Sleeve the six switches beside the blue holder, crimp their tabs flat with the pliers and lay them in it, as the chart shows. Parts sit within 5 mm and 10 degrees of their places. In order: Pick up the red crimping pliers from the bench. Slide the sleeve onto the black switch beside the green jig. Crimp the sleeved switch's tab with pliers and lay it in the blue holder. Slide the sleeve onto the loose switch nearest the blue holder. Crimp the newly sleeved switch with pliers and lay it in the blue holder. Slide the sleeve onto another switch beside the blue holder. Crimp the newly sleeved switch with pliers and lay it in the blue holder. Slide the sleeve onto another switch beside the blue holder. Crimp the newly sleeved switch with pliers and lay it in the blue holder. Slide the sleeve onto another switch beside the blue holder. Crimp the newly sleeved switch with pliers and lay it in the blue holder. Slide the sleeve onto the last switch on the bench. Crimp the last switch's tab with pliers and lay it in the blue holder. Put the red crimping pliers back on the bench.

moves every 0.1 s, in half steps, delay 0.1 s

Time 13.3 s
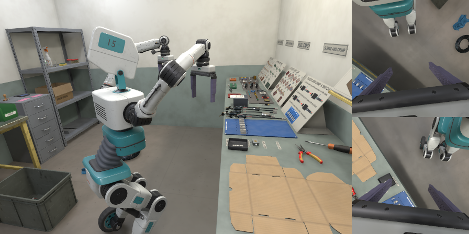C521 R534579514500600500438500579128e498533452 L483571606500600500438500579128e411522609

hold
R500496500 L500496500
R500484500e500484500 L500484500e500484500
R500468500e500466500 L500468500e500466500
R500456500e500458500 L500456500e500458500
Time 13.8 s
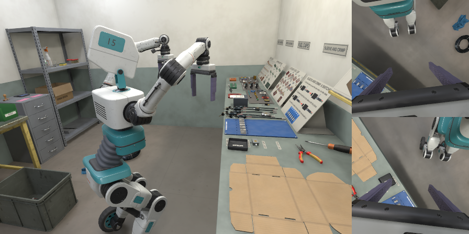C521 R534576514500600500438500579128e498532452 L484568607500600500438500579128e411521609

R500448500e498456503 L500448500e504460497
R500454500e498458503 L501454498e504460497
R500462500e500460500 L500462500e500460500
R500462500e501462498 L500462500e499460502
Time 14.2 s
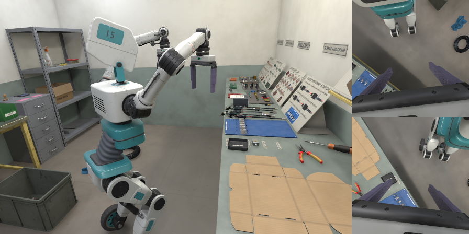C521 R534565514500600500438500579128e498522453 L484557606500600500438500579128e411512609

R500458500e500460500 L500458500e500460500
R500460500e500460500 L500460500e500460500
R500464500e500460500 L500462500e499460502
R500472500e502464497 L500470500e496460503
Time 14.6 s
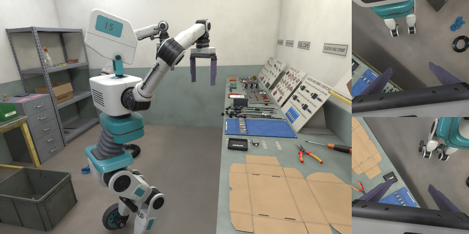C521 R534556514500600500438500579128e498513453 L484548606500600500438500579128e411503609

R500484500e503478495 L500486500e496472503
hold
hold
hold
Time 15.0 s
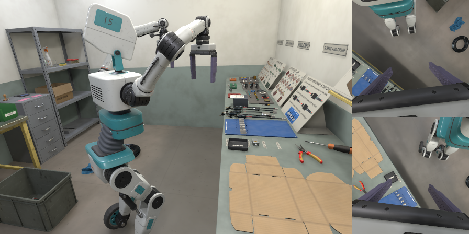C521 R534554514500600500438500579128e498508452 L484546606500600500438500579128e411497609

hold
hold
B500500497
B500500490
B500500481
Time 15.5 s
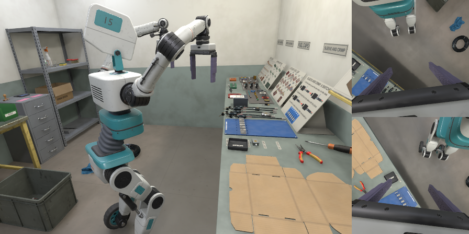C521 R534553513500600500439500579128e498508452 L484546606500600500439500579128e411497609

B500500472
R501500498 B500500464
B500500457
R499500497 L501500498 B500500449
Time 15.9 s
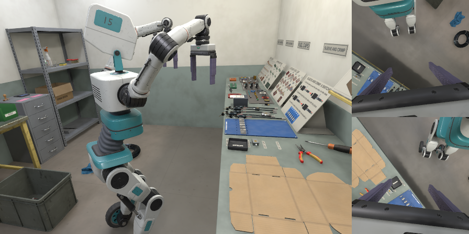C521 R533553501500600500447500585128e492508445 L491546598500600500447500585128e418497609

B500500442
B500500437
B500500432
B500500428
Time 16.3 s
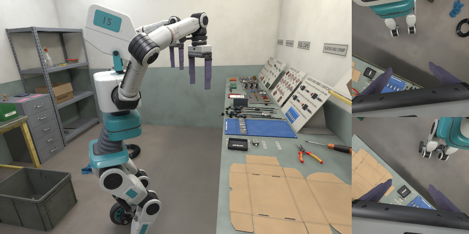C521 R526553478500600500463500593128e476508431 L503546581500600500463500593128e432497606

B500500424
L501498498 B500500422
R498500499 B500500421
B500500421
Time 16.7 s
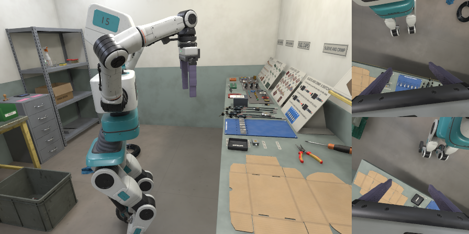C521 R511553452500600500487500599128e452508418 L514545557500600500486500599128e450497598

B500500421
B500500423
B500500426
B500500430
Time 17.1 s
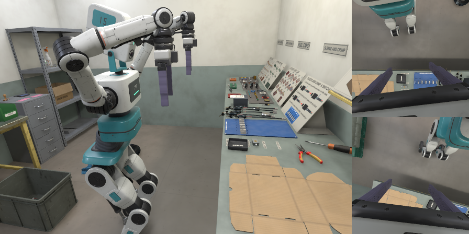C521 R490553429500600500511500599128e424508410 L518545530500600500511500599128e467497585

B500500435
B500500440
B500500446
R502500501 L499500502 B500500453
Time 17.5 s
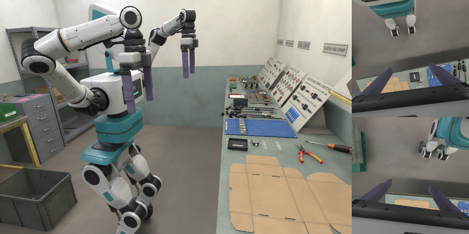C521 R469553415500600500530500595128e400509410 L517545508500600500530500595128e477497572

B500500461
L502500501 B500500469
L502500501 B500500477
B500500486
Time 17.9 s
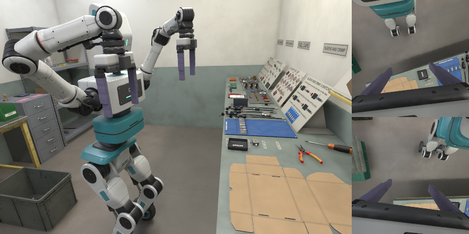C521 R456553409500600500541500591128e385508412 L514545496500600500541500591128e483497563

R502498501 L501500503
B505500500
R502500501 B515500500
B526500500
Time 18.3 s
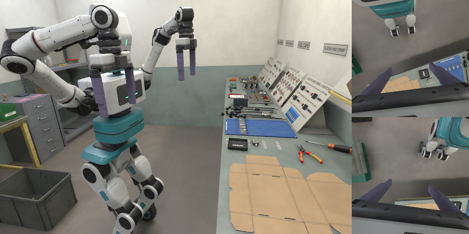C521 R455553408500600500543500591128e383508412 L515545495500600500542500591128e484497561

B536500500
B545500500
B552500500
B558500500
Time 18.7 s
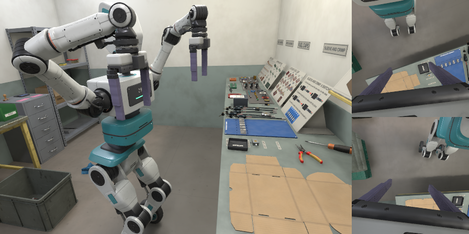C521 R471553400500600500543500591128e397508406 L531545487500600500542500591128e498497555

B562500500
B564500500
B564500500
B563500500
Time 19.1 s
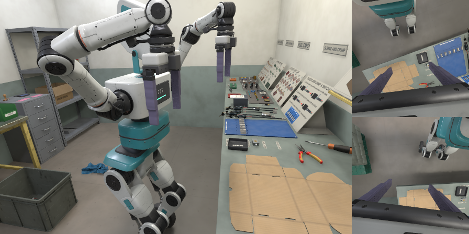C521 R497553388500600500543500591128e422508394 L556545475500600500542500591128e523497543

B561500501
B557500501
B551500500
B543500500
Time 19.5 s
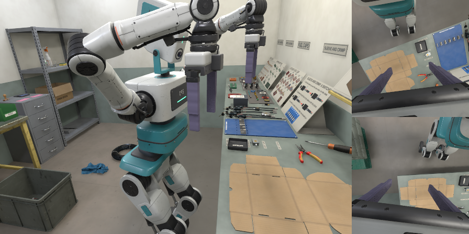C521 R521553377500600500542500591128e447508382 L581546464500600500542500591128e548497531

B534500500
B524500500
B514500500
hold
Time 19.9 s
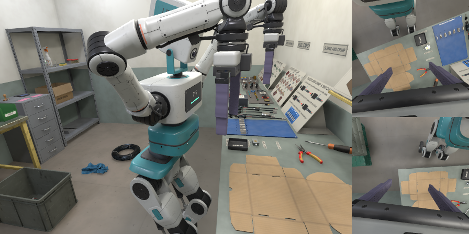C521 R534554371500600500542500591128e462508375 L593546458500600500542500591128e562497525

hold
B500500500
L502502501500498500500
L507508499500494500500
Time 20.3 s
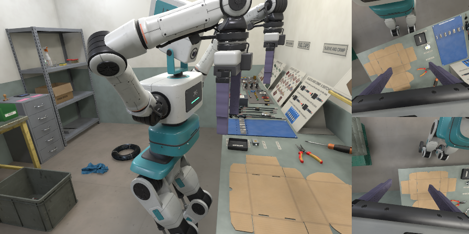C521 R534553371500600500542500591128e462508375 L593545458500600500542500591128e563497524

L512514502502488501500e512508502
L518524505502480501500e523512504
L526534508502470501500e527516508
L529542509502464501500e531520510
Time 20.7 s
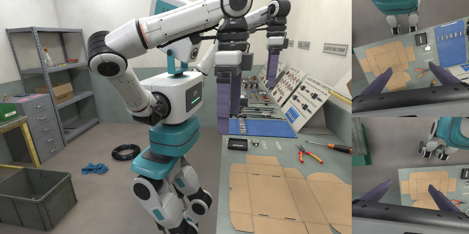C521 R534553371500600500542500591128e463508375 L597550459499600501530499595128e566498524

L534550510502458501500e537526512
L537558512502452501500e542530512
L539566513503446499500e543534513
L539572513503444499500e546538517
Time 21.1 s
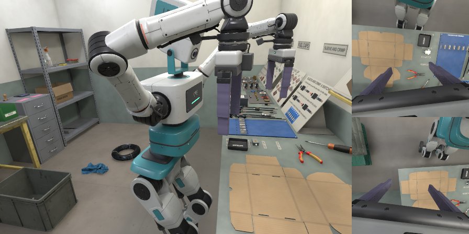C521 R534553371500600500542500591128e463508375 L605562461498600502496498600128e574504527

L538576514503440499500e547542519
L537578516501438498500e544546520
L535578515501438498500e540548523
L531578518501438498500e540550523
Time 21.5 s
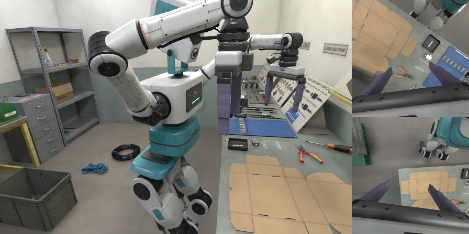C521 R534553371500600500542500591128e463508375 L613579464498600503451496587128e584514531

L527578517499440497500e536550525
L523574515499442497500e530548524
L522568514499446497500e527546522
L517562514499450497500e524544523
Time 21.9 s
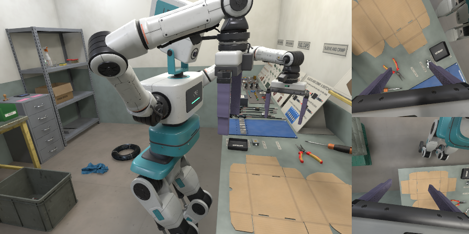C521 R534553371500600500542500591128e463508375 L619596468498600502417497556128e592525536

L515556513499454497500e519540520
L512548511499460497500e514536519
L508540509499466497500e511528518
L505530507498474499500e507522516
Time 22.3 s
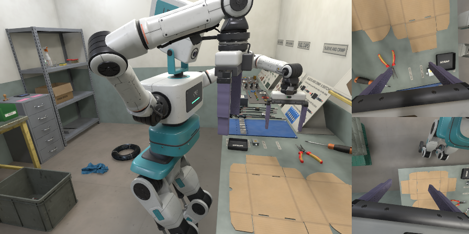C521 R534553371500600500542500591128e463508375 L622608471499600501403499525128e597534540

L503522506498482499500e505516512
L503514504498490499500
hold
hold
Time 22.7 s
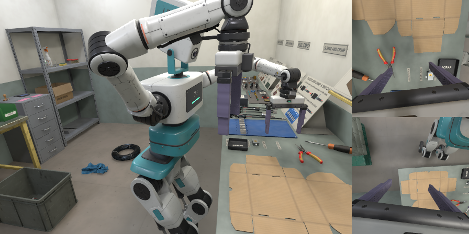C521 R534553371500600500542500591128e463508375 L623612472500600500401500513128e598537542

hold
L503514499500500500460
L511532497502500501460
L537542491502502501460
L563544485500502500460
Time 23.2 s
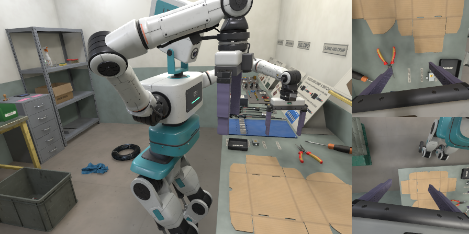C521 R534553371500600500542500591128e463508375 L624615472500600500401500513124e598539541

L575542480500500500470
L577538481
L561528486
L540516490
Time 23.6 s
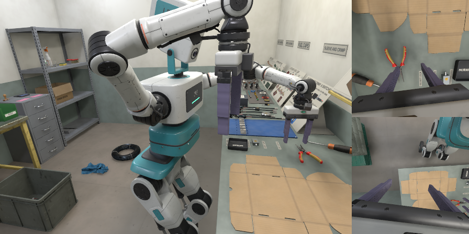C521 R534553371500600500542500591128e463508375 L639625468499600501401498514072e600548530

L519506495
L506502497499500497500
hold
hold
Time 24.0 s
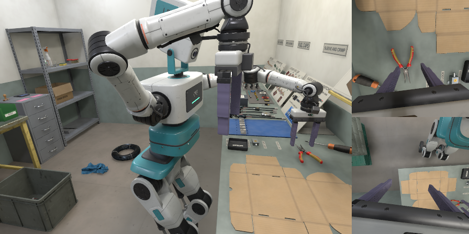C521 R534553371500600500542500591128e463508375 L644627466499600501401499514072e600551526

hold
L506514501
L513532501498502499500
L522546498498504499500
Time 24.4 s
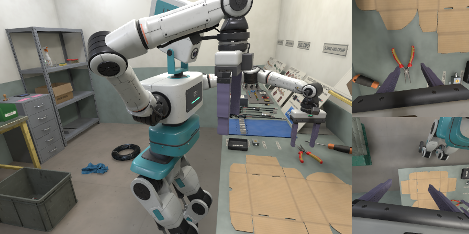C521 R534553371500600500542500591128e463508375 L646629467500600500401500514072e600551526

L527550497
L522542494
L514530496
L508520498
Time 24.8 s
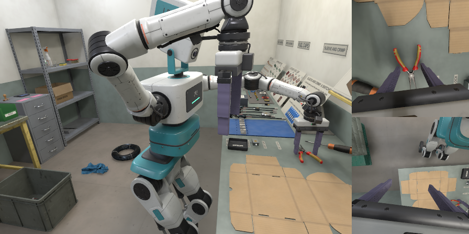C521 R534553371500600500542500591128e463508375 L650639466500600500401500515072e600558521

L503516499
hold
hold
hold
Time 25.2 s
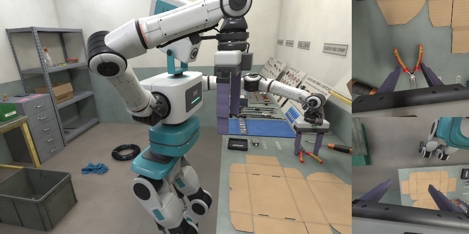C521 R534553371500600500542500591128e463508375 L651640466500600500401500515072e600560519

hold
L500506500
L500500500500500500460
L501500498500500500460
L501500498498500499460
L500500500
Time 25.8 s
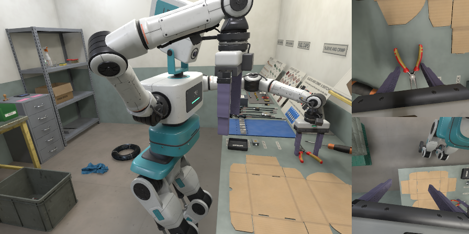C521 R534553371500600500542500591128e463508375 L651640466500600500401500515072e600560519

L500500500500500500500
L502500501500500500464
hold
hold
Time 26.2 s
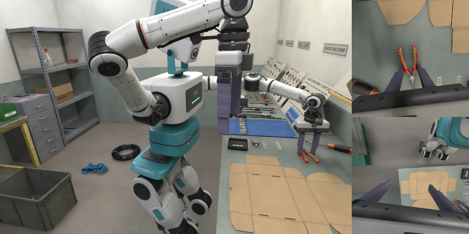C521 R534553371500600500542500591128e463508375 L651640466500600499401500516046e600560520

hold
hold
R500500500502502497500
R501498498503504495500
R501498498503508490500
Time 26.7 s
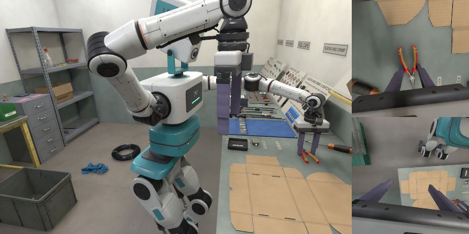C521 R534553371502600501543498590128e462509375 L651640466500600499401500516046e600560520

R501498498505510487500e473508499
R503496499507510483500
R504494500508512482500e465514497
R506494501512516479500e460518498
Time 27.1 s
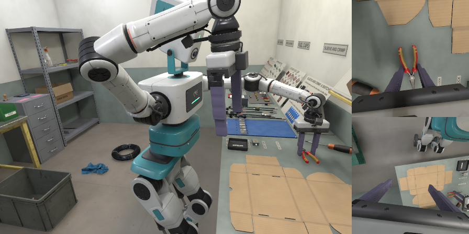C521 R535553370513599505549490586128e457511374 L651640466500600499401500516046e600560520

R507492504514516476500
R510490506516516472500e454532492
R514488508519518470500e453534494
R516484512522518469500e455540491
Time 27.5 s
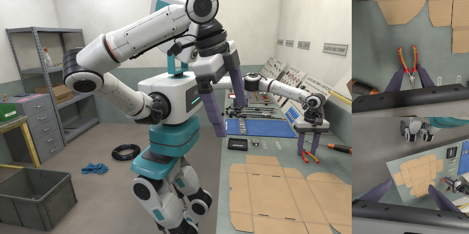C521 R537551371533593513556469577128e447516373 L651640466500600499401500516046e600560520

R519480515525516468500e461546487
R523474520529516466500e464552487
R526468526533514466500e468558484
R528462532535510467500e476562482
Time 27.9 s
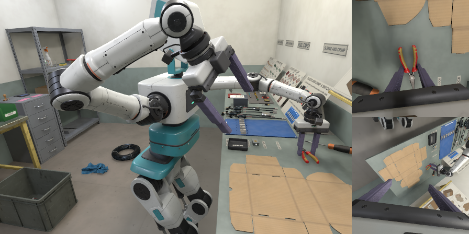C521 R542545375558577525553441560128e438527370 L651640466500600499401500516046e600560520

R529456539537508466500e483564481
R527448545540506465500e488568480
R524444550543502469500e499568477
R522446551544498474500e512564475
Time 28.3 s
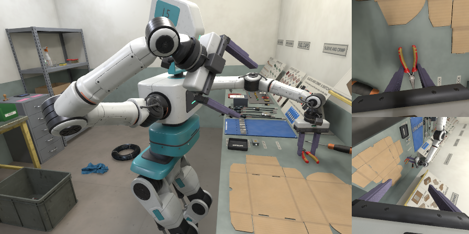C521 R548535384577549540537414535128e434541366 L651640466500600499401500516046e600560520

R520450550545496482500e523566472
R519462547544492491500e538560469
R519482543541490500500e550554468
R524504539539488513500e562550471
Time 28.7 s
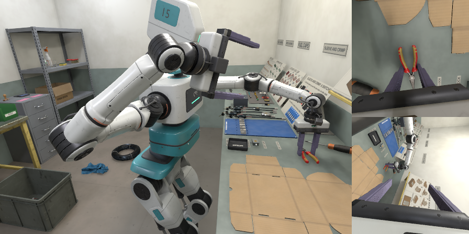C521 R552525395579524556526404505128e439555360 L651640466500600499401500516046e600560520

R532524536532486525500
R540542539523488536500e597538470
R544558543517490544500
R540564548508490548500
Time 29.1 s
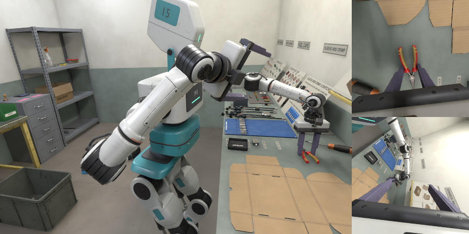C521 R560532404568527568547413487128e458566353 L651640466500600499401500516046e600560520

R542570547499492550500
R540570548492498551500
R532568545484504548500
R528566536478508547500e535404508 Le500502500
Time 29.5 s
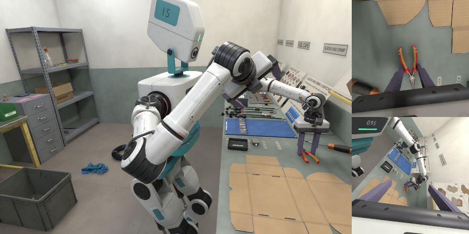C521 R569548415550551570577437491128e481566352 L651640466500600499401500516046e600560520

R525562525474512543500e525394512
R523562513467518543500e541408521
R519552504466520536500e547428526
R515542494465524529500e542440528
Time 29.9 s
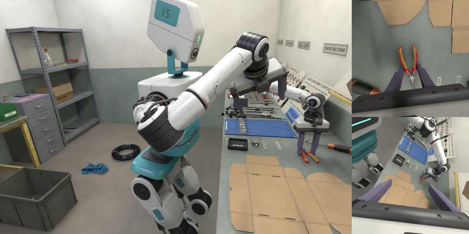C521 R574561420534579552593464493128e492548355 L651640466500600499401500516046e600560520

R511532485467526523500e536444530
R510524478467524518500e529446530
R508516474466524515500e524448532
R506510473470524513500e519452531
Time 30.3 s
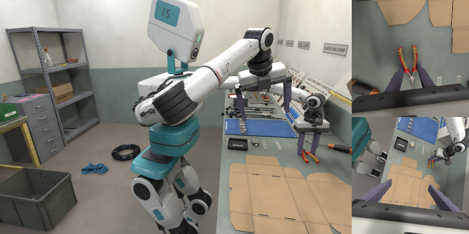C521 R577568417526594523596478482128e501535361 L651640466500600499401500516046e600560520

R506504473473522508500e512458527
R504500472476520505500e510466524
R502498476480516503500e507472520
R501498482485512503500e505478516
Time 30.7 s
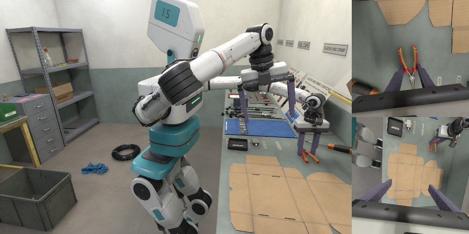C521 R578568411522598500593479470128e504526368 L651640466500600499401500516046e600560520

R500498488490508501500
R502498492494506499500
hold
hold
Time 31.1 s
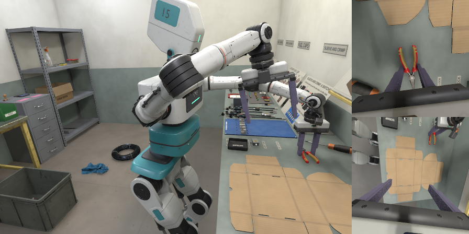C521 R578568408522597492591477466128e505523370 L651640466500600499401500516046e600560520

R505500516 L500484500
R512500536 L500464500
R522500567501498503500 L500440500
R531500591501498503460 L495428502
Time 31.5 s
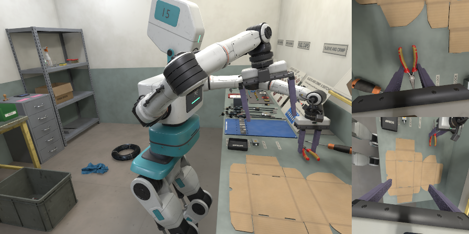C521 R580568414521597492592477467128e507522372 L651635466500600499401500516046e600558521

R535500600500500500460e557476566 L469440506e501450535
R533500597501500498460e550478567 L444460505495502502500
R523500573 L437468490476506502500
R516500546501500498463 L438470467454510504500
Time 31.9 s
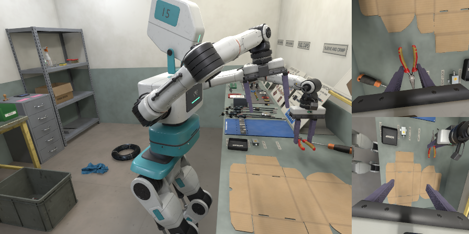C521 R587568435520598492592479467100e520517387 L643623466501600495401502517046e600548529

R509500521 L439468454446514506500
R503500506 L438462451443514507500
L437460453441514508500
L436460455441514508500
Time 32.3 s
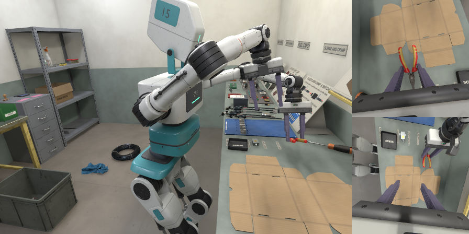C521 R589568439521598493592478467074e523516391 L629616457495590456403507525046e600550551

L438460456442514509500
L437458458442514509500
L437456458442514509500
L437454460441514511500e483564534
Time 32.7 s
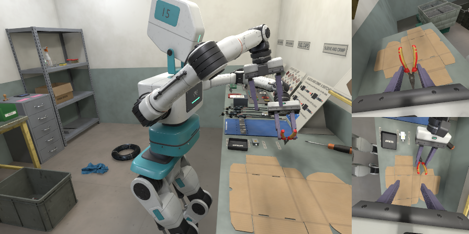C521 R589568439521598493592478467074e523517391 L615607447484562424406513531046e597561567

L438454463441514511500
L439454466443512512500
L441458469447512512500
L448462473453512510500
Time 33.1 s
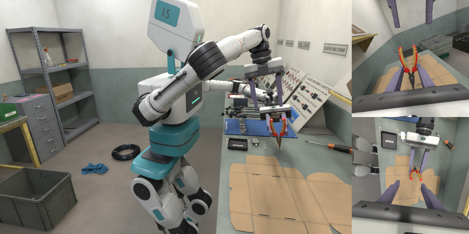C521 R589568439521598493592478467074e523517391 L601597439471523407408519533046e593577572

L464472482467508506500
L478484490479504504500
L489490496
L497496498497500501500
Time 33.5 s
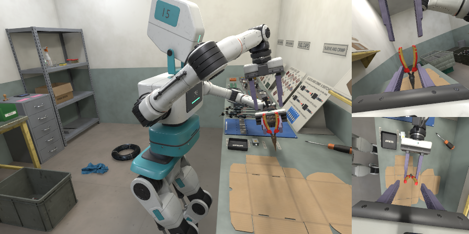C521 R589568439521598493592478467074e523517391 L593591436466500406408523533046e590591570

hold
hold
hold
R503510499
R505524498501500498500
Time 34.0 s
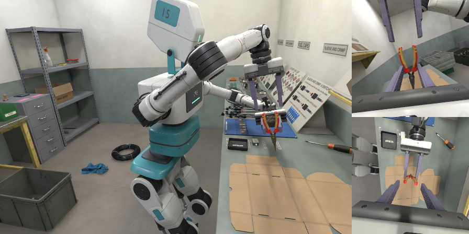C521 R589568439521598493592478467074e523517391 L593591436466500406408523533046e590592569

R508538498503502499500
R511546497504504500500 L500500500
R509542496
R506530497501502498500
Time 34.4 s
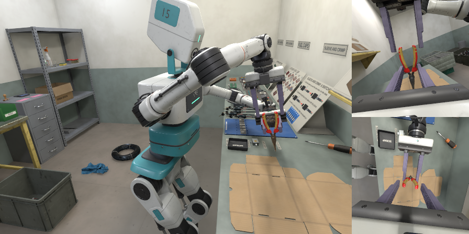C521 R591577438521598494591478465074e525520389 L593591436466500406408523533046e590592569

R503514499
R502504501501500498500
R500500500
R498500499500500500460
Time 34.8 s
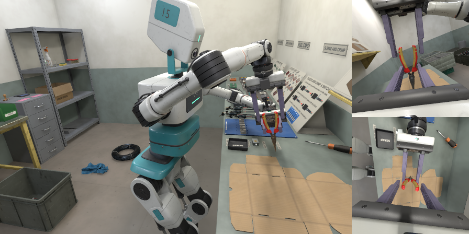C521 R592580438522597495591477464074e525522388 L593591436466500406408523533046e590592569

R500500500500500500460
R500500500500500500460
R499500502500500500460
hold
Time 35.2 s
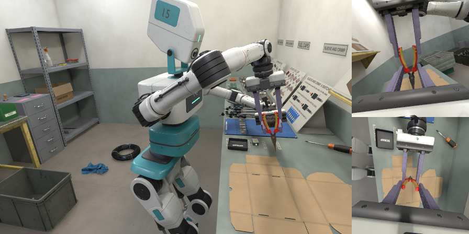C521 R591580438522597495591477464058e525522388 L593591436466500406408523533046e590592569

hold
L500500500500500500510
R500500500
hold
hold
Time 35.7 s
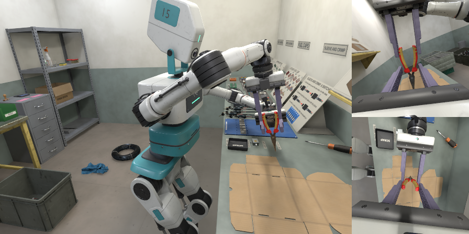C521 R591580438522597494591477464057e525522388 L593591436466500406408523533056e590592569

hold
L499502497503502499500
L497502494503504499500
L496502491503506499500
R500498500 L497502494505506498500
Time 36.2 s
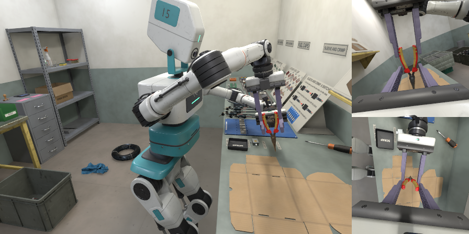C521 R591580438522597495591477464057e525522388 L593591435465501406409523535056e590591568

L499500497
hold
hold
L500500500500500500464
hold
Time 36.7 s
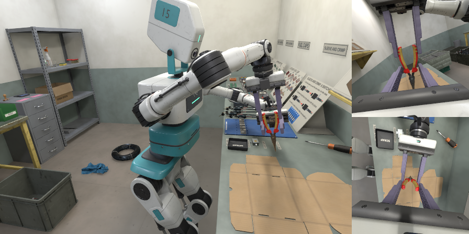C521 R591580438522597495591477464057e525522388 L593592434462504408410522538056e592590567

hold
hold
R500500500500500500519
hold
hold
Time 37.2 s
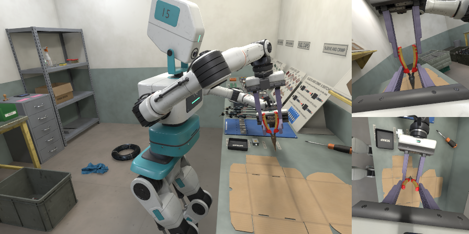C521 R591580438522597494591477464057e525522388 L593592434462504408410522538046e592590567

hold
hold
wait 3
B500500501
B500500506
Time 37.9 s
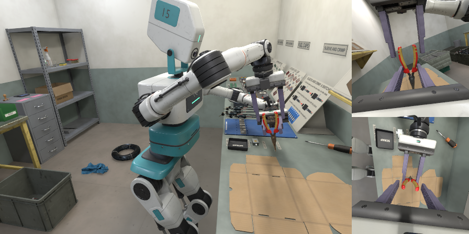C521 R592580438522597495591477464076e525522388 L593592434462504408410522538046e592590567

B500500512
B500500518
B500500523
B500500529
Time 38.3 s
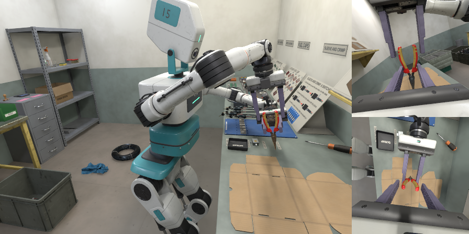C521 R593580442522597495592477467076e528522389 L595592438465504406409522535046e589590570

R499498502 B500500535
B500500541
B500500546
B500500551
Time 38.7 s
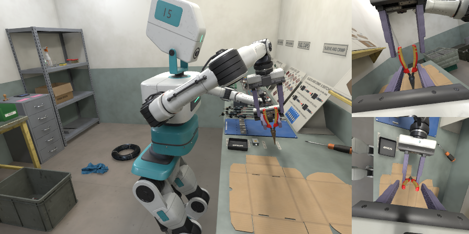C521 R597580453523597498595477477076e539522394 L599592449476504403406522525046e580590581

L499498502 B500500556
B500500560
R501500503 B500500564
L500500500 B500500567
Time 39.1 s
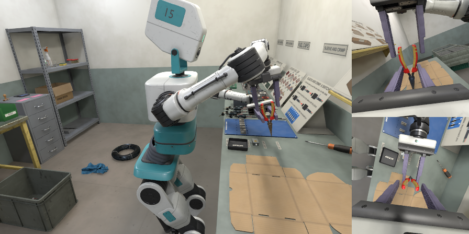C521 R602580473523597502597477494076e554522404 L604592469493504400403522508046e562590595

B500500571
B500500574
B500500576
B500500578
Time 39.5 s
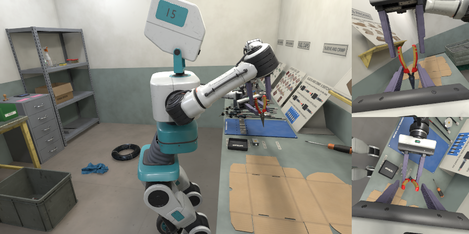C521 R603580498522597506596478515076e571522421 L606592495515504401403522487046e537590609

B500500580
L499500502 B500500582
B500500583
B500500583
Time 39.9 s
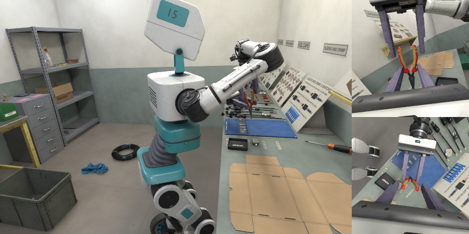C521 R597580527519597512589478539076e586522444 L601592525539504408410522463046e506590617

B500500582
B500500582
B500500581
B500500579
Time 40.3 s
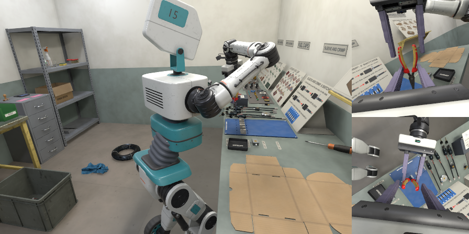C521 R583580553516597516577478560076e594522471 L587592553561504421422522441046e472590618

B500500578
B500500576
B500500573
B500500569
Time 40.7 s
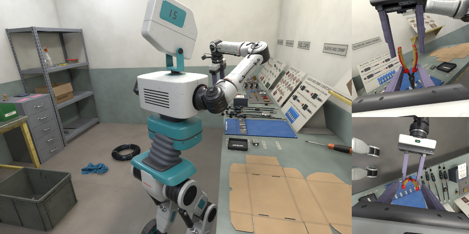C521 R565580575511597520560478577076e595522497 L569592575579504438439522424046e441590610

B500500566
L503498499 B500500562
B500500558
B500500554
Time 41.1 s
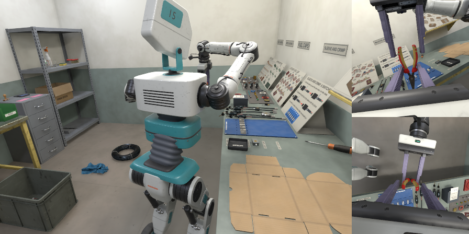C521 R545580589507597521542477588076e591522519 L549592590590504456456522413046e417590598

R501500498 B500500549
B500500544
B500500539
L501500498 B500500533
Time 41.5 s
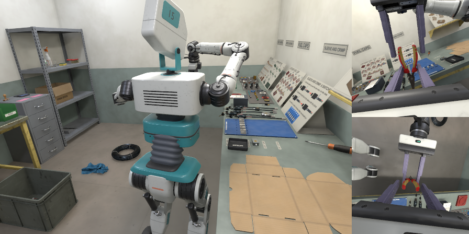C521 R529580596504597522528477593076e585522535 L533592598595504470470522407046e401590585

B500500527
B500500521
R502500501 B500500516
R503500499 L503500499 B500500510
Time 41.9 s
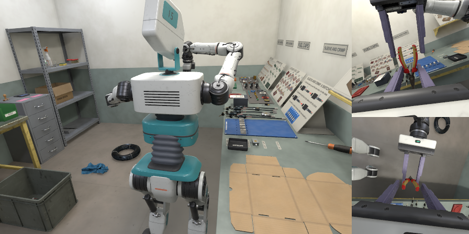C521 R519580600502597523520477595076e581522543 L523592602598504479478523405046e393590577

hold
B503500500
L500498500 B507500500
B513500500
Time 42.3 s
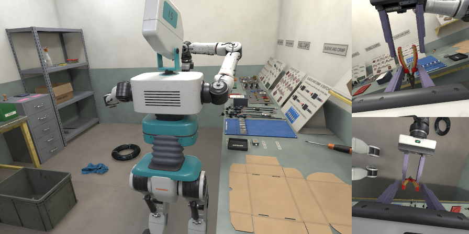C521 R518580600501597523518477596076e580522545 L522592602598504480480523405046e392590576

B518500500
B523500500
B528500500
B533500500
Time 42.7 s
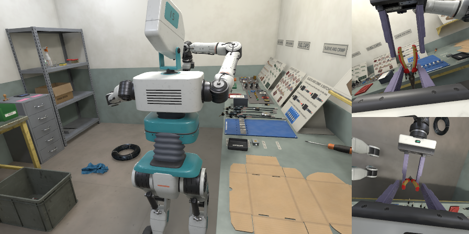C521 R520580608501597523518477596076e582522552 L524592610598504480480523405046e394590584

B538500500
B542500500
B546500499
B549500499
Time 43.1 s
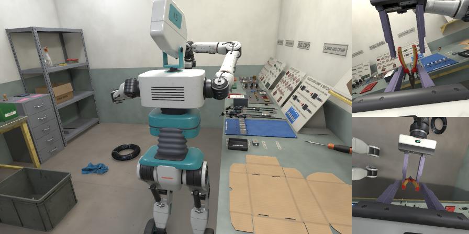C521 R524580624501597523518477596076e586522568 L528592626598504480480523405046e398590600

B553500500
B557500500
B560500500
B563500500
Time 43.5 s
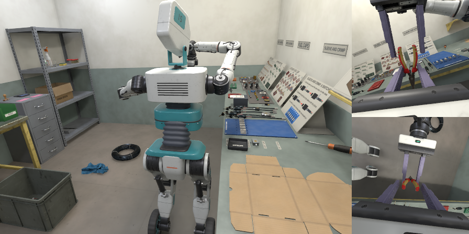C521 R530580647501597523518477596076e592522591 L534592649598504480480523405046e404590623

B565500499
B567500499
B569500500
B570500500
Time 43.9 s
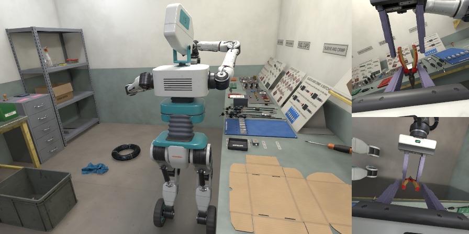C521 R537580675501597523518477596076e599522619 L541592677598504480480522405046e411590651

B571500500
B572500499
B572500499
B572500500
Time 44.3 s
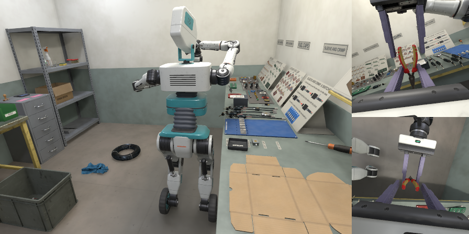C521 R545580706501597523518477596076e607522650 L549592708598504480480523405046e419590682

R500500500 B572500500
B571500499
B569500499
B567500500
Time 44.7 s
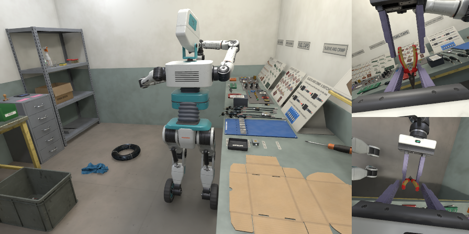C521 R553580738501597523519477596076e615522681 L557592739598504480479522405046e427590714

B565500500
B563500500
B561500500
B558500499
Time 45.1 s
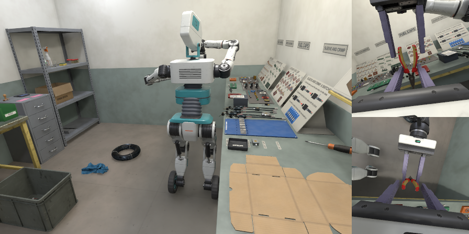C521 R561580766501597523519477596076e623522710 L565592768598504480479522405046e434590743

B554500499
B550500500
B547500500
B543500500
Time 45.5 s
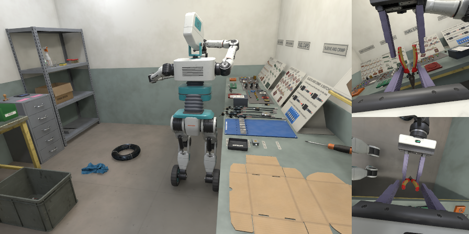C521 R567580790501597523519477596076e629522734 L571592792598504480479522405046e441590767

B538500500
B533500500
B529500500
B524500500
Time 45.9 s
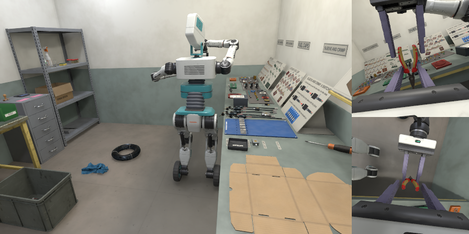C521 R572580807501597523519478596076e633522751 L575592809598504480479522405046e445590784

B519500499
B514500499
B509500500
hold
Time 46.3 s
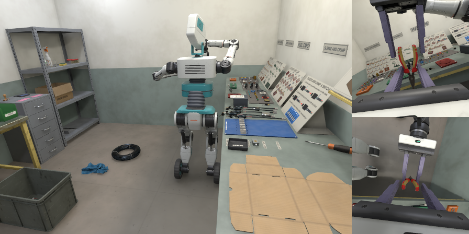C521 R574580815501597523519477596076e636522759 L578592817598504479479522405046e448590792

B500500494
B500500481
B500500466
B500500453
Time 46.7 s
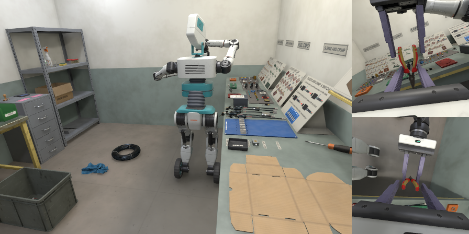C521 R577580815502597523521477595076e637522758 L581592817597504477477523405046e450590795

R503500499 L503500499 B500500443
B501500436
B501500431
R501500498 B500500429
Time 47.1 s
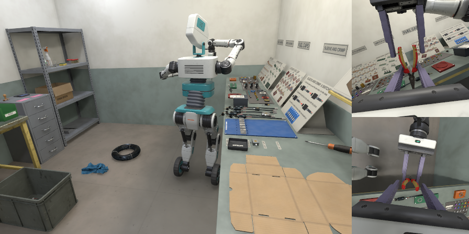C521 R596580808506597522537477590076e645522741 L600592809592504461461522411046e467590810

L501498498 B500500431
B500500436
B500500443
R499500502 B500500453
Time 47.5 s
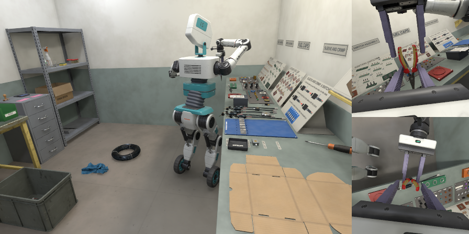C521 R616580794510597520556477580076e651522718 L621592795581504442443522421046e491590824

L497498501 B500500466
B500500480
R497500501
R496500503 L496500503
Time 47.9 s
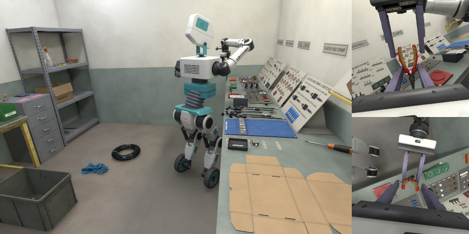C521 R626580786512597519564477573076e651522706 L630592785574504433434522428046e505590829

hold
R500500500
hold
hold
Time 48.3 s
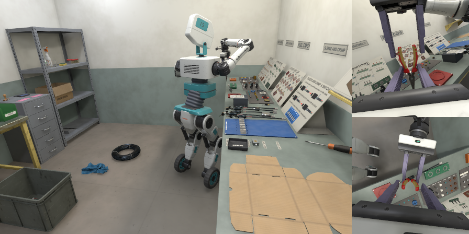C521 R625580786513597519564477573076e651522707 L630592786575504433434523428046e504590829

hold
R504510505497496501524 L488494509
R510524510495490502500 L474488522
R518546517491482504500 L452480540498500499500
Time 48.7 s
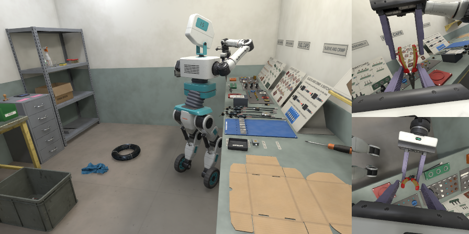C521 R626582787512598518562479575076e651523707 L628591787575504434435523428046e503590829

R526564524485476506500 L434470552
R532578532483472506500 L425464559498500499500
R536584534481468505500 L424464563499500497500
R538586535481466505500 L425466561497500496500
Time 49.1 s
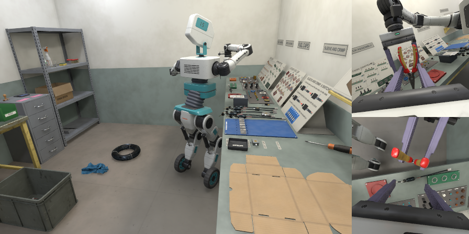C521 R632597793505600508547491588100e652532714 L613584799575503434435522427046e491586829

R538586535483466506500 L429466557e450470490
R535580531483468506500 L448474544
R531570527485472506500 L466484527
R523550520490480501500 L484492512
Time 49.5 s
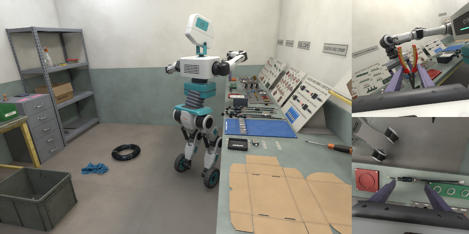C521 R640615799498600493524507597100e646546727 L600578810575501434435523427046e480580826

R514528512496488500500
R506510506 L500498500
hold
R502500501
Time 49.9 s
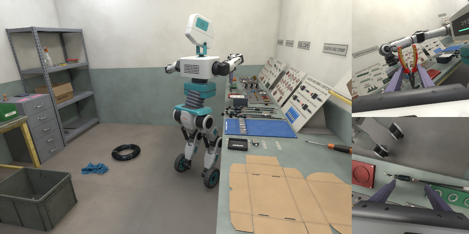C521 R643621802498599489516511598100e640553734 L599578811575501434435522427046e479579826

R502500501500500500500
hold
hold
R496516503
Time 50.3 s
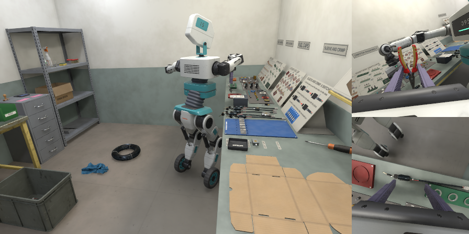C521 R643621802498599489516511598100e640553734 L599578811575501434435522427046e479579826

R497534505
R497552505
R497560505
R498554503
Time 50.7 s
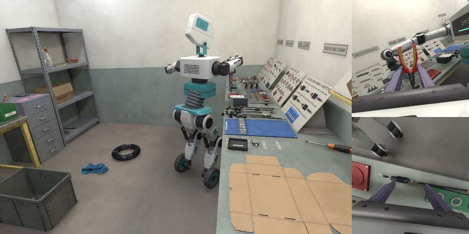C521 R643629803498599489516511598100e640556735 L599578811575501434435522427046e479579826

R498540499500500500481
R499520490498500499500
R499512481496500500461
R499512477493500501500
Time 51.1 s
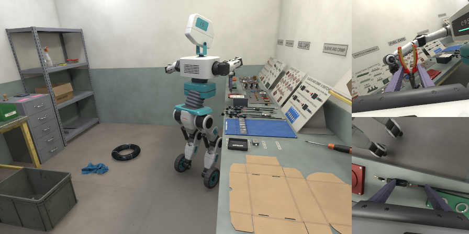C521 R642635802498599488516512598097e639560735 L598577811575501434435523427046e479579826

R499512481495500502500
R497514489
R500512491
hold
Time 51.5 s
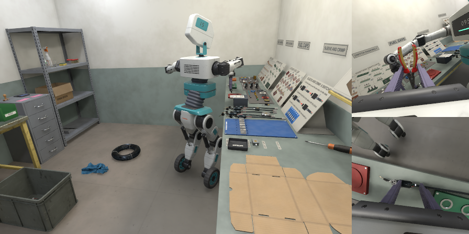C521 R642635799498599485516515598062e641560734 L598578811575501434435523427046e479579826

R500510496
R500496496
R500484496498502499478
R498476495501516498500
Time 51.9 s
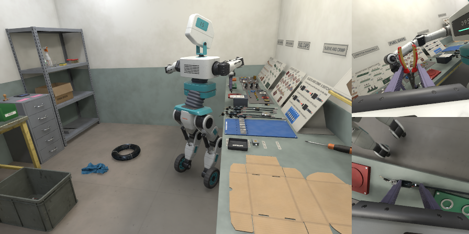C521 R642634798498599485516515598061e642560734 L599578811575501434435522427046e479579826

R496478491501532498500
R498488487502548497500
R497498485503562495500
R496502482506572494500e534484469
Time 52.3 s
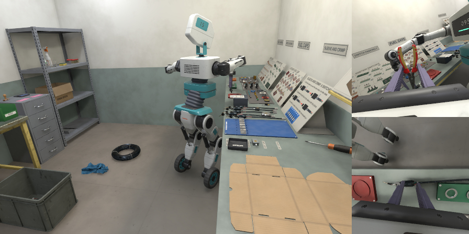C521 R641631796496599487544513589040e645557731 L599578811575501434435522427046e479579826

R497502480506578494500e532476463
R497502480506582494500e530478464
R497502480504582493500e525484468
R497502480504578493500
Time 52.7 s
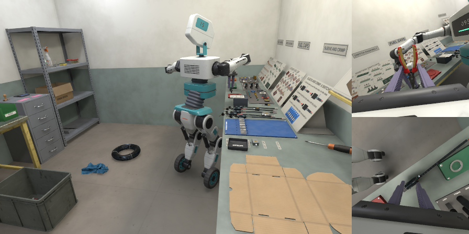C521 R640631792496600494587506548040e652552723 L599578811575501434435522427046e479579826

R499502481506574494500
R500500484505564496500
R498502487502552497500
R498502492501534498500
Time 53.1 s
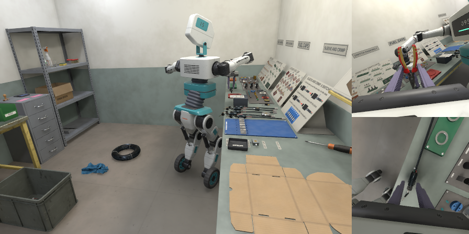C521 R640632788499600499600501498040e656549717 L599578811575501434435522427046e479579826

R498500495501520498500
hold
R500500500500502500500
hold
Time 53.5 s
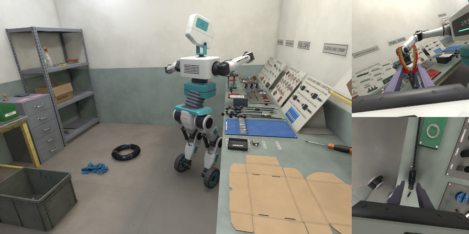C521 R640632787500600500599500484040e657548716 L599578811575501434435522427046e479579826

hold
hold
R501502498499498493500
R501506498499498486500
R501512498497496480500
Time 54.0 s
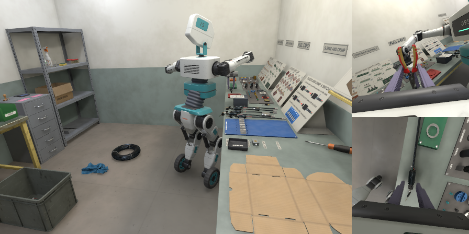C521 R640632787504600500599496485040e657547716 L599578811575501434435522427046e479579826

R504518497497496477500
R505524498497498485500
R504526500
R503518499
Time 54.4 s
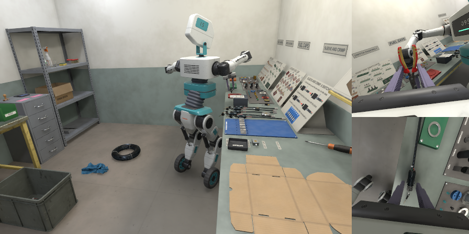C521 R641637787516599498598483487040e653546720 L598578811575501434435522427046e479579826

R501506498
hold
R500500500500500500460
hold
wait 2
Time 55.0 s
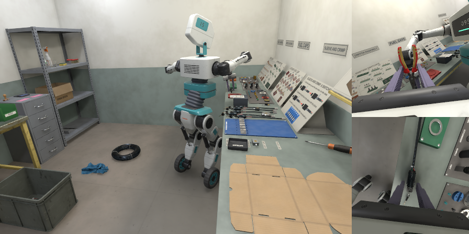C521 R641638786516599498598483487040e653547721 L599578811575501434435522427046e479579826

hold
hold
hold
hold
R500484500
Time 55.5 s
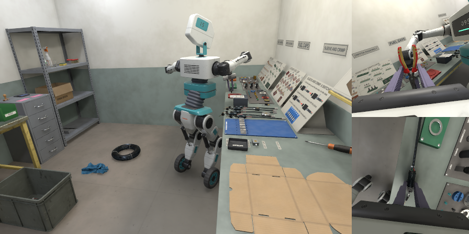C521 R641638786516599498598483487024e653547721 L599578811575501434435522427046e479579826

R500464500
R500434500
R500410500
R500396500
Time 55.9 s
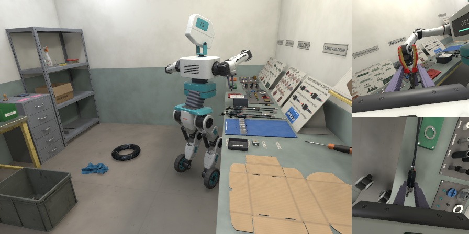C521 R641628786516599498598483487024e653543719 L599578811575501434435522427046e479579826

R500396500499498502500e488446484
R501408498497488505500e492460486
R501428498496476511500e500482488 L502500497
R504466497491462520500 L513500489
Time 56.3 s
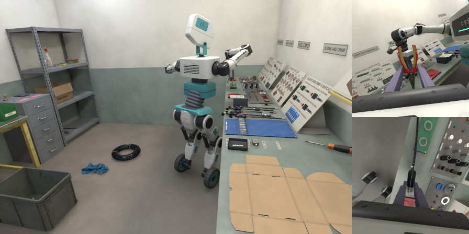C521 R641606786513599498599487494024e652533716 L598578811575501434435522427046e479579826

R505498496488450525500 L529498477
R503514495490446526500 L553500459
R504514493492444527500 L573500440
R507514492489444528500 L581498433e563516515
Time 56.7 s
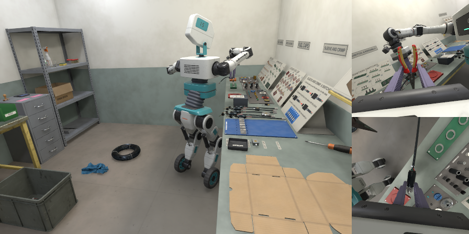C521 R642605785496600492595507532024e654538716 L607578804575501434435522427046e483581827

R506514494489444528500 L580500435500500500514e564512513
R503512495491448525500 L568500444e559508510
R504510493493454521500 L555500455e549506507
R503506495494468515500 L543498464e539506504
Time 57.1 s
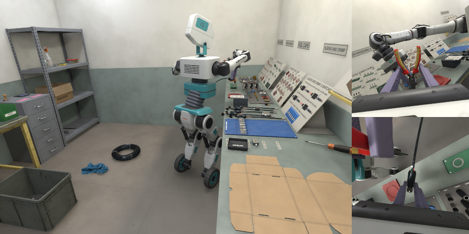C521 R643608784481596479571528565024e651546722 L624578791575501433435522428060e497584830

R502504497495482509500 L533500475e527504501
R501500498498490503500 L517500486e513502501
Le504500500
hold
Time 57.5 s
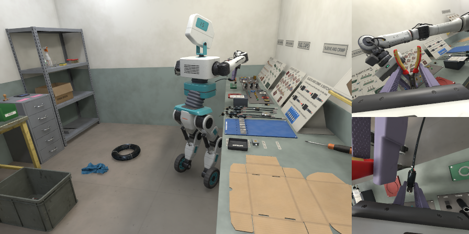C521 R643609783478594473559535573024e648549727 L630578786575501434435522427060e504585831

hold
hold
R500500500 B500500498
B500500493
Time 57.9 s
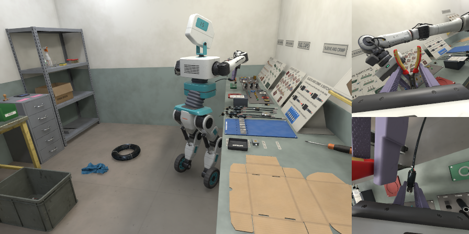C521 R643609783478594473560534573024e648549727 L630578786575501434435522427060e504585831

B500500486
B500500477
R501500498 L501500498 B500500469
B500500462
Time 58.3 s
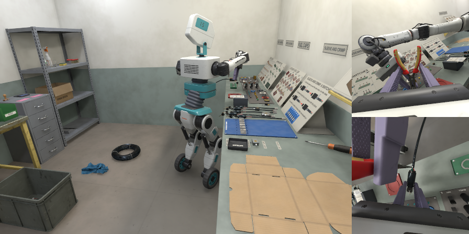C521 R647609777477594475564534569024e649549722 L634578781571501430431522431060e510585832

B500500456
L501498498 B500500450
B500500444
B500500438
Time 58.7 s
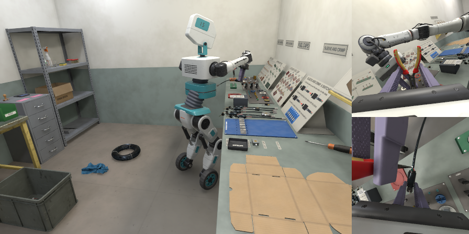C521 R657609761474594478573534559024e650549707 L644578767560501420422522442060e527585836

R501500498 B500500433
B500500429
B500500426
R498498499 B500500424
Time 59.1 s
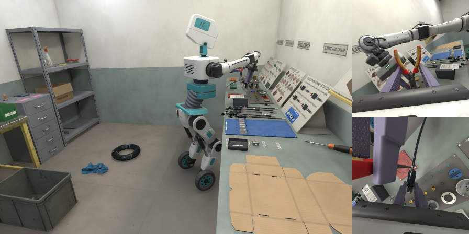C521 R666609736469594484584534542024e649549685 L655578744542501409411522460060e555585836

B500500422
L498500499 B500500420
B500500419
B500500420
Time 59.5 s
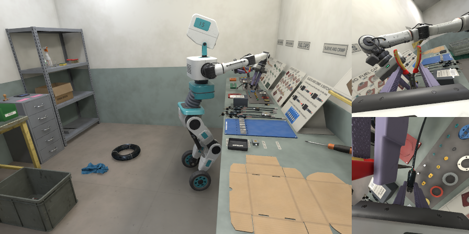C521 R670609705467594492592534521024e641549660 L661578715518501402404522483060e586585829

B500500421
L500498500 B500500422
B500500425
B500500429
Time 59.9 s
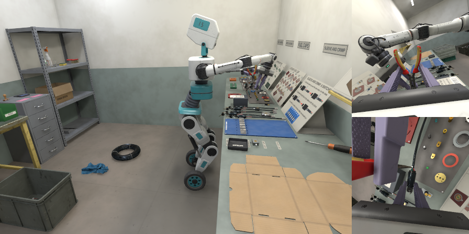C521 R666609673466594501594534498024e626549637 L660578686493501400403522507060e615585815

B500500433
B500500437
B500500442
B500500448
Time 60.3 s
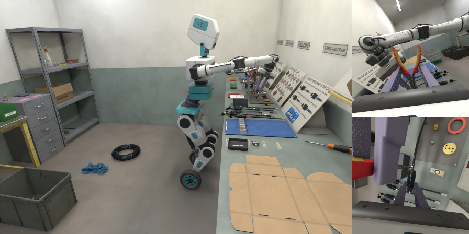C521 R657609649467594508591534478024e610549621 L653578663473501404406522527060e637585797

B500500454
L501500503 B500500461
R502500501 B500500468
B500500476
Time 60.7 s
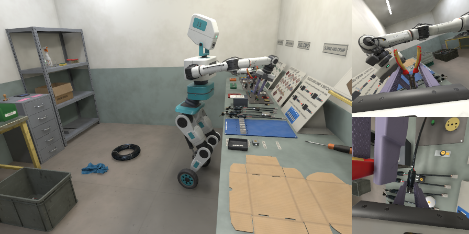C521 R648609634468594512588534466024e597549612 L647578648460501408411522539060e649585783

B500500483
R501500503 L501498503 B500500491
hold
hold
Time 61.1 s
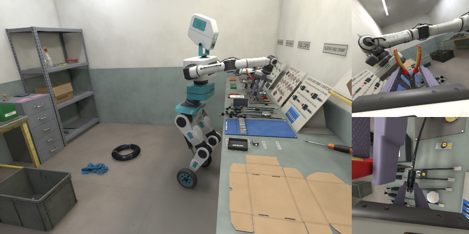C521 R645609630469594514586534462024e592549610 L644578644456501410412522543060e653585777

L500500500
hold
hold
R500498500
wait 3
R500498500497500494500 L500500500499498502500
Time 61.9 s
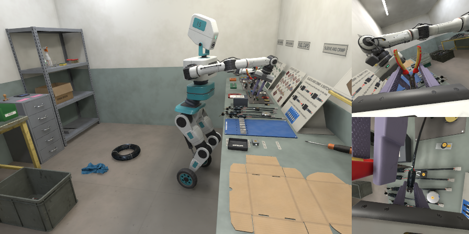C521 R645609630468594514586534462024e592549610 L644578644456501410412522543060e653585777

R500498500493500487500 L502500501497496501500
R501496498492500482500
R501494498491500479500
R498490499491500479500
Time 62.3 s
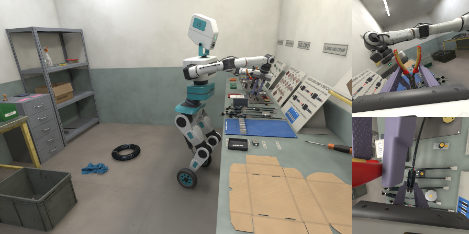C521 R645608630477597509589525461024e588546605 L644578644458500409412523541060e653586778

R496484503493500480500
R496478503494502485500
R495474502495502488500
R495474502496500491500
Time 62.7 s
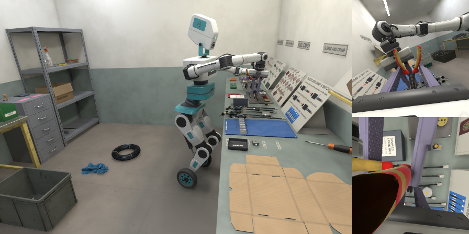C521 R645605630491600503591509459024e582541598 L644578644458500409412523541060e653586778

R496478503496500491500
R498488503
hold
hold
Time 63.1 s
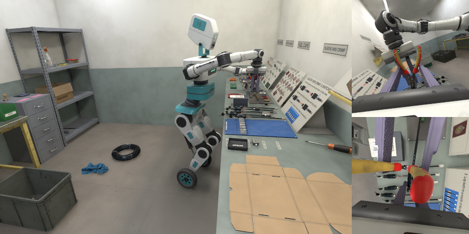C521 R644601630498600499591502459024e579538596 L644578644458500409412523541060e653586778

hold
hold
L500498500500500500490
hold
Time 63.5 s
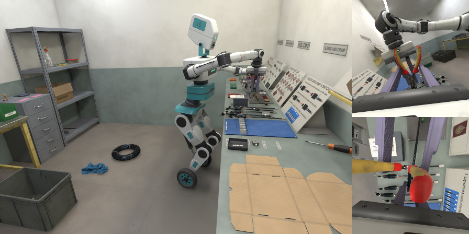C521 R644601630498600500591502459024e579538596 L644578644458500409412523541060e653586778

hold
hold
hold
L500500500
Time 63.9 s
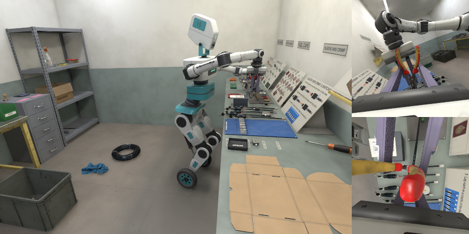C521 R644601630497600500591502459024e579538596 L644578644458500409412523541054e653586777

R500498500497498496500 L503500499502500505500
R501498498496498491500 L508498498505500512495
R501498498494500485500 L515496494508500518500
R500498500493500480500 L519496490511500525500
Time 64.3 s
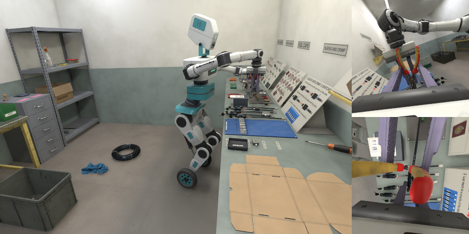C521 R644601630500600498591499459024e578537596 L645578644458500409411518542053e653585777

R500500500490498476500 L525496489512500527500
R499500502489498475500 L525498489513498530500
R500498500490500476500 L525500489513498530490
R500498500490500476500 L525502489511498529500
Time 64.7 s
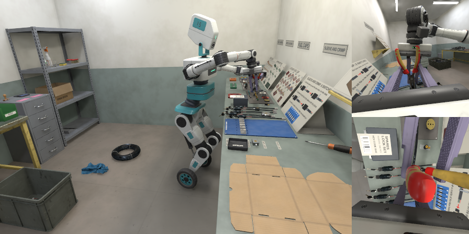C521 R644601630517598491590480460024e572535591 L650577642457500409410495542054e655584774

R501500498489500475500 L522506489513500530500
R503500499489498478500e482488492 L521506491513500530500
R501496498489500478500 L521508491513498530490
R500498500490500476500 L519510490513498530500
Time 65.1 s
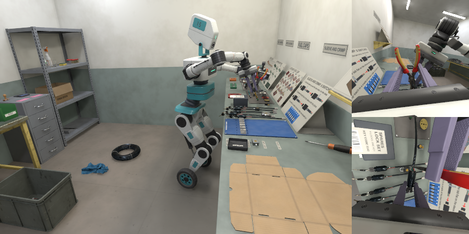C521 R644601630535592483584461463024e568533589 L655578639457499409414471541052e656583770

R503496499490500476500 L519512490515498531500
R503496499490500476500 L518514492514500528500
R503496499490502476500 L516516493513500530500
R501496498492502477500 L516518493513500530500
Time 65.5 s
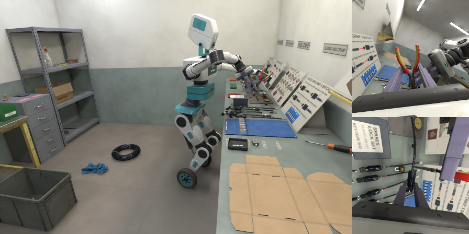C521 R644601630551583476576444467024e565532588 L660580637458498409423448536051e657582767

R501498498494500478500 L513516493513500526500e504492489
R501498498494500483500 L508516493512500520500e503490495
R501498498497502489500 L504510497507500513500
R502498501498502495500
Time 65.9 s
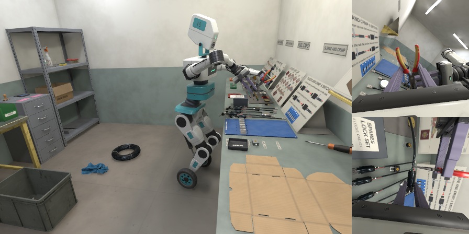C521 R644601630563572471566431471024e565533587 L664584636459498409436430531050e658581764

L498502499
hold
L500500500
R502498501501500498500
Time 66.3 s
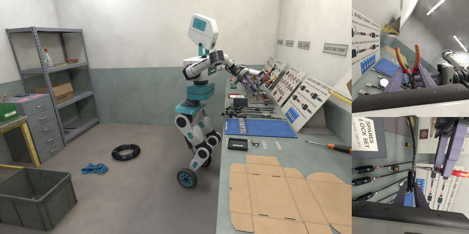C521 R645601630564571470565429471024e565533587 L664584636459498409437428530050e658581764

hold
hold
L500500500500500500510
L498500499500500500506
hold
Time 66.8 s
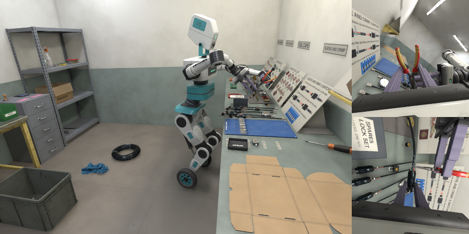C521 R645601630564571470565430471024e565533587 L664584636458498409437428530050e658581764

R500498500
R497500501
R488510505
R479520504 L499496502
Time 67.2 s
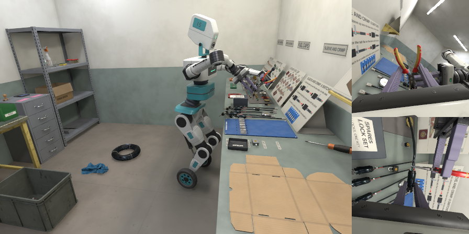C521 R645600630564571470564429471024e565533587 L664584636458499409437428530057e658581764

R468524491503506502500e491502492
R458522472509514505500
R449516439516524509500
R441512409521534512500
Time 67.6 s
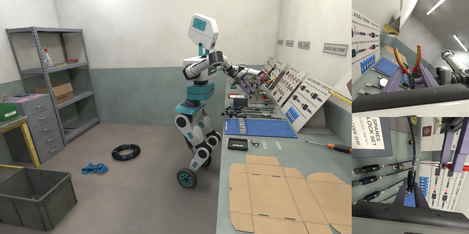C521 R638605628562572469564431466024e563534585 L664584636458498409437428530057e658581764

R436508397525540512500 L497498505498500495500
R436508397525540512500e400520462 L495496518493500487500
R438508398523540513500 L491492532487500474500
R438508398523540513500 L485490542484500463500
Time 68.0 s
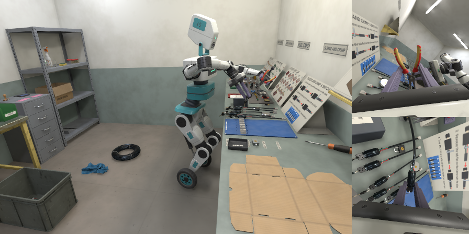C521 R624607606546583469555446437024e541539574 L663583637459499409434432531057e657581766

R436508397523540513500 L484490548482500458500
R435506399523538513500 L483490550481500457500
R439506401522538510500e435524498 L483490550481500457500
R439506401522540510500e444518501 L483490550481500457500
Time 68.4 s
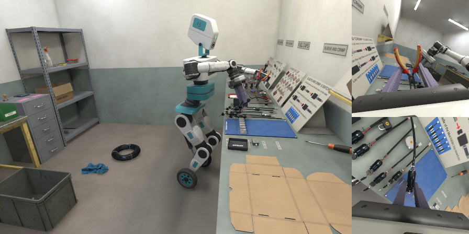C521 R610609583529592474537464414024e522547571 L660581648459499409416460538057e654582777

R436506402523540513500 L483488550481502457500
R438506403523540513500 L483490550481502457500
R439506401523540513500 L484490548481502460500
R439504404523538513500 L485490547482502462500
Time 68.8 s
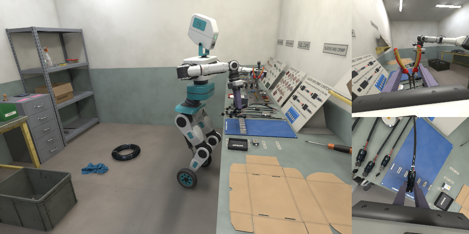C521 R596611561514598486511484402024e512551571 L656579659459500409409497541057e649583787

R444504409521536512500 L488492534487500470500
R449504416517532510500 L493496521492500482500
R464504438512524507500
R478502462506516506500e514492499 L499498502
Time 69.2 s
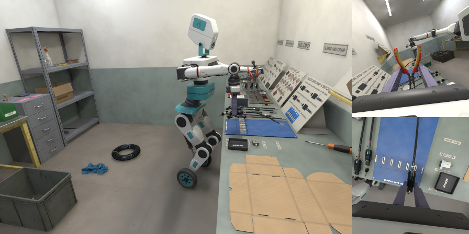C521 R583612541503600501484502401024e512552571 L654578667459500409411522540057e645582794

R491500483e506492501
Re502496501
R500498500 Le502494501
hold
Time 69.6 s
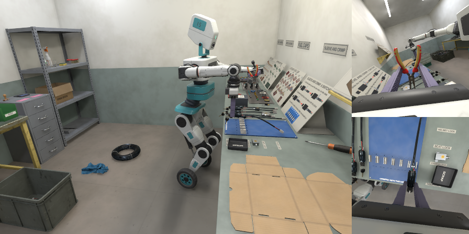C521 R580612536501600504477504403024e514551570 L654578667458500409411522541057e645583794

hold
hold
R500514500
R503530499500502500500
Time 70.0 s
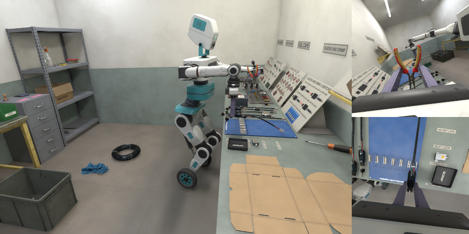C521 R580612536501600504477504403024e514551570 L654578667458500409411522541057e646582794

R505544498
R510550499501502498500
R523544497
R534534492
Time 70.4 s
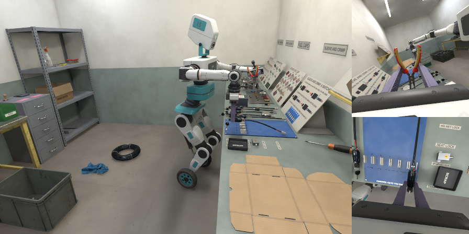C521 R581621536501600504475505403024e515553570 L654578667458500409411522541057e646582794

R537530491498500499500
R532530493
R522528494
R514528496
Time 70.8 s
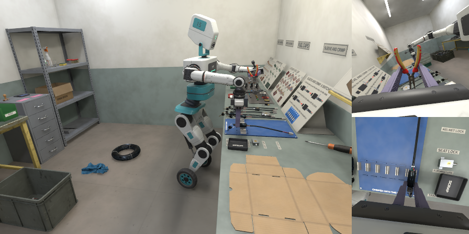C521 R589629534501600504475504403024e523554569 L654578667458500409411522541057e646582794

R507526499
R503522499
R500520500
R500516500
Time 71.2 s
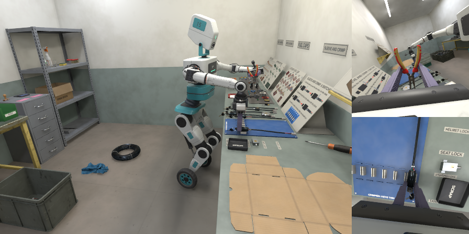C521 R590635534501600504475504403024e526556569 L654578667458500409411522541057e646582794

R500512500
R500512500502500501510
R500512500502500501505
hold
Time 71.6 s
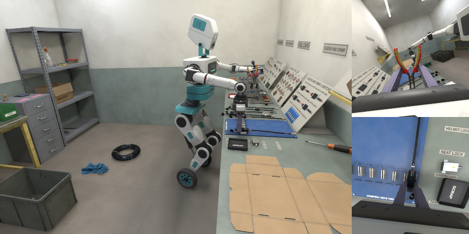C521 R590635534502600503475504403024e526556569 L653578668458500409411522541057e646582794

hold
hold
hold
hold
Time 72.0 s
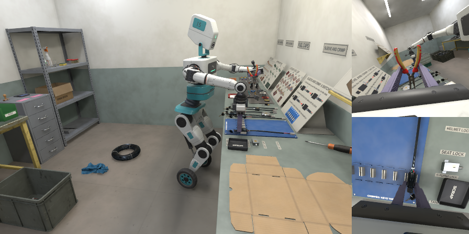C521 R591635534502600504475504403028e526556569 L653578668458500409411522541057e646582794

hold
R500496496
R499474497
R502438501500498500500e496476503
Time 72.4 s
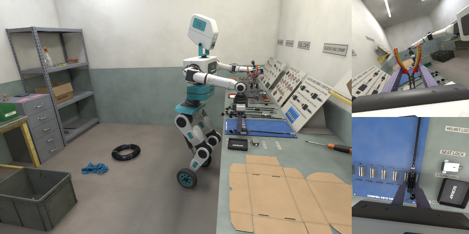C521 R591635534501600504475504403029e526556569 L654578667458500409411522541057e646582794

R504412509500492500540e498468503 L499498502498500499500
R517422528500474500540e503474504
R527446545500456500540e507478504
R534470558500442500540
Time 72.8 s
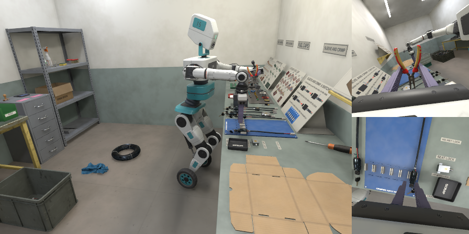C521 R592620536502600504484504401029e525551570 L654578667458500409411522541057e646582794

R539488565498436499540
R541496566498436499533
R541496566500436500500
R538496567500436500500
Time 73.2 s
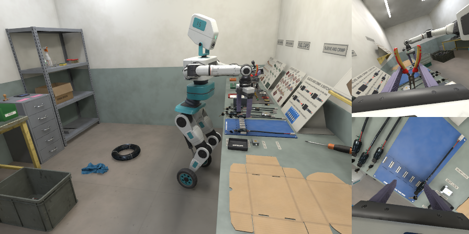C521 R601615550501600502531502405100e528549570 L654578667458500409411522541057e646582794

R538496567498436499500
R539496565498436499500e531490506
R541494566500434500500e536486509
R541496569500436500500e541490509
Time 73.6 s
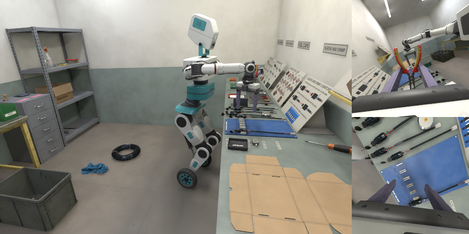C521 R610614565500600501573501432100e535547571 L654578667458500409411522541057e646582794

R544502573502440501500e549494511
R545518578503454506500e568498518
R544532580505470512500e580502525
R532532562505486512500
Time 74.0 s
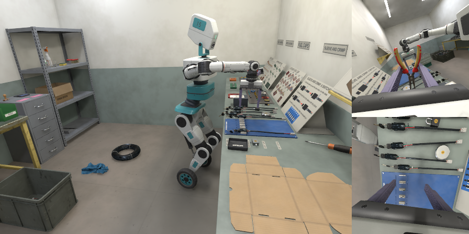C521 R619615582497600501595504471100e547545574 L653577667458500409411523541057e646582794

R518522538502496508500
R506510517503500504500
hold
hold
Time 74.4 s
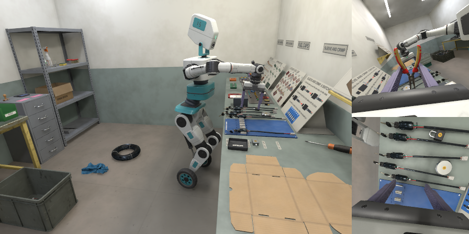C521 R624620591489599503597511477100e558546578 L654578667458500409411522541057e646582794

hold
hold
R498510499
R496522500
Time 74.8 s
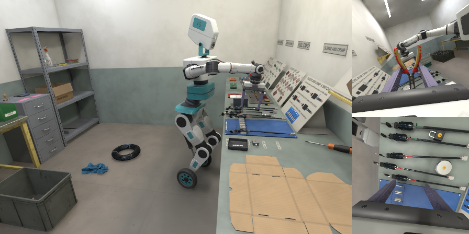C521 R624621591490599503597511477100e557547578 L654578667458500409411522541057e646582794

R492538502497502501500
R491550504
R494552503
R496544503
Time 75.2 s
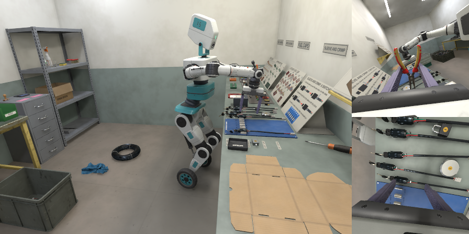C521 R623630592489599502596511476100e557550577 L654578667458500409411522541057e646582794

R497534501
R497524501500500500481
R490514501502500501500
R482514504503500504461
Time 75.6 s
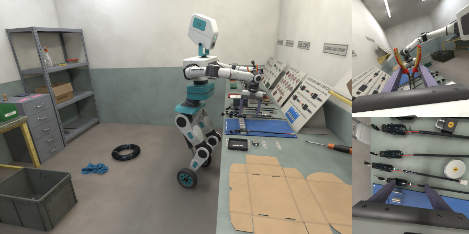C521 R622635592489599502597511476100e557553576 L653577667458500409411523541057e646581794

R475514504501500507500
R478514502501500507500
R487514499
R488514500
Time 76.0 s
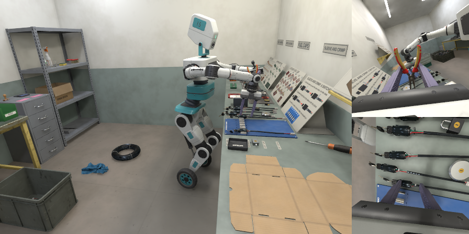C521 R618635593485599503596515476062e556553576 L654578667458500409411522540057e646582794

hold
R493512501
R493498501
R491486500501504503473
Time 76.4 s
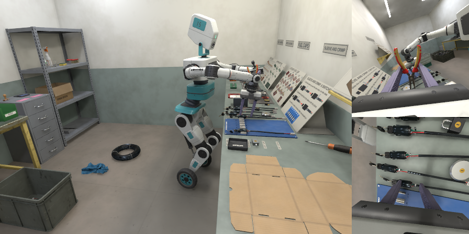C521 R618635593485599503596515476062e556553576 L654578667458500409411523541057e646582794

R493478501498516499500
R494478503497530498500
R489488503497548498500e478484494
R485498503495564497500
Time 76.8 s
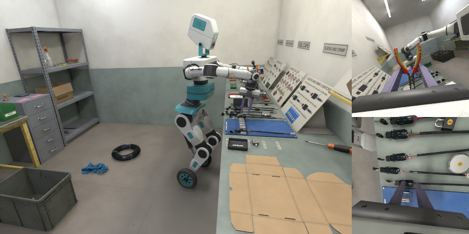C521 R616631594487599504591514460035e554551575 L654578667458500409411523541057e646582794

R483502506493572496500
R481502505493578496500
R481502505494580494500
R481502505492580493500
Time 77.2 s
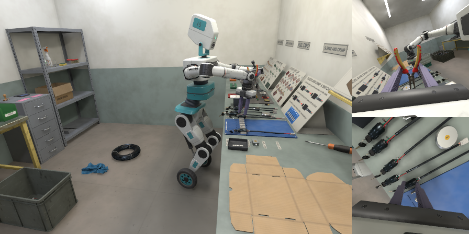C521 R612631594493600505554508417035e547549573 L654578667458500409411523541057e646582794

R482502504493580496500e471490495
R482502504493576496500e479490497
R485502503495564497500e483496497
R487502502497550498500e483496497
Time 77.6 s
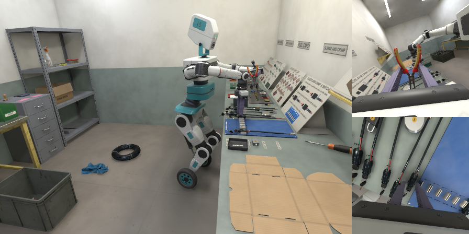C521 R608632596499600502499502400035e540548572 L654577667458500409411522541057e646582794

R490502501497534498500
R495500502498520499500
hold
R500500500500502500500
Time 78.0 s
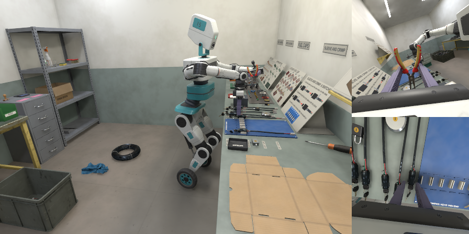C521 R607632596500600500476500403035e538547571 L654578667458500409411522541057e646582794

hold
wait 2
R500502500495500502504
R500502500489498503500
R499502502481496505500
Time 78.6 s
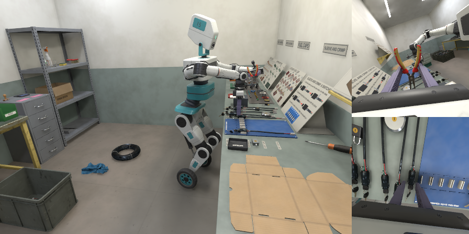C521 R607632596500600498476498403035e538547572 L654578667458500409411523541057e646582794

R497506501474496506500
R498514499476498505500
R497520498484498505500
R497524496492498502500
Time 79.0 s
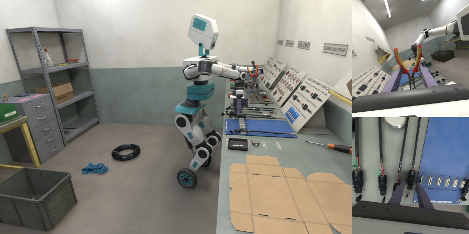C521 R606634596496598482478481404039e546545574 L654578667458500409411522541057e646582794

R498522495
R499514497
hold
R500500500
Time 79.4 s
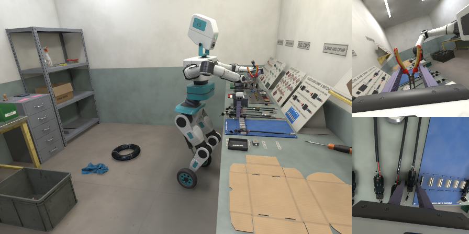C521 R606638595495597478479478405039e548546574 L654578667458500409411522541057e646582794

R500500500500500500461
hold
hold
hold
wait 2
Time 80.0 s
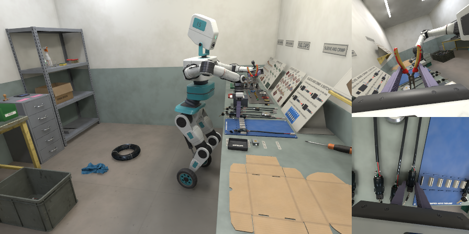C521 R606638595495597478479478405024e548546574 L654578667458500409411522541057e646582794

hold
hold
R500482500
R500460500
R500432500e484464505
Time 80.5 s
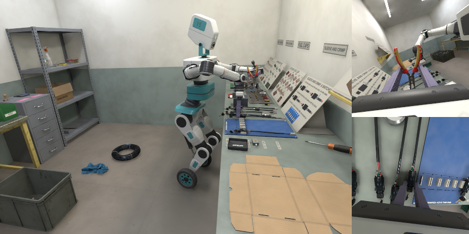C521 R606636595495597478480478405024e548546574 L654578667458500409411522541057e646582794

R500406500
R500392500
R503394504502498501500
R518412517507484504500
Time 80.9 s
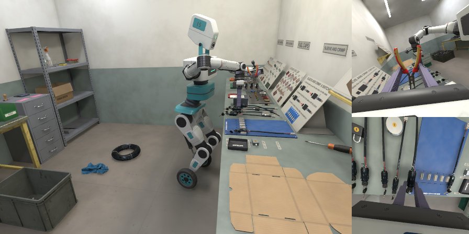C521 R606615595495598479480478405024e543538575 L654578667458500409411522541057e646582794

R535434531512468507500
R550468542517454510500
R558500551523444513500
R561512555525440512500
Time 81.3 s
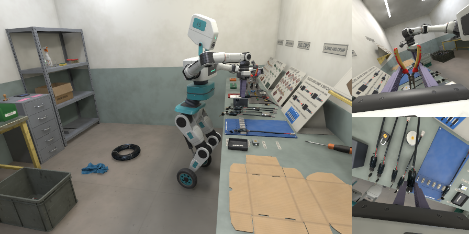C521 R615603603493599489508489401024e549533579 L654578667458500409411523541057e646582794

R560512557524440511500e571516529 L499500497
R560512557524440511500e574518535 L493500487
R559512554525440512500e577522543 L487500470
R559512554526442510500e576528549 L478500446
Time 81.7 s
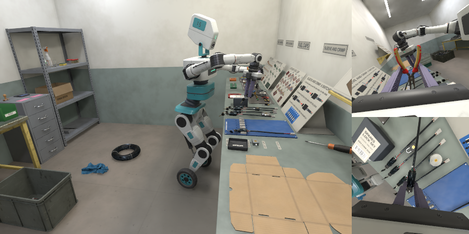C521 R628606615485599503552511415024e566537585 L653578665458500409411523540057e646582794

R557510553525442509500e580536558 L469500430500500500503
R553508548522444510500e575532570 L469498430
R548508541518452508500 L473498441
R534506529513466505500 L480500454
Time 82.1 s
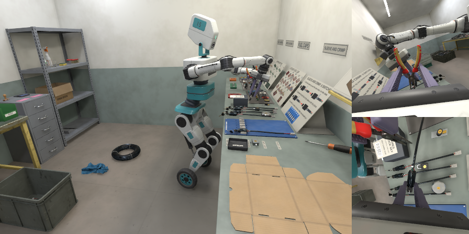C521 R640608627472595512580530449024e584545599 L646578650458500409412523541057e651584784

R518504517508478502500 L485500466
R508502507504490500500 L490498481
hold
hold
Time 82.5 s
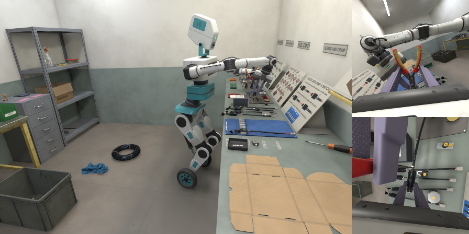C521 R644609630468594514586534462024e591548609 L643578644458500409411523541060e653585778

hold
hold
R501498498497500494500 L500500500503502499500
R501496498493500487500 L501500498504502500500
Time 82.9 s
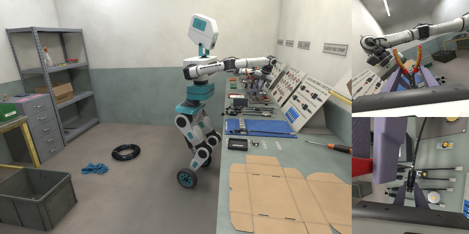C521 R644609630469594513586534462024e591548609 L644578644458500409412522541060e653585778

R501492498492500482500
R499490497489500478500
R498486499489500478500
R497484501493500480500
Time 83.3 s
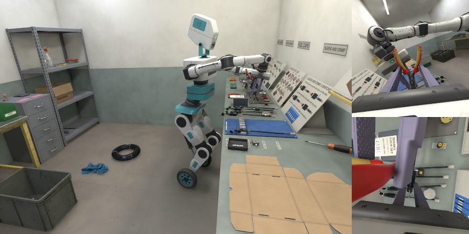C521 R644607629484599505590517460024e585543602 L644578644457502410412522542060e653584777

R497478501494500483500
R496474500493500487500
R495474502496500491500
R496478503496500491500
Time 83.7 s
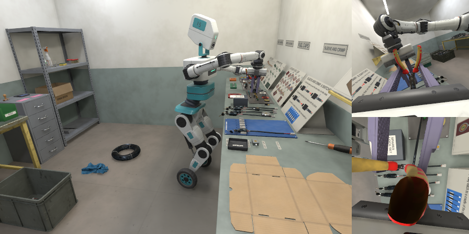C521 R644603630496600500592504460024e579538597 L644578644457502410412522542060e653584777

R497488501
hold
hold
hold
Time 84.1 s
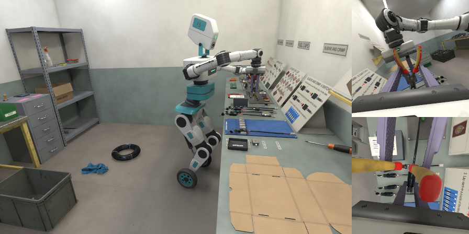C521 R643600630499600499592500460024e577536595 L644578644457502410412522542060e653584777

hold
L500500500500500500490
hold
hold
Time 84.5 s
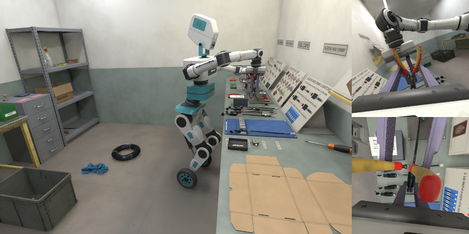C521 R643600630499600499592500460024e577536596 L644578644457502409412522542060e653584777

hold
L498498499500500500494
hold
R500498500499500497500 L501498498501502503500
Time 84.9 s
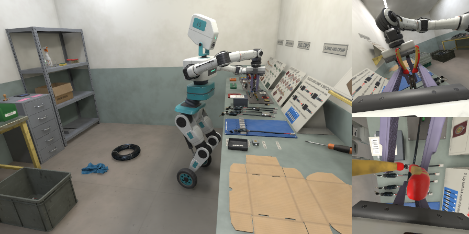C521 R643600630499600499592500460024e577536595 L644578644458502409412521542052e654584777

R500498500496500491500 L506496497504502509500
R501500498493500484500 L515496494508500518500
R501500498491500479500 L520496493511498525500
R500500500490500476500 L524498490512498527500
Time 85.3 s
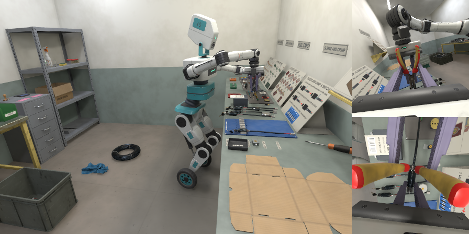C521 R643600630508600495591491460024e575535594 L646577643456502410411511543052e654584776

R500498500489500475500 L525500489513498530500
R500498500489498475500 L525502489513498530490
R502498501490498474500 L524502490513498530500
R500498500490500474500 L524504490513500530500
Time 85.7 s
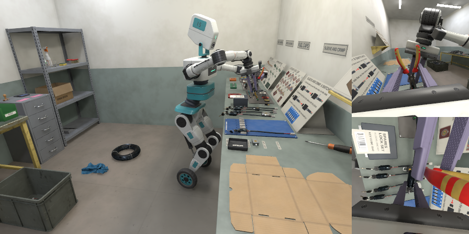C521 R644600630527595486587470462024e569533590 L651577641457501410411486543053e656582773

R500498500489500475500 L522506489513500530500
R501498498490500476500e484488496 L521508491513498530500
R502498501490498476500 L521508491513498530500
R501498498489500475500 L518512492513498530500
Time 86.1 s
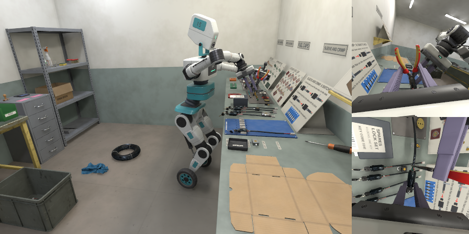C521 R644600630544587479580451465024e565531588 L656579639457500410417462540052e657581769

R501496498490500474500 L517514491513500530500e504492489
R503496499491500475500 L517516491513500530500
R503496499491502475500 L516516493515500531500
R503498499491502479500 L513516493512500527500
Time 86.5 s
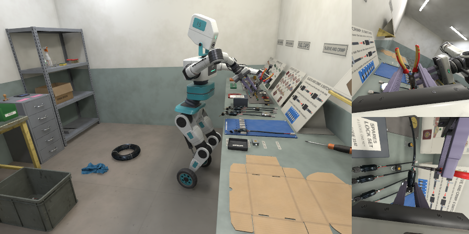C521 R644600630560575472569433471024e563531587 L661582637457499410429439535051e658580766

R501498498492500482500 L507514495509500521490
R501498498495500488500 L504510497507500513500
hold
hold
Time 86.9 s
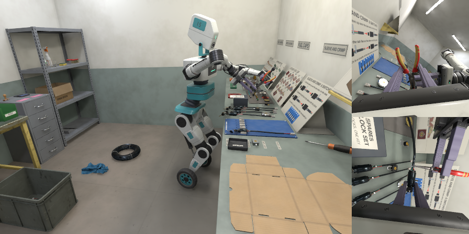C521 R644600630568566469561425474024e565532587 L663584636457498410438428531050e658581763

L500498500
hold
hold
hold
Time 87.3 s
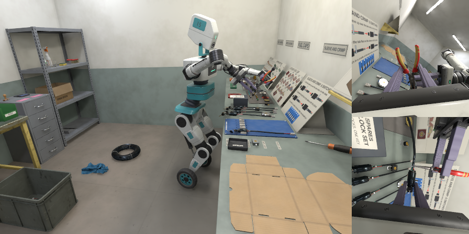C521 R644600629568566469561425474024e565532587 L663584636457498410438428531050e658580763

L500500500500500500510
L500500500500500500506
hold
hold
hold
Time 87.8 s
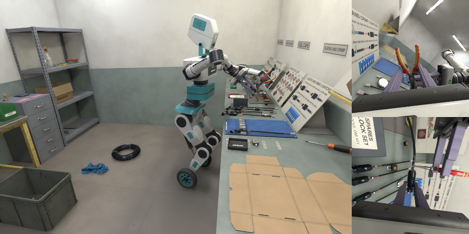C521 R644600629568566469561425474024e565532588 L663584635457498410438428531056e658580763

R499500502 L500498500
R494506503
R484516507 L499496502
R473522499503504499500
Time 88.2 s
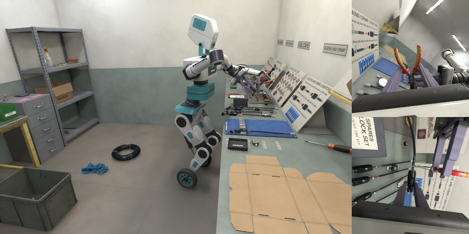C521 R643601630568566469561425474024e565532588 L663584636457498410438428531057e658580763

R461524480508512502500e485506489
R450520451514524508500
R439514420521534512500
R433510403525542512500 L498498503499500497500
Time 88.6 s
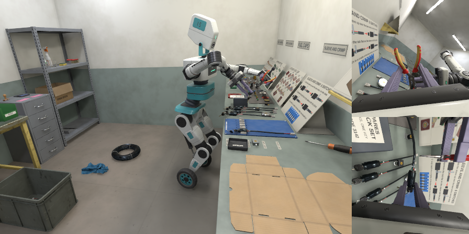C521 R634605622562571465559429460024e561533584 L663584636457498410438428531057e658580764

R430510396527544513500e396520456 L494498510496500491500
R430508396527544513500e395522466 L492494523490500481500
R431508399527544513500e400528474 L490492538485500469500
R431508399526544515500e410534481 L485490547483500461500
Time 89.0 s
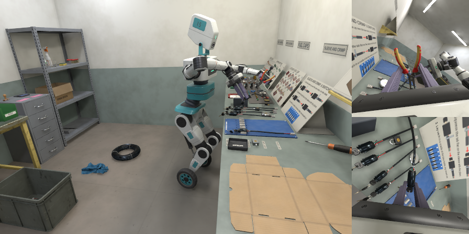C521 R618608599542584465546447429024e538539574 L662583639457499410430437534057e657581767

R431508399526544515500e418530491 L485490551482500458500
R431508399524546514500 L485490551481502457500
R431508402524544514500 L485490551479502456500
R431508402526544515500 L485490551481502457500
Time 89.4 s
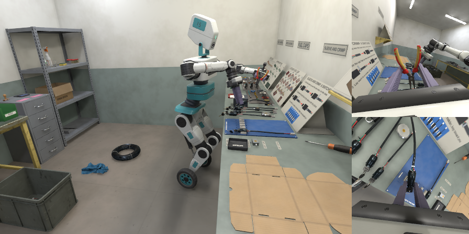C521 R602610577522594473522468408024e518546571 L658581651457500410414469541057e654581778

R431506402527544513500 L485490551481502457500
R434506405523544513500 L486490549481502457500
R438506410523540513500 L485490547481502460500
R451504429519532511500 L487492539485502466500
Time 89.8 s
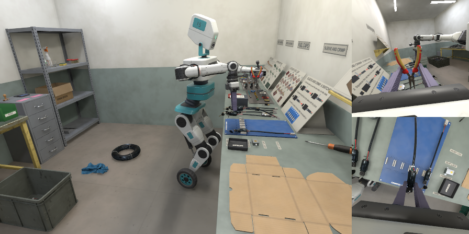C521 R587611556505599489492490401024e509552571 L655579662457501410410506543057e650581788

R467502452512522507500e502492501 L492494527490500476500
R483500472504512505500e504492500 L496496516495500488500
R494498490499506502500 L499498506497502496500
R498500499
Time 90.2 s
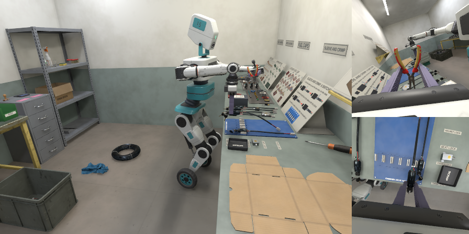C521 R580612546499600498477498403024e510552571 L654578668457502410412522543057e646581794

hold
hold
hold
R503514499
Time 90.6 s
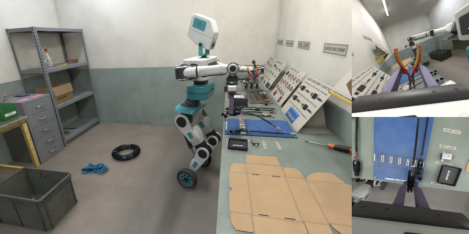C521 R580612546499600497477497403024e510552571 L654578667456502410413522543057e646581793

R503530499498500499500
R505544498497500501500
R511550497497502501500
R524544495
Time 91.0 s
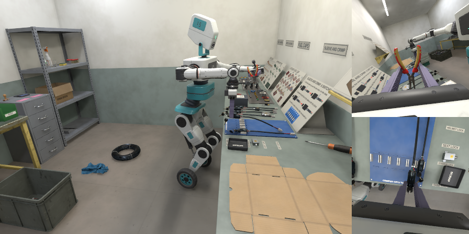C521 R581619546499600496477496403024e510553571 L654578667456502410413522543057e646581793

R534534492498500499500
R534530492
R531530494
R524530495
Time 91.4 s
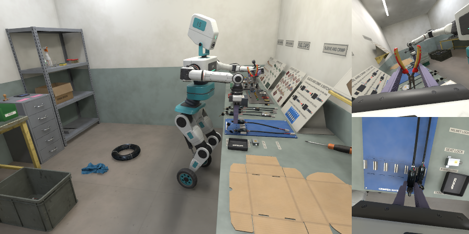C521 R588628544498600495476495403024e517553570 L654578667456502410413522543057e646581793

R516528495
R508526498
R503524499
R500520500e504496500
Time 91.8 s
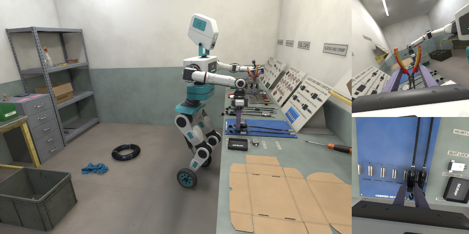C521 R591634544499600495476495403024e521554569 L654578667456502410413522543057e646581793

R500516500e504496500
Le501492503
R500502500500500500510
R500502500500500500505
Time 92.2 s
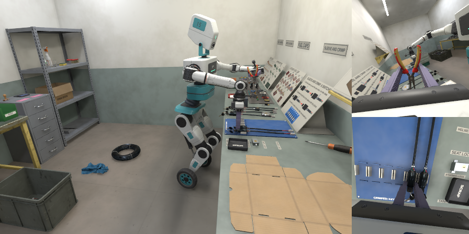C521 R591637544499600495476495403024e522554569 L654578667456502410413522543057e647580794

hold
hold
hold
hold
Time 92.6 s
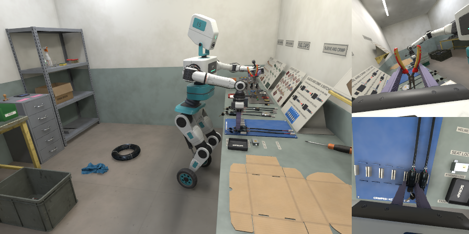C521 R591637544499600495476495403029e522554569 L654578667456502410413522543057e647580794

hold
hold
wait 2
R500484500
R500462500
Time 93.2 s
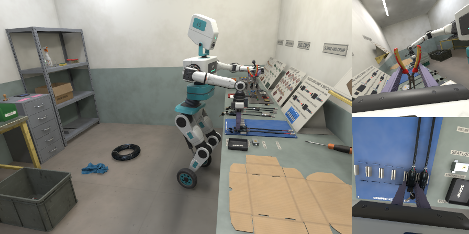C521 R591637544499600495476495403029e522554569 L654578667456502410413522543057e647580794

R502434501500498500500
R502418508500494500540
R509424528502476501540
R515442550502456501540
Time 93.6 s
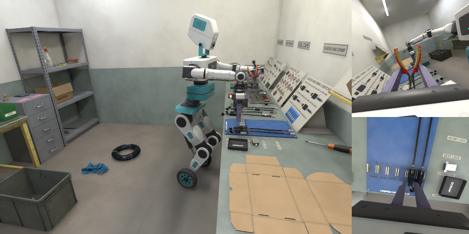C521 R592622545500600495481495402030e520551570 L654578667456502410413522543057e647580794

R522468563502444501540
R523488570503440504540
R523496573503436504500e515488502
R523496573503436502500e515488502
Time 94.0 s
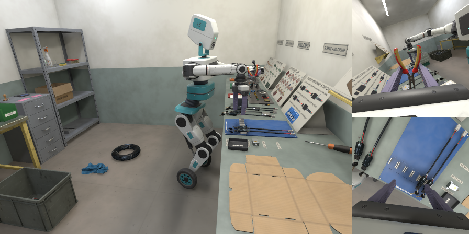C521 R597615559500600496524496403101e522549570 L654578667456502410413522543057e647580794

R525494574504436500500e520490502
R523496573502438501500
R523496573502438501500
R525496574503436502500
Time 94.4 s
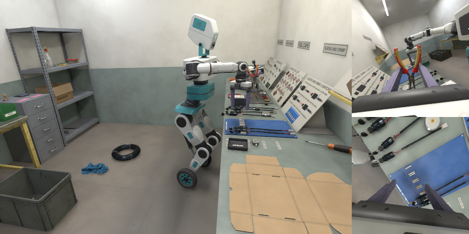C521 R602614576500600497568498427101e526546571 L654578667456502410413522543057e647580794

R526498576505438503500
R526504581505442503500
R524518587507456508500e564488513
R523530586507472513500e577490518
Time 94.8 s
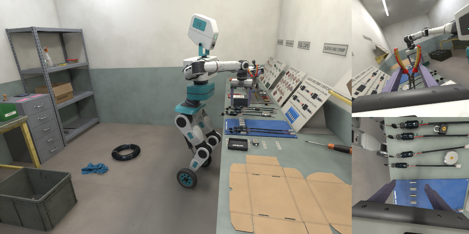C521 R608615593498600500594502465101e535545572 L654578667456502410413522543057e647580794

R518530565505486512500
R510522540504496509500
R504512518
hold
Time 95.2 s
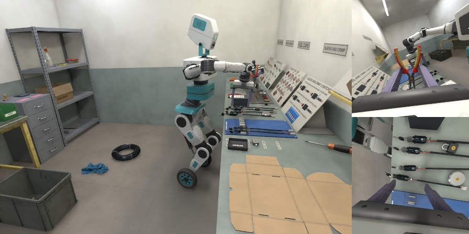C521 R611620606489599503596511474101e549544575 L654578667456502410413522543057e647580794

hold
hold
hold
R499508502
R500522504
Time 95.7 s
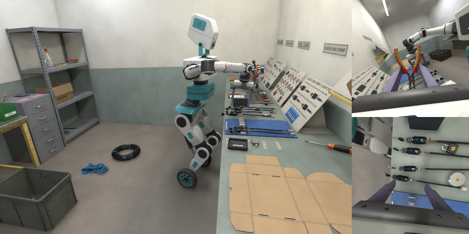C521 R611621606489599503596511474101e550544575 L654578667456502410413522543057e647580794

R499538506
R498550508
R496550503
R497544496500502500500
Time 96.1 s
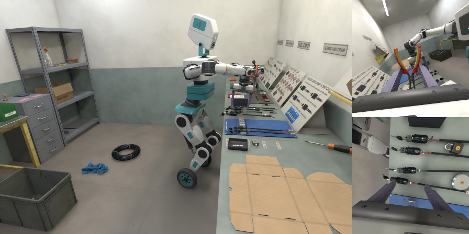C521 R611629608489599503596511474101e551547575 L654578667456502410413522543057e647580794

R497534494
R496524495500500500480
R489514499
R480512503500500504461
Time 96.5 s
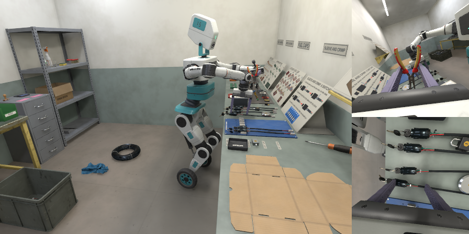C521 R610635607489599503596511473101e551550574 L654577668456502410413522543057e647580794

R472512505502500508500
R482512504502500505500e494496499
R486512504503500504500
hold
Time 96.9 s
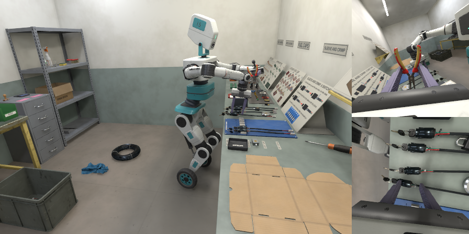C521 R607635607486599503595514473063e550550574 L654578667456502410413522543057e647580794

hold
R493510501
R493498501
R493484501501502503471
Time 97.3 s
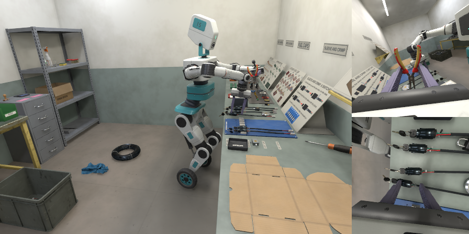C521 R606635608486599504595514473063e550550574 L654578668456502410413522543057e647580794

R495476502497514501500
R493478505497530498500
R488490505497550498500
R485498503495564497500
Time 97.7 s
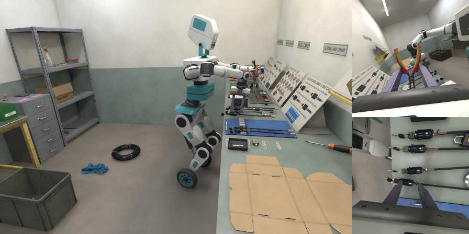C521 R605631608486599504591514462043e548548574 L654578667456502410413522543057e647580794

R484502505493572496500
R483502506493578496500e469488494
R481502505493580496500
R481502505493580496500
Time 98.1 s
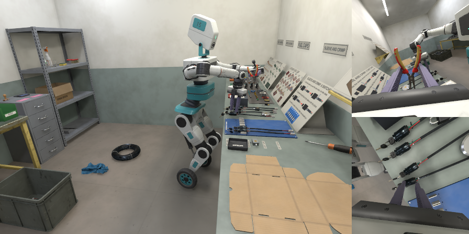C521 R601631609492600506559509419034e541547572 L654578667456502410413522543057e647580794

R481504505493578496500
R482502504493576496500
R485502503493564496500
R487502502495550497500
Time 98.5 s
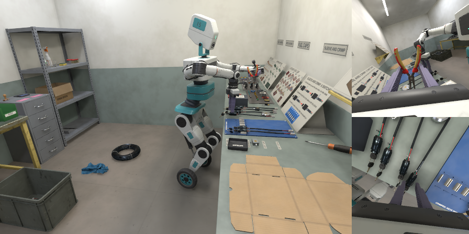C521 R597632610498600503502503400034e535547571 L654578667456502410413522543057e647580794

R492500502497534501500e497492501
R495500502497520501500
R497500501498510499500
hold
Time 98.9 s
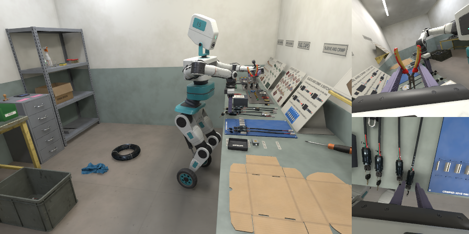C521 R595632611500600500474500403034e534546571 L654578667456502410413522543057e647580794

hold
hold
hold
R500512504499502502500
R500524509496504503500
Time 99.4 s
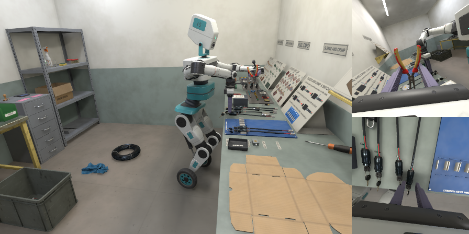C521 R595632611500600500473500404034e534546571 L654578667456502410413522543057e647580794

R501528507
R498528503
R497518501
hold
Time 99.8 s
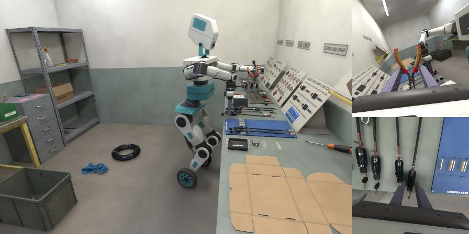C521 R595638612499600498471498404034e537547571 L654578667456502410413522543057e647580794

hold
R500500500500502500466
hold
hold
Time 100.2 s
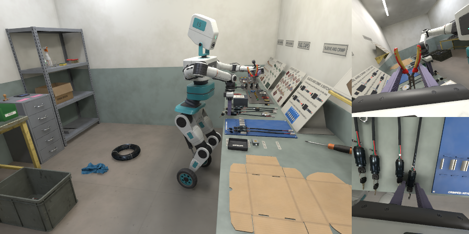C521 R594638612499600498471498404034e537548571 L654578667456502410413522543057e647580794

hold
hold
hold
hold
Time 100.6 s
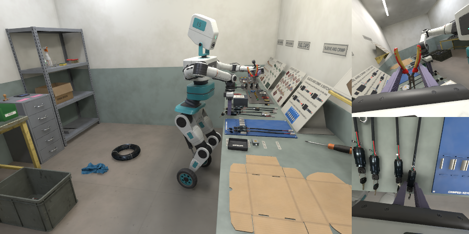C521 R594638612499600498470498404024e537548571 L654578667456502410413522543057e647580794

hold
hold
hold
hold
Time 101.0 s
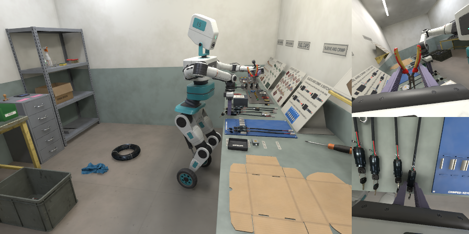C521 R594638612499600498470498404024e537548571 L654578667456502410413522543057e647580794

R500482500
R500460500
R500432500
R502406501e482458508
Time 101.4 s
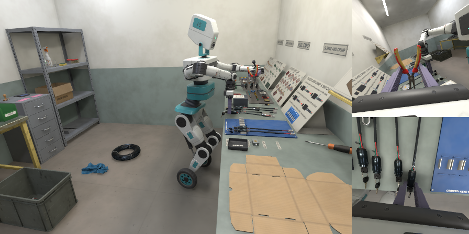C521 R595634612499600498471498404024e536546571 L654578667456502410413522543057e647580794

R503394499
R504394500501496503500
R523412508505480503500
R545436518509462505500
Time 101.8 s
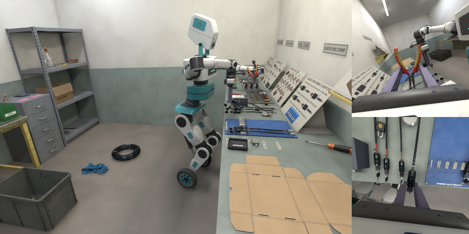C521 R595612612499600499472498404024e532538573 L654578667456502410413522543057e647580794

R564472525512448507500
R574500528515440506500
R578512528517438507500e589508525 L500500500
R578512528518438505500e590512532 L498500499
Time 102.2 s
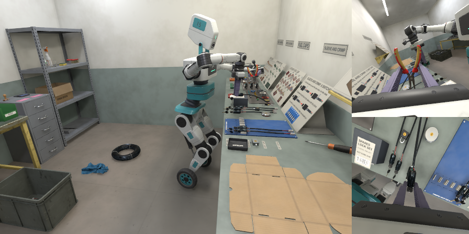C521 R608604617493600507509507401024e547536577 L654578667456502410413522543057e647580794

R577512527516436504500 L493500487
R577512527516436504500 L487498470
R577512527516436504500 L478498446
R576512524516438504500 L469500430500500500503
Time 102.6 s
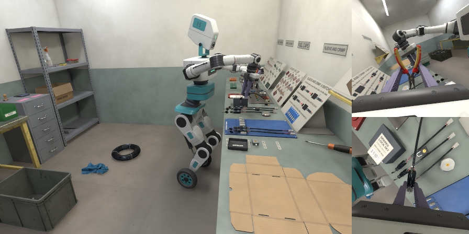C521 R625606623482597514553522418024e568540586 L652578664456502410413522543057e648581791

R571512521515442506500 L469500430
R563510519511448504500 L472500440
R545508514508462502500 L480500454
R526504508504476500500 L485498466
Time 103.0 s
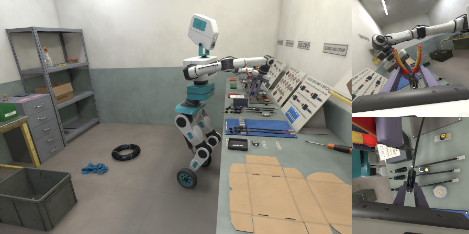C521 R641609629470594515581533452024e587547603 L646578649456502410413522544060e652583781

R511502501 L492498482
hold
R500500500500500500500
hold
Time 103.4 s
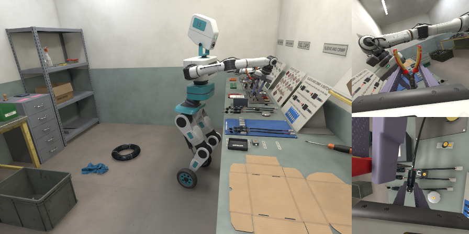C521 R644609630468594514586534462024e591549609 L644578644456502410413522543060e654584777

L500500500
hold
hold
R501496498497500494500
R503494499493500487500 L502500501497498501500
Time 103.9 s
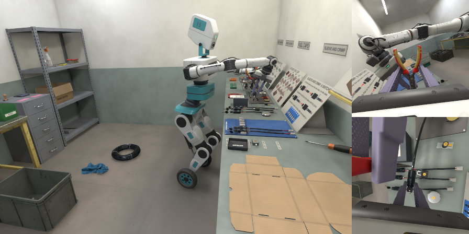C521 R644609630469594513586534462024e592549609 L644578645456502410413522543060e654584777

R503492499492500482500
R500492500490500476500 L499498502
R499488502490500476500
R497484501490500481500
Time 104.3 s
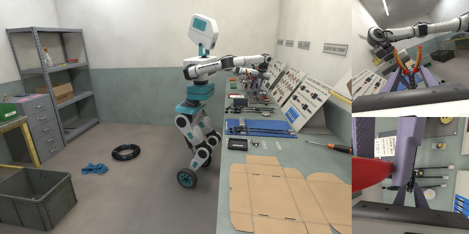C521 R645608630484599506590517460024e586544602 L644578645457501410412522542060e653584778

R496478503493502484500e475470484
R496474503495502488500
R495474502495500488500
R495478502496500491500
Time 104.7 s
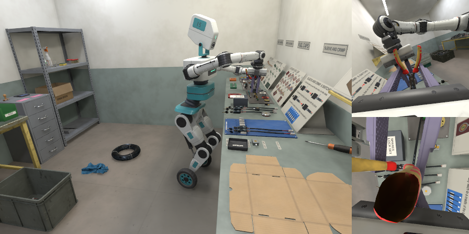C521 R644603630496600500591504459024e580538597 L644578645457501410412522542060e653584778

R497486501498500495500
hold
hold
L500500500500500500490
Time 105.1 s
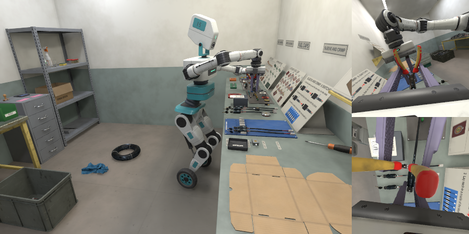C521 R643600630499600499591500459024e577536596 L644578645457501410412522542060e653584778

R499500502
hold
hold
L500500500500500500494
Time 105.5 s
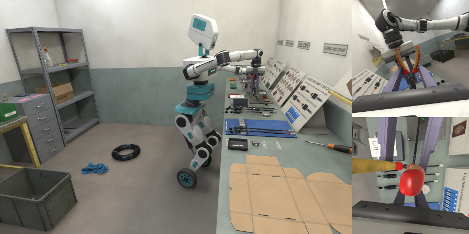C521 R643601630499600499591500459024e577536596 L644578645457501410412522542053e653584778

hold
R500498500498500499500 L501498498501500503500
R500498500497500494500 L506498497502500508500
R500500500495500488500 L512496495506500515500
R500500500494498483500 L518496492509500521500
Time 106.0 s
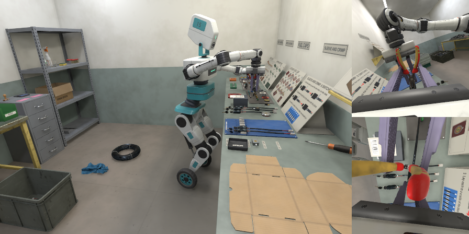C521 R643600630501600497591498459024e577535596 L644578644456501410412520543052e654584777

R500498500491498479500 L522496489512500527500e509482489
R500498500490500476500 L524498490514498528500e508486486
R500500500489500475500 L525500489514498528490e505494487
R501500498489500475500 L525502489513498530500e506494485
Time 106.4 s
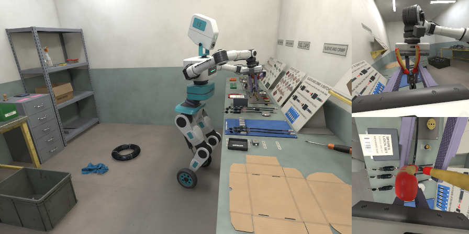C521 R644600630516598491590482459024e572533592 L649577643456501410410499544053e655582774

R503498499490498476500 L524502490513500530500e505494487
R501498498489498478500 L521504491513500530500e505494487
R500498500489500478500 L519506490512498532500
R503498499490502476500 L521510491512498532500
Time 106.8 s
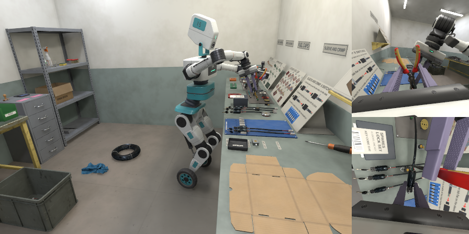C521 R644600630534593483585462463024e567531590 L654578640456500410413474543052e657580771

R503496499491500475500 L519510490513500530500
R503496499491500475500 L517514491513500530500
R501496498490502476500 L517516491513500530500
R503498499490502476500 L516516493515500531500
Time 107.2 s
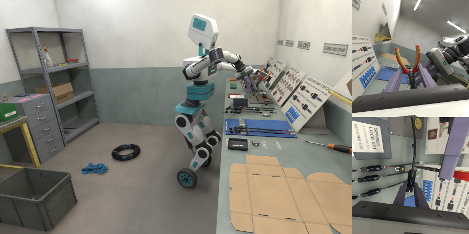C521 R644600630550583476576445466024e564530588 L659580638456498410422451539051e657581767

R503498499492502477500 L514516492514500528500
R501498498494502483500 L508516493511500525490
R501498498494500485500 L505514496508500518500
L501508498
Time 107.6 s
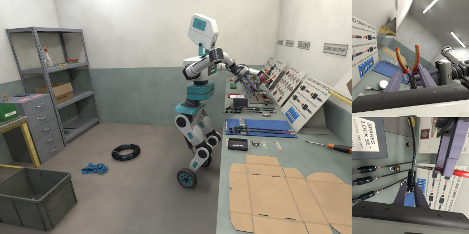C521 R644600630562572470566431470024e565530588 L663583636457497410435431533050e658581764

R500498500
L500500500
R502496501 L500500500502500501500
L501500498
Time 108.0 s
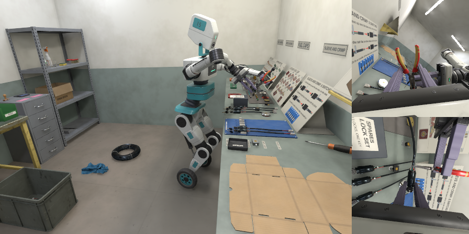C521 R644600630565570470564429471024e565530588 L663584636457497410438429532050e658581764

hold
hold
hold
L499500502500500500510
L500500500500500500506
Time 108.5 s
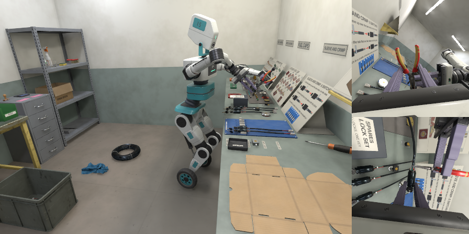C521 R644600630564570470564429471024e565530588 L663584636457498410438428532050e658581763

hold
hold
L500498500
hold
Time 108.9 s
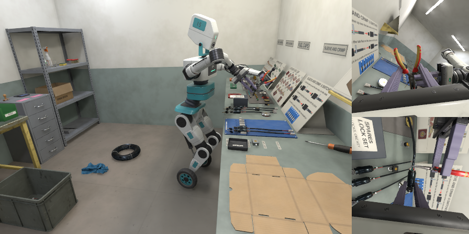C521 R644600630565570469563428471024e565530588 L663584636457498410438428532057e658581763

R494506503
R485516506 L499496502
R477522501502504501500e501502498 L497496501
R465524489505510503500e492502493
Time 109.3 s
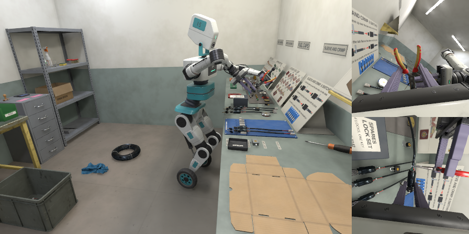C521 R642602631565570470563428471024e565531588 L663584636457498410438428532057e658581764

R452520464512520507500e468508475
R442514431522532510500e437514458
R435510411525542512500e417516451 L498498503497500496500
R431510406527544513500e408522455 L496498511494500490500
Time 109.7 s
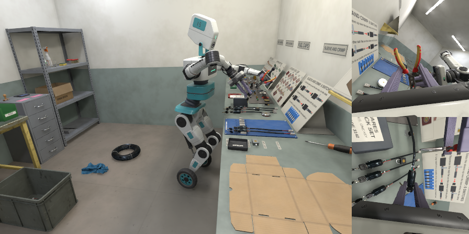C521 R631606620555577467560437451024e557533583 L663583636457498410438428532057e658580764

R431510406527546513500e405526460 L493496524490500481500
R431510406527546513500e407530469 L488492537485500469500
R431510406526544515500e411534475 L486490545483500461500
R430510408528544516500e417530485 L484488548482500458500
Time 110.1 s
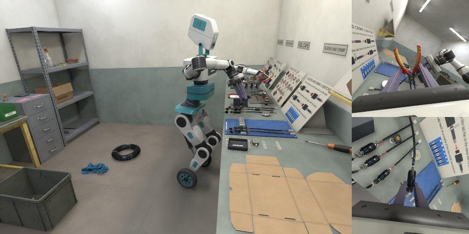C521 R615609599535589470542456421024e536539573 L661582643457498410426444537057e657581769

R432508409529546514500 L483490550481502457500
R432508409527546513500 L483490550481502457500
R431508411526546515500 L483492550481502457500e483492546
R433508412526544515500 L484490548481502457500e482492545
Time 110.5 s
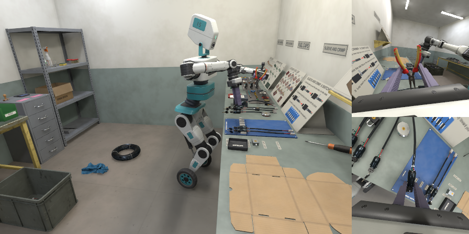C521 R600611578516597482514480403024e518547571 L657580654456500410412478543057e653582780

R438506415524542514500 L486490549481502457500
R441506421523540513500 L485490547481502460500
R453504437517532510500 L487492539485502466500
R469502457509522508500 L492494527490500476500
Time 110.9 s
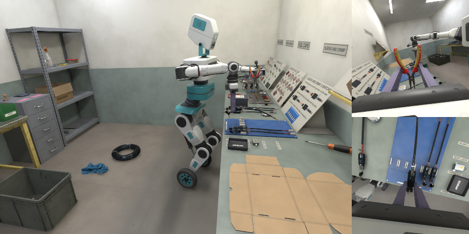C521 R586612560503600499484500401024e510551571 L654578664456501410411513544057e649580790

R485500478504512505500 L496496516493500487500
R495500493
hold
hold
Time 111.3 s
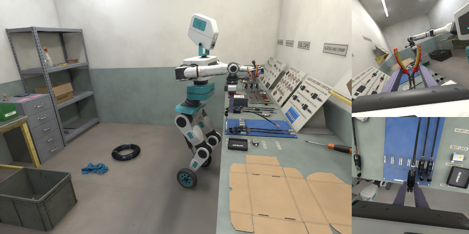C521 R583613556501600503476503403024e510552571 L653578667456502410413523543057e647580793

hold
hold
R502512501
R503528499
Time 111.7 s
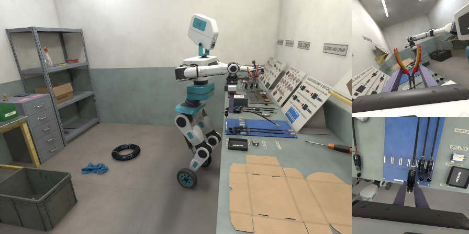C521 R583613556501600503476503403024e509552571 L653578667456501410413523544057e647580793

R505542498500502500500 L500500500
R510550499
R524544495
R534534492e534488496
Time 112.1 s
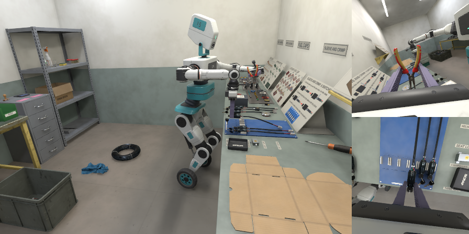C521 R585623555500600503476503403024e511554571 L653578667456501410413523544057e647580793

R536530493e536488497
R532528493499502497500e530502496
R522530494e523506497
R514528496
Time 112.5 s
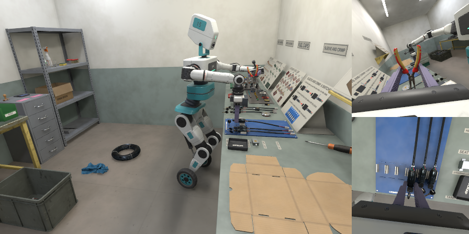C521 R592630554501600503475503403024e519553570 L653578667456501410413523544057e647580793

R508526498
R503522499
R500520500
R500516500
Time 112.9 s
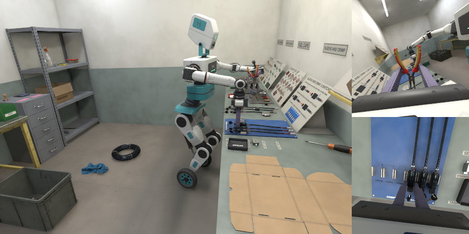C521 R594635553501600503475503403024e521554569 L653578667456501410413523544057e647580793

hold
R500502500500500500510
R500502500500500500505
hold
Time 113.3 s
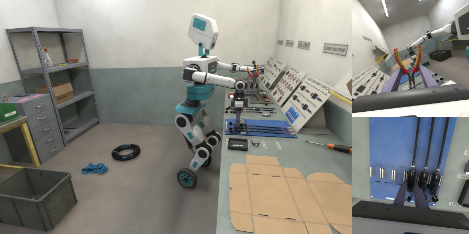C521 R594637553501600503475503403024e521554569 L653578667456501410413523544057e647580793

hold
hold
hold
hold
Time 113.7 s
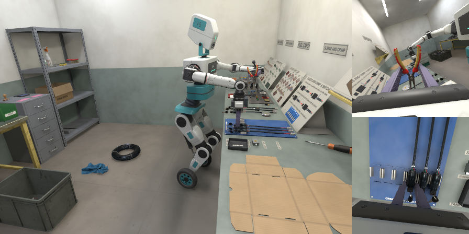C521 R594637553501600503475503403029e521555569 L653578667456501410413523544057e647580793

hold
hold
hold
R500484500
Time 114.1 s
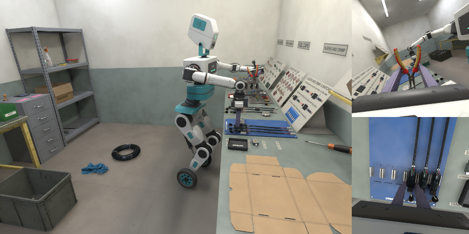C521 R594637553501600503475503403029e521555569 L653578667456501410413523544057e647580793

R500464500
R501440503500498500500
R503420506499494502540
R510422524499480502540
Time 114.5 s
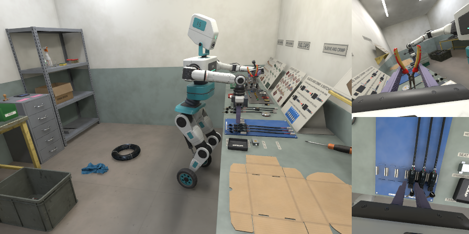C521 R594627554501600502476503403029e520553570 L653578667456501410413523544057e647580793

R518438542500462500540
R526466556500448500540e519478504
R528488564500442500540
R529496567500440500538
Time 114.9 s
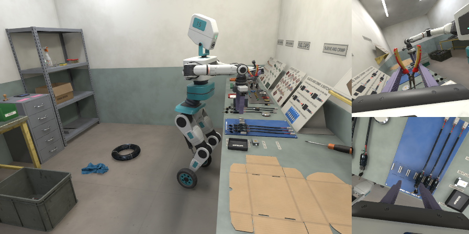C521 R598616564501600502508502400074e523548570 L653578667456501410413523544057e647580793

R531496568500438500500
R531496568500438500500
R531496568500438500500
R529498567500438500500e537484507
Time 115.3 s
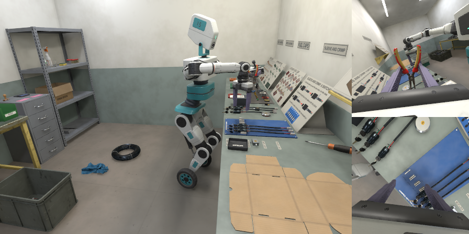C521 R605615579500600501553501415101e530546571 L653578667456501410413523544057e647580793

R529496567500440500500
R531494568500440500500
R531498568500440500500
R531500570500440500500
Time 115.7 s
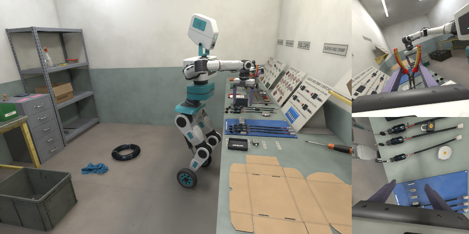C521 R612614594499600500586501450101e539543573 L653578667456501410413523544057e647580793

R533506576502444501500
R533520580502458508500
R532532578504476514500e585500536
R524530559502490513500
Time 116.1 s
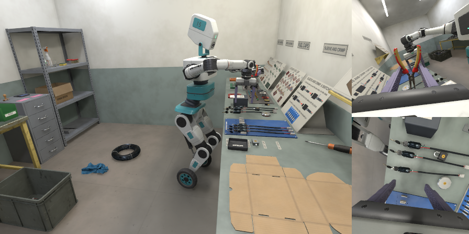C521 R619617611494600500599506485101e554543577 L653578667456501410413523544057e647580793

R513520535502496508500
R506510515
hold
R500500500
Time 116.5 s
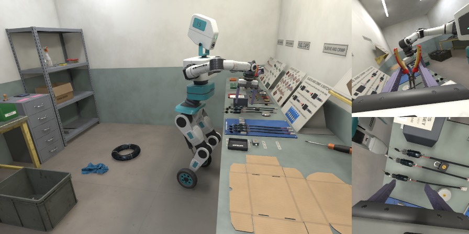C521 R622621618488599501599512488101e564543582 L653578667456501410413523544057e647580793

hold
hold
R499508502500502500500
R495520504500504500500
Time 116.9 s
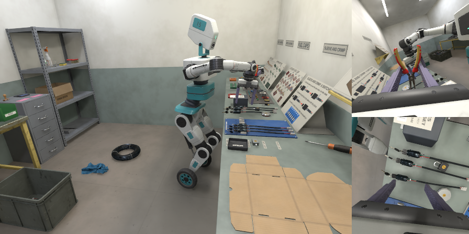C521 R622621618489599501599511488101e564543582 L653578667456501410413523544057e647580793

R493538508500506500500
R493548508500506500500
R494550503500504500500
R497544498
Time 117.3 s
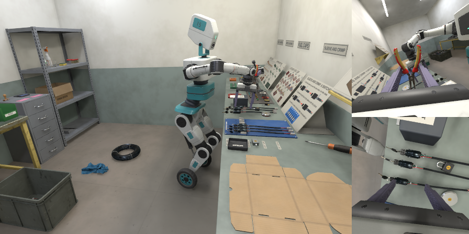C521 R621630619489599502598512484101e565547582 L653578667456501410413523544057e647580793

R497534494
R497522494500500500480
R490514497
R481512501501500503461
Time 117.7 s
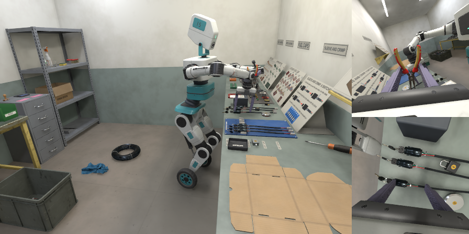C521 R620635619489599502598511484100e565550581 L653578667456501410413523544057e647580793

R478512502502502505500
R480512503501502507500
R481512501
R490512501
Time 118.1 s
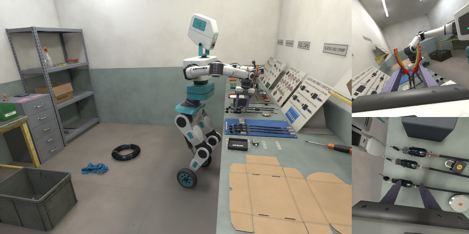C521 R617635619486599502597515483063e564550580 L653578667456501410413523544057e647580793

hold
R493510501
R493498501
R493484501501502503471
R495476502500514500500e493480501
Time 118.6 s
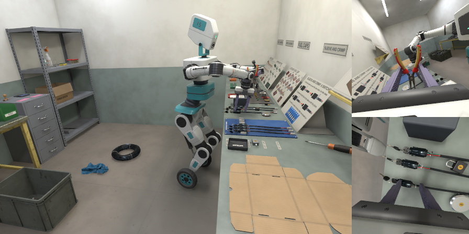C521 R616635619485599502597515483062e563550580 L653578667456501410413523544057e647580793

R492480502498530499500
R486490504497548498500
R485498503495564497500
R482502504493572496500
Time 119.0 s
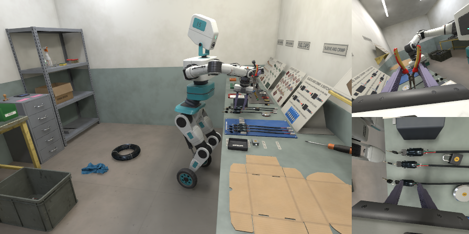C521 R614631620487599504591514461039e560547579 L653578667456501410413523544057e647580793

R482502504492578493500
R480502503492580493500
R480502503493580496500e476484493
R480502503493578496500e478484494
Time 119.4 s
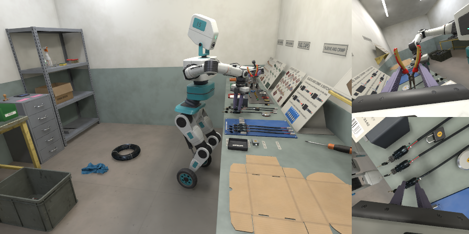C521 R610631620494600504554507416034e554545577 L653578667456501410413523544057e647580793

R482502504494574494500e481488496
R485502503495564497500
R487500502497552498500
R491500500497534498500
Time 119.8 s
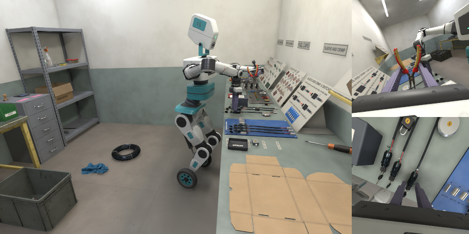C521 R606632621499600502502502400034e550542576 L653578667456501410413523544057e647580793

R496500500498520499500
R497500501500510500500
hold
hold
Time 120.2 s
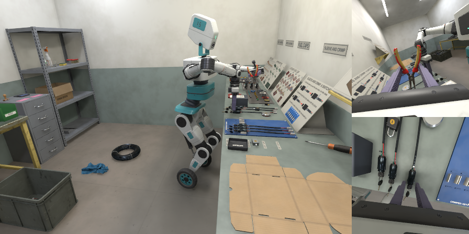C521 R604632621500600500483500401034e549542576 L653578667456501410413523544057e647580793

hold
hold
R498502499505500498500
R499504497514502496500
R499506497524502495500
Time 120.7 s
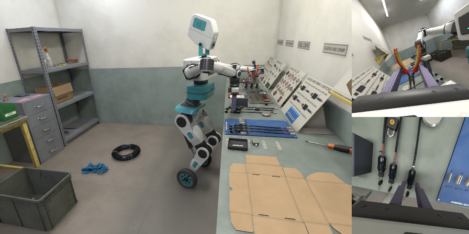C521 R604632621501600503483503402034e548542575 L653578667456501410413523544057e647580793

R499506497531502494500
R497512496531502494500
R498518499525502496500
R502522505515502497500
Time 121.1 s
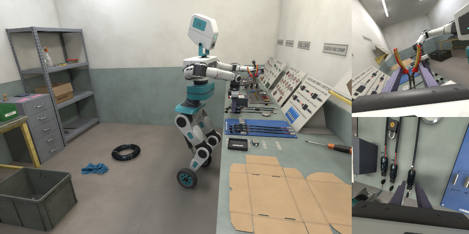C521 R604634620505597525482525405034e537549571 L653578667456501410413523544057e647580793

R502524508
R500518504
hold
R500502500
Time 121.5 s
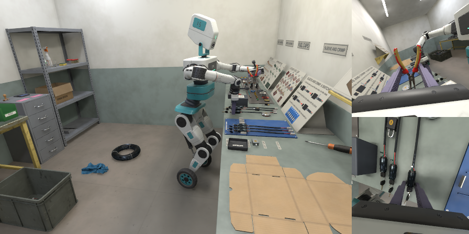C521 R604638621506596529481530406034e535553570 L653578667456501410413523544057e647580793

R500502500500500500466
hold
hold
hold
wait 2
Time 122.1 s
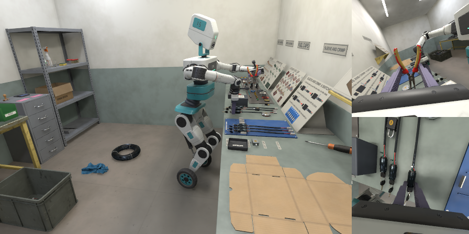C521 R604638621506595529481530406024e535553570 L653578667456501410413523544057e647580793

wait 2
R500486500
R500466500e496480503
R502436501
R499412502
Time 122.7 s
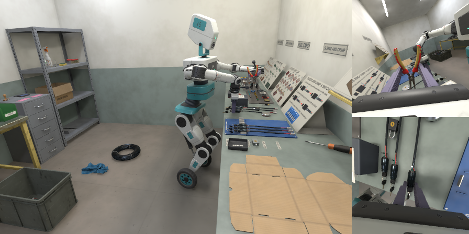C521 R604635621506596529481530406024e535551570 L653578667456501410413523544057e647580793

R500398500
R502396501500498500500
R513406505500486500500
R527424508501472503500e544464516
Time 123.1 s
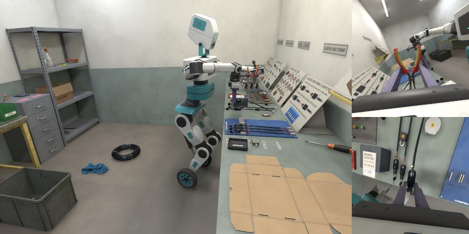C521 R604613621506596529482529406024e531544571 L653578667456501410413523544057e647580793

R546458512501456503500e575472522
R560492515502444501500e595490526
R565510516502438501500e601504532
R566514514503438499500e602512539 L499500497
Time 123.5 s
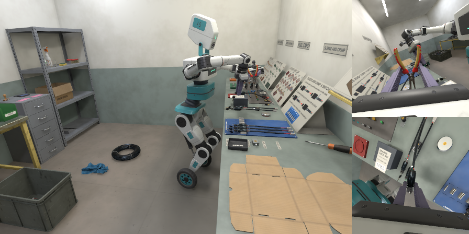C521 R614603624495595530512530405024e547539576 L653578667456501410413523544057e647580793

R565512516503438499500e597512548 L493498487
R564512513503438499500e595514556 L487498470
R567512512501438498500e592514565 L478500446
R565512511501438498500 L469500430500500500503
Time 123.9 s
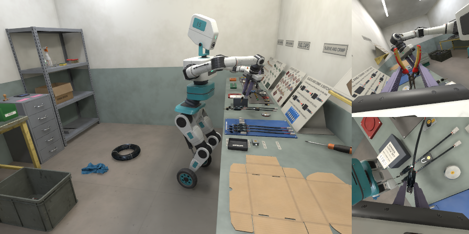C521 R628606627480594526554533423024e570542587 L652578664456501410413523544057e648581791

R561512509501442498500 L468500431
R553510507501450498500 L473500441
R538508505500464500500 L480498454
R522504501498478499500 L486498464
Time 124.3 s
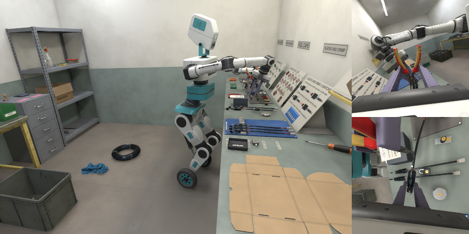C521 R641608630470594517582535454024e588546604 L645578649455501411413523544060e653583781

R510502499 L492498482
L496500495
L500500500
hold
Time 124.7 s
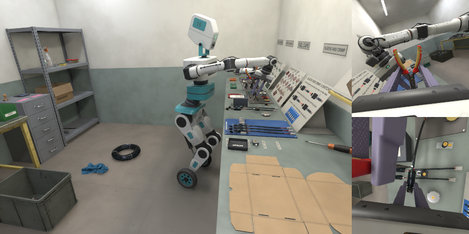C521 R644609630469594513586534462024e591547609 L643578644455501410413523544060e654584777

hold
hold
R500498500498500495500 L500500500502502501500
R500496500494500485500 L500500500503504499500
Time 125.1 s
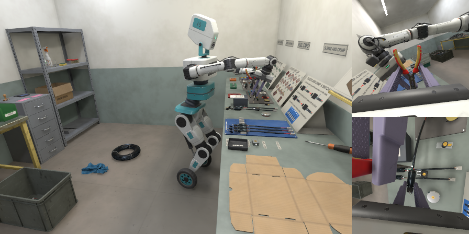C521 R644609630469594513586533462024e591547609 L643578644455502411413522544060e654584777

R501494498493500480500 L498498499e505488496
R499492497492500477500
R498488499491502479500
R497482501493502480500
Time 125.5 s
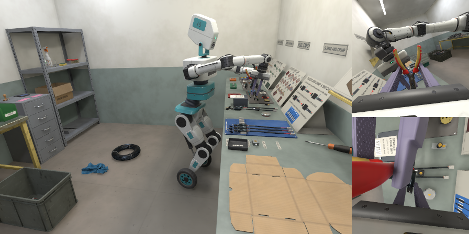C521 R644608629484599507590517460024e585543601 L643578644454503411414522545060e655582776

R496478503494500483500
R496474503493500487500
R496474503494500490500
R496478503498500492500
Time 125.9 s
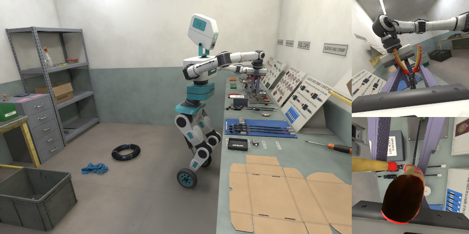C521 R644603630497600501591504459024e579538596 L643578644454503411414522545060e655582776

R496488503498500495500
hold
R500500500
hold
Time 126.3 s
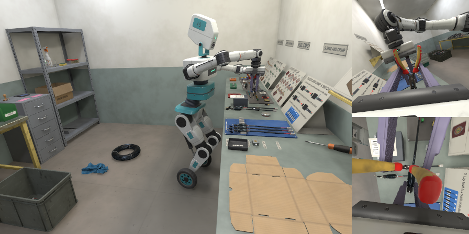C521 R643601630500600500591500459024e577535595 L643578644454503411414522545060e655582776

hold
L500500500500500500490
hold
hold
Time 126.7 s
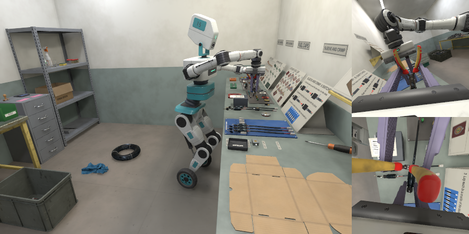C521 R643601630500600500591500459024e577536595 L643578644454503411414522545060e655582776

hold
hold
L500498500500500500496
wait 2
L500500500501500503500
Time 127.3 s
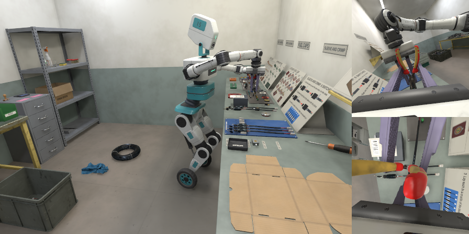C521 R643601630500600500591500459024e577536595 L643578644454503411414522545052e655582776

R500500500498500495500 L505498498502500508500
R501500498495500488500 L512496495506500515500
R500498500492500482500 L517496491509500521500
R500498500489500478500 L522496489510500526500
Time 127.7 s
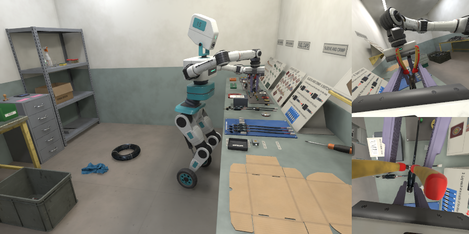C521 R643601630504600498591495459024e575535594 L645578644454502411413516546052e655582775

R500500500490500476500e472484484 L525498489514498528500
R500500500490498476500 L525500489514498528490
R500498500490498476500 L524502490513500530500
R500498500490500476500 L524504490513498530500
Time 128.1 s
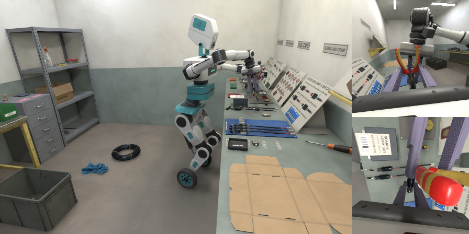C521 R643601630522597490588476460024e569532591 L650577641453501412412493547053e656580772

R501498498490500476500 L522504489513498530500
R503498499489500475500 L522506489513498530500
R503498499489500475500 L519508490513500530500
R503498499490502476500 L518510492515500531500
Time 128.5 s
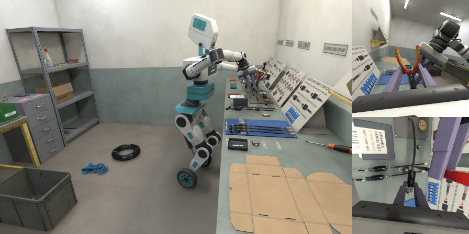C521 R643601630539590483582457463024e565530589 L655578639454499411416468544052e657580768

R502498497490502476500 L517512491514500533500
R504496497490502476500e495490502 L514516492514500533500
R504496497490502476500 L514518492515500531500
R505496498490502476500 L513516493513500530500
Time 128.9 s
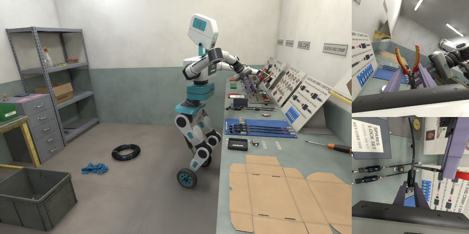C521 R643601630554580476573441467024e563529588 L660581637454497411427445540051e658580764

R504498497491502479500 L508516493511500525500
R504498497494502485500 L505514496508500518490
R504496497498502492500 L501508498504500509500
L496504500503500504500
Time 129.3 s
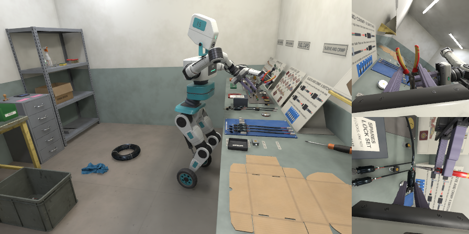C521 R644601630566570472564428472024e563529588 L663583636455496411438430535050e658581762

L496502500
L496500500e503492499
hold
hold
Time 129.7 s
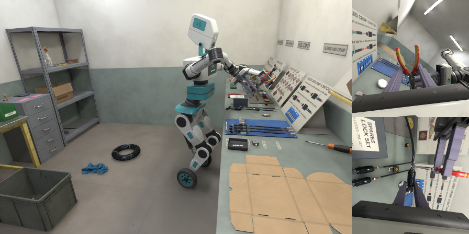C521 R644601630566569471563428472024e563529588 L663584635455496411439428534050e658580762

hold
L496500500500500500510
L496500500500500500506
hold
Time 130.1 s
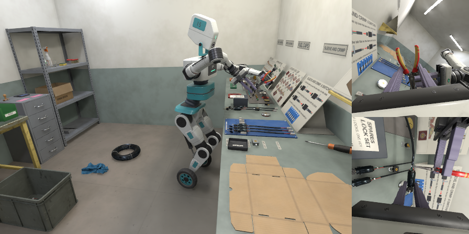C521 R644601630566569471563428472024e563529588 L663584635455496411439428534050e658580762

hold
hold
hold
R497502501
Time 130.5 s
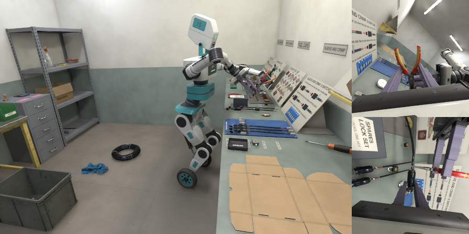C521 R644600630566569471563427471024e564529588 L663584635455496411439428534056e658580762

R488510505
R478520506500502500500 L499498502
R469522494503508502500
R457522474510518506500
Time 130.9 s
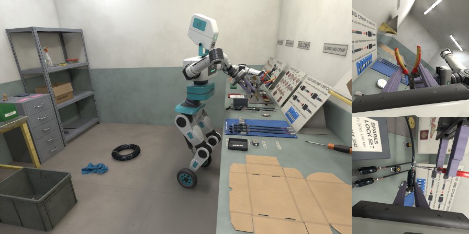C521 R641603631566569470562428470024e564530588 L663584636455496411439428534056e658580762

R442520444522532510500e450508467
R433514419527544513500e424510455 L499498502498500499500
R427512406530550517500e410518452 L496498507497500494500
R423510404531552518500e403524457 L494496515493502487500
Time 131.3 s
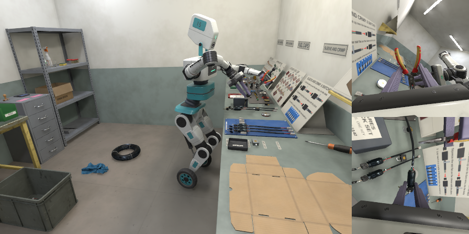C521 R628607617551579467556440443024e554533581 L663583636455496411439429534056e658580762

R422510406532552516500e401528465 L491492529487502474500
R424510407532554516500 L487490543484502463500
R424510407531554518500 L485490551482502458500
R424510407531552518500 L485490551481502457500
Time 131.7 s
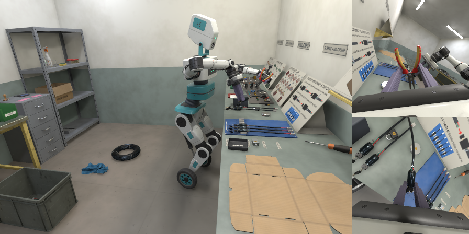C521 R610610595528592474531465412024e531539573 L660582643453498412425448541056e657580768

R423508408531552518500 L483490550481502457500
R425508412530552517500 L483490550479502456500
R433506419528548516500 L485490551478504458500
R442504428524542514500e473510503 L485490551480504459500
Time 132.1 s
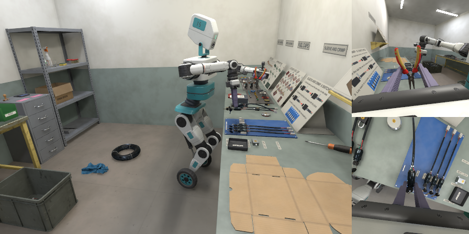C521 R593612576508599491496491400024e515548571 L657580655452500412413483547056e654580779

R459504450515530511500e487504502 L486490549481502460500
R475500470508518507500e493504501 L486490545483502461500
R489500487 L490492534486502472500
L493496521491502483500
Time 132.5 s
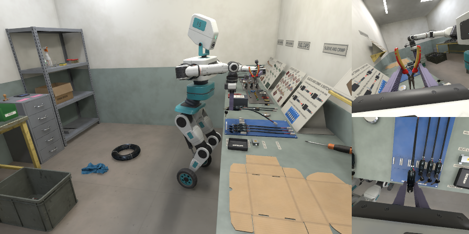C521 R585612566501600502476502403024e510550571 L654578665452503413414517548056e650579789

R501500498 L496498511
R500498500500500500500
R500500500 L500500500500500500500
hold
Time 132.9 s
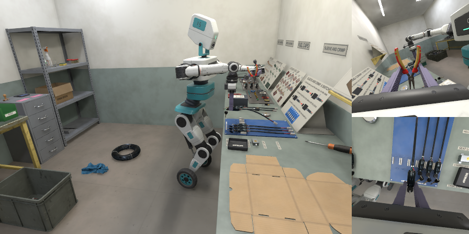C521 R585612566500600502476502403024e510550571 L653577667451503413415522548056e648579791

hold
hold
R502512501497502501500
R503528499495504502500
R505542498493504501500
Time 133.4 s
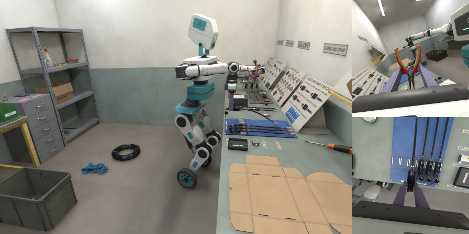C521 R585614566500600501475501403024e510551571 L653578667451503413415522548056e648579791

R511548497491506500500
R524542495493504501500
R534532492
R536530493
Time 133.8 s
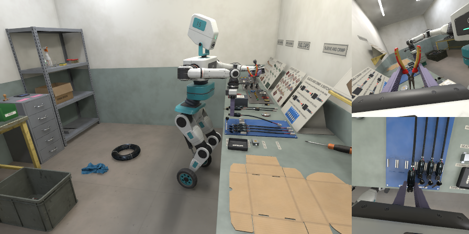C521 R588623565499600495472495404024e514551570 L653578667451503413415522548056e648579791

R529530493
R522528494
R516526495
R508526498
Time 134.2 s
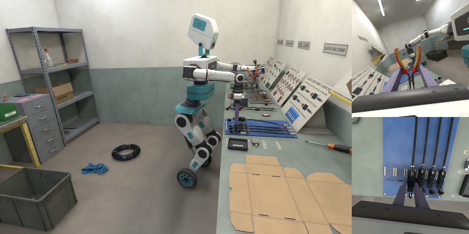C521 R595630563499600496472495404024e521552570 L653578667451503413415522548056e648579791

R503524499
R500520500
R500516500e504498500
R500508500
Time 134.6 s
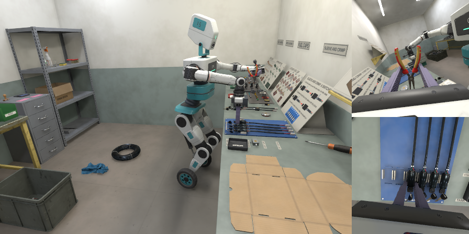C521 R596636563499600495472495404024e523553569 L653578667451503413415522548056e648579791

R500502500500500500510
R498502499500500500505
hold
hold
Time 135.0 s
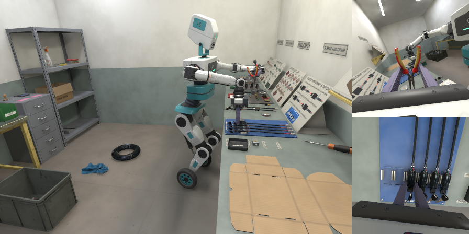C521 R596637563499600495472495404024e523552569 L653578667451503413415522548056e648579791

hold
hold
hold
hold
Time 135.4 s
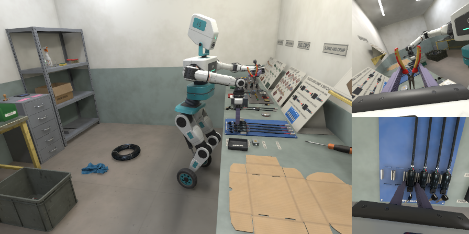C521 R596637563499600495472495404034e523552569 L653578667451503413415522548056e648579791

hold
hold
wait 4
R500482500
R501462503
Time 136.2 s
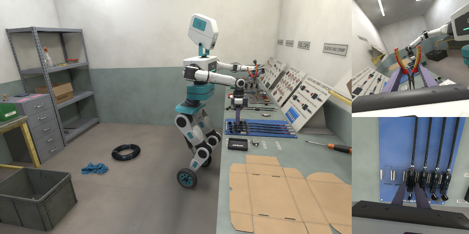C521 R596637563499600495472495404029e523552569 L653578667451503413415522548056e648579791

R503434504500498500500
R505414512502492501540
R516424537502472501540
R527448561501452503540e527470506
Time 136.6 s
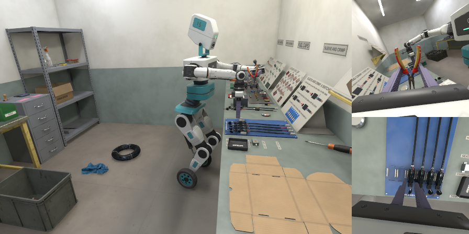C521 R597623564500600496475496403029e522549570 L653578667451503413415522548056e648579791

R535472577501442503540
R536488582502436501540
R537496585503434502523
R539496586503434502500
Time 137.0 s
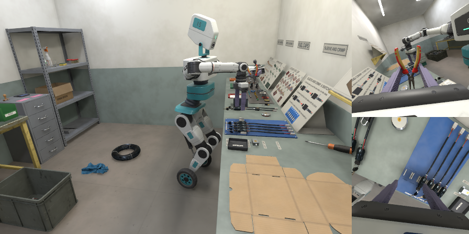C521 R604615580500600496517496402098e529544571 L653578667451503413415522548056e648579791

R538496588502434501500e555484513
R536496587502434501500e557482516
R537496585503436502500e561488518
R537496585503436502500e562492521
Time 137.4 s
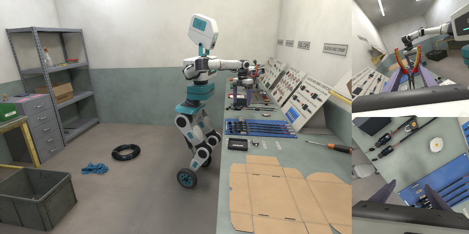C521 R612614599500600497564498423100e542541574 L653578667451503413415522548056e648579791

R538498588503436502500e566494526
R539502591505438503500e571494533
R538518592507454508500e582504542
R535532589507472513500
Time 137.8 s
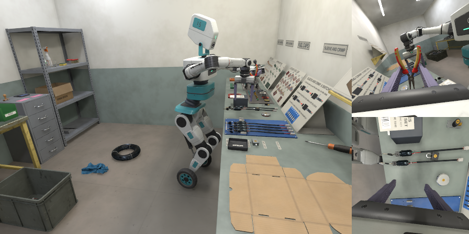C521 R621614619498600500593501463100e558539580 L653578667451503413415522548056e648579791

R526532568505486512500
R516522541502496508500
R505510519503500504500
hold
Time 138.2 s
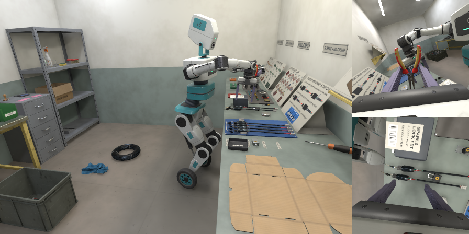C521 R627620634489599502597511477100e574542590 L653578667451503413415522548056e648579791

hold
hold
hold
R498518499
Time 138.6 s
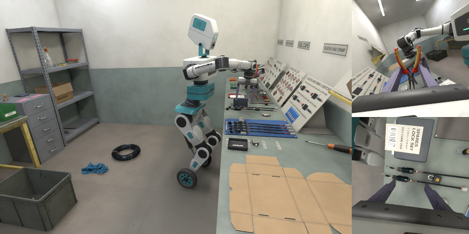C521 R627621635489599503597511477100e574543590 L653578667451503413415522548056e648579791

R497536498
R495552497
R496560500499500497500
R497554501
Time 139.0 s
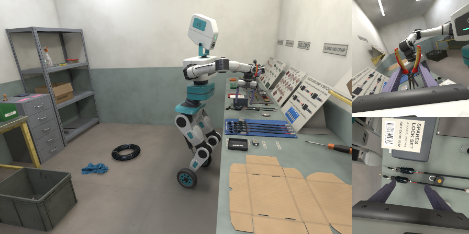C521 R626628635489599503597511477100e574546589 L653578667451503413415522548056e648579791

R498540499500500500481
R490522501501500503500
R480514503501500503462
R472514505501500507500
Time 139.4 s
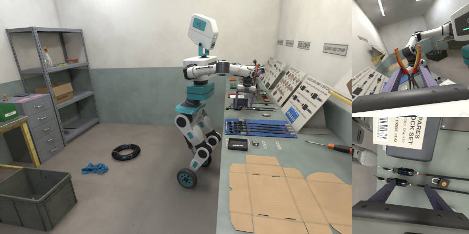C521 R626635635489599503597511477100e575550588 L653577668451503413415523548056e648579791

R473514503501500507500
R489514499501500503500
hold
hold
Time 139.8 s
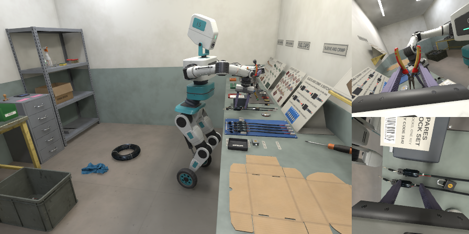C521 R622635636486599504596514477064e574550588 L653578668451503413415522548056e648579791

R495512497
R495498497
R495486497499504502470e496484500
R495478502498516499500
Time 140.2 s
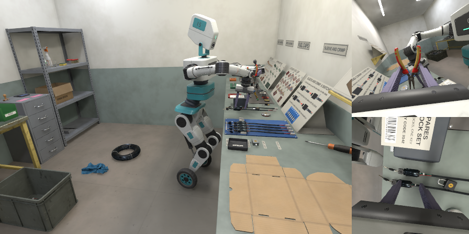C521 R621635636485599504596515476062e574550588 L653578667451503413415522548056e648579791

R493478505497530498500
R489488503497548498500
R485498503495564497500
R481502505493574496500
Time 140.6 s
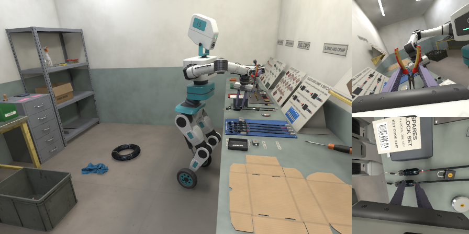C521 R619631636488599505585513449034e572546587 L653578667451503413415522548056e648579791

R483502506493578496500e482476495
R482504504493580496500e482476495
R482502504494580494500
R481502505494578494500
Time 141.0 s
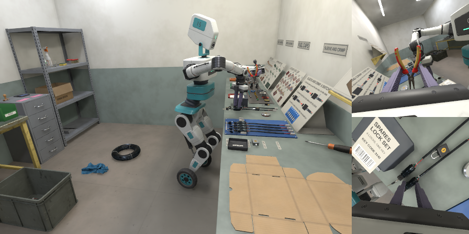C521 R615632638495600504541506409034e568542585 L653577667451503413415522548056e648579791

R482502504493574496500
R485502503495564497500
R487502502495552497500
R490500501497534498500
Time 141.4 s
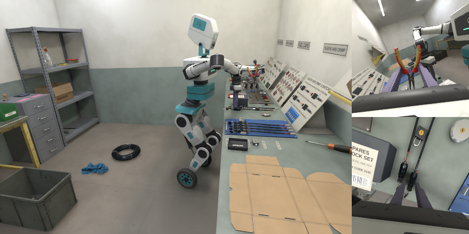C521 R611632638500600501490501401034e565538584 L653578667451503413415522548056e648579791

R495500502498520499500
hold
hold
hold
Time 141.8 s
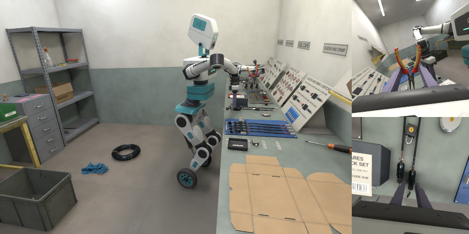C521 R610632638501600500477500403034e565537585 L653578667451503413415522548056e648579791

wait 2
R500500500495500502500e509488512
R498502499489500503500
R499504502481498505500
R497506501475498507500
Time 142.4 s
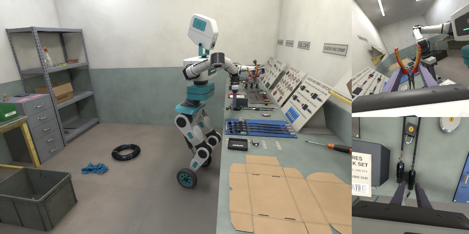C521 R610633638499600496477496403034e567535587 L653578667451503413415522548056e648580791

R497512501478498506500
R497518496484498505500
R497524494
R497524496497500501500
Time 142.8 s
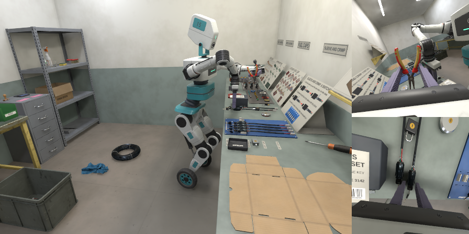C521 R609635638495598480479479405034e577534596 L653578667451503413415522548056e648579791

R499514497
R500504500
hold
R500500500500500500466
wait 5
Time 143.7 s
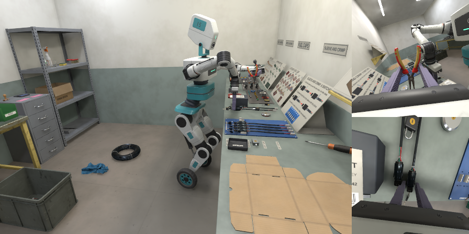C521 R609638638495598479479478405034e578536597 L653578667451503413415522548056e648579791

hold
hold
hold
hold
R500482500
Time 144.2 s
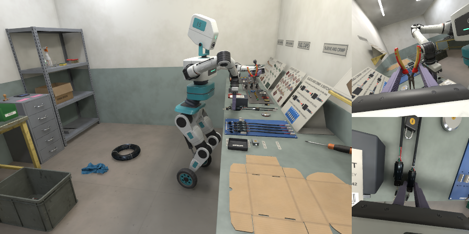C521 R609638638495598479479478405024e578536597 L653578667451503413415522548056e648579791

R500460500
R500432500
R500406500
R500394500e463448500
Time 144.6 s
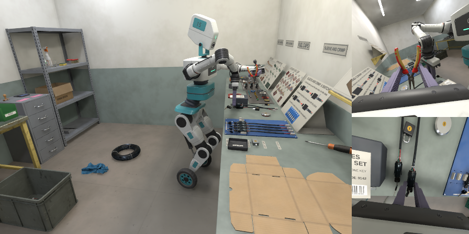C521 R609627638495598479479478405024e575531596 L653578667451503413415522548056e648579791

R503394499502496501500e464452503
R515410497507484504500
R531434494512470507500
R546470491517454510500 L501500498
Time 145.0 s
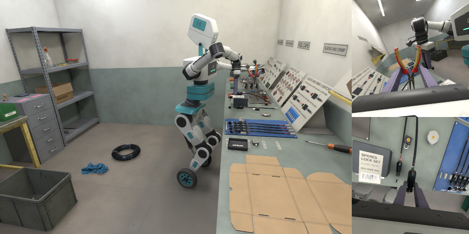C521 R612605637495598482488482402024e567522595 L653577667451503413415522548056e648579791

R553500491524444511500
R557512488525442512500
R557514488524440511500 L499500497
R556512490525438509500 L493498487
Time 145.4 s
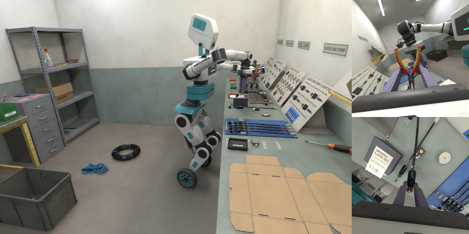C521 R623605635489599497530501405024e570530592 L653578667451503413415522548056e648579791

R555512487525440509500 L486498472
R553512486524440511500 L475500447e518500469
R553510486524440511500 L469500430500500500504
R549510486522444510500 L470498430
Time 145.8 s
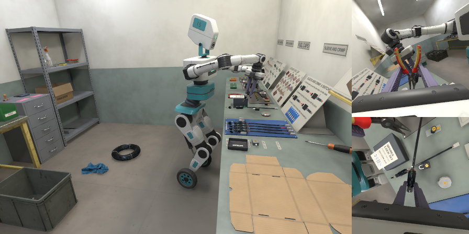C521 R636607632478597510568522430024e579541595 L649578658451503413415522548056e651580787

R544508488518452508500 L474500440
R530506492513464505500 L478500453
R518504496508478502500 L485498466500500500497
R508500498503490499500 L492498482
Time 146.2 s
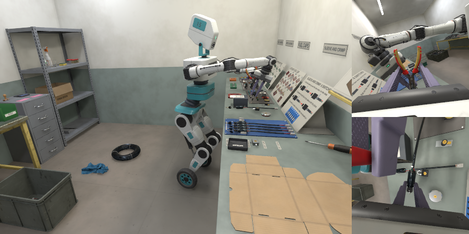C521 R644609630468594514584535459024e590549607 L644578646451503413416522549060e655581777

hold
L499500502500500500496
L499500502500500500509
hold
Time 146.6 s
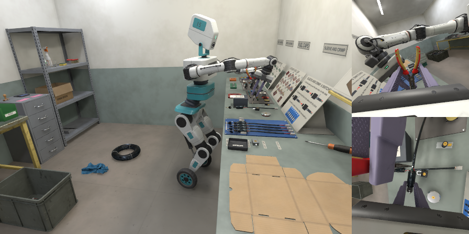C521 R644609630468594514586535462024e591549609 L643578644451504413416522549057e655581775

hold
hold
hold
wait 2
R502498501497500494500 L502498501499498502500
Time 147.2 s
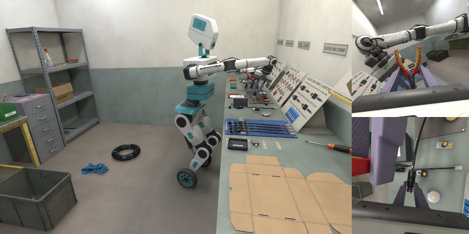C521 R644609630468594514586535461024e591549609 L643578644451504413416522549060e655581775

R503498499493500487500 L503498502498498503500
R503496499492500482500 L503498502497498505500
R503494502490500476500e468470464 L504498500497498505500
R501490503490500476500
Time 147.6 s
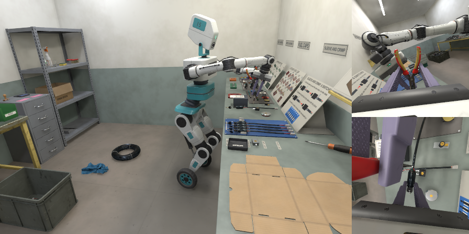C521 R645609629477597509588525460024e588546604 L644578645452501412414521547060e655582776

R499484502492500482500
R498478503493500484500
R496474503493500487500
R494474503495500488500
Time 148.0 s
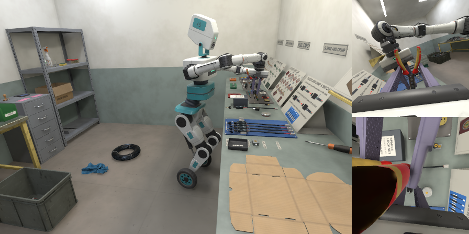C521 R645606630492600502591508459024e581540598 L644577645452500412414520547060e654583776

R495478502496500491500
R499486502
hold
hold
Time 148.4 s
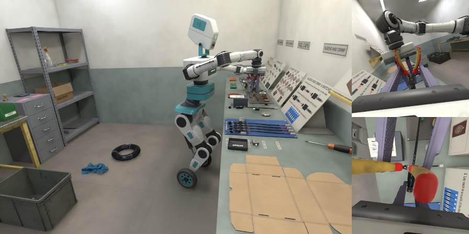C521 R644601630499600499591500459024e578537596 L644577645452500412414520547060e654583776

hold
R498500499501500498500 L499498502500500500490
L499498502500500500490
L500500500500500500490
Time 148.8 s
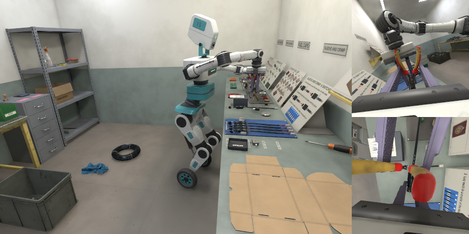C521 R644601630499600499591500459024e578537596 L644577645452500412414520547060e654583776

hold
hold
hold
hold
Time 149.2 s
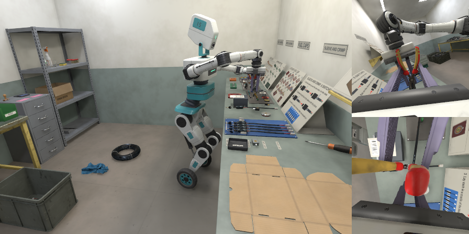C521 R644601630499600499591500459024e578537596 L644577645452500412414520547054e654583776

R502500501497500494500 L505498496502500505500
R502500501495500488500 L513496493504500514500
R500498500492500482500 L518494492507500520500
R500500500489500478500 L524496490511500525506
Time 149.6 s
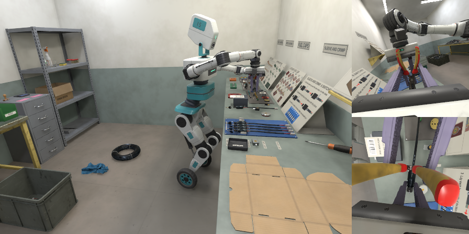C521 R644601630506600496591493459024e577536595 L646577644452499413413513548054e655583775

R500500500490500476500 L526498490512498527500
R500500500490500476500 L526500490513498530490
R500500500489498475500 L525502489513498530500
R500498500489498475500 L525502489513500530500
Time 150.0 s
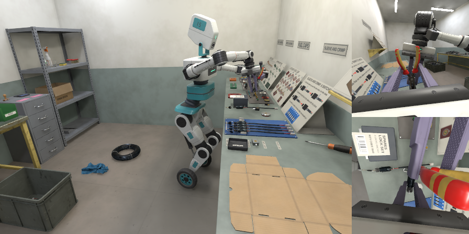C521 R644601630523596488588474460024e571534591 L651577642452497412413489548055e656582771

R500498500490500476500 L525504489513500530500e505490487
R500500500490500476500 L524508490513498530490
R500498500490498476500 L521510491512498527490
R501496498490500476500 L521512491512498527490
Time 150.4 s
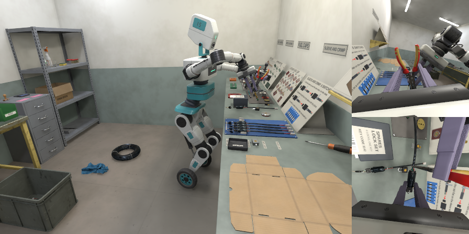C521 R644601630542589480581454463024e567532589 L657578639452495412419464546050e657581767

R501498498490500476500e491490500 L522514489514498528500
R501498498490500476500 L519516490513498530500
R500496500490500476500 L516516493513498530500
R502496501491500479500 L516518493514500528500
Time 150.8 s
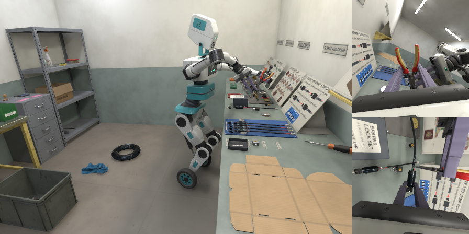C521 R644601630557578474571437468024e565531588 L661581637454493411429442541049e658581764

R503496499492502482500 L511514492511500522500
R501498498494502485500 L507512495507500516500
R500498500499500490500 L501508498504500509500
L500504500
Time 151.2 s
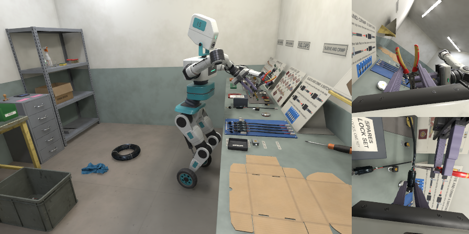C521 R645601630566568469562427472024e566531588 L664584636455492411440429536049e658582762

L500500500
hold
L500498500
L500500500
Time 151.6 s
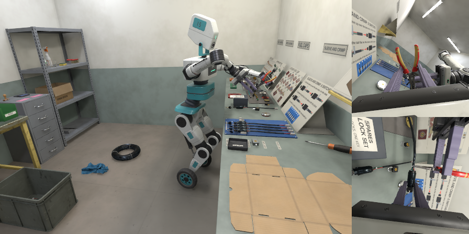C521 R645601630567568469562427472024e566532588 L664584636455492411440428536049e658582762

L500500500
hold
L500500500500500500510
L500500500500500500506
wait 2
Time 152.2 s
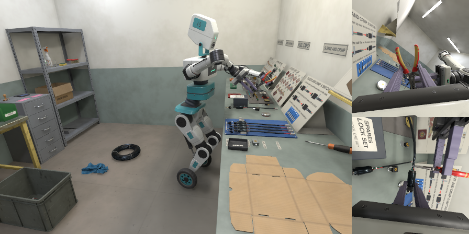C521 R645601630567568469562427472024e566532588 L664584636455492411440428536049e658582761

hold
hold
hold
hold
R499502502
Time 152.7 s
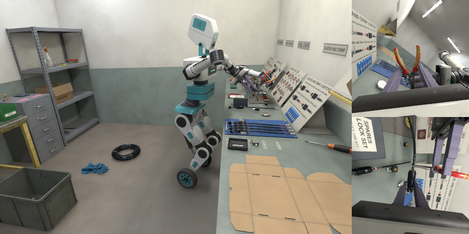C521 R645601630567568469561426472024e565532588 L664584636455492411440428536055e658582761

R490510506
R478520506502502501500 L497496501
R468524496505508503500
R459522479510516506500
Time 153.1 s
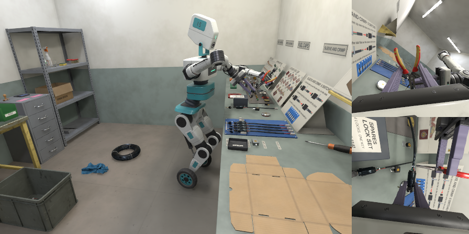C521 R642604631566568469562427470024e566533588 L664584636455492411440428536055e658582762

R444518453519532511500e460504473 L500500500
R434512431527544513500e438506463 L499500502
R428510420531550515500e423512457 L498498508497500494500
R427510418532552516500e417518460 L493496517494500485500
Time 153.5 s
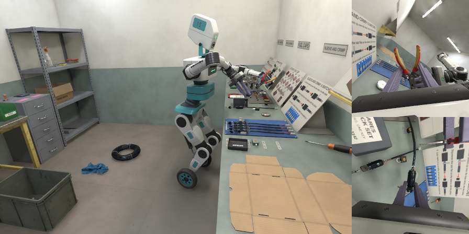C521 R628607619551579466555439443024e557535582 L664584636455492411440429536055e658582762

R427510418531552518500e413524463 L490494531489502475500
R426510419531552518500e414526470 L485490542483502465500
R425510421532554516500e414528477 L482490548480502459500
R425508421531554515500e418530483 L483490550481502457500
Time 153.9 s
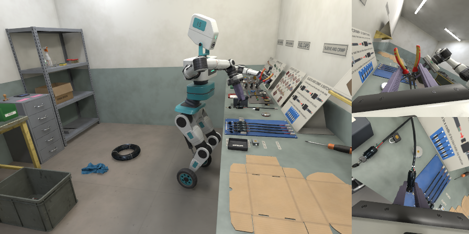C521 R612610601527592472532464412024e538540573 L661582644453494412426448543055e657582768

R427508422530552517500e424530489 L483490550481504457500
R430508424530552517500 L482490552481504457500
R435506431528548516500 L483490550481504457500
R442504440524540514500 L483488550481504457500
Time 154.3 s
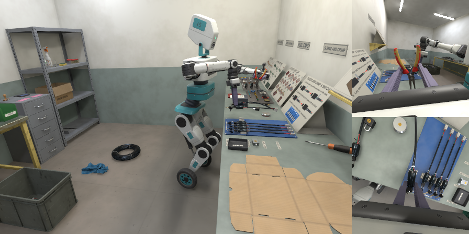C521 R596612584507599489495490401024e520547571 L658580655450497413415483550055e654582778

R460504457517530510500 L482490548480502459500e484490541
R477502476510518506500 L483492546482502462500
R490500490 L489494535486504472500
R497500496500502500500 L493496521492502482500
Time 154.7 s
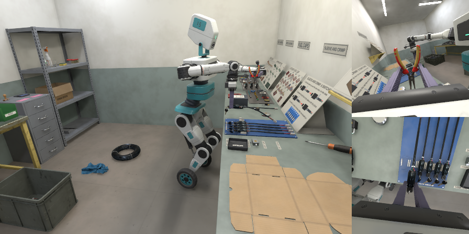C521 R588612576500600501476501403024e513551571 L654578666448501414416516551055e650580787

L497498510
L498500503498502499500
hold
hold
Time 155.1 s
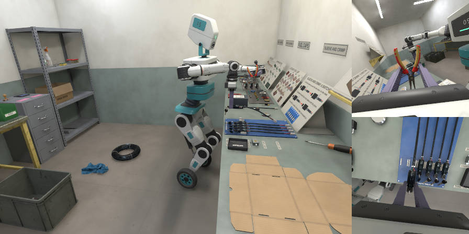C521 R588613575500600501476501403024e513551571 L653578668447501415417522551055e649580789

hold
R500512500497500501500
R503528499
R505542498497498501500
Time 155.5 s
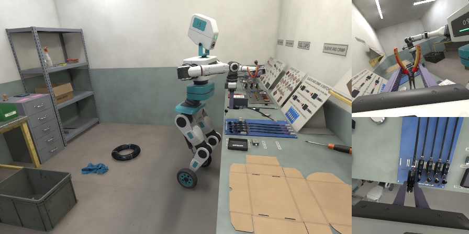C521 R588615575500600500476500403024e513551571 L653578668447501415417522552055e649580789

R511550497496498500500
R524542495
R533532494
R534530492
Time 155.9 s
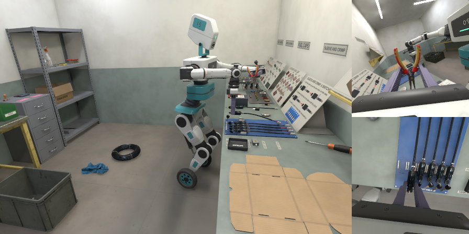C521 R592624574499600498477498403024e516553570 L653578668447501415417522552055e649580789

R529532493
R522530494e523500499
R514526496e516498500
R508524498
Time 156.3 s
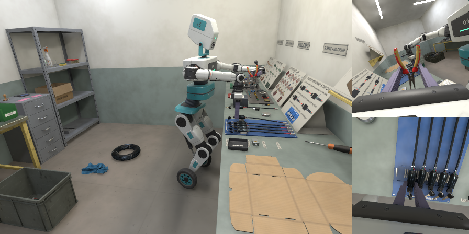C521 R598631573499600498477498403024e524553569 L653578668447501415417522552055e649580789

R503524499
R500520500
R500516500
hold
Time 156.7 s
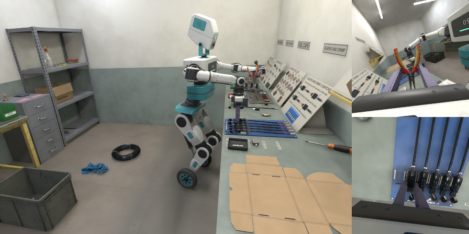C521 R598636573500600498477498403024e525554569 L653578668447501415417522552055e649580789

R500502500500500500510
R500500500500500500505
hold
hold
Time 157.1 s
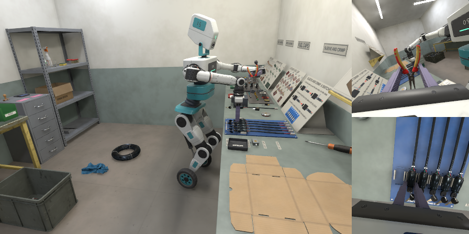C521 R598637573500600498477498403024e525554569 L653578668447501415417522552055e649580789

hold
hold
hold
hold
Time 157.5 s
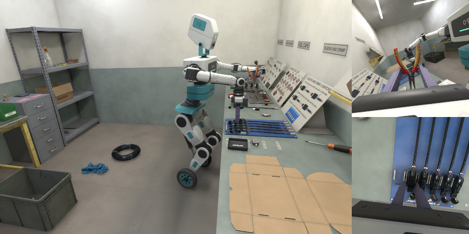C521 R598637573500600498477498403029e525554569 L653578668447501415417522552055e649580789

hold
hold
R500484500 L505498512500498500500
R500462500 L513498526
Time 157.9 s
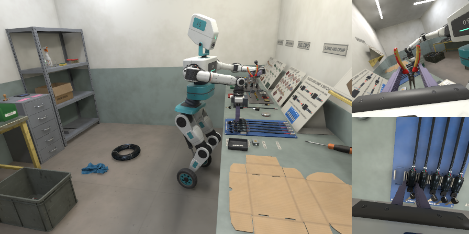C521 R598637573499600498477498403029e525554569 L653578668447501415417522551055e649580789

R501434503500498500500 L520498546500498500500
R506414510500492500540 L525500558500496500500
R516424537502474501540 L523500549
R531446563501454503540e536468506 L515500534
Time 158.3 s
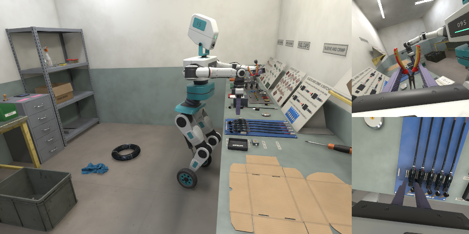C521 R599621575500600498482498402029e524551570 L658578678450501414416522549055e646578795

R540472575499442502540e552470509 L507500516497500501500
R541488583500436500540e559480510
R542496588502434501540 L498500499500500500500
R543496586502434501523
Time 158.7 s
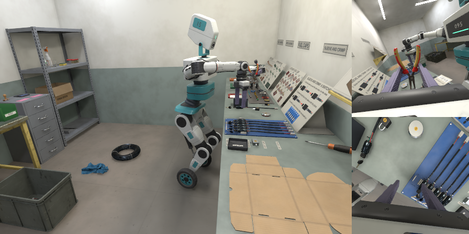C521 R608615592500600498527498404088e534545571 L660578681450500413416523549055e645578797

R543496586502434501500 L500500500
R543496586503436499500
R542496585503436499500e567488528
R542496585502436501500
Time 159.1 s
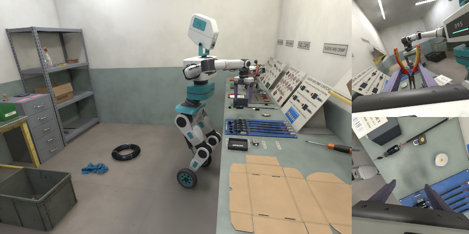C521 R618615612500600499571499430100e550543576 L659578681450501413416522549055e645578797

R544498589503436502500
R545502592503440502500
R543518591505454507500
R538530588507472513500
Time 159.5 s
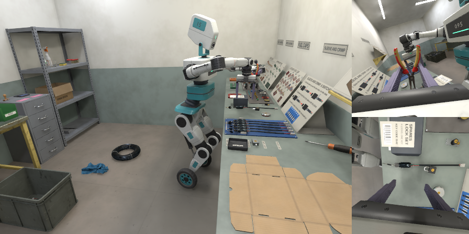C521 R628615632498600500595502470100e567542585 L659578681450501413416523549055e645578797

R527530566505486512500
R517522539502496508500
R506512517
hold
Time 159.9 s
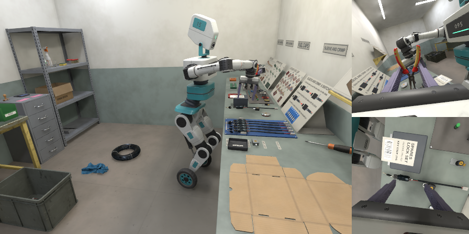C521 R633621644488599502597512480100e582546596 L659578681450501413416522549055e645578797

hold
hold
hold
R501508503
R502522505
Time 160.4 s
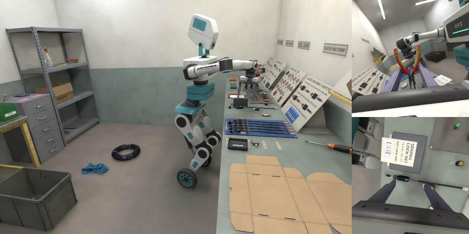C521 R633621644489599502597511479100e582547596 L659578681450501413416522549055e645578797

R501538510e507512504
R503550511e509518505
R502550505e504522500
R499544497500502500500e503518499
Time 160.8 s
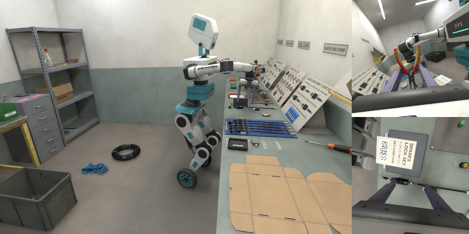C521 R633628646489599502597511479100e584550597 L659578681450501413416523549055e645578797

R498534495e501514498
R497524496501500498481
R489514499500500500500
R481514501500500504462
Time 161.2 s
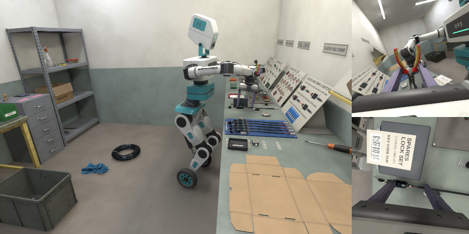C521 R633635646490599503597511479100e584553597 L659578681450501413416523549055e645578797

R473512503501500507500
R481512501502500505500
R486514501
hold
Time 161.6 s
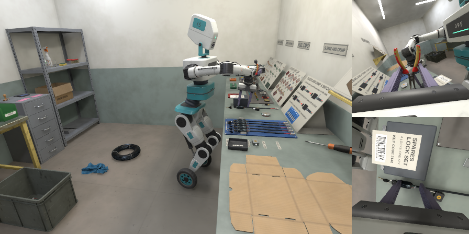C521 R630635646486599503597514478063e583553596 L659578681450501413416523549055e645578797

hold
R497510498
R496498500
R496484500501502503472
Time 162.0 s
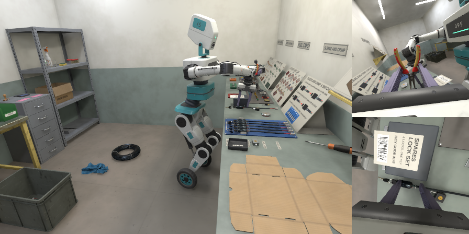C521 R629635646486599503597515479063e583553596 L659578681450501413416523549055e645578797

R496476500500516500500
R493480501497532498500
R487490502495548497500
R485498503495562497500
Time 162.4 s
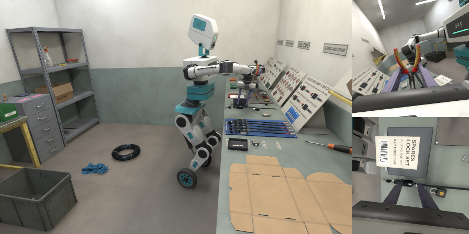C521 R628631647486599504593514467043e582550595 L659578681450501413416523549055e645578797

R482502504494572494500
R480502503493578496500
R480502503493580496500e483476490
R480502503493580496500e485474494
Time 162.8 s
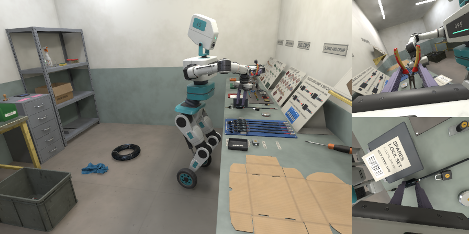C521 R624631647492600505563509423035e578547592 L659578681450501413416523549055e645578797

R480502503493580496500e487476495
R481502501493576496500
R484502500495564497500
R488502500497550498500
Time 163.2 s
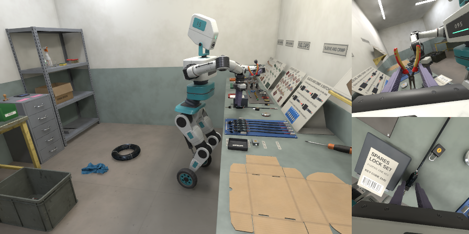C521 R619632648498600502508503400035e575542591 L659578681450501413416522549055e645578797

R491500500497534498500
R493500501498520499500
R497500501498510499500
hold
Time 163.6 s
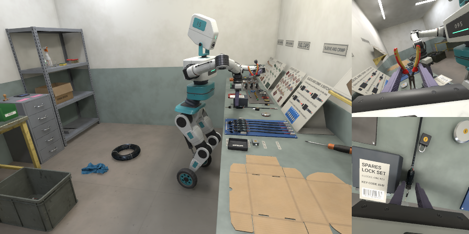C521 R617632648500600500480500402035e574540591 L659578681450501413416522549055e645578797

hold
hold
hold
R499512502504500500504
R500526504507502499500
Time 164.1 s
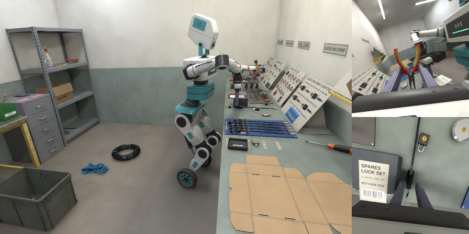C521 R617632648501600500478500402035e574540591 L659578681450501413416522549055e645578797

R500530504507502499500
R499526506505502498500
R500514504
hold
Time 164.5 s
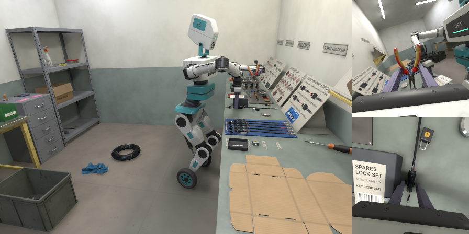C521 R617638649501600505477505403039e574544589 L659578681450501413416522549055e645578797

hold
R500500500500500500461
hold
hold
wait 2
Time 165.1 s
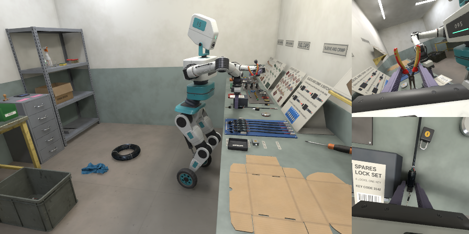C521 R617638649501600505477505403025e574544589 L659578681450501413416522549055e645578797

hold
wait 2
R500484500
R500464500
R500434500
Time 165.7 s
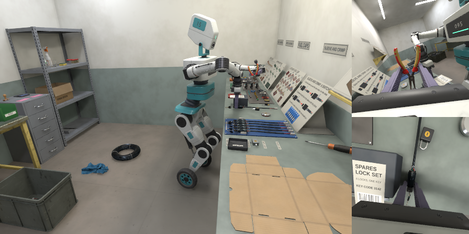C521 R617637649501600505477505403024e574543589 L660578681450501413416522549055e645578797

R500408500e477452501
R501396498e473446503
R503396499502496501500
R510410494503484502500
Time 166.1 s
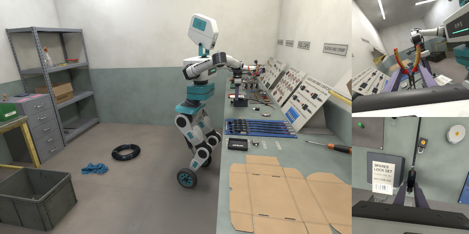C521 R617618649502600505477505403024e569534589 L659578681450501413416522549055e645578797

R522430485507470504500
R533464477510454506500
R542496475510442506500 L499500497
R545512473510438506500 L493500484
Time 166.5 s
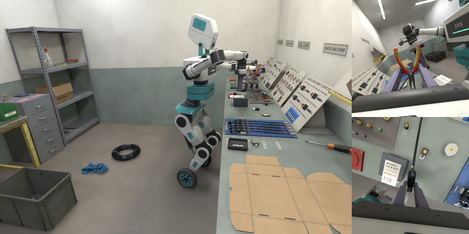C521 R621603646497599510499510401024e568533589 L659578681450501413416523549055e645578797

R545514473513436505500 L485498466
R543512472513436505500 L474498437e518504471
R543512469513438505500 L464500413
R543512469513438505500 L459500406
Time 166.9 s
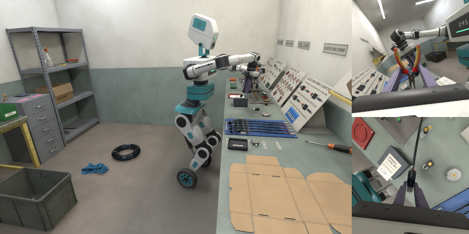C521 R631606640485598516545521413024e576542592 L656578673450501414416522549055e647579793

R543512469512438502500 L459500406500500500504
R542510471511442501500 L464498418
R535508474510448503500 L471498433
R526506482505462503500 L479498452
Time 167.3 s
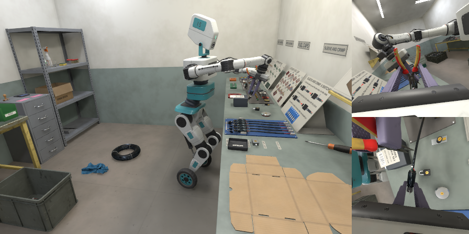C521 R641608633473595517577532445024e587548601 L647578653449501414416522550055e653582781

R516504488502478501500 L484500463
R507500492501490498500 L491500479
hold
R502500501500500500500
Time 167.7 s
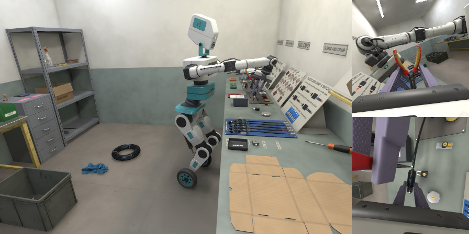C521 R644609630468594514586535462024e592550608 L643578645449501414416522549060e655583774

hold
hold
hold
R492502491500502500500 L506498515e498490515
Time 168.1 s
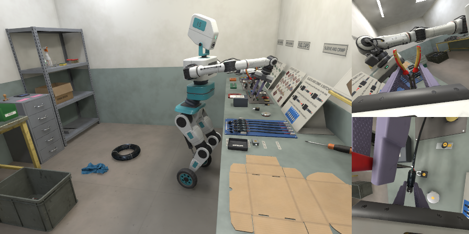C521 R645609630468594514586535462024e592550609 L644578645450501414416522549060e655583774

R483504481498508499500 L514498533
R469504490495524497500 L522498551
R454502504491540495500e445482430 L527500561
R441500511490552494500e434480426 L529500567
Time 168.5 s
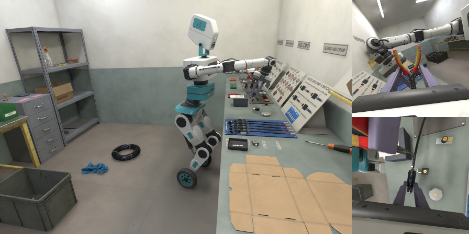C521 R641610628471595514583533454024e587550602 L647578651450501414416522549060e653582780

R433502513490558494500e428480432 L527500566
R433504513489560496500 L522500551
R431502512489560496500 L516498537
R432502510490560494500 L507500520
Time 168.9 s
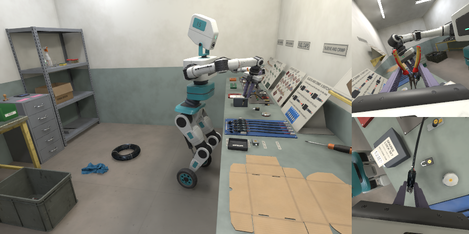C521 R627611630482597515557523421024e571545587 L652578665450501413416523549060e649580789

R432502510489560496500
R432502510489560496500 L500498500
R435502509487560495500
R439504507489556496500
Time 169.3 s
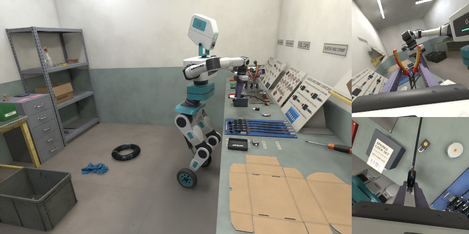C521 R612612633494599511516512402024e557541579 L654578668450501414416522549060e649580790

R449502506490546497500e464478494
R463500504494532499500
R477502503497520498500
R491514500498510499500
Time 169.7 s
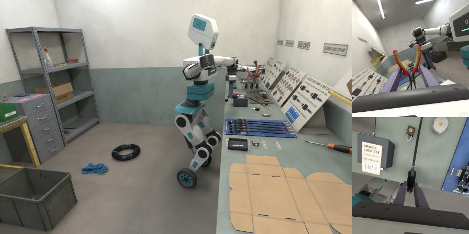C521 R600612634500600505481505402024e548537577 L654578668450501414416522549060e649580790

R501526498
R505546498
R510562499
R518560496
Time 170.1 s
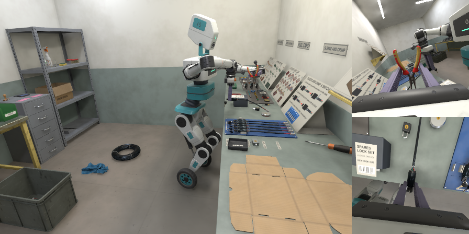C521 R600618634500600504477504403024e549539576 L654578668450501414416522549060e649580790

R528550495
R533544494
R532540493e526514508
R524532495
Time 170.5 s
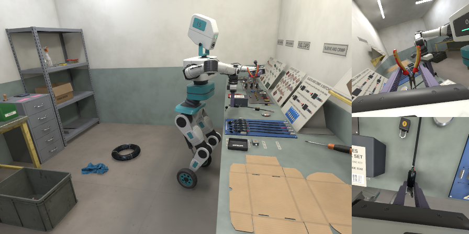C521 R605631633500600504477504403024e555545577 L654578668450501414416522549060e649580790

R513526498
R504524497
R501518498
R502510501
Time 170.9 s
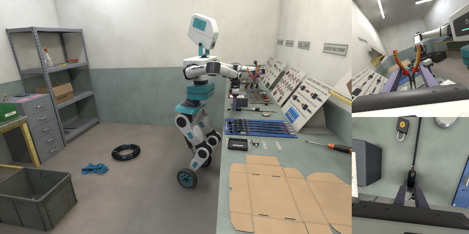C521 R609637632500600504477504403024e558548578 L654578668450501414416522549060e649580790

R499504502499500502514
hold
hold
hold
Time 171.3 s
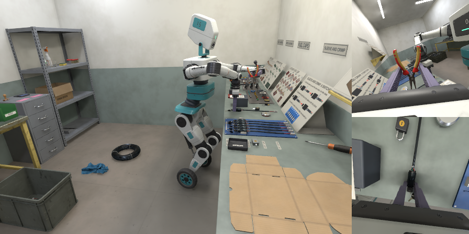C521 R609638632500600504477504403024e559548578 L654578668450501414416522549060e649580790

hold
hold
hold
hold
R500484500 L500510500
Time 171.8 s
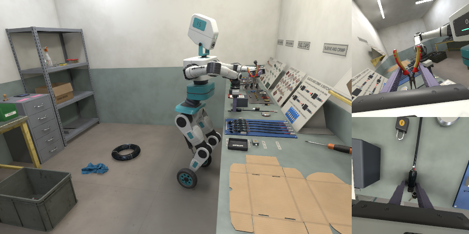C521 R609639632500600504477504403038e559549578 L654578668450501414416522549060e649580790

R500462500 L500520500
R500428500 L500530500
R500402500 L500536500
R506386506499500497500e484444512 L498538499
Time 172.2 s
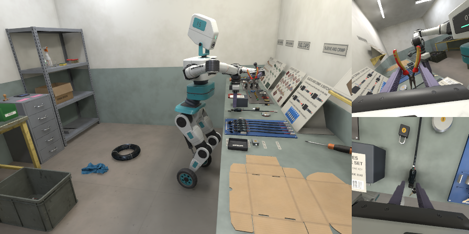C521 R609627632500600504477504403038e557545578 L654583668450501414416522549060e648581790

R514382515497500496506e495440520 L498536499
R527386529496500495500e515442531 L500530500
R538394542495502493500e528442543 L500524500
R550404553492502489500 L500514500
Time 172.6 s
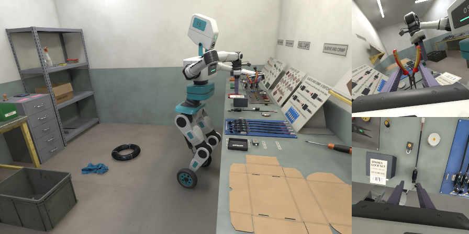C521 R613601637505600502477503403044e556532582 L654590667450501414416523549060e648584789

R557414562491500488500
R561418567490500485500
R564422570490502485500
R561432571492502486500
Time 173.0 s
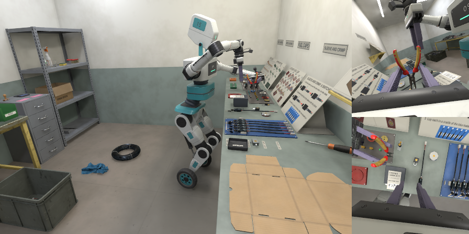C521 R626581651514599494476498403044e565520596 L654592667450501414416522549060e648585789

R556444573493500487500
R547466572
R538486574497500496500
R528496560499500497500
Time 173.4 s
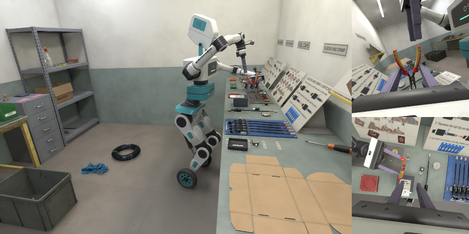C521 R638571667520597490475495403044e575513614 L653592667450501414416522549060e648585789

R519498540
R508500518
hold
R500500500
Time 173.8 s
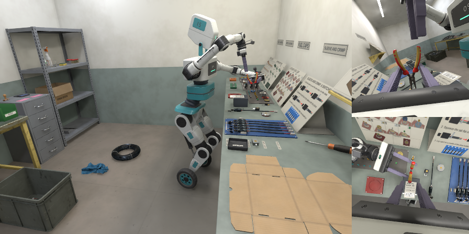C521 R641571675521597489475495403044e580513624 L653592667450501414416522549060e648585789

hold
hold
R505516498499502502500
R511532497500504504500
R515544497500506504500
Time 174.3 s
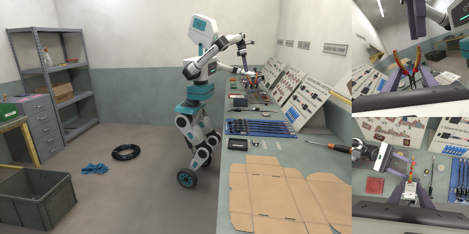C521 R642572675521597489475495403044e580513624 L653592667450501414416522549060e648585789

R516550495500506504500e515514506
R512544495e511512501
R506532497
R504518497
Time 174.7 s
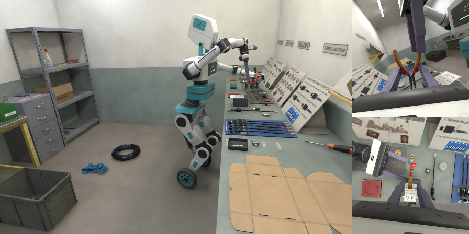C521 R645582674517598488471494404044e584517625 L654592667450501414416522549060e648585789

hold
hold
R497500501500500500460
R497500501500500500460
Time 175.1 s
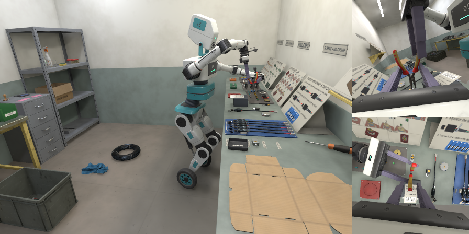C521 R645584673517598488471494404044e584518625 L653592667450501414416522549060e648585789

R500500500500500500460
hold
R500500500500500500467
hold
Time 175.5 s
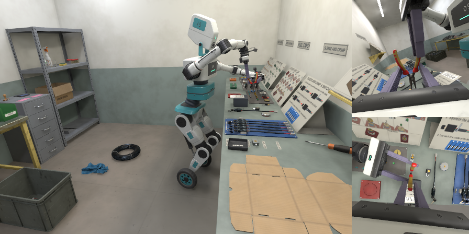C521 R645584673517598488471494404015e584518624 L653592667450501414416522549060e648585789

hold
R501500503500504500500
R501500503501510498500
R502498505504514497500
R503498506504518497500
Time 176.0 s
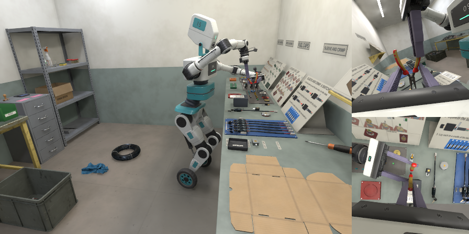C521 R645584674517598488468494405014e584518625 L653592667449501414416522549060e648585789

R503498506504518497500
R502498508504518497500
R502498505504516497500
R503500504501512498500
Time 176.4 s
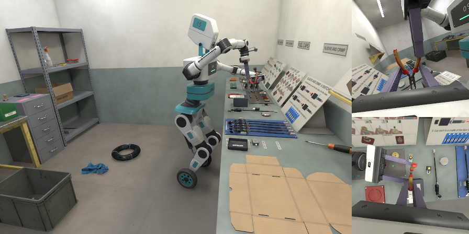C521 R646584675517598488455497411014e585517627 L653592668449501414416522549060e648585789

R501500503
R499500502500500500526
hold
hold
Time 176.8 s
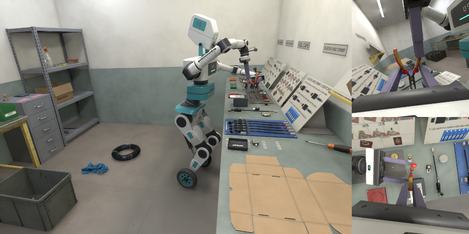C521 R646584676517598488451498413014e585517628 L653592668449501414416523549060e648585789

hold
hold
hold
R500498500
R499486502
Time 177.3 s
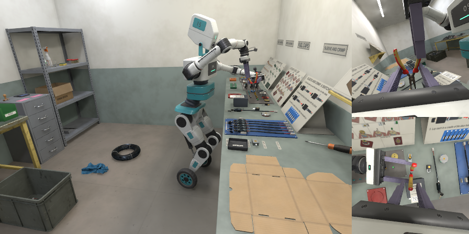C521 R646584676517598488451498413040e585517627 L653592667450501414416522549060e648585789

R495472504
R493456505
R490446506
R490452506
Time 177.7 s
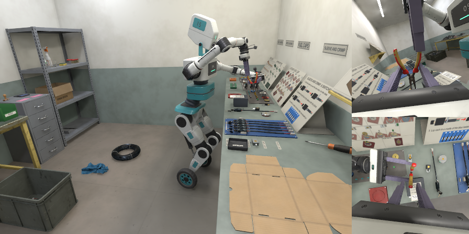C521 R645578676517598488451498413040e583515629 L653592667450501414416522549060e648585789

R493466505
R499482502
R500496500
hold
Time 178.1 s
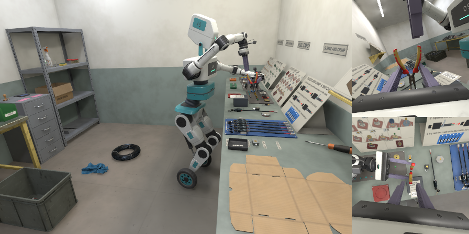C521 R644570677517598488451498413040e582512630 L653592667450501414416522549060e648585789

hold
hold
R493502487503502502500
R484502471506500506500
R470504447508500514500
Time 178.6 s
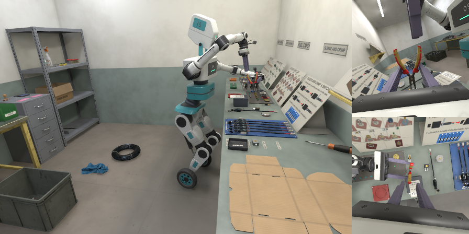C521 R643571675516598489450499413040e581512629 L654592668450501414416522549060e648585789

R457508425513500519500
R451524413513496519500
R444542411509492517500 L500498500
R442566424506488510500 L500488500500498500500
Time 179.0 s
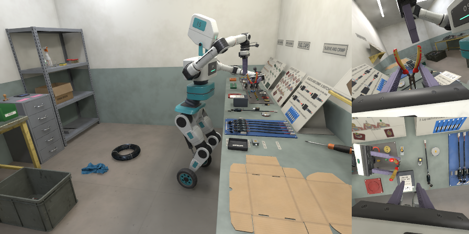C521 R633575658504600498453500412040e577516612 L653592667450501414416522549060e648585789

R444584436502484505500 L500478500500496500500
R446592442501482503500e460538432 L500470500500494500500
R449594444499482502500 L500462500500494500500
R448594446499484502500 L500458500500494500500
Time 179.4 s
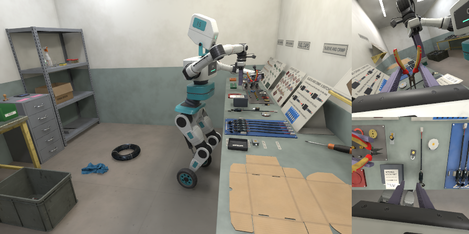C521 R621593644501600501464501407040e567525593 L654587667453501412414522546060e647583791

R451596449500484500500 L500460500500494500500
R459594459500486500500 L498468499500494500500
R469592469500490500500 L500476500499494502500
R481590480 L500486500
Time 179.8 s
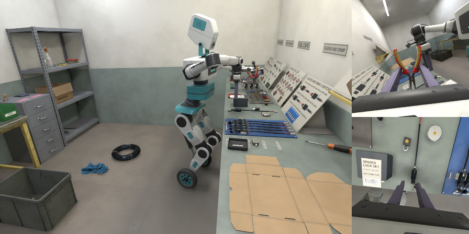C521 R610615634500600501475501403040e558536581 L653579667457501410412522542060e646580794

R491582488499498502500e503532490
R496562495
R500540500
R500518500
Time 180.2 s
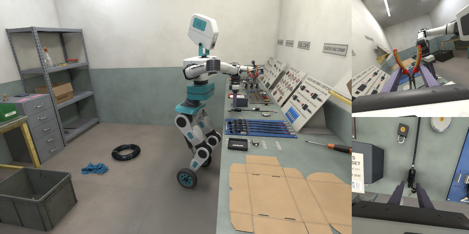C521 R608631632500600500477500403040e558544579 L653578667458501409412522541060e646579795

hold
hold
hold
hold
R501500498504498497494
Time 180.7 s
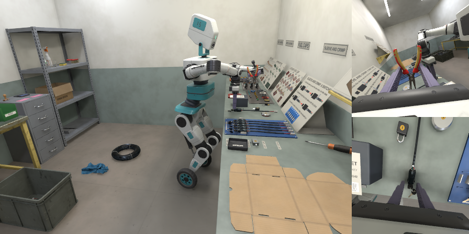C521 R609632632500600500476500403040e559545579 L653578667458501409412522541060e646579794

R501502498509498496500
R499504497518500496500
R498504495524500495500
R500512496519500495500
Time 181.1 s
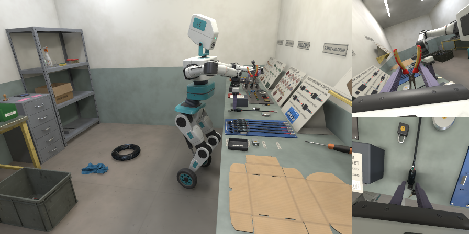C521 R609633631503599510477511403034e554548576 L653578667458501409412522541060e646579794

R502522501514500496500
R503524504508500498500
R500522504
hold
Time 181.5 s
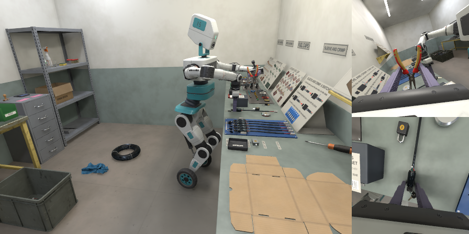C521 R609637631505598519478520405034e548553573 L653578667458501409412522541060e646579794

R499504502
hold
R500500500500500500466
hold
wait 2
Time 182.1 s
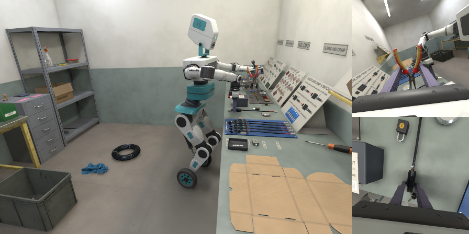C521 R609638632505598519478520405034e548554573 L653578667458501409412522541060e646579794

hold
hold
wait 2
R500484500
R500464500
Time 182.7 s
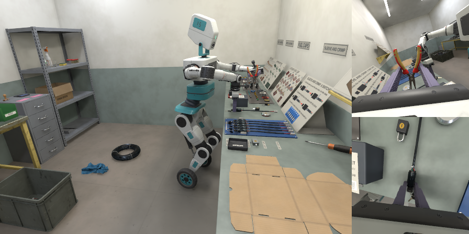C521 R609638632505598519478520405024e548554573 L653578667458501409412522541060e646579794

R500434500
R500410500e486458504
R500398500e485452506
R502396501502496501500e491458508
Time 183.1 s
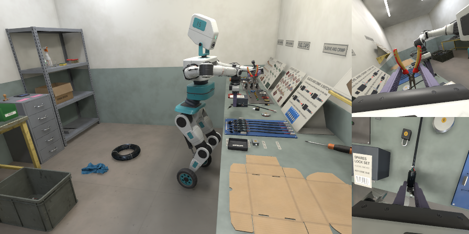C521 R609625631506598519478520405024e546548573 L653578667458501409412522541060e646579794

R512406500502484501500
R525426500503470502500
R543464501504454505500
R553496500505442503500 L502500501
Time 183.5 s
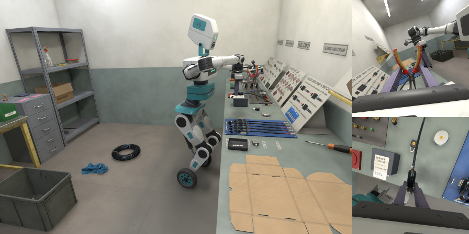C521 R612604631502598521490521403024e547540576 L653577667458501409412522541060e646580794

R557510500505438503500 L502500501
R557512500506438501500 L498498499
R556512499506436501500 L493498487
R557512497504436500500 L487500470e513498482
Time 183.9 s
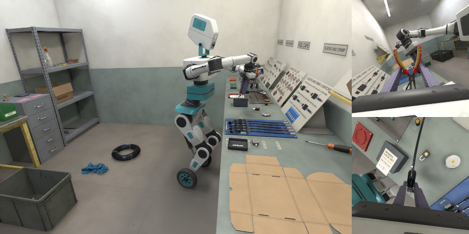C521 R624605631488596524533527410024e564544582 L653577667458501409412522541060e646579794

R558512496504436500500 L476500445
R558512496506438501500 L469498430
R553510495504442500500 L469500430
R547510494503448499500 L474500440
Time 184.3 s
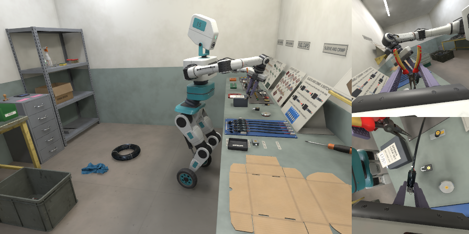C521 R636607631475595520571532438024e582548595 L649577656458501409412522542060e650581787

R534506496502464501500 L480498454
R520504497500478500500 L485498466
R510502499 L492500482
R503500499501498498500
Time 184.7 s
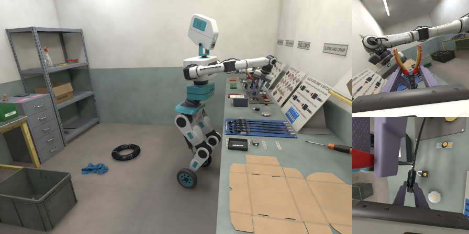C521 R644609630469594514586534462024e591550608 L644577645458501409412522542060e654582779

L500500500
R500500500500500500500
hold
hold
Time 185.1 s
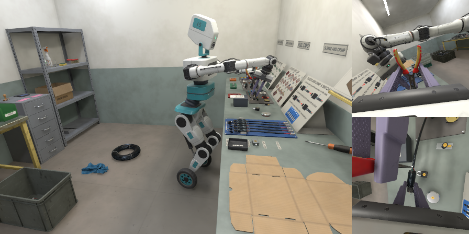C521 R644609630469594514586534463024e591550608 L644578644458501409412522541060e654582778

hold
R501498498497500494500 L499500502500502500500
R501496498493500487500
R498492499492500482500e472476464
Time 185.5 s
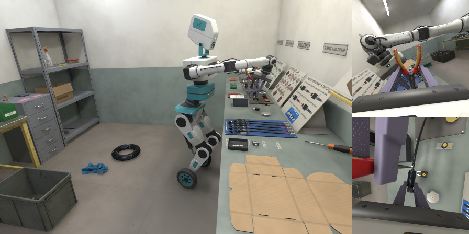C521 R645609630471595512587532462024e591550607 L644578645457501410412522542060e654582778

R498492499491500479500e468470464
R499490502491500479500e468474468
R499484502492500482500e474484474
R497476501493500484500e477482480 L500498500
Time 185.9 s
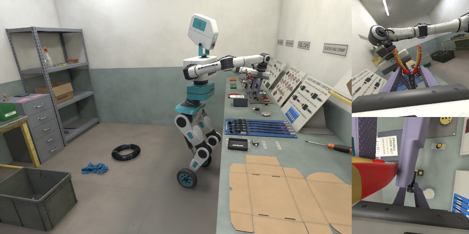C521 R644607630486599505591515461024e584544599 L643578645457501410412522542060e654582778

R495474502493500487500
R495476504495500488500
R495478504496500491500
R497486501
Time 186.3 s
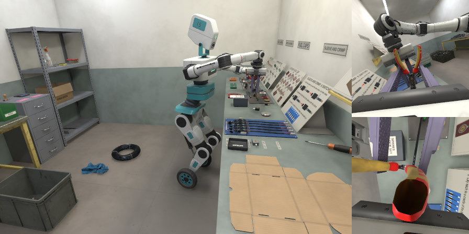C521 R644602631497600500592502460024e579540596 L643578645457501410412522542060e654582778

hold
R500500500500500500500
hold
L500498500500502500490
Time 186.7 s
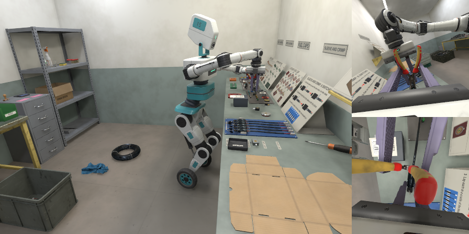C521 R643600631499600498592500460024e578539595 L643578645457501410412522542060e654582778

hold
hold
hold
hold
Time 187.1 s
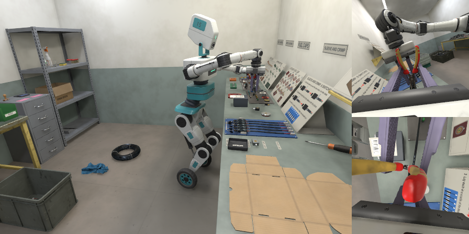C521 R643600630499600498592500460024e578539595 L644577645456501410412522543053e654582778

L500500500500500500495
R500500500497500496500 L503500499501500503500
R500500500496500491500 L506498497504500509500
R500498500495500484500 L513496493508498518500
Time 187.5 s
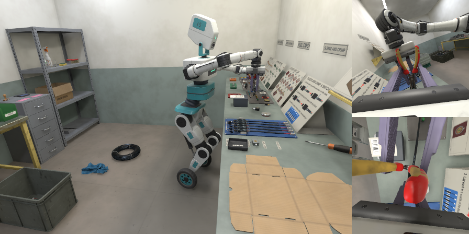C521 R643601631500600498592499460024e578539595 L644577645456501410412521543052e654582778

R500498500491498479500 L521496491511498525500
R502498501490498476500 L525498489512500527500
R502500501490500476500 L525498489513500530500
R500498500489500475500 L525500489513498530490
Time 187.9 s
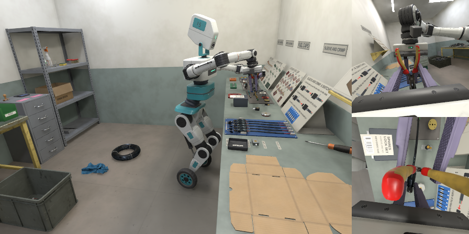C521 R644600630515599492590483460024e573537591 L648577643456500410410502544053e655581775

R501498498489500475500 L524502490513498530500
R500498500490500476500 L521504491513498530500e506486490
R501498498490500476500 L522506489513500530500e506490485
R501498498490500474500 L521508491515500531500e505498482
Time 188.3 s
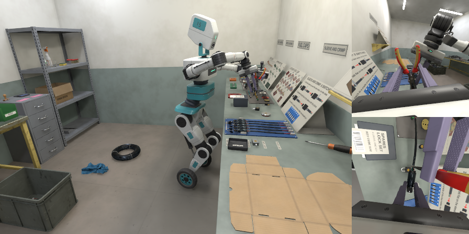C521 R644600631532593483585464463024e569536588 L653577640456499410412477543053e657579772

R503498499490500474500 L519510490515498531500e504500484
R503496499489500475500 L517512491513498530500e503494490
R503496499490502476500 L516514493513500530500e503498486
R504496497491502475500 L516516493515500531500e503500486
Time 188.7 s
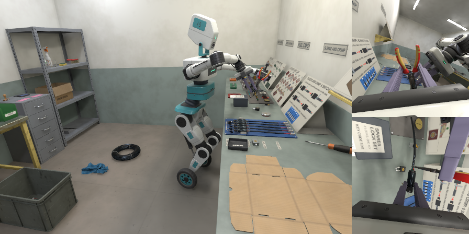C521 R644600630550583476577445468024e566535587 L658579638457499410420454539052e658578768

R504496497490502474500 L514518492515500531500e502500488
R502496497490502476500 L511516492512500527500e501502489
R504496497494502483500 L507514495509500521490e501504489
R503498499497502489500 L504510497506500515500e500502496
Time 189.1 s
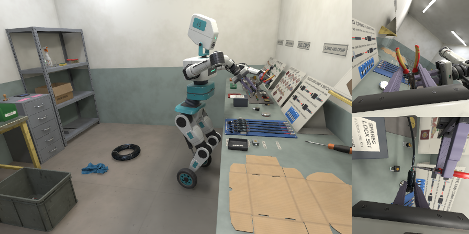C521 R644600630564571470565429472024e566535586 L662582636457498410433433533050e658578765

hold
hold
L498500499
hold
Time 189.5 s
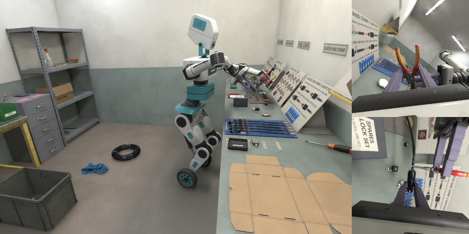C521 R644600631567567469562426473024e566536586 L663584636457497410438428531051e658578764

L498500499
hold
hold
hold
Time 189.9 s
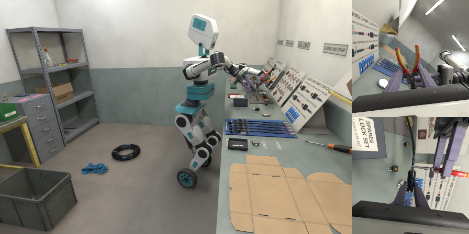C521 R644600630567567469562426473024e566536587 L663584636457498410438428531050e658578764

hold
L498500499500500500510
R501498498499500497500 L498500499500500500506
hold
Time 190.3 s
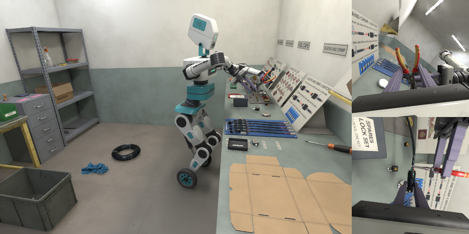C521 R644600630567568469562426473024e566536587 L663584636457498410437429532050e658578764

hold
L499500502
R499500502
R494506503
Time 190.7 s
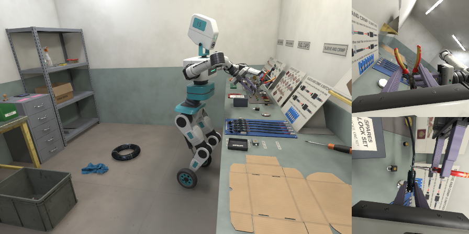C521 R644600630568567468561425473024e566536586 L663584636457498410438428532057e658578764

R484516507 L500496500
R473522503503504502500
R463524493507512504500
R451522473514524508500e481504485
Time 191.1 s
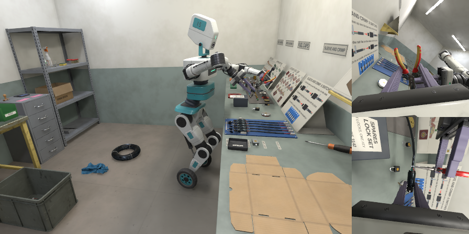C521 R641603631567567468561426472024e567537586 L663583636457498410438428531057e658578764

R443516450524538511500e460504473
R436512434531548515500e442508465 L497498505499500497500
R432512430532552516500 L494498510496500491500
R429510430532554516500 L492494523490500481500
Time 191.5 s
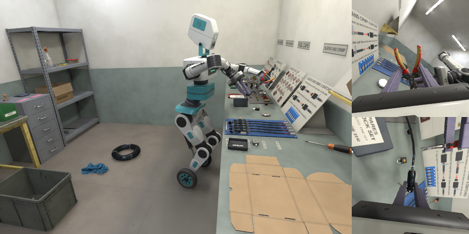C521 R629607621552578465555438444024e558539580 L663583636457498410437429532057e658578765

R428510432532554516500 L489492535485500469500
R430510433532552516500 L488490546483500461500
R431510436532552516500 L484490548482502458500
R431510436531552518500e425522483 L483490550481502457500
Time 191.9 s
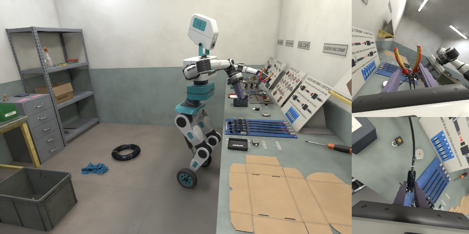C521 R613609606528591471532462413024e540544573 L660582644457499410423448537057e657579772

R431510436530552517500e428520489 L485490551479502456500
R435508440529550514500e434520495 L485490551481502457500
R443506447527546513500 L483490550481502457500
R455504458521536512500 L484490548480502459500
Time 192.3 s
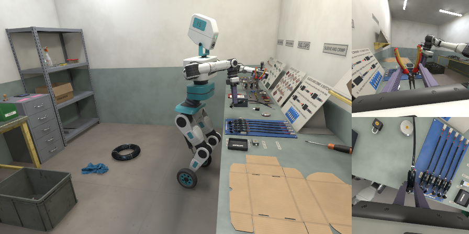C521 R597611592507599488496488401024e524549570 L657580655456500410411483543057e653579783

R470504472514522508500 L485490547481502460500
R486500485507512504500 L487492539485500466500
R494498494 L492494527489500478500
R498500499 L497498514493502487500
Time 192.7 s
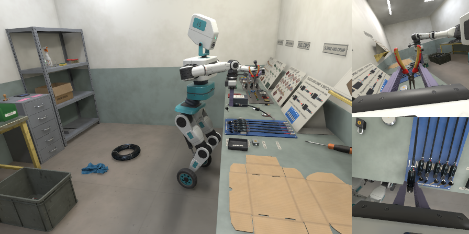C521 R590612585500600500477500403024e517552570 L654578665456501410411517543057e648579792

L499500506
hold
hold
hold
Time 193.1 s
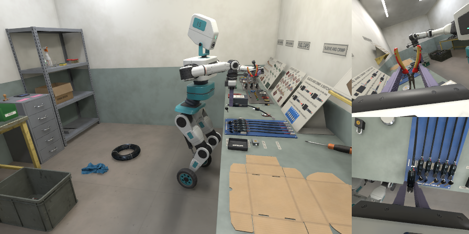C521 R590612585500600499477499403024e517552570 L653578667456501410413523544057e647579794

hold
R502512501
R503528499501502498500
R505544498503504499500
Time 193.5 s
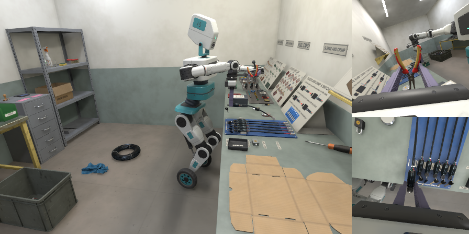C521 R590613585500600499477499403024e517552570 L653578667455501410413523544057e647579793

R510550499503504499500
R525544496
R536534493501502498500
R534530492
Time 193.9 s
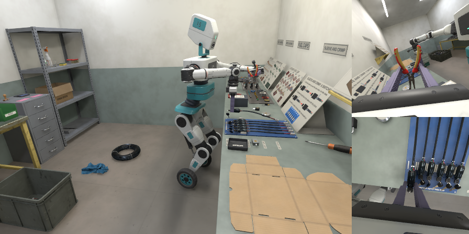C521 R593623584500600501475501403024e519555569 L653578667455501410413523544057e647579793

R529530493
R521530496
R515528497e518498501
R508526498e511500501 Le502490501
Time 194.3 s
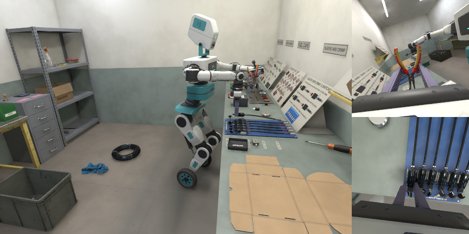C521 R600630583500600501474501403024e526556569 L653578667455501410413523544057e647579793

R503522499 L500498500
R500520500
R500516500
R500510500
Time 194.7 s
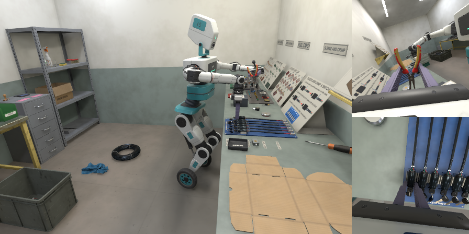C521 R601636583501600501474501403024e527557569 L653577667455501410413523544057e647578794

R497506501500500500510
R498504499499500502505
hold
hold
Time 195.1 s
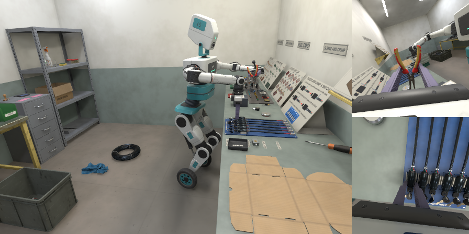C521 R601637582500600501474501403033e527557569 L653578667455501410413523544057e647578794

hold
hold
hold
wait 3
R500486500 L500500500500500500490
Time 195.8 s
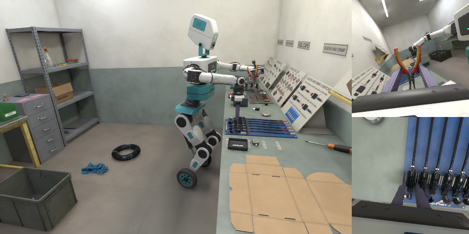C521 R601637582500600501474501403029e528557569 L653578667455501410413523544057e647578794

R500470500 L500500500500500500490
R499446497 L500500500500500500490
R499426490500500500540
R493422468500498500540 L500498500500500500490
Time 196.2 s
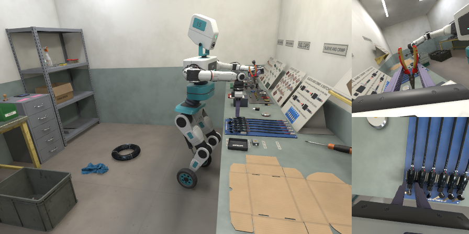C521 R601628582500600500474501403029e527555569 L653578667455501411413523544048e647578793

R487430449500498500540 L498498499500500500490
R484448434502498501529 L498498499500500500490
R483464428500496500500 L500500500
R486478444e490492501 L502500501500500500490
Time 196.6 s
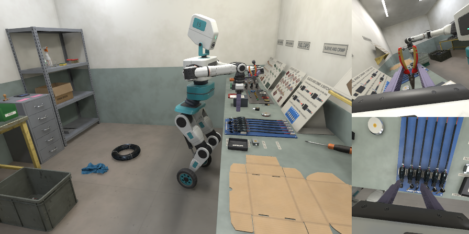C521 R598614570501600501476501403070e523552570 L653577667455501411413523544046e647578793

R493486464 L500500500500500500490
R498494483 L500500500500500500490
hold
hold
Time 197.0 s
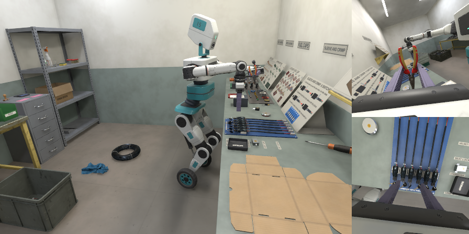C521 R596612563501600501477501403070e521551570 L653578667455501411413523544046e647578793

hold
hold
R499516502497500501460
R499536502496500503460
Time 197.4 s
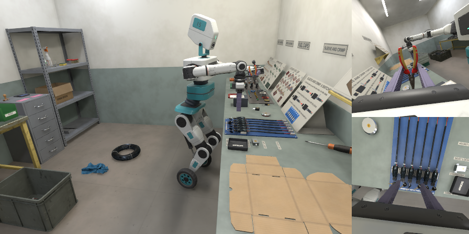C521 R596612563501600500477500403070e521551570 L653578667455501411413523544046e647578793

R500560500494500503460
R499574502492500502462
R497562501492500502500
R497540501493500501500
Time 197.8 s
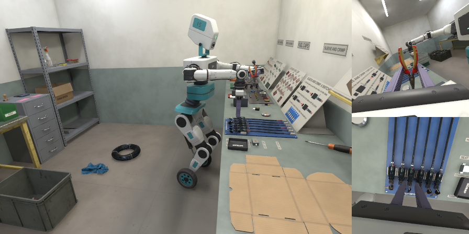C521 R596626563498600495477495403030e522555569 L653578667455501411413523544046e647578793

R499520502
hold
hold
R500500500
hold
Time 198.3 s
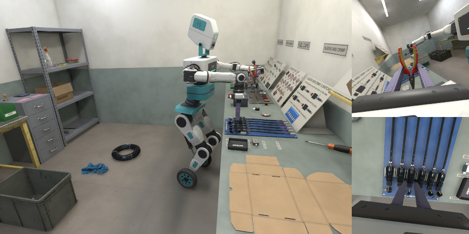C521 R596629563498600493477493403029e522556569 L653578667455501411413523544046e647578793

hold
R501510498
R501522498497498501500
R500526500
R500524500
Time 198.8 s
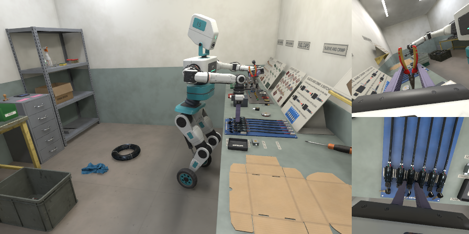C521 R596633563498600492478491403029e523557569 L653578667455501411413523544046e647578793

R500520500
R500516500
R500510500
hold
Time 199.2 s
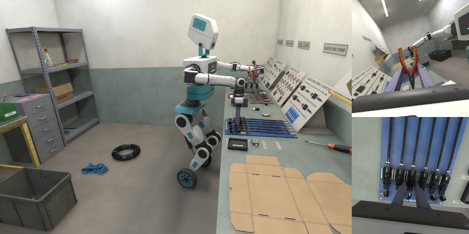C521 R596637563498600492478491403029e523558569 L653578667455501411413523544046e647578793

hold
R500500500500502500471
hold
R500500500500500500500
hold
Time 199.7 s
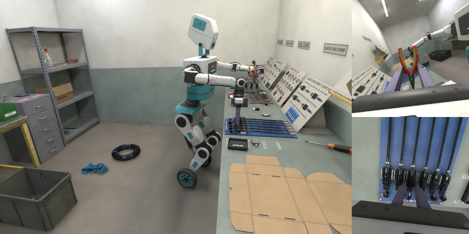C521 R596637563498600492477491403027e523558569 L653578667455501411413523544046e647578793

hold
hold
R500498500505500498500
R500498500511500497500
R500498500516500495500
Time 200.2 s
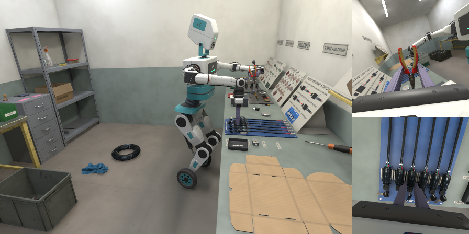C521 R596637563498600493477493403023e523558569 L653578667455501411413523544046e647578793

R500496500522502494500
R501496498522502494500e493498501
R501498498519500495500
R500500500511500497500
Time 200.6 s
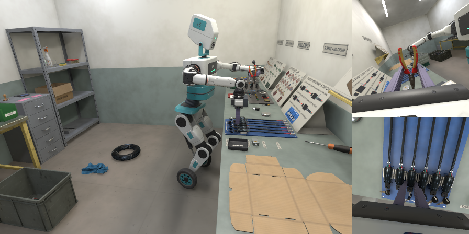C521 R596636563502600508476509403023e521559569 L653578667455501411413523544046e647577793

R500504500
R500504500502500501500
R500502500502500501510
R500500500500500500505
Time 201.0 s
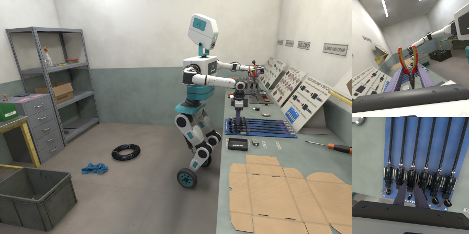C521 R596637563503599514476514404023e521559569 L653578667455501411413523544046e647577793

hold
hold
hold
hold
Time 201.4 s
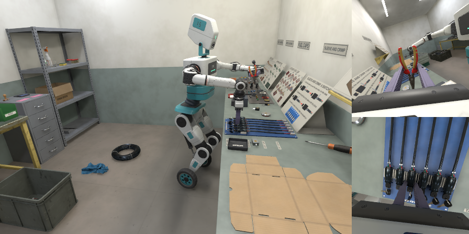C521 R596637563503599514476514404023e521559569 L653578667455501411413523544046e647577793

hold
hold
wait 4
R499486497
R498468495
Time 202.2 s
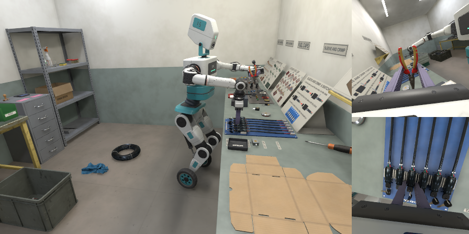C521 R596637563503599514476514404028e521559569 L653578667455501411413523544046e647577793

R498444495
R498426495500500500540
R497418489492500502540
R495422484482500504540
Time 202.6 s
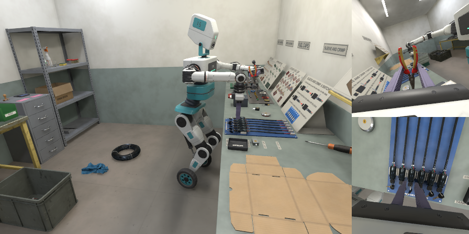C521 R596623561503599513476513404028e520557569 L653578667455501411413523544046e647577793

R495442484481500505540
R496464486485500506529
R498484492492498502500
hold
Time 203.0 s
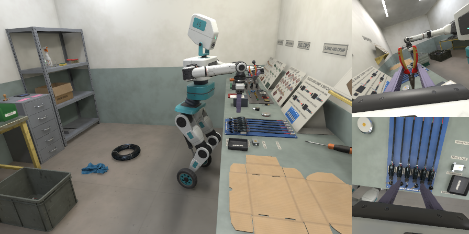C521 R595612558500600501476501403070e521553570 L653578667455501411413523544046e647577793

hold
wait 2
B500500498
B500500493
B500500486
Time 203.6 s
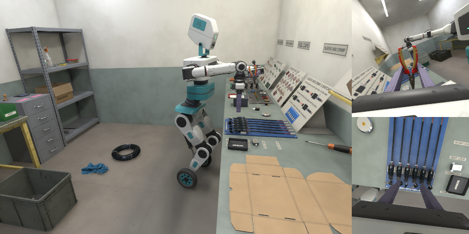C521 R594611558500600500477500403070e520552570 L653578667455501411413523544046e647577793

B500500479
B500500471
R498500499 B500500464
L498498499 B500500458
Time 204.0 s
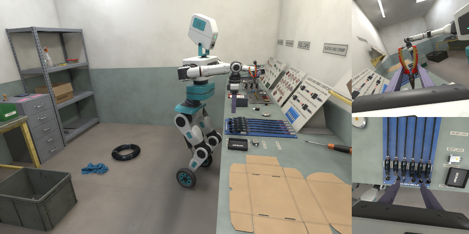C521 R585611555500600500471500404070e512552571 L651578660450501414416523549046e653577786

R498500499500502500500 B500500452
B500500445
L499500497 B500500440
B500500436
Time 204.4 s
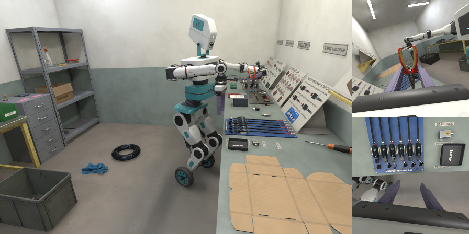C521 R562611550500600500456500410070e492552578 L643577645437501422424523561046e664577769

R499500502 B500500432
B500500427
B500500424
R498500499 B500500422
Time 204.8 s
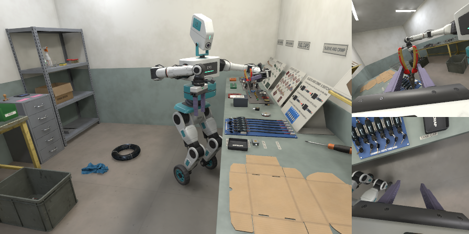C521 R528612550500600500438500422070e466553591 L627578624422501437439523576046e675577742

B500500421
B500500420
B500500419
B500500419
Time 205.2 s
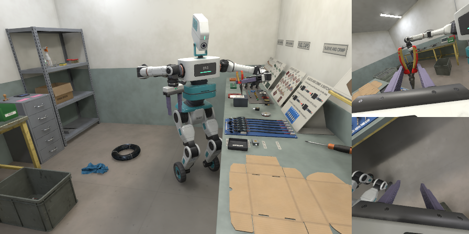C521 R491612558500600500421500439070e440553614 L605578606409501458460523589046e679577708

B500500420
B500500422
B500500424
B500500427
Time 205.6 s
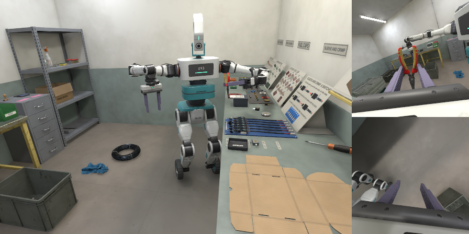C521 R456612576500600500408500461070e421553643 L578578594402501482483523596046e676577674

B500500431
B500500435
B500500440
B500500445
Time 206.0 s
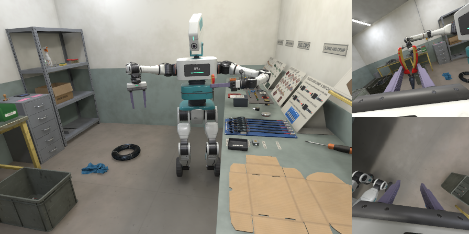C521 R430612598500600500402500482070e410553671 L553578589400501504504523597046e666577646

B500500451
R503500499 B500500457
B500500463
L503500499 B500500470
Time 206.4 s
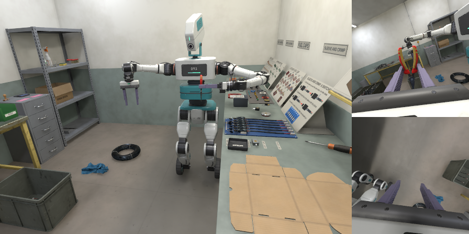C521 R415612617500600500400500498070e406553692 L535578589402501520519523595046e655577628

B500500478
R501500498 B500500485
L502498501 B500500492
B502500498
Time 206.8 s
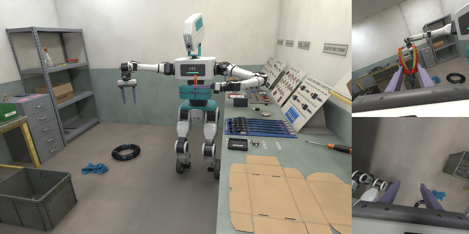C521 R409612627500600500400500505070e406553702 L527578590404501527526523594046e649577620

B508500500
L501500498 B516500500
B524500500
B532500500
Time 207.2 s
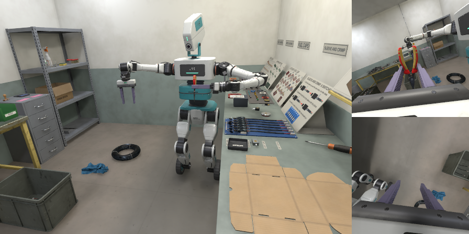C521 R407611624500600500400500505070e405552699 L525577587404501527527523594046e648577616

B540500500
B547500500
B552500500
B557500500
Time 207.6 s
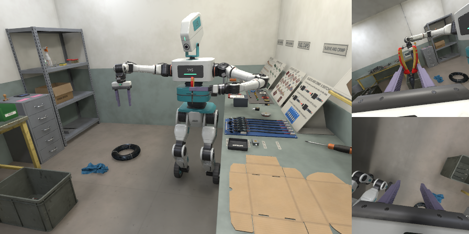C521 R402611608500600500400500505070e399552682 L520577570404502527527523594046e643577600

B561500500
B565500499
B567500499
B568500500
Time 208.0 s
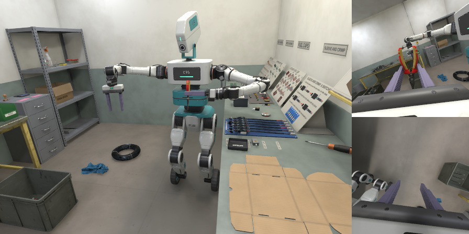C521 R393612582500600500400500505070e391552657 L512577544404502527527523594046e635577574

B568500500
B567500500
B565500500
B563500500
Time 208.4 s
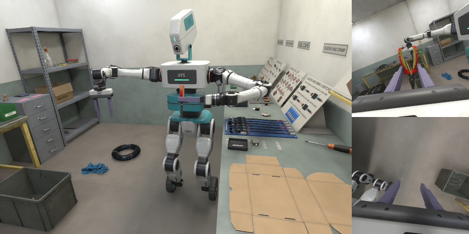C521 R384612553500600500400500506070e381552628 L502578515404502527527523594046e625577545

B559500500
B554500500
B548500500
B542500500
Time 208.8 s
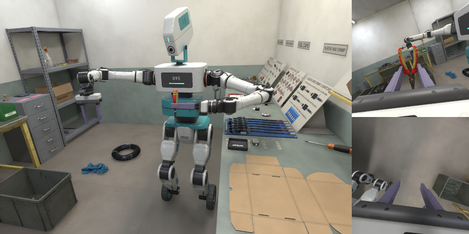C521 R376612527500600500400500505070e373552602 L494578490404502527527523594046e617577519

B535500500
B528500500
B520500500
B511500500
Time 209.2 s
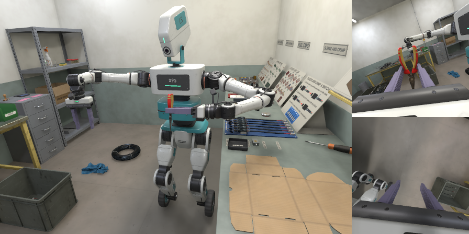C521 R370612512500600500400500506070e368552587 L489578474404501527527523594046e612577504

hold
hold
hold
hold
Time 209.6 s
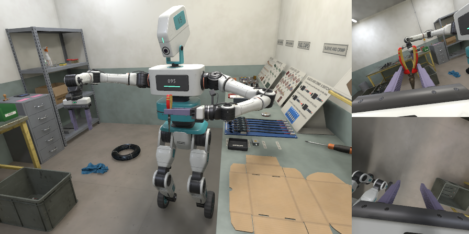C521 R370612509500600500400500505070e367552584 L488577472404501527527523594046e611577501

hold
hold
L514504499500494496500
L534512496501488489500
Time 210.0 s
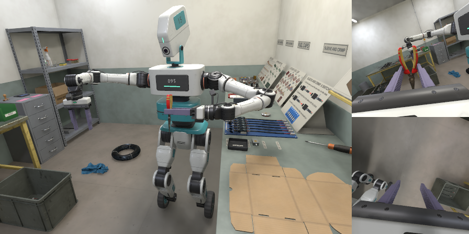C521 R370612509500600500400500505070e367552584 L488577472404501527527523594046e611577501

L564522492502478480500
L588530490501468473500
L602534491502464469500
L607536489503464467500
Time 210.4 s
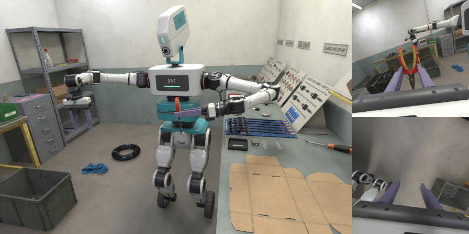C521 R370612509500600500400500506070e367552584 L501582470402515510513519597046e623570514

L610536488504462468500
L612536489507462467500
L612536492509464468500
L613536490511462467500e512458589
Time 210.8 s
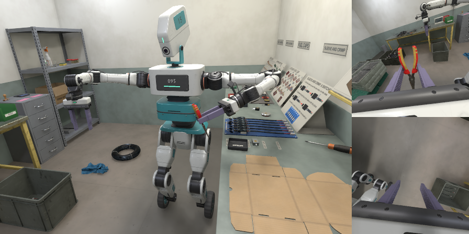C521 R370612509500600500400500506070e367553584 L526591468410540483488515598046e633558538

L615536491515462469500
L616534494517462470500
L616536494518462471500
L615534496518462471500
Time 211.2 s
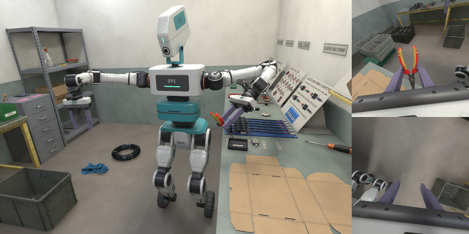C521 R370612509500600500400500506070e367553584 L552599466430562464462511592046e634548556

L617534497521462475500
L618534498523462476500
L617534499524460477500
L616532501525460480500
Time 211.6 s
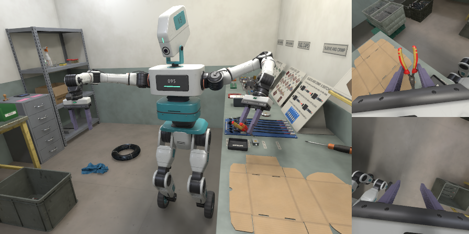C521 R370612509500600500400500506070e367553584 L578606465456580459439507579046e631536563

L615530503526462482500
L615530503527462485500
L614532505527462488500
L612530505527462492500e502502460
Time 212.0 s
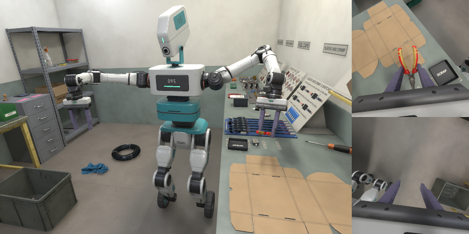C521 R370612509500600500400500505070e367553584 L604614466479592467418502557046e628528559

L612530505528462495500
L609532506527462497500
L600536506525466496500
L589540504523472497500
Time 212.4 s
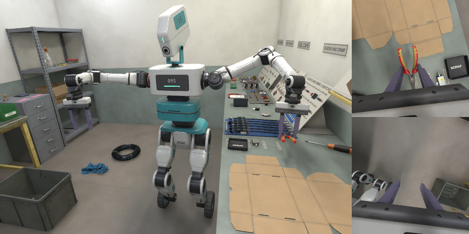C521 R370612509500600500400500506070e367552584 L629621467490598483405496531046e628531549

L567556499513482498500
L544568495504492500500
L533556494
L527536492
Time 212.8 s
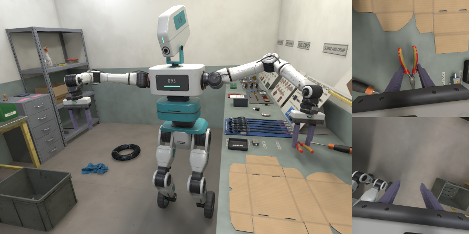C521 R370612509500600500400500505070e367552584 L645633467492599494401493516046e630540539

L516524495
L505522498
hold
hold
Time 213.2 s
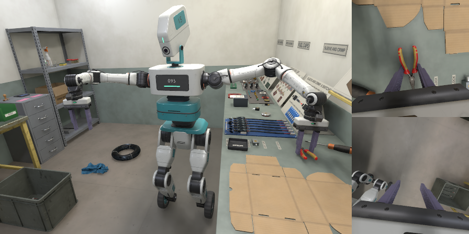C521 R370612509500600500400500506070e367552584 L649640466493600493401494516046e631545537

L498504499500500500500
hold
hold
hold
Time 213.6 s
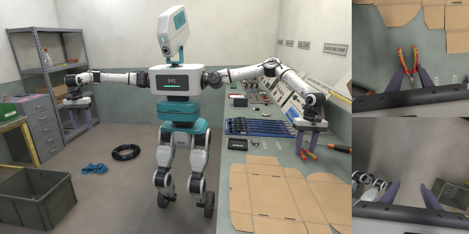C521 R370612509500600500400500506070e367552584 L649640466494600493401495516046e631545537

L498504499499500502528
hold
hold
hold
hold
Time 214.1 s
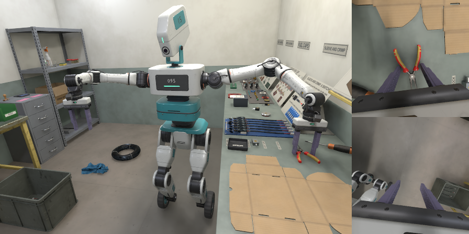C521 R369612509500600500400500506070e367552584 L648639466493600493401495516073e631545537

hold
L504504500
L504494500
L499478502
L480458503
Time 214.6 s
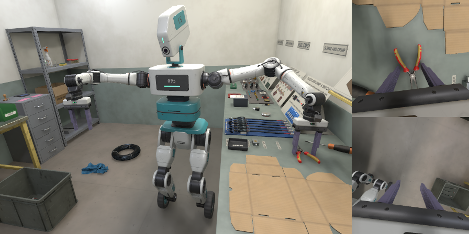C521 R370612509500600500400500505070e367552584 L648639466493600493401494516074e631544537

L466444508
L470434508
L481430505
L487446502
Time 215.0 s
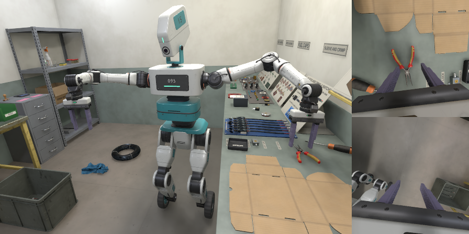C521 R370612509500600500400500506070e367552584 L643627467494600493401495516074e630537541

L493466501
L496486500
hold
L500500500
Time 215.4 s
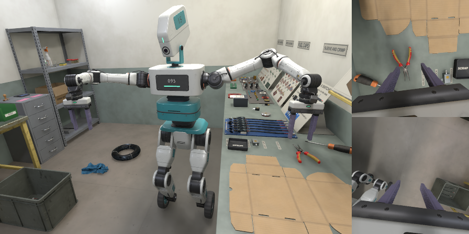C521 R370612509500600500400500506070e367552584 L641619467493600493401494516074e629533543

hold
hold
hold
hold
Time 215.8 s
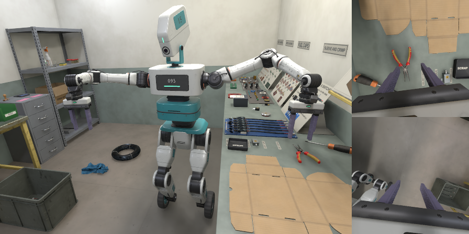C521 R370612509500600500400500505070e367552584 L641619467493600493401494516074e629533543

hold
hold
hold
hold
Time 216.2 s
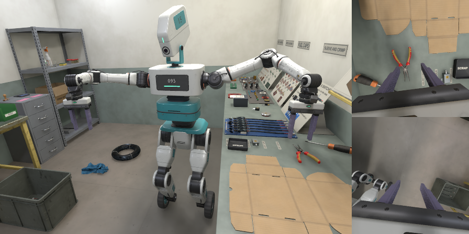C521 R370612509500600500400500506070e367552584 L641619467493600493401494516074e629533543

done
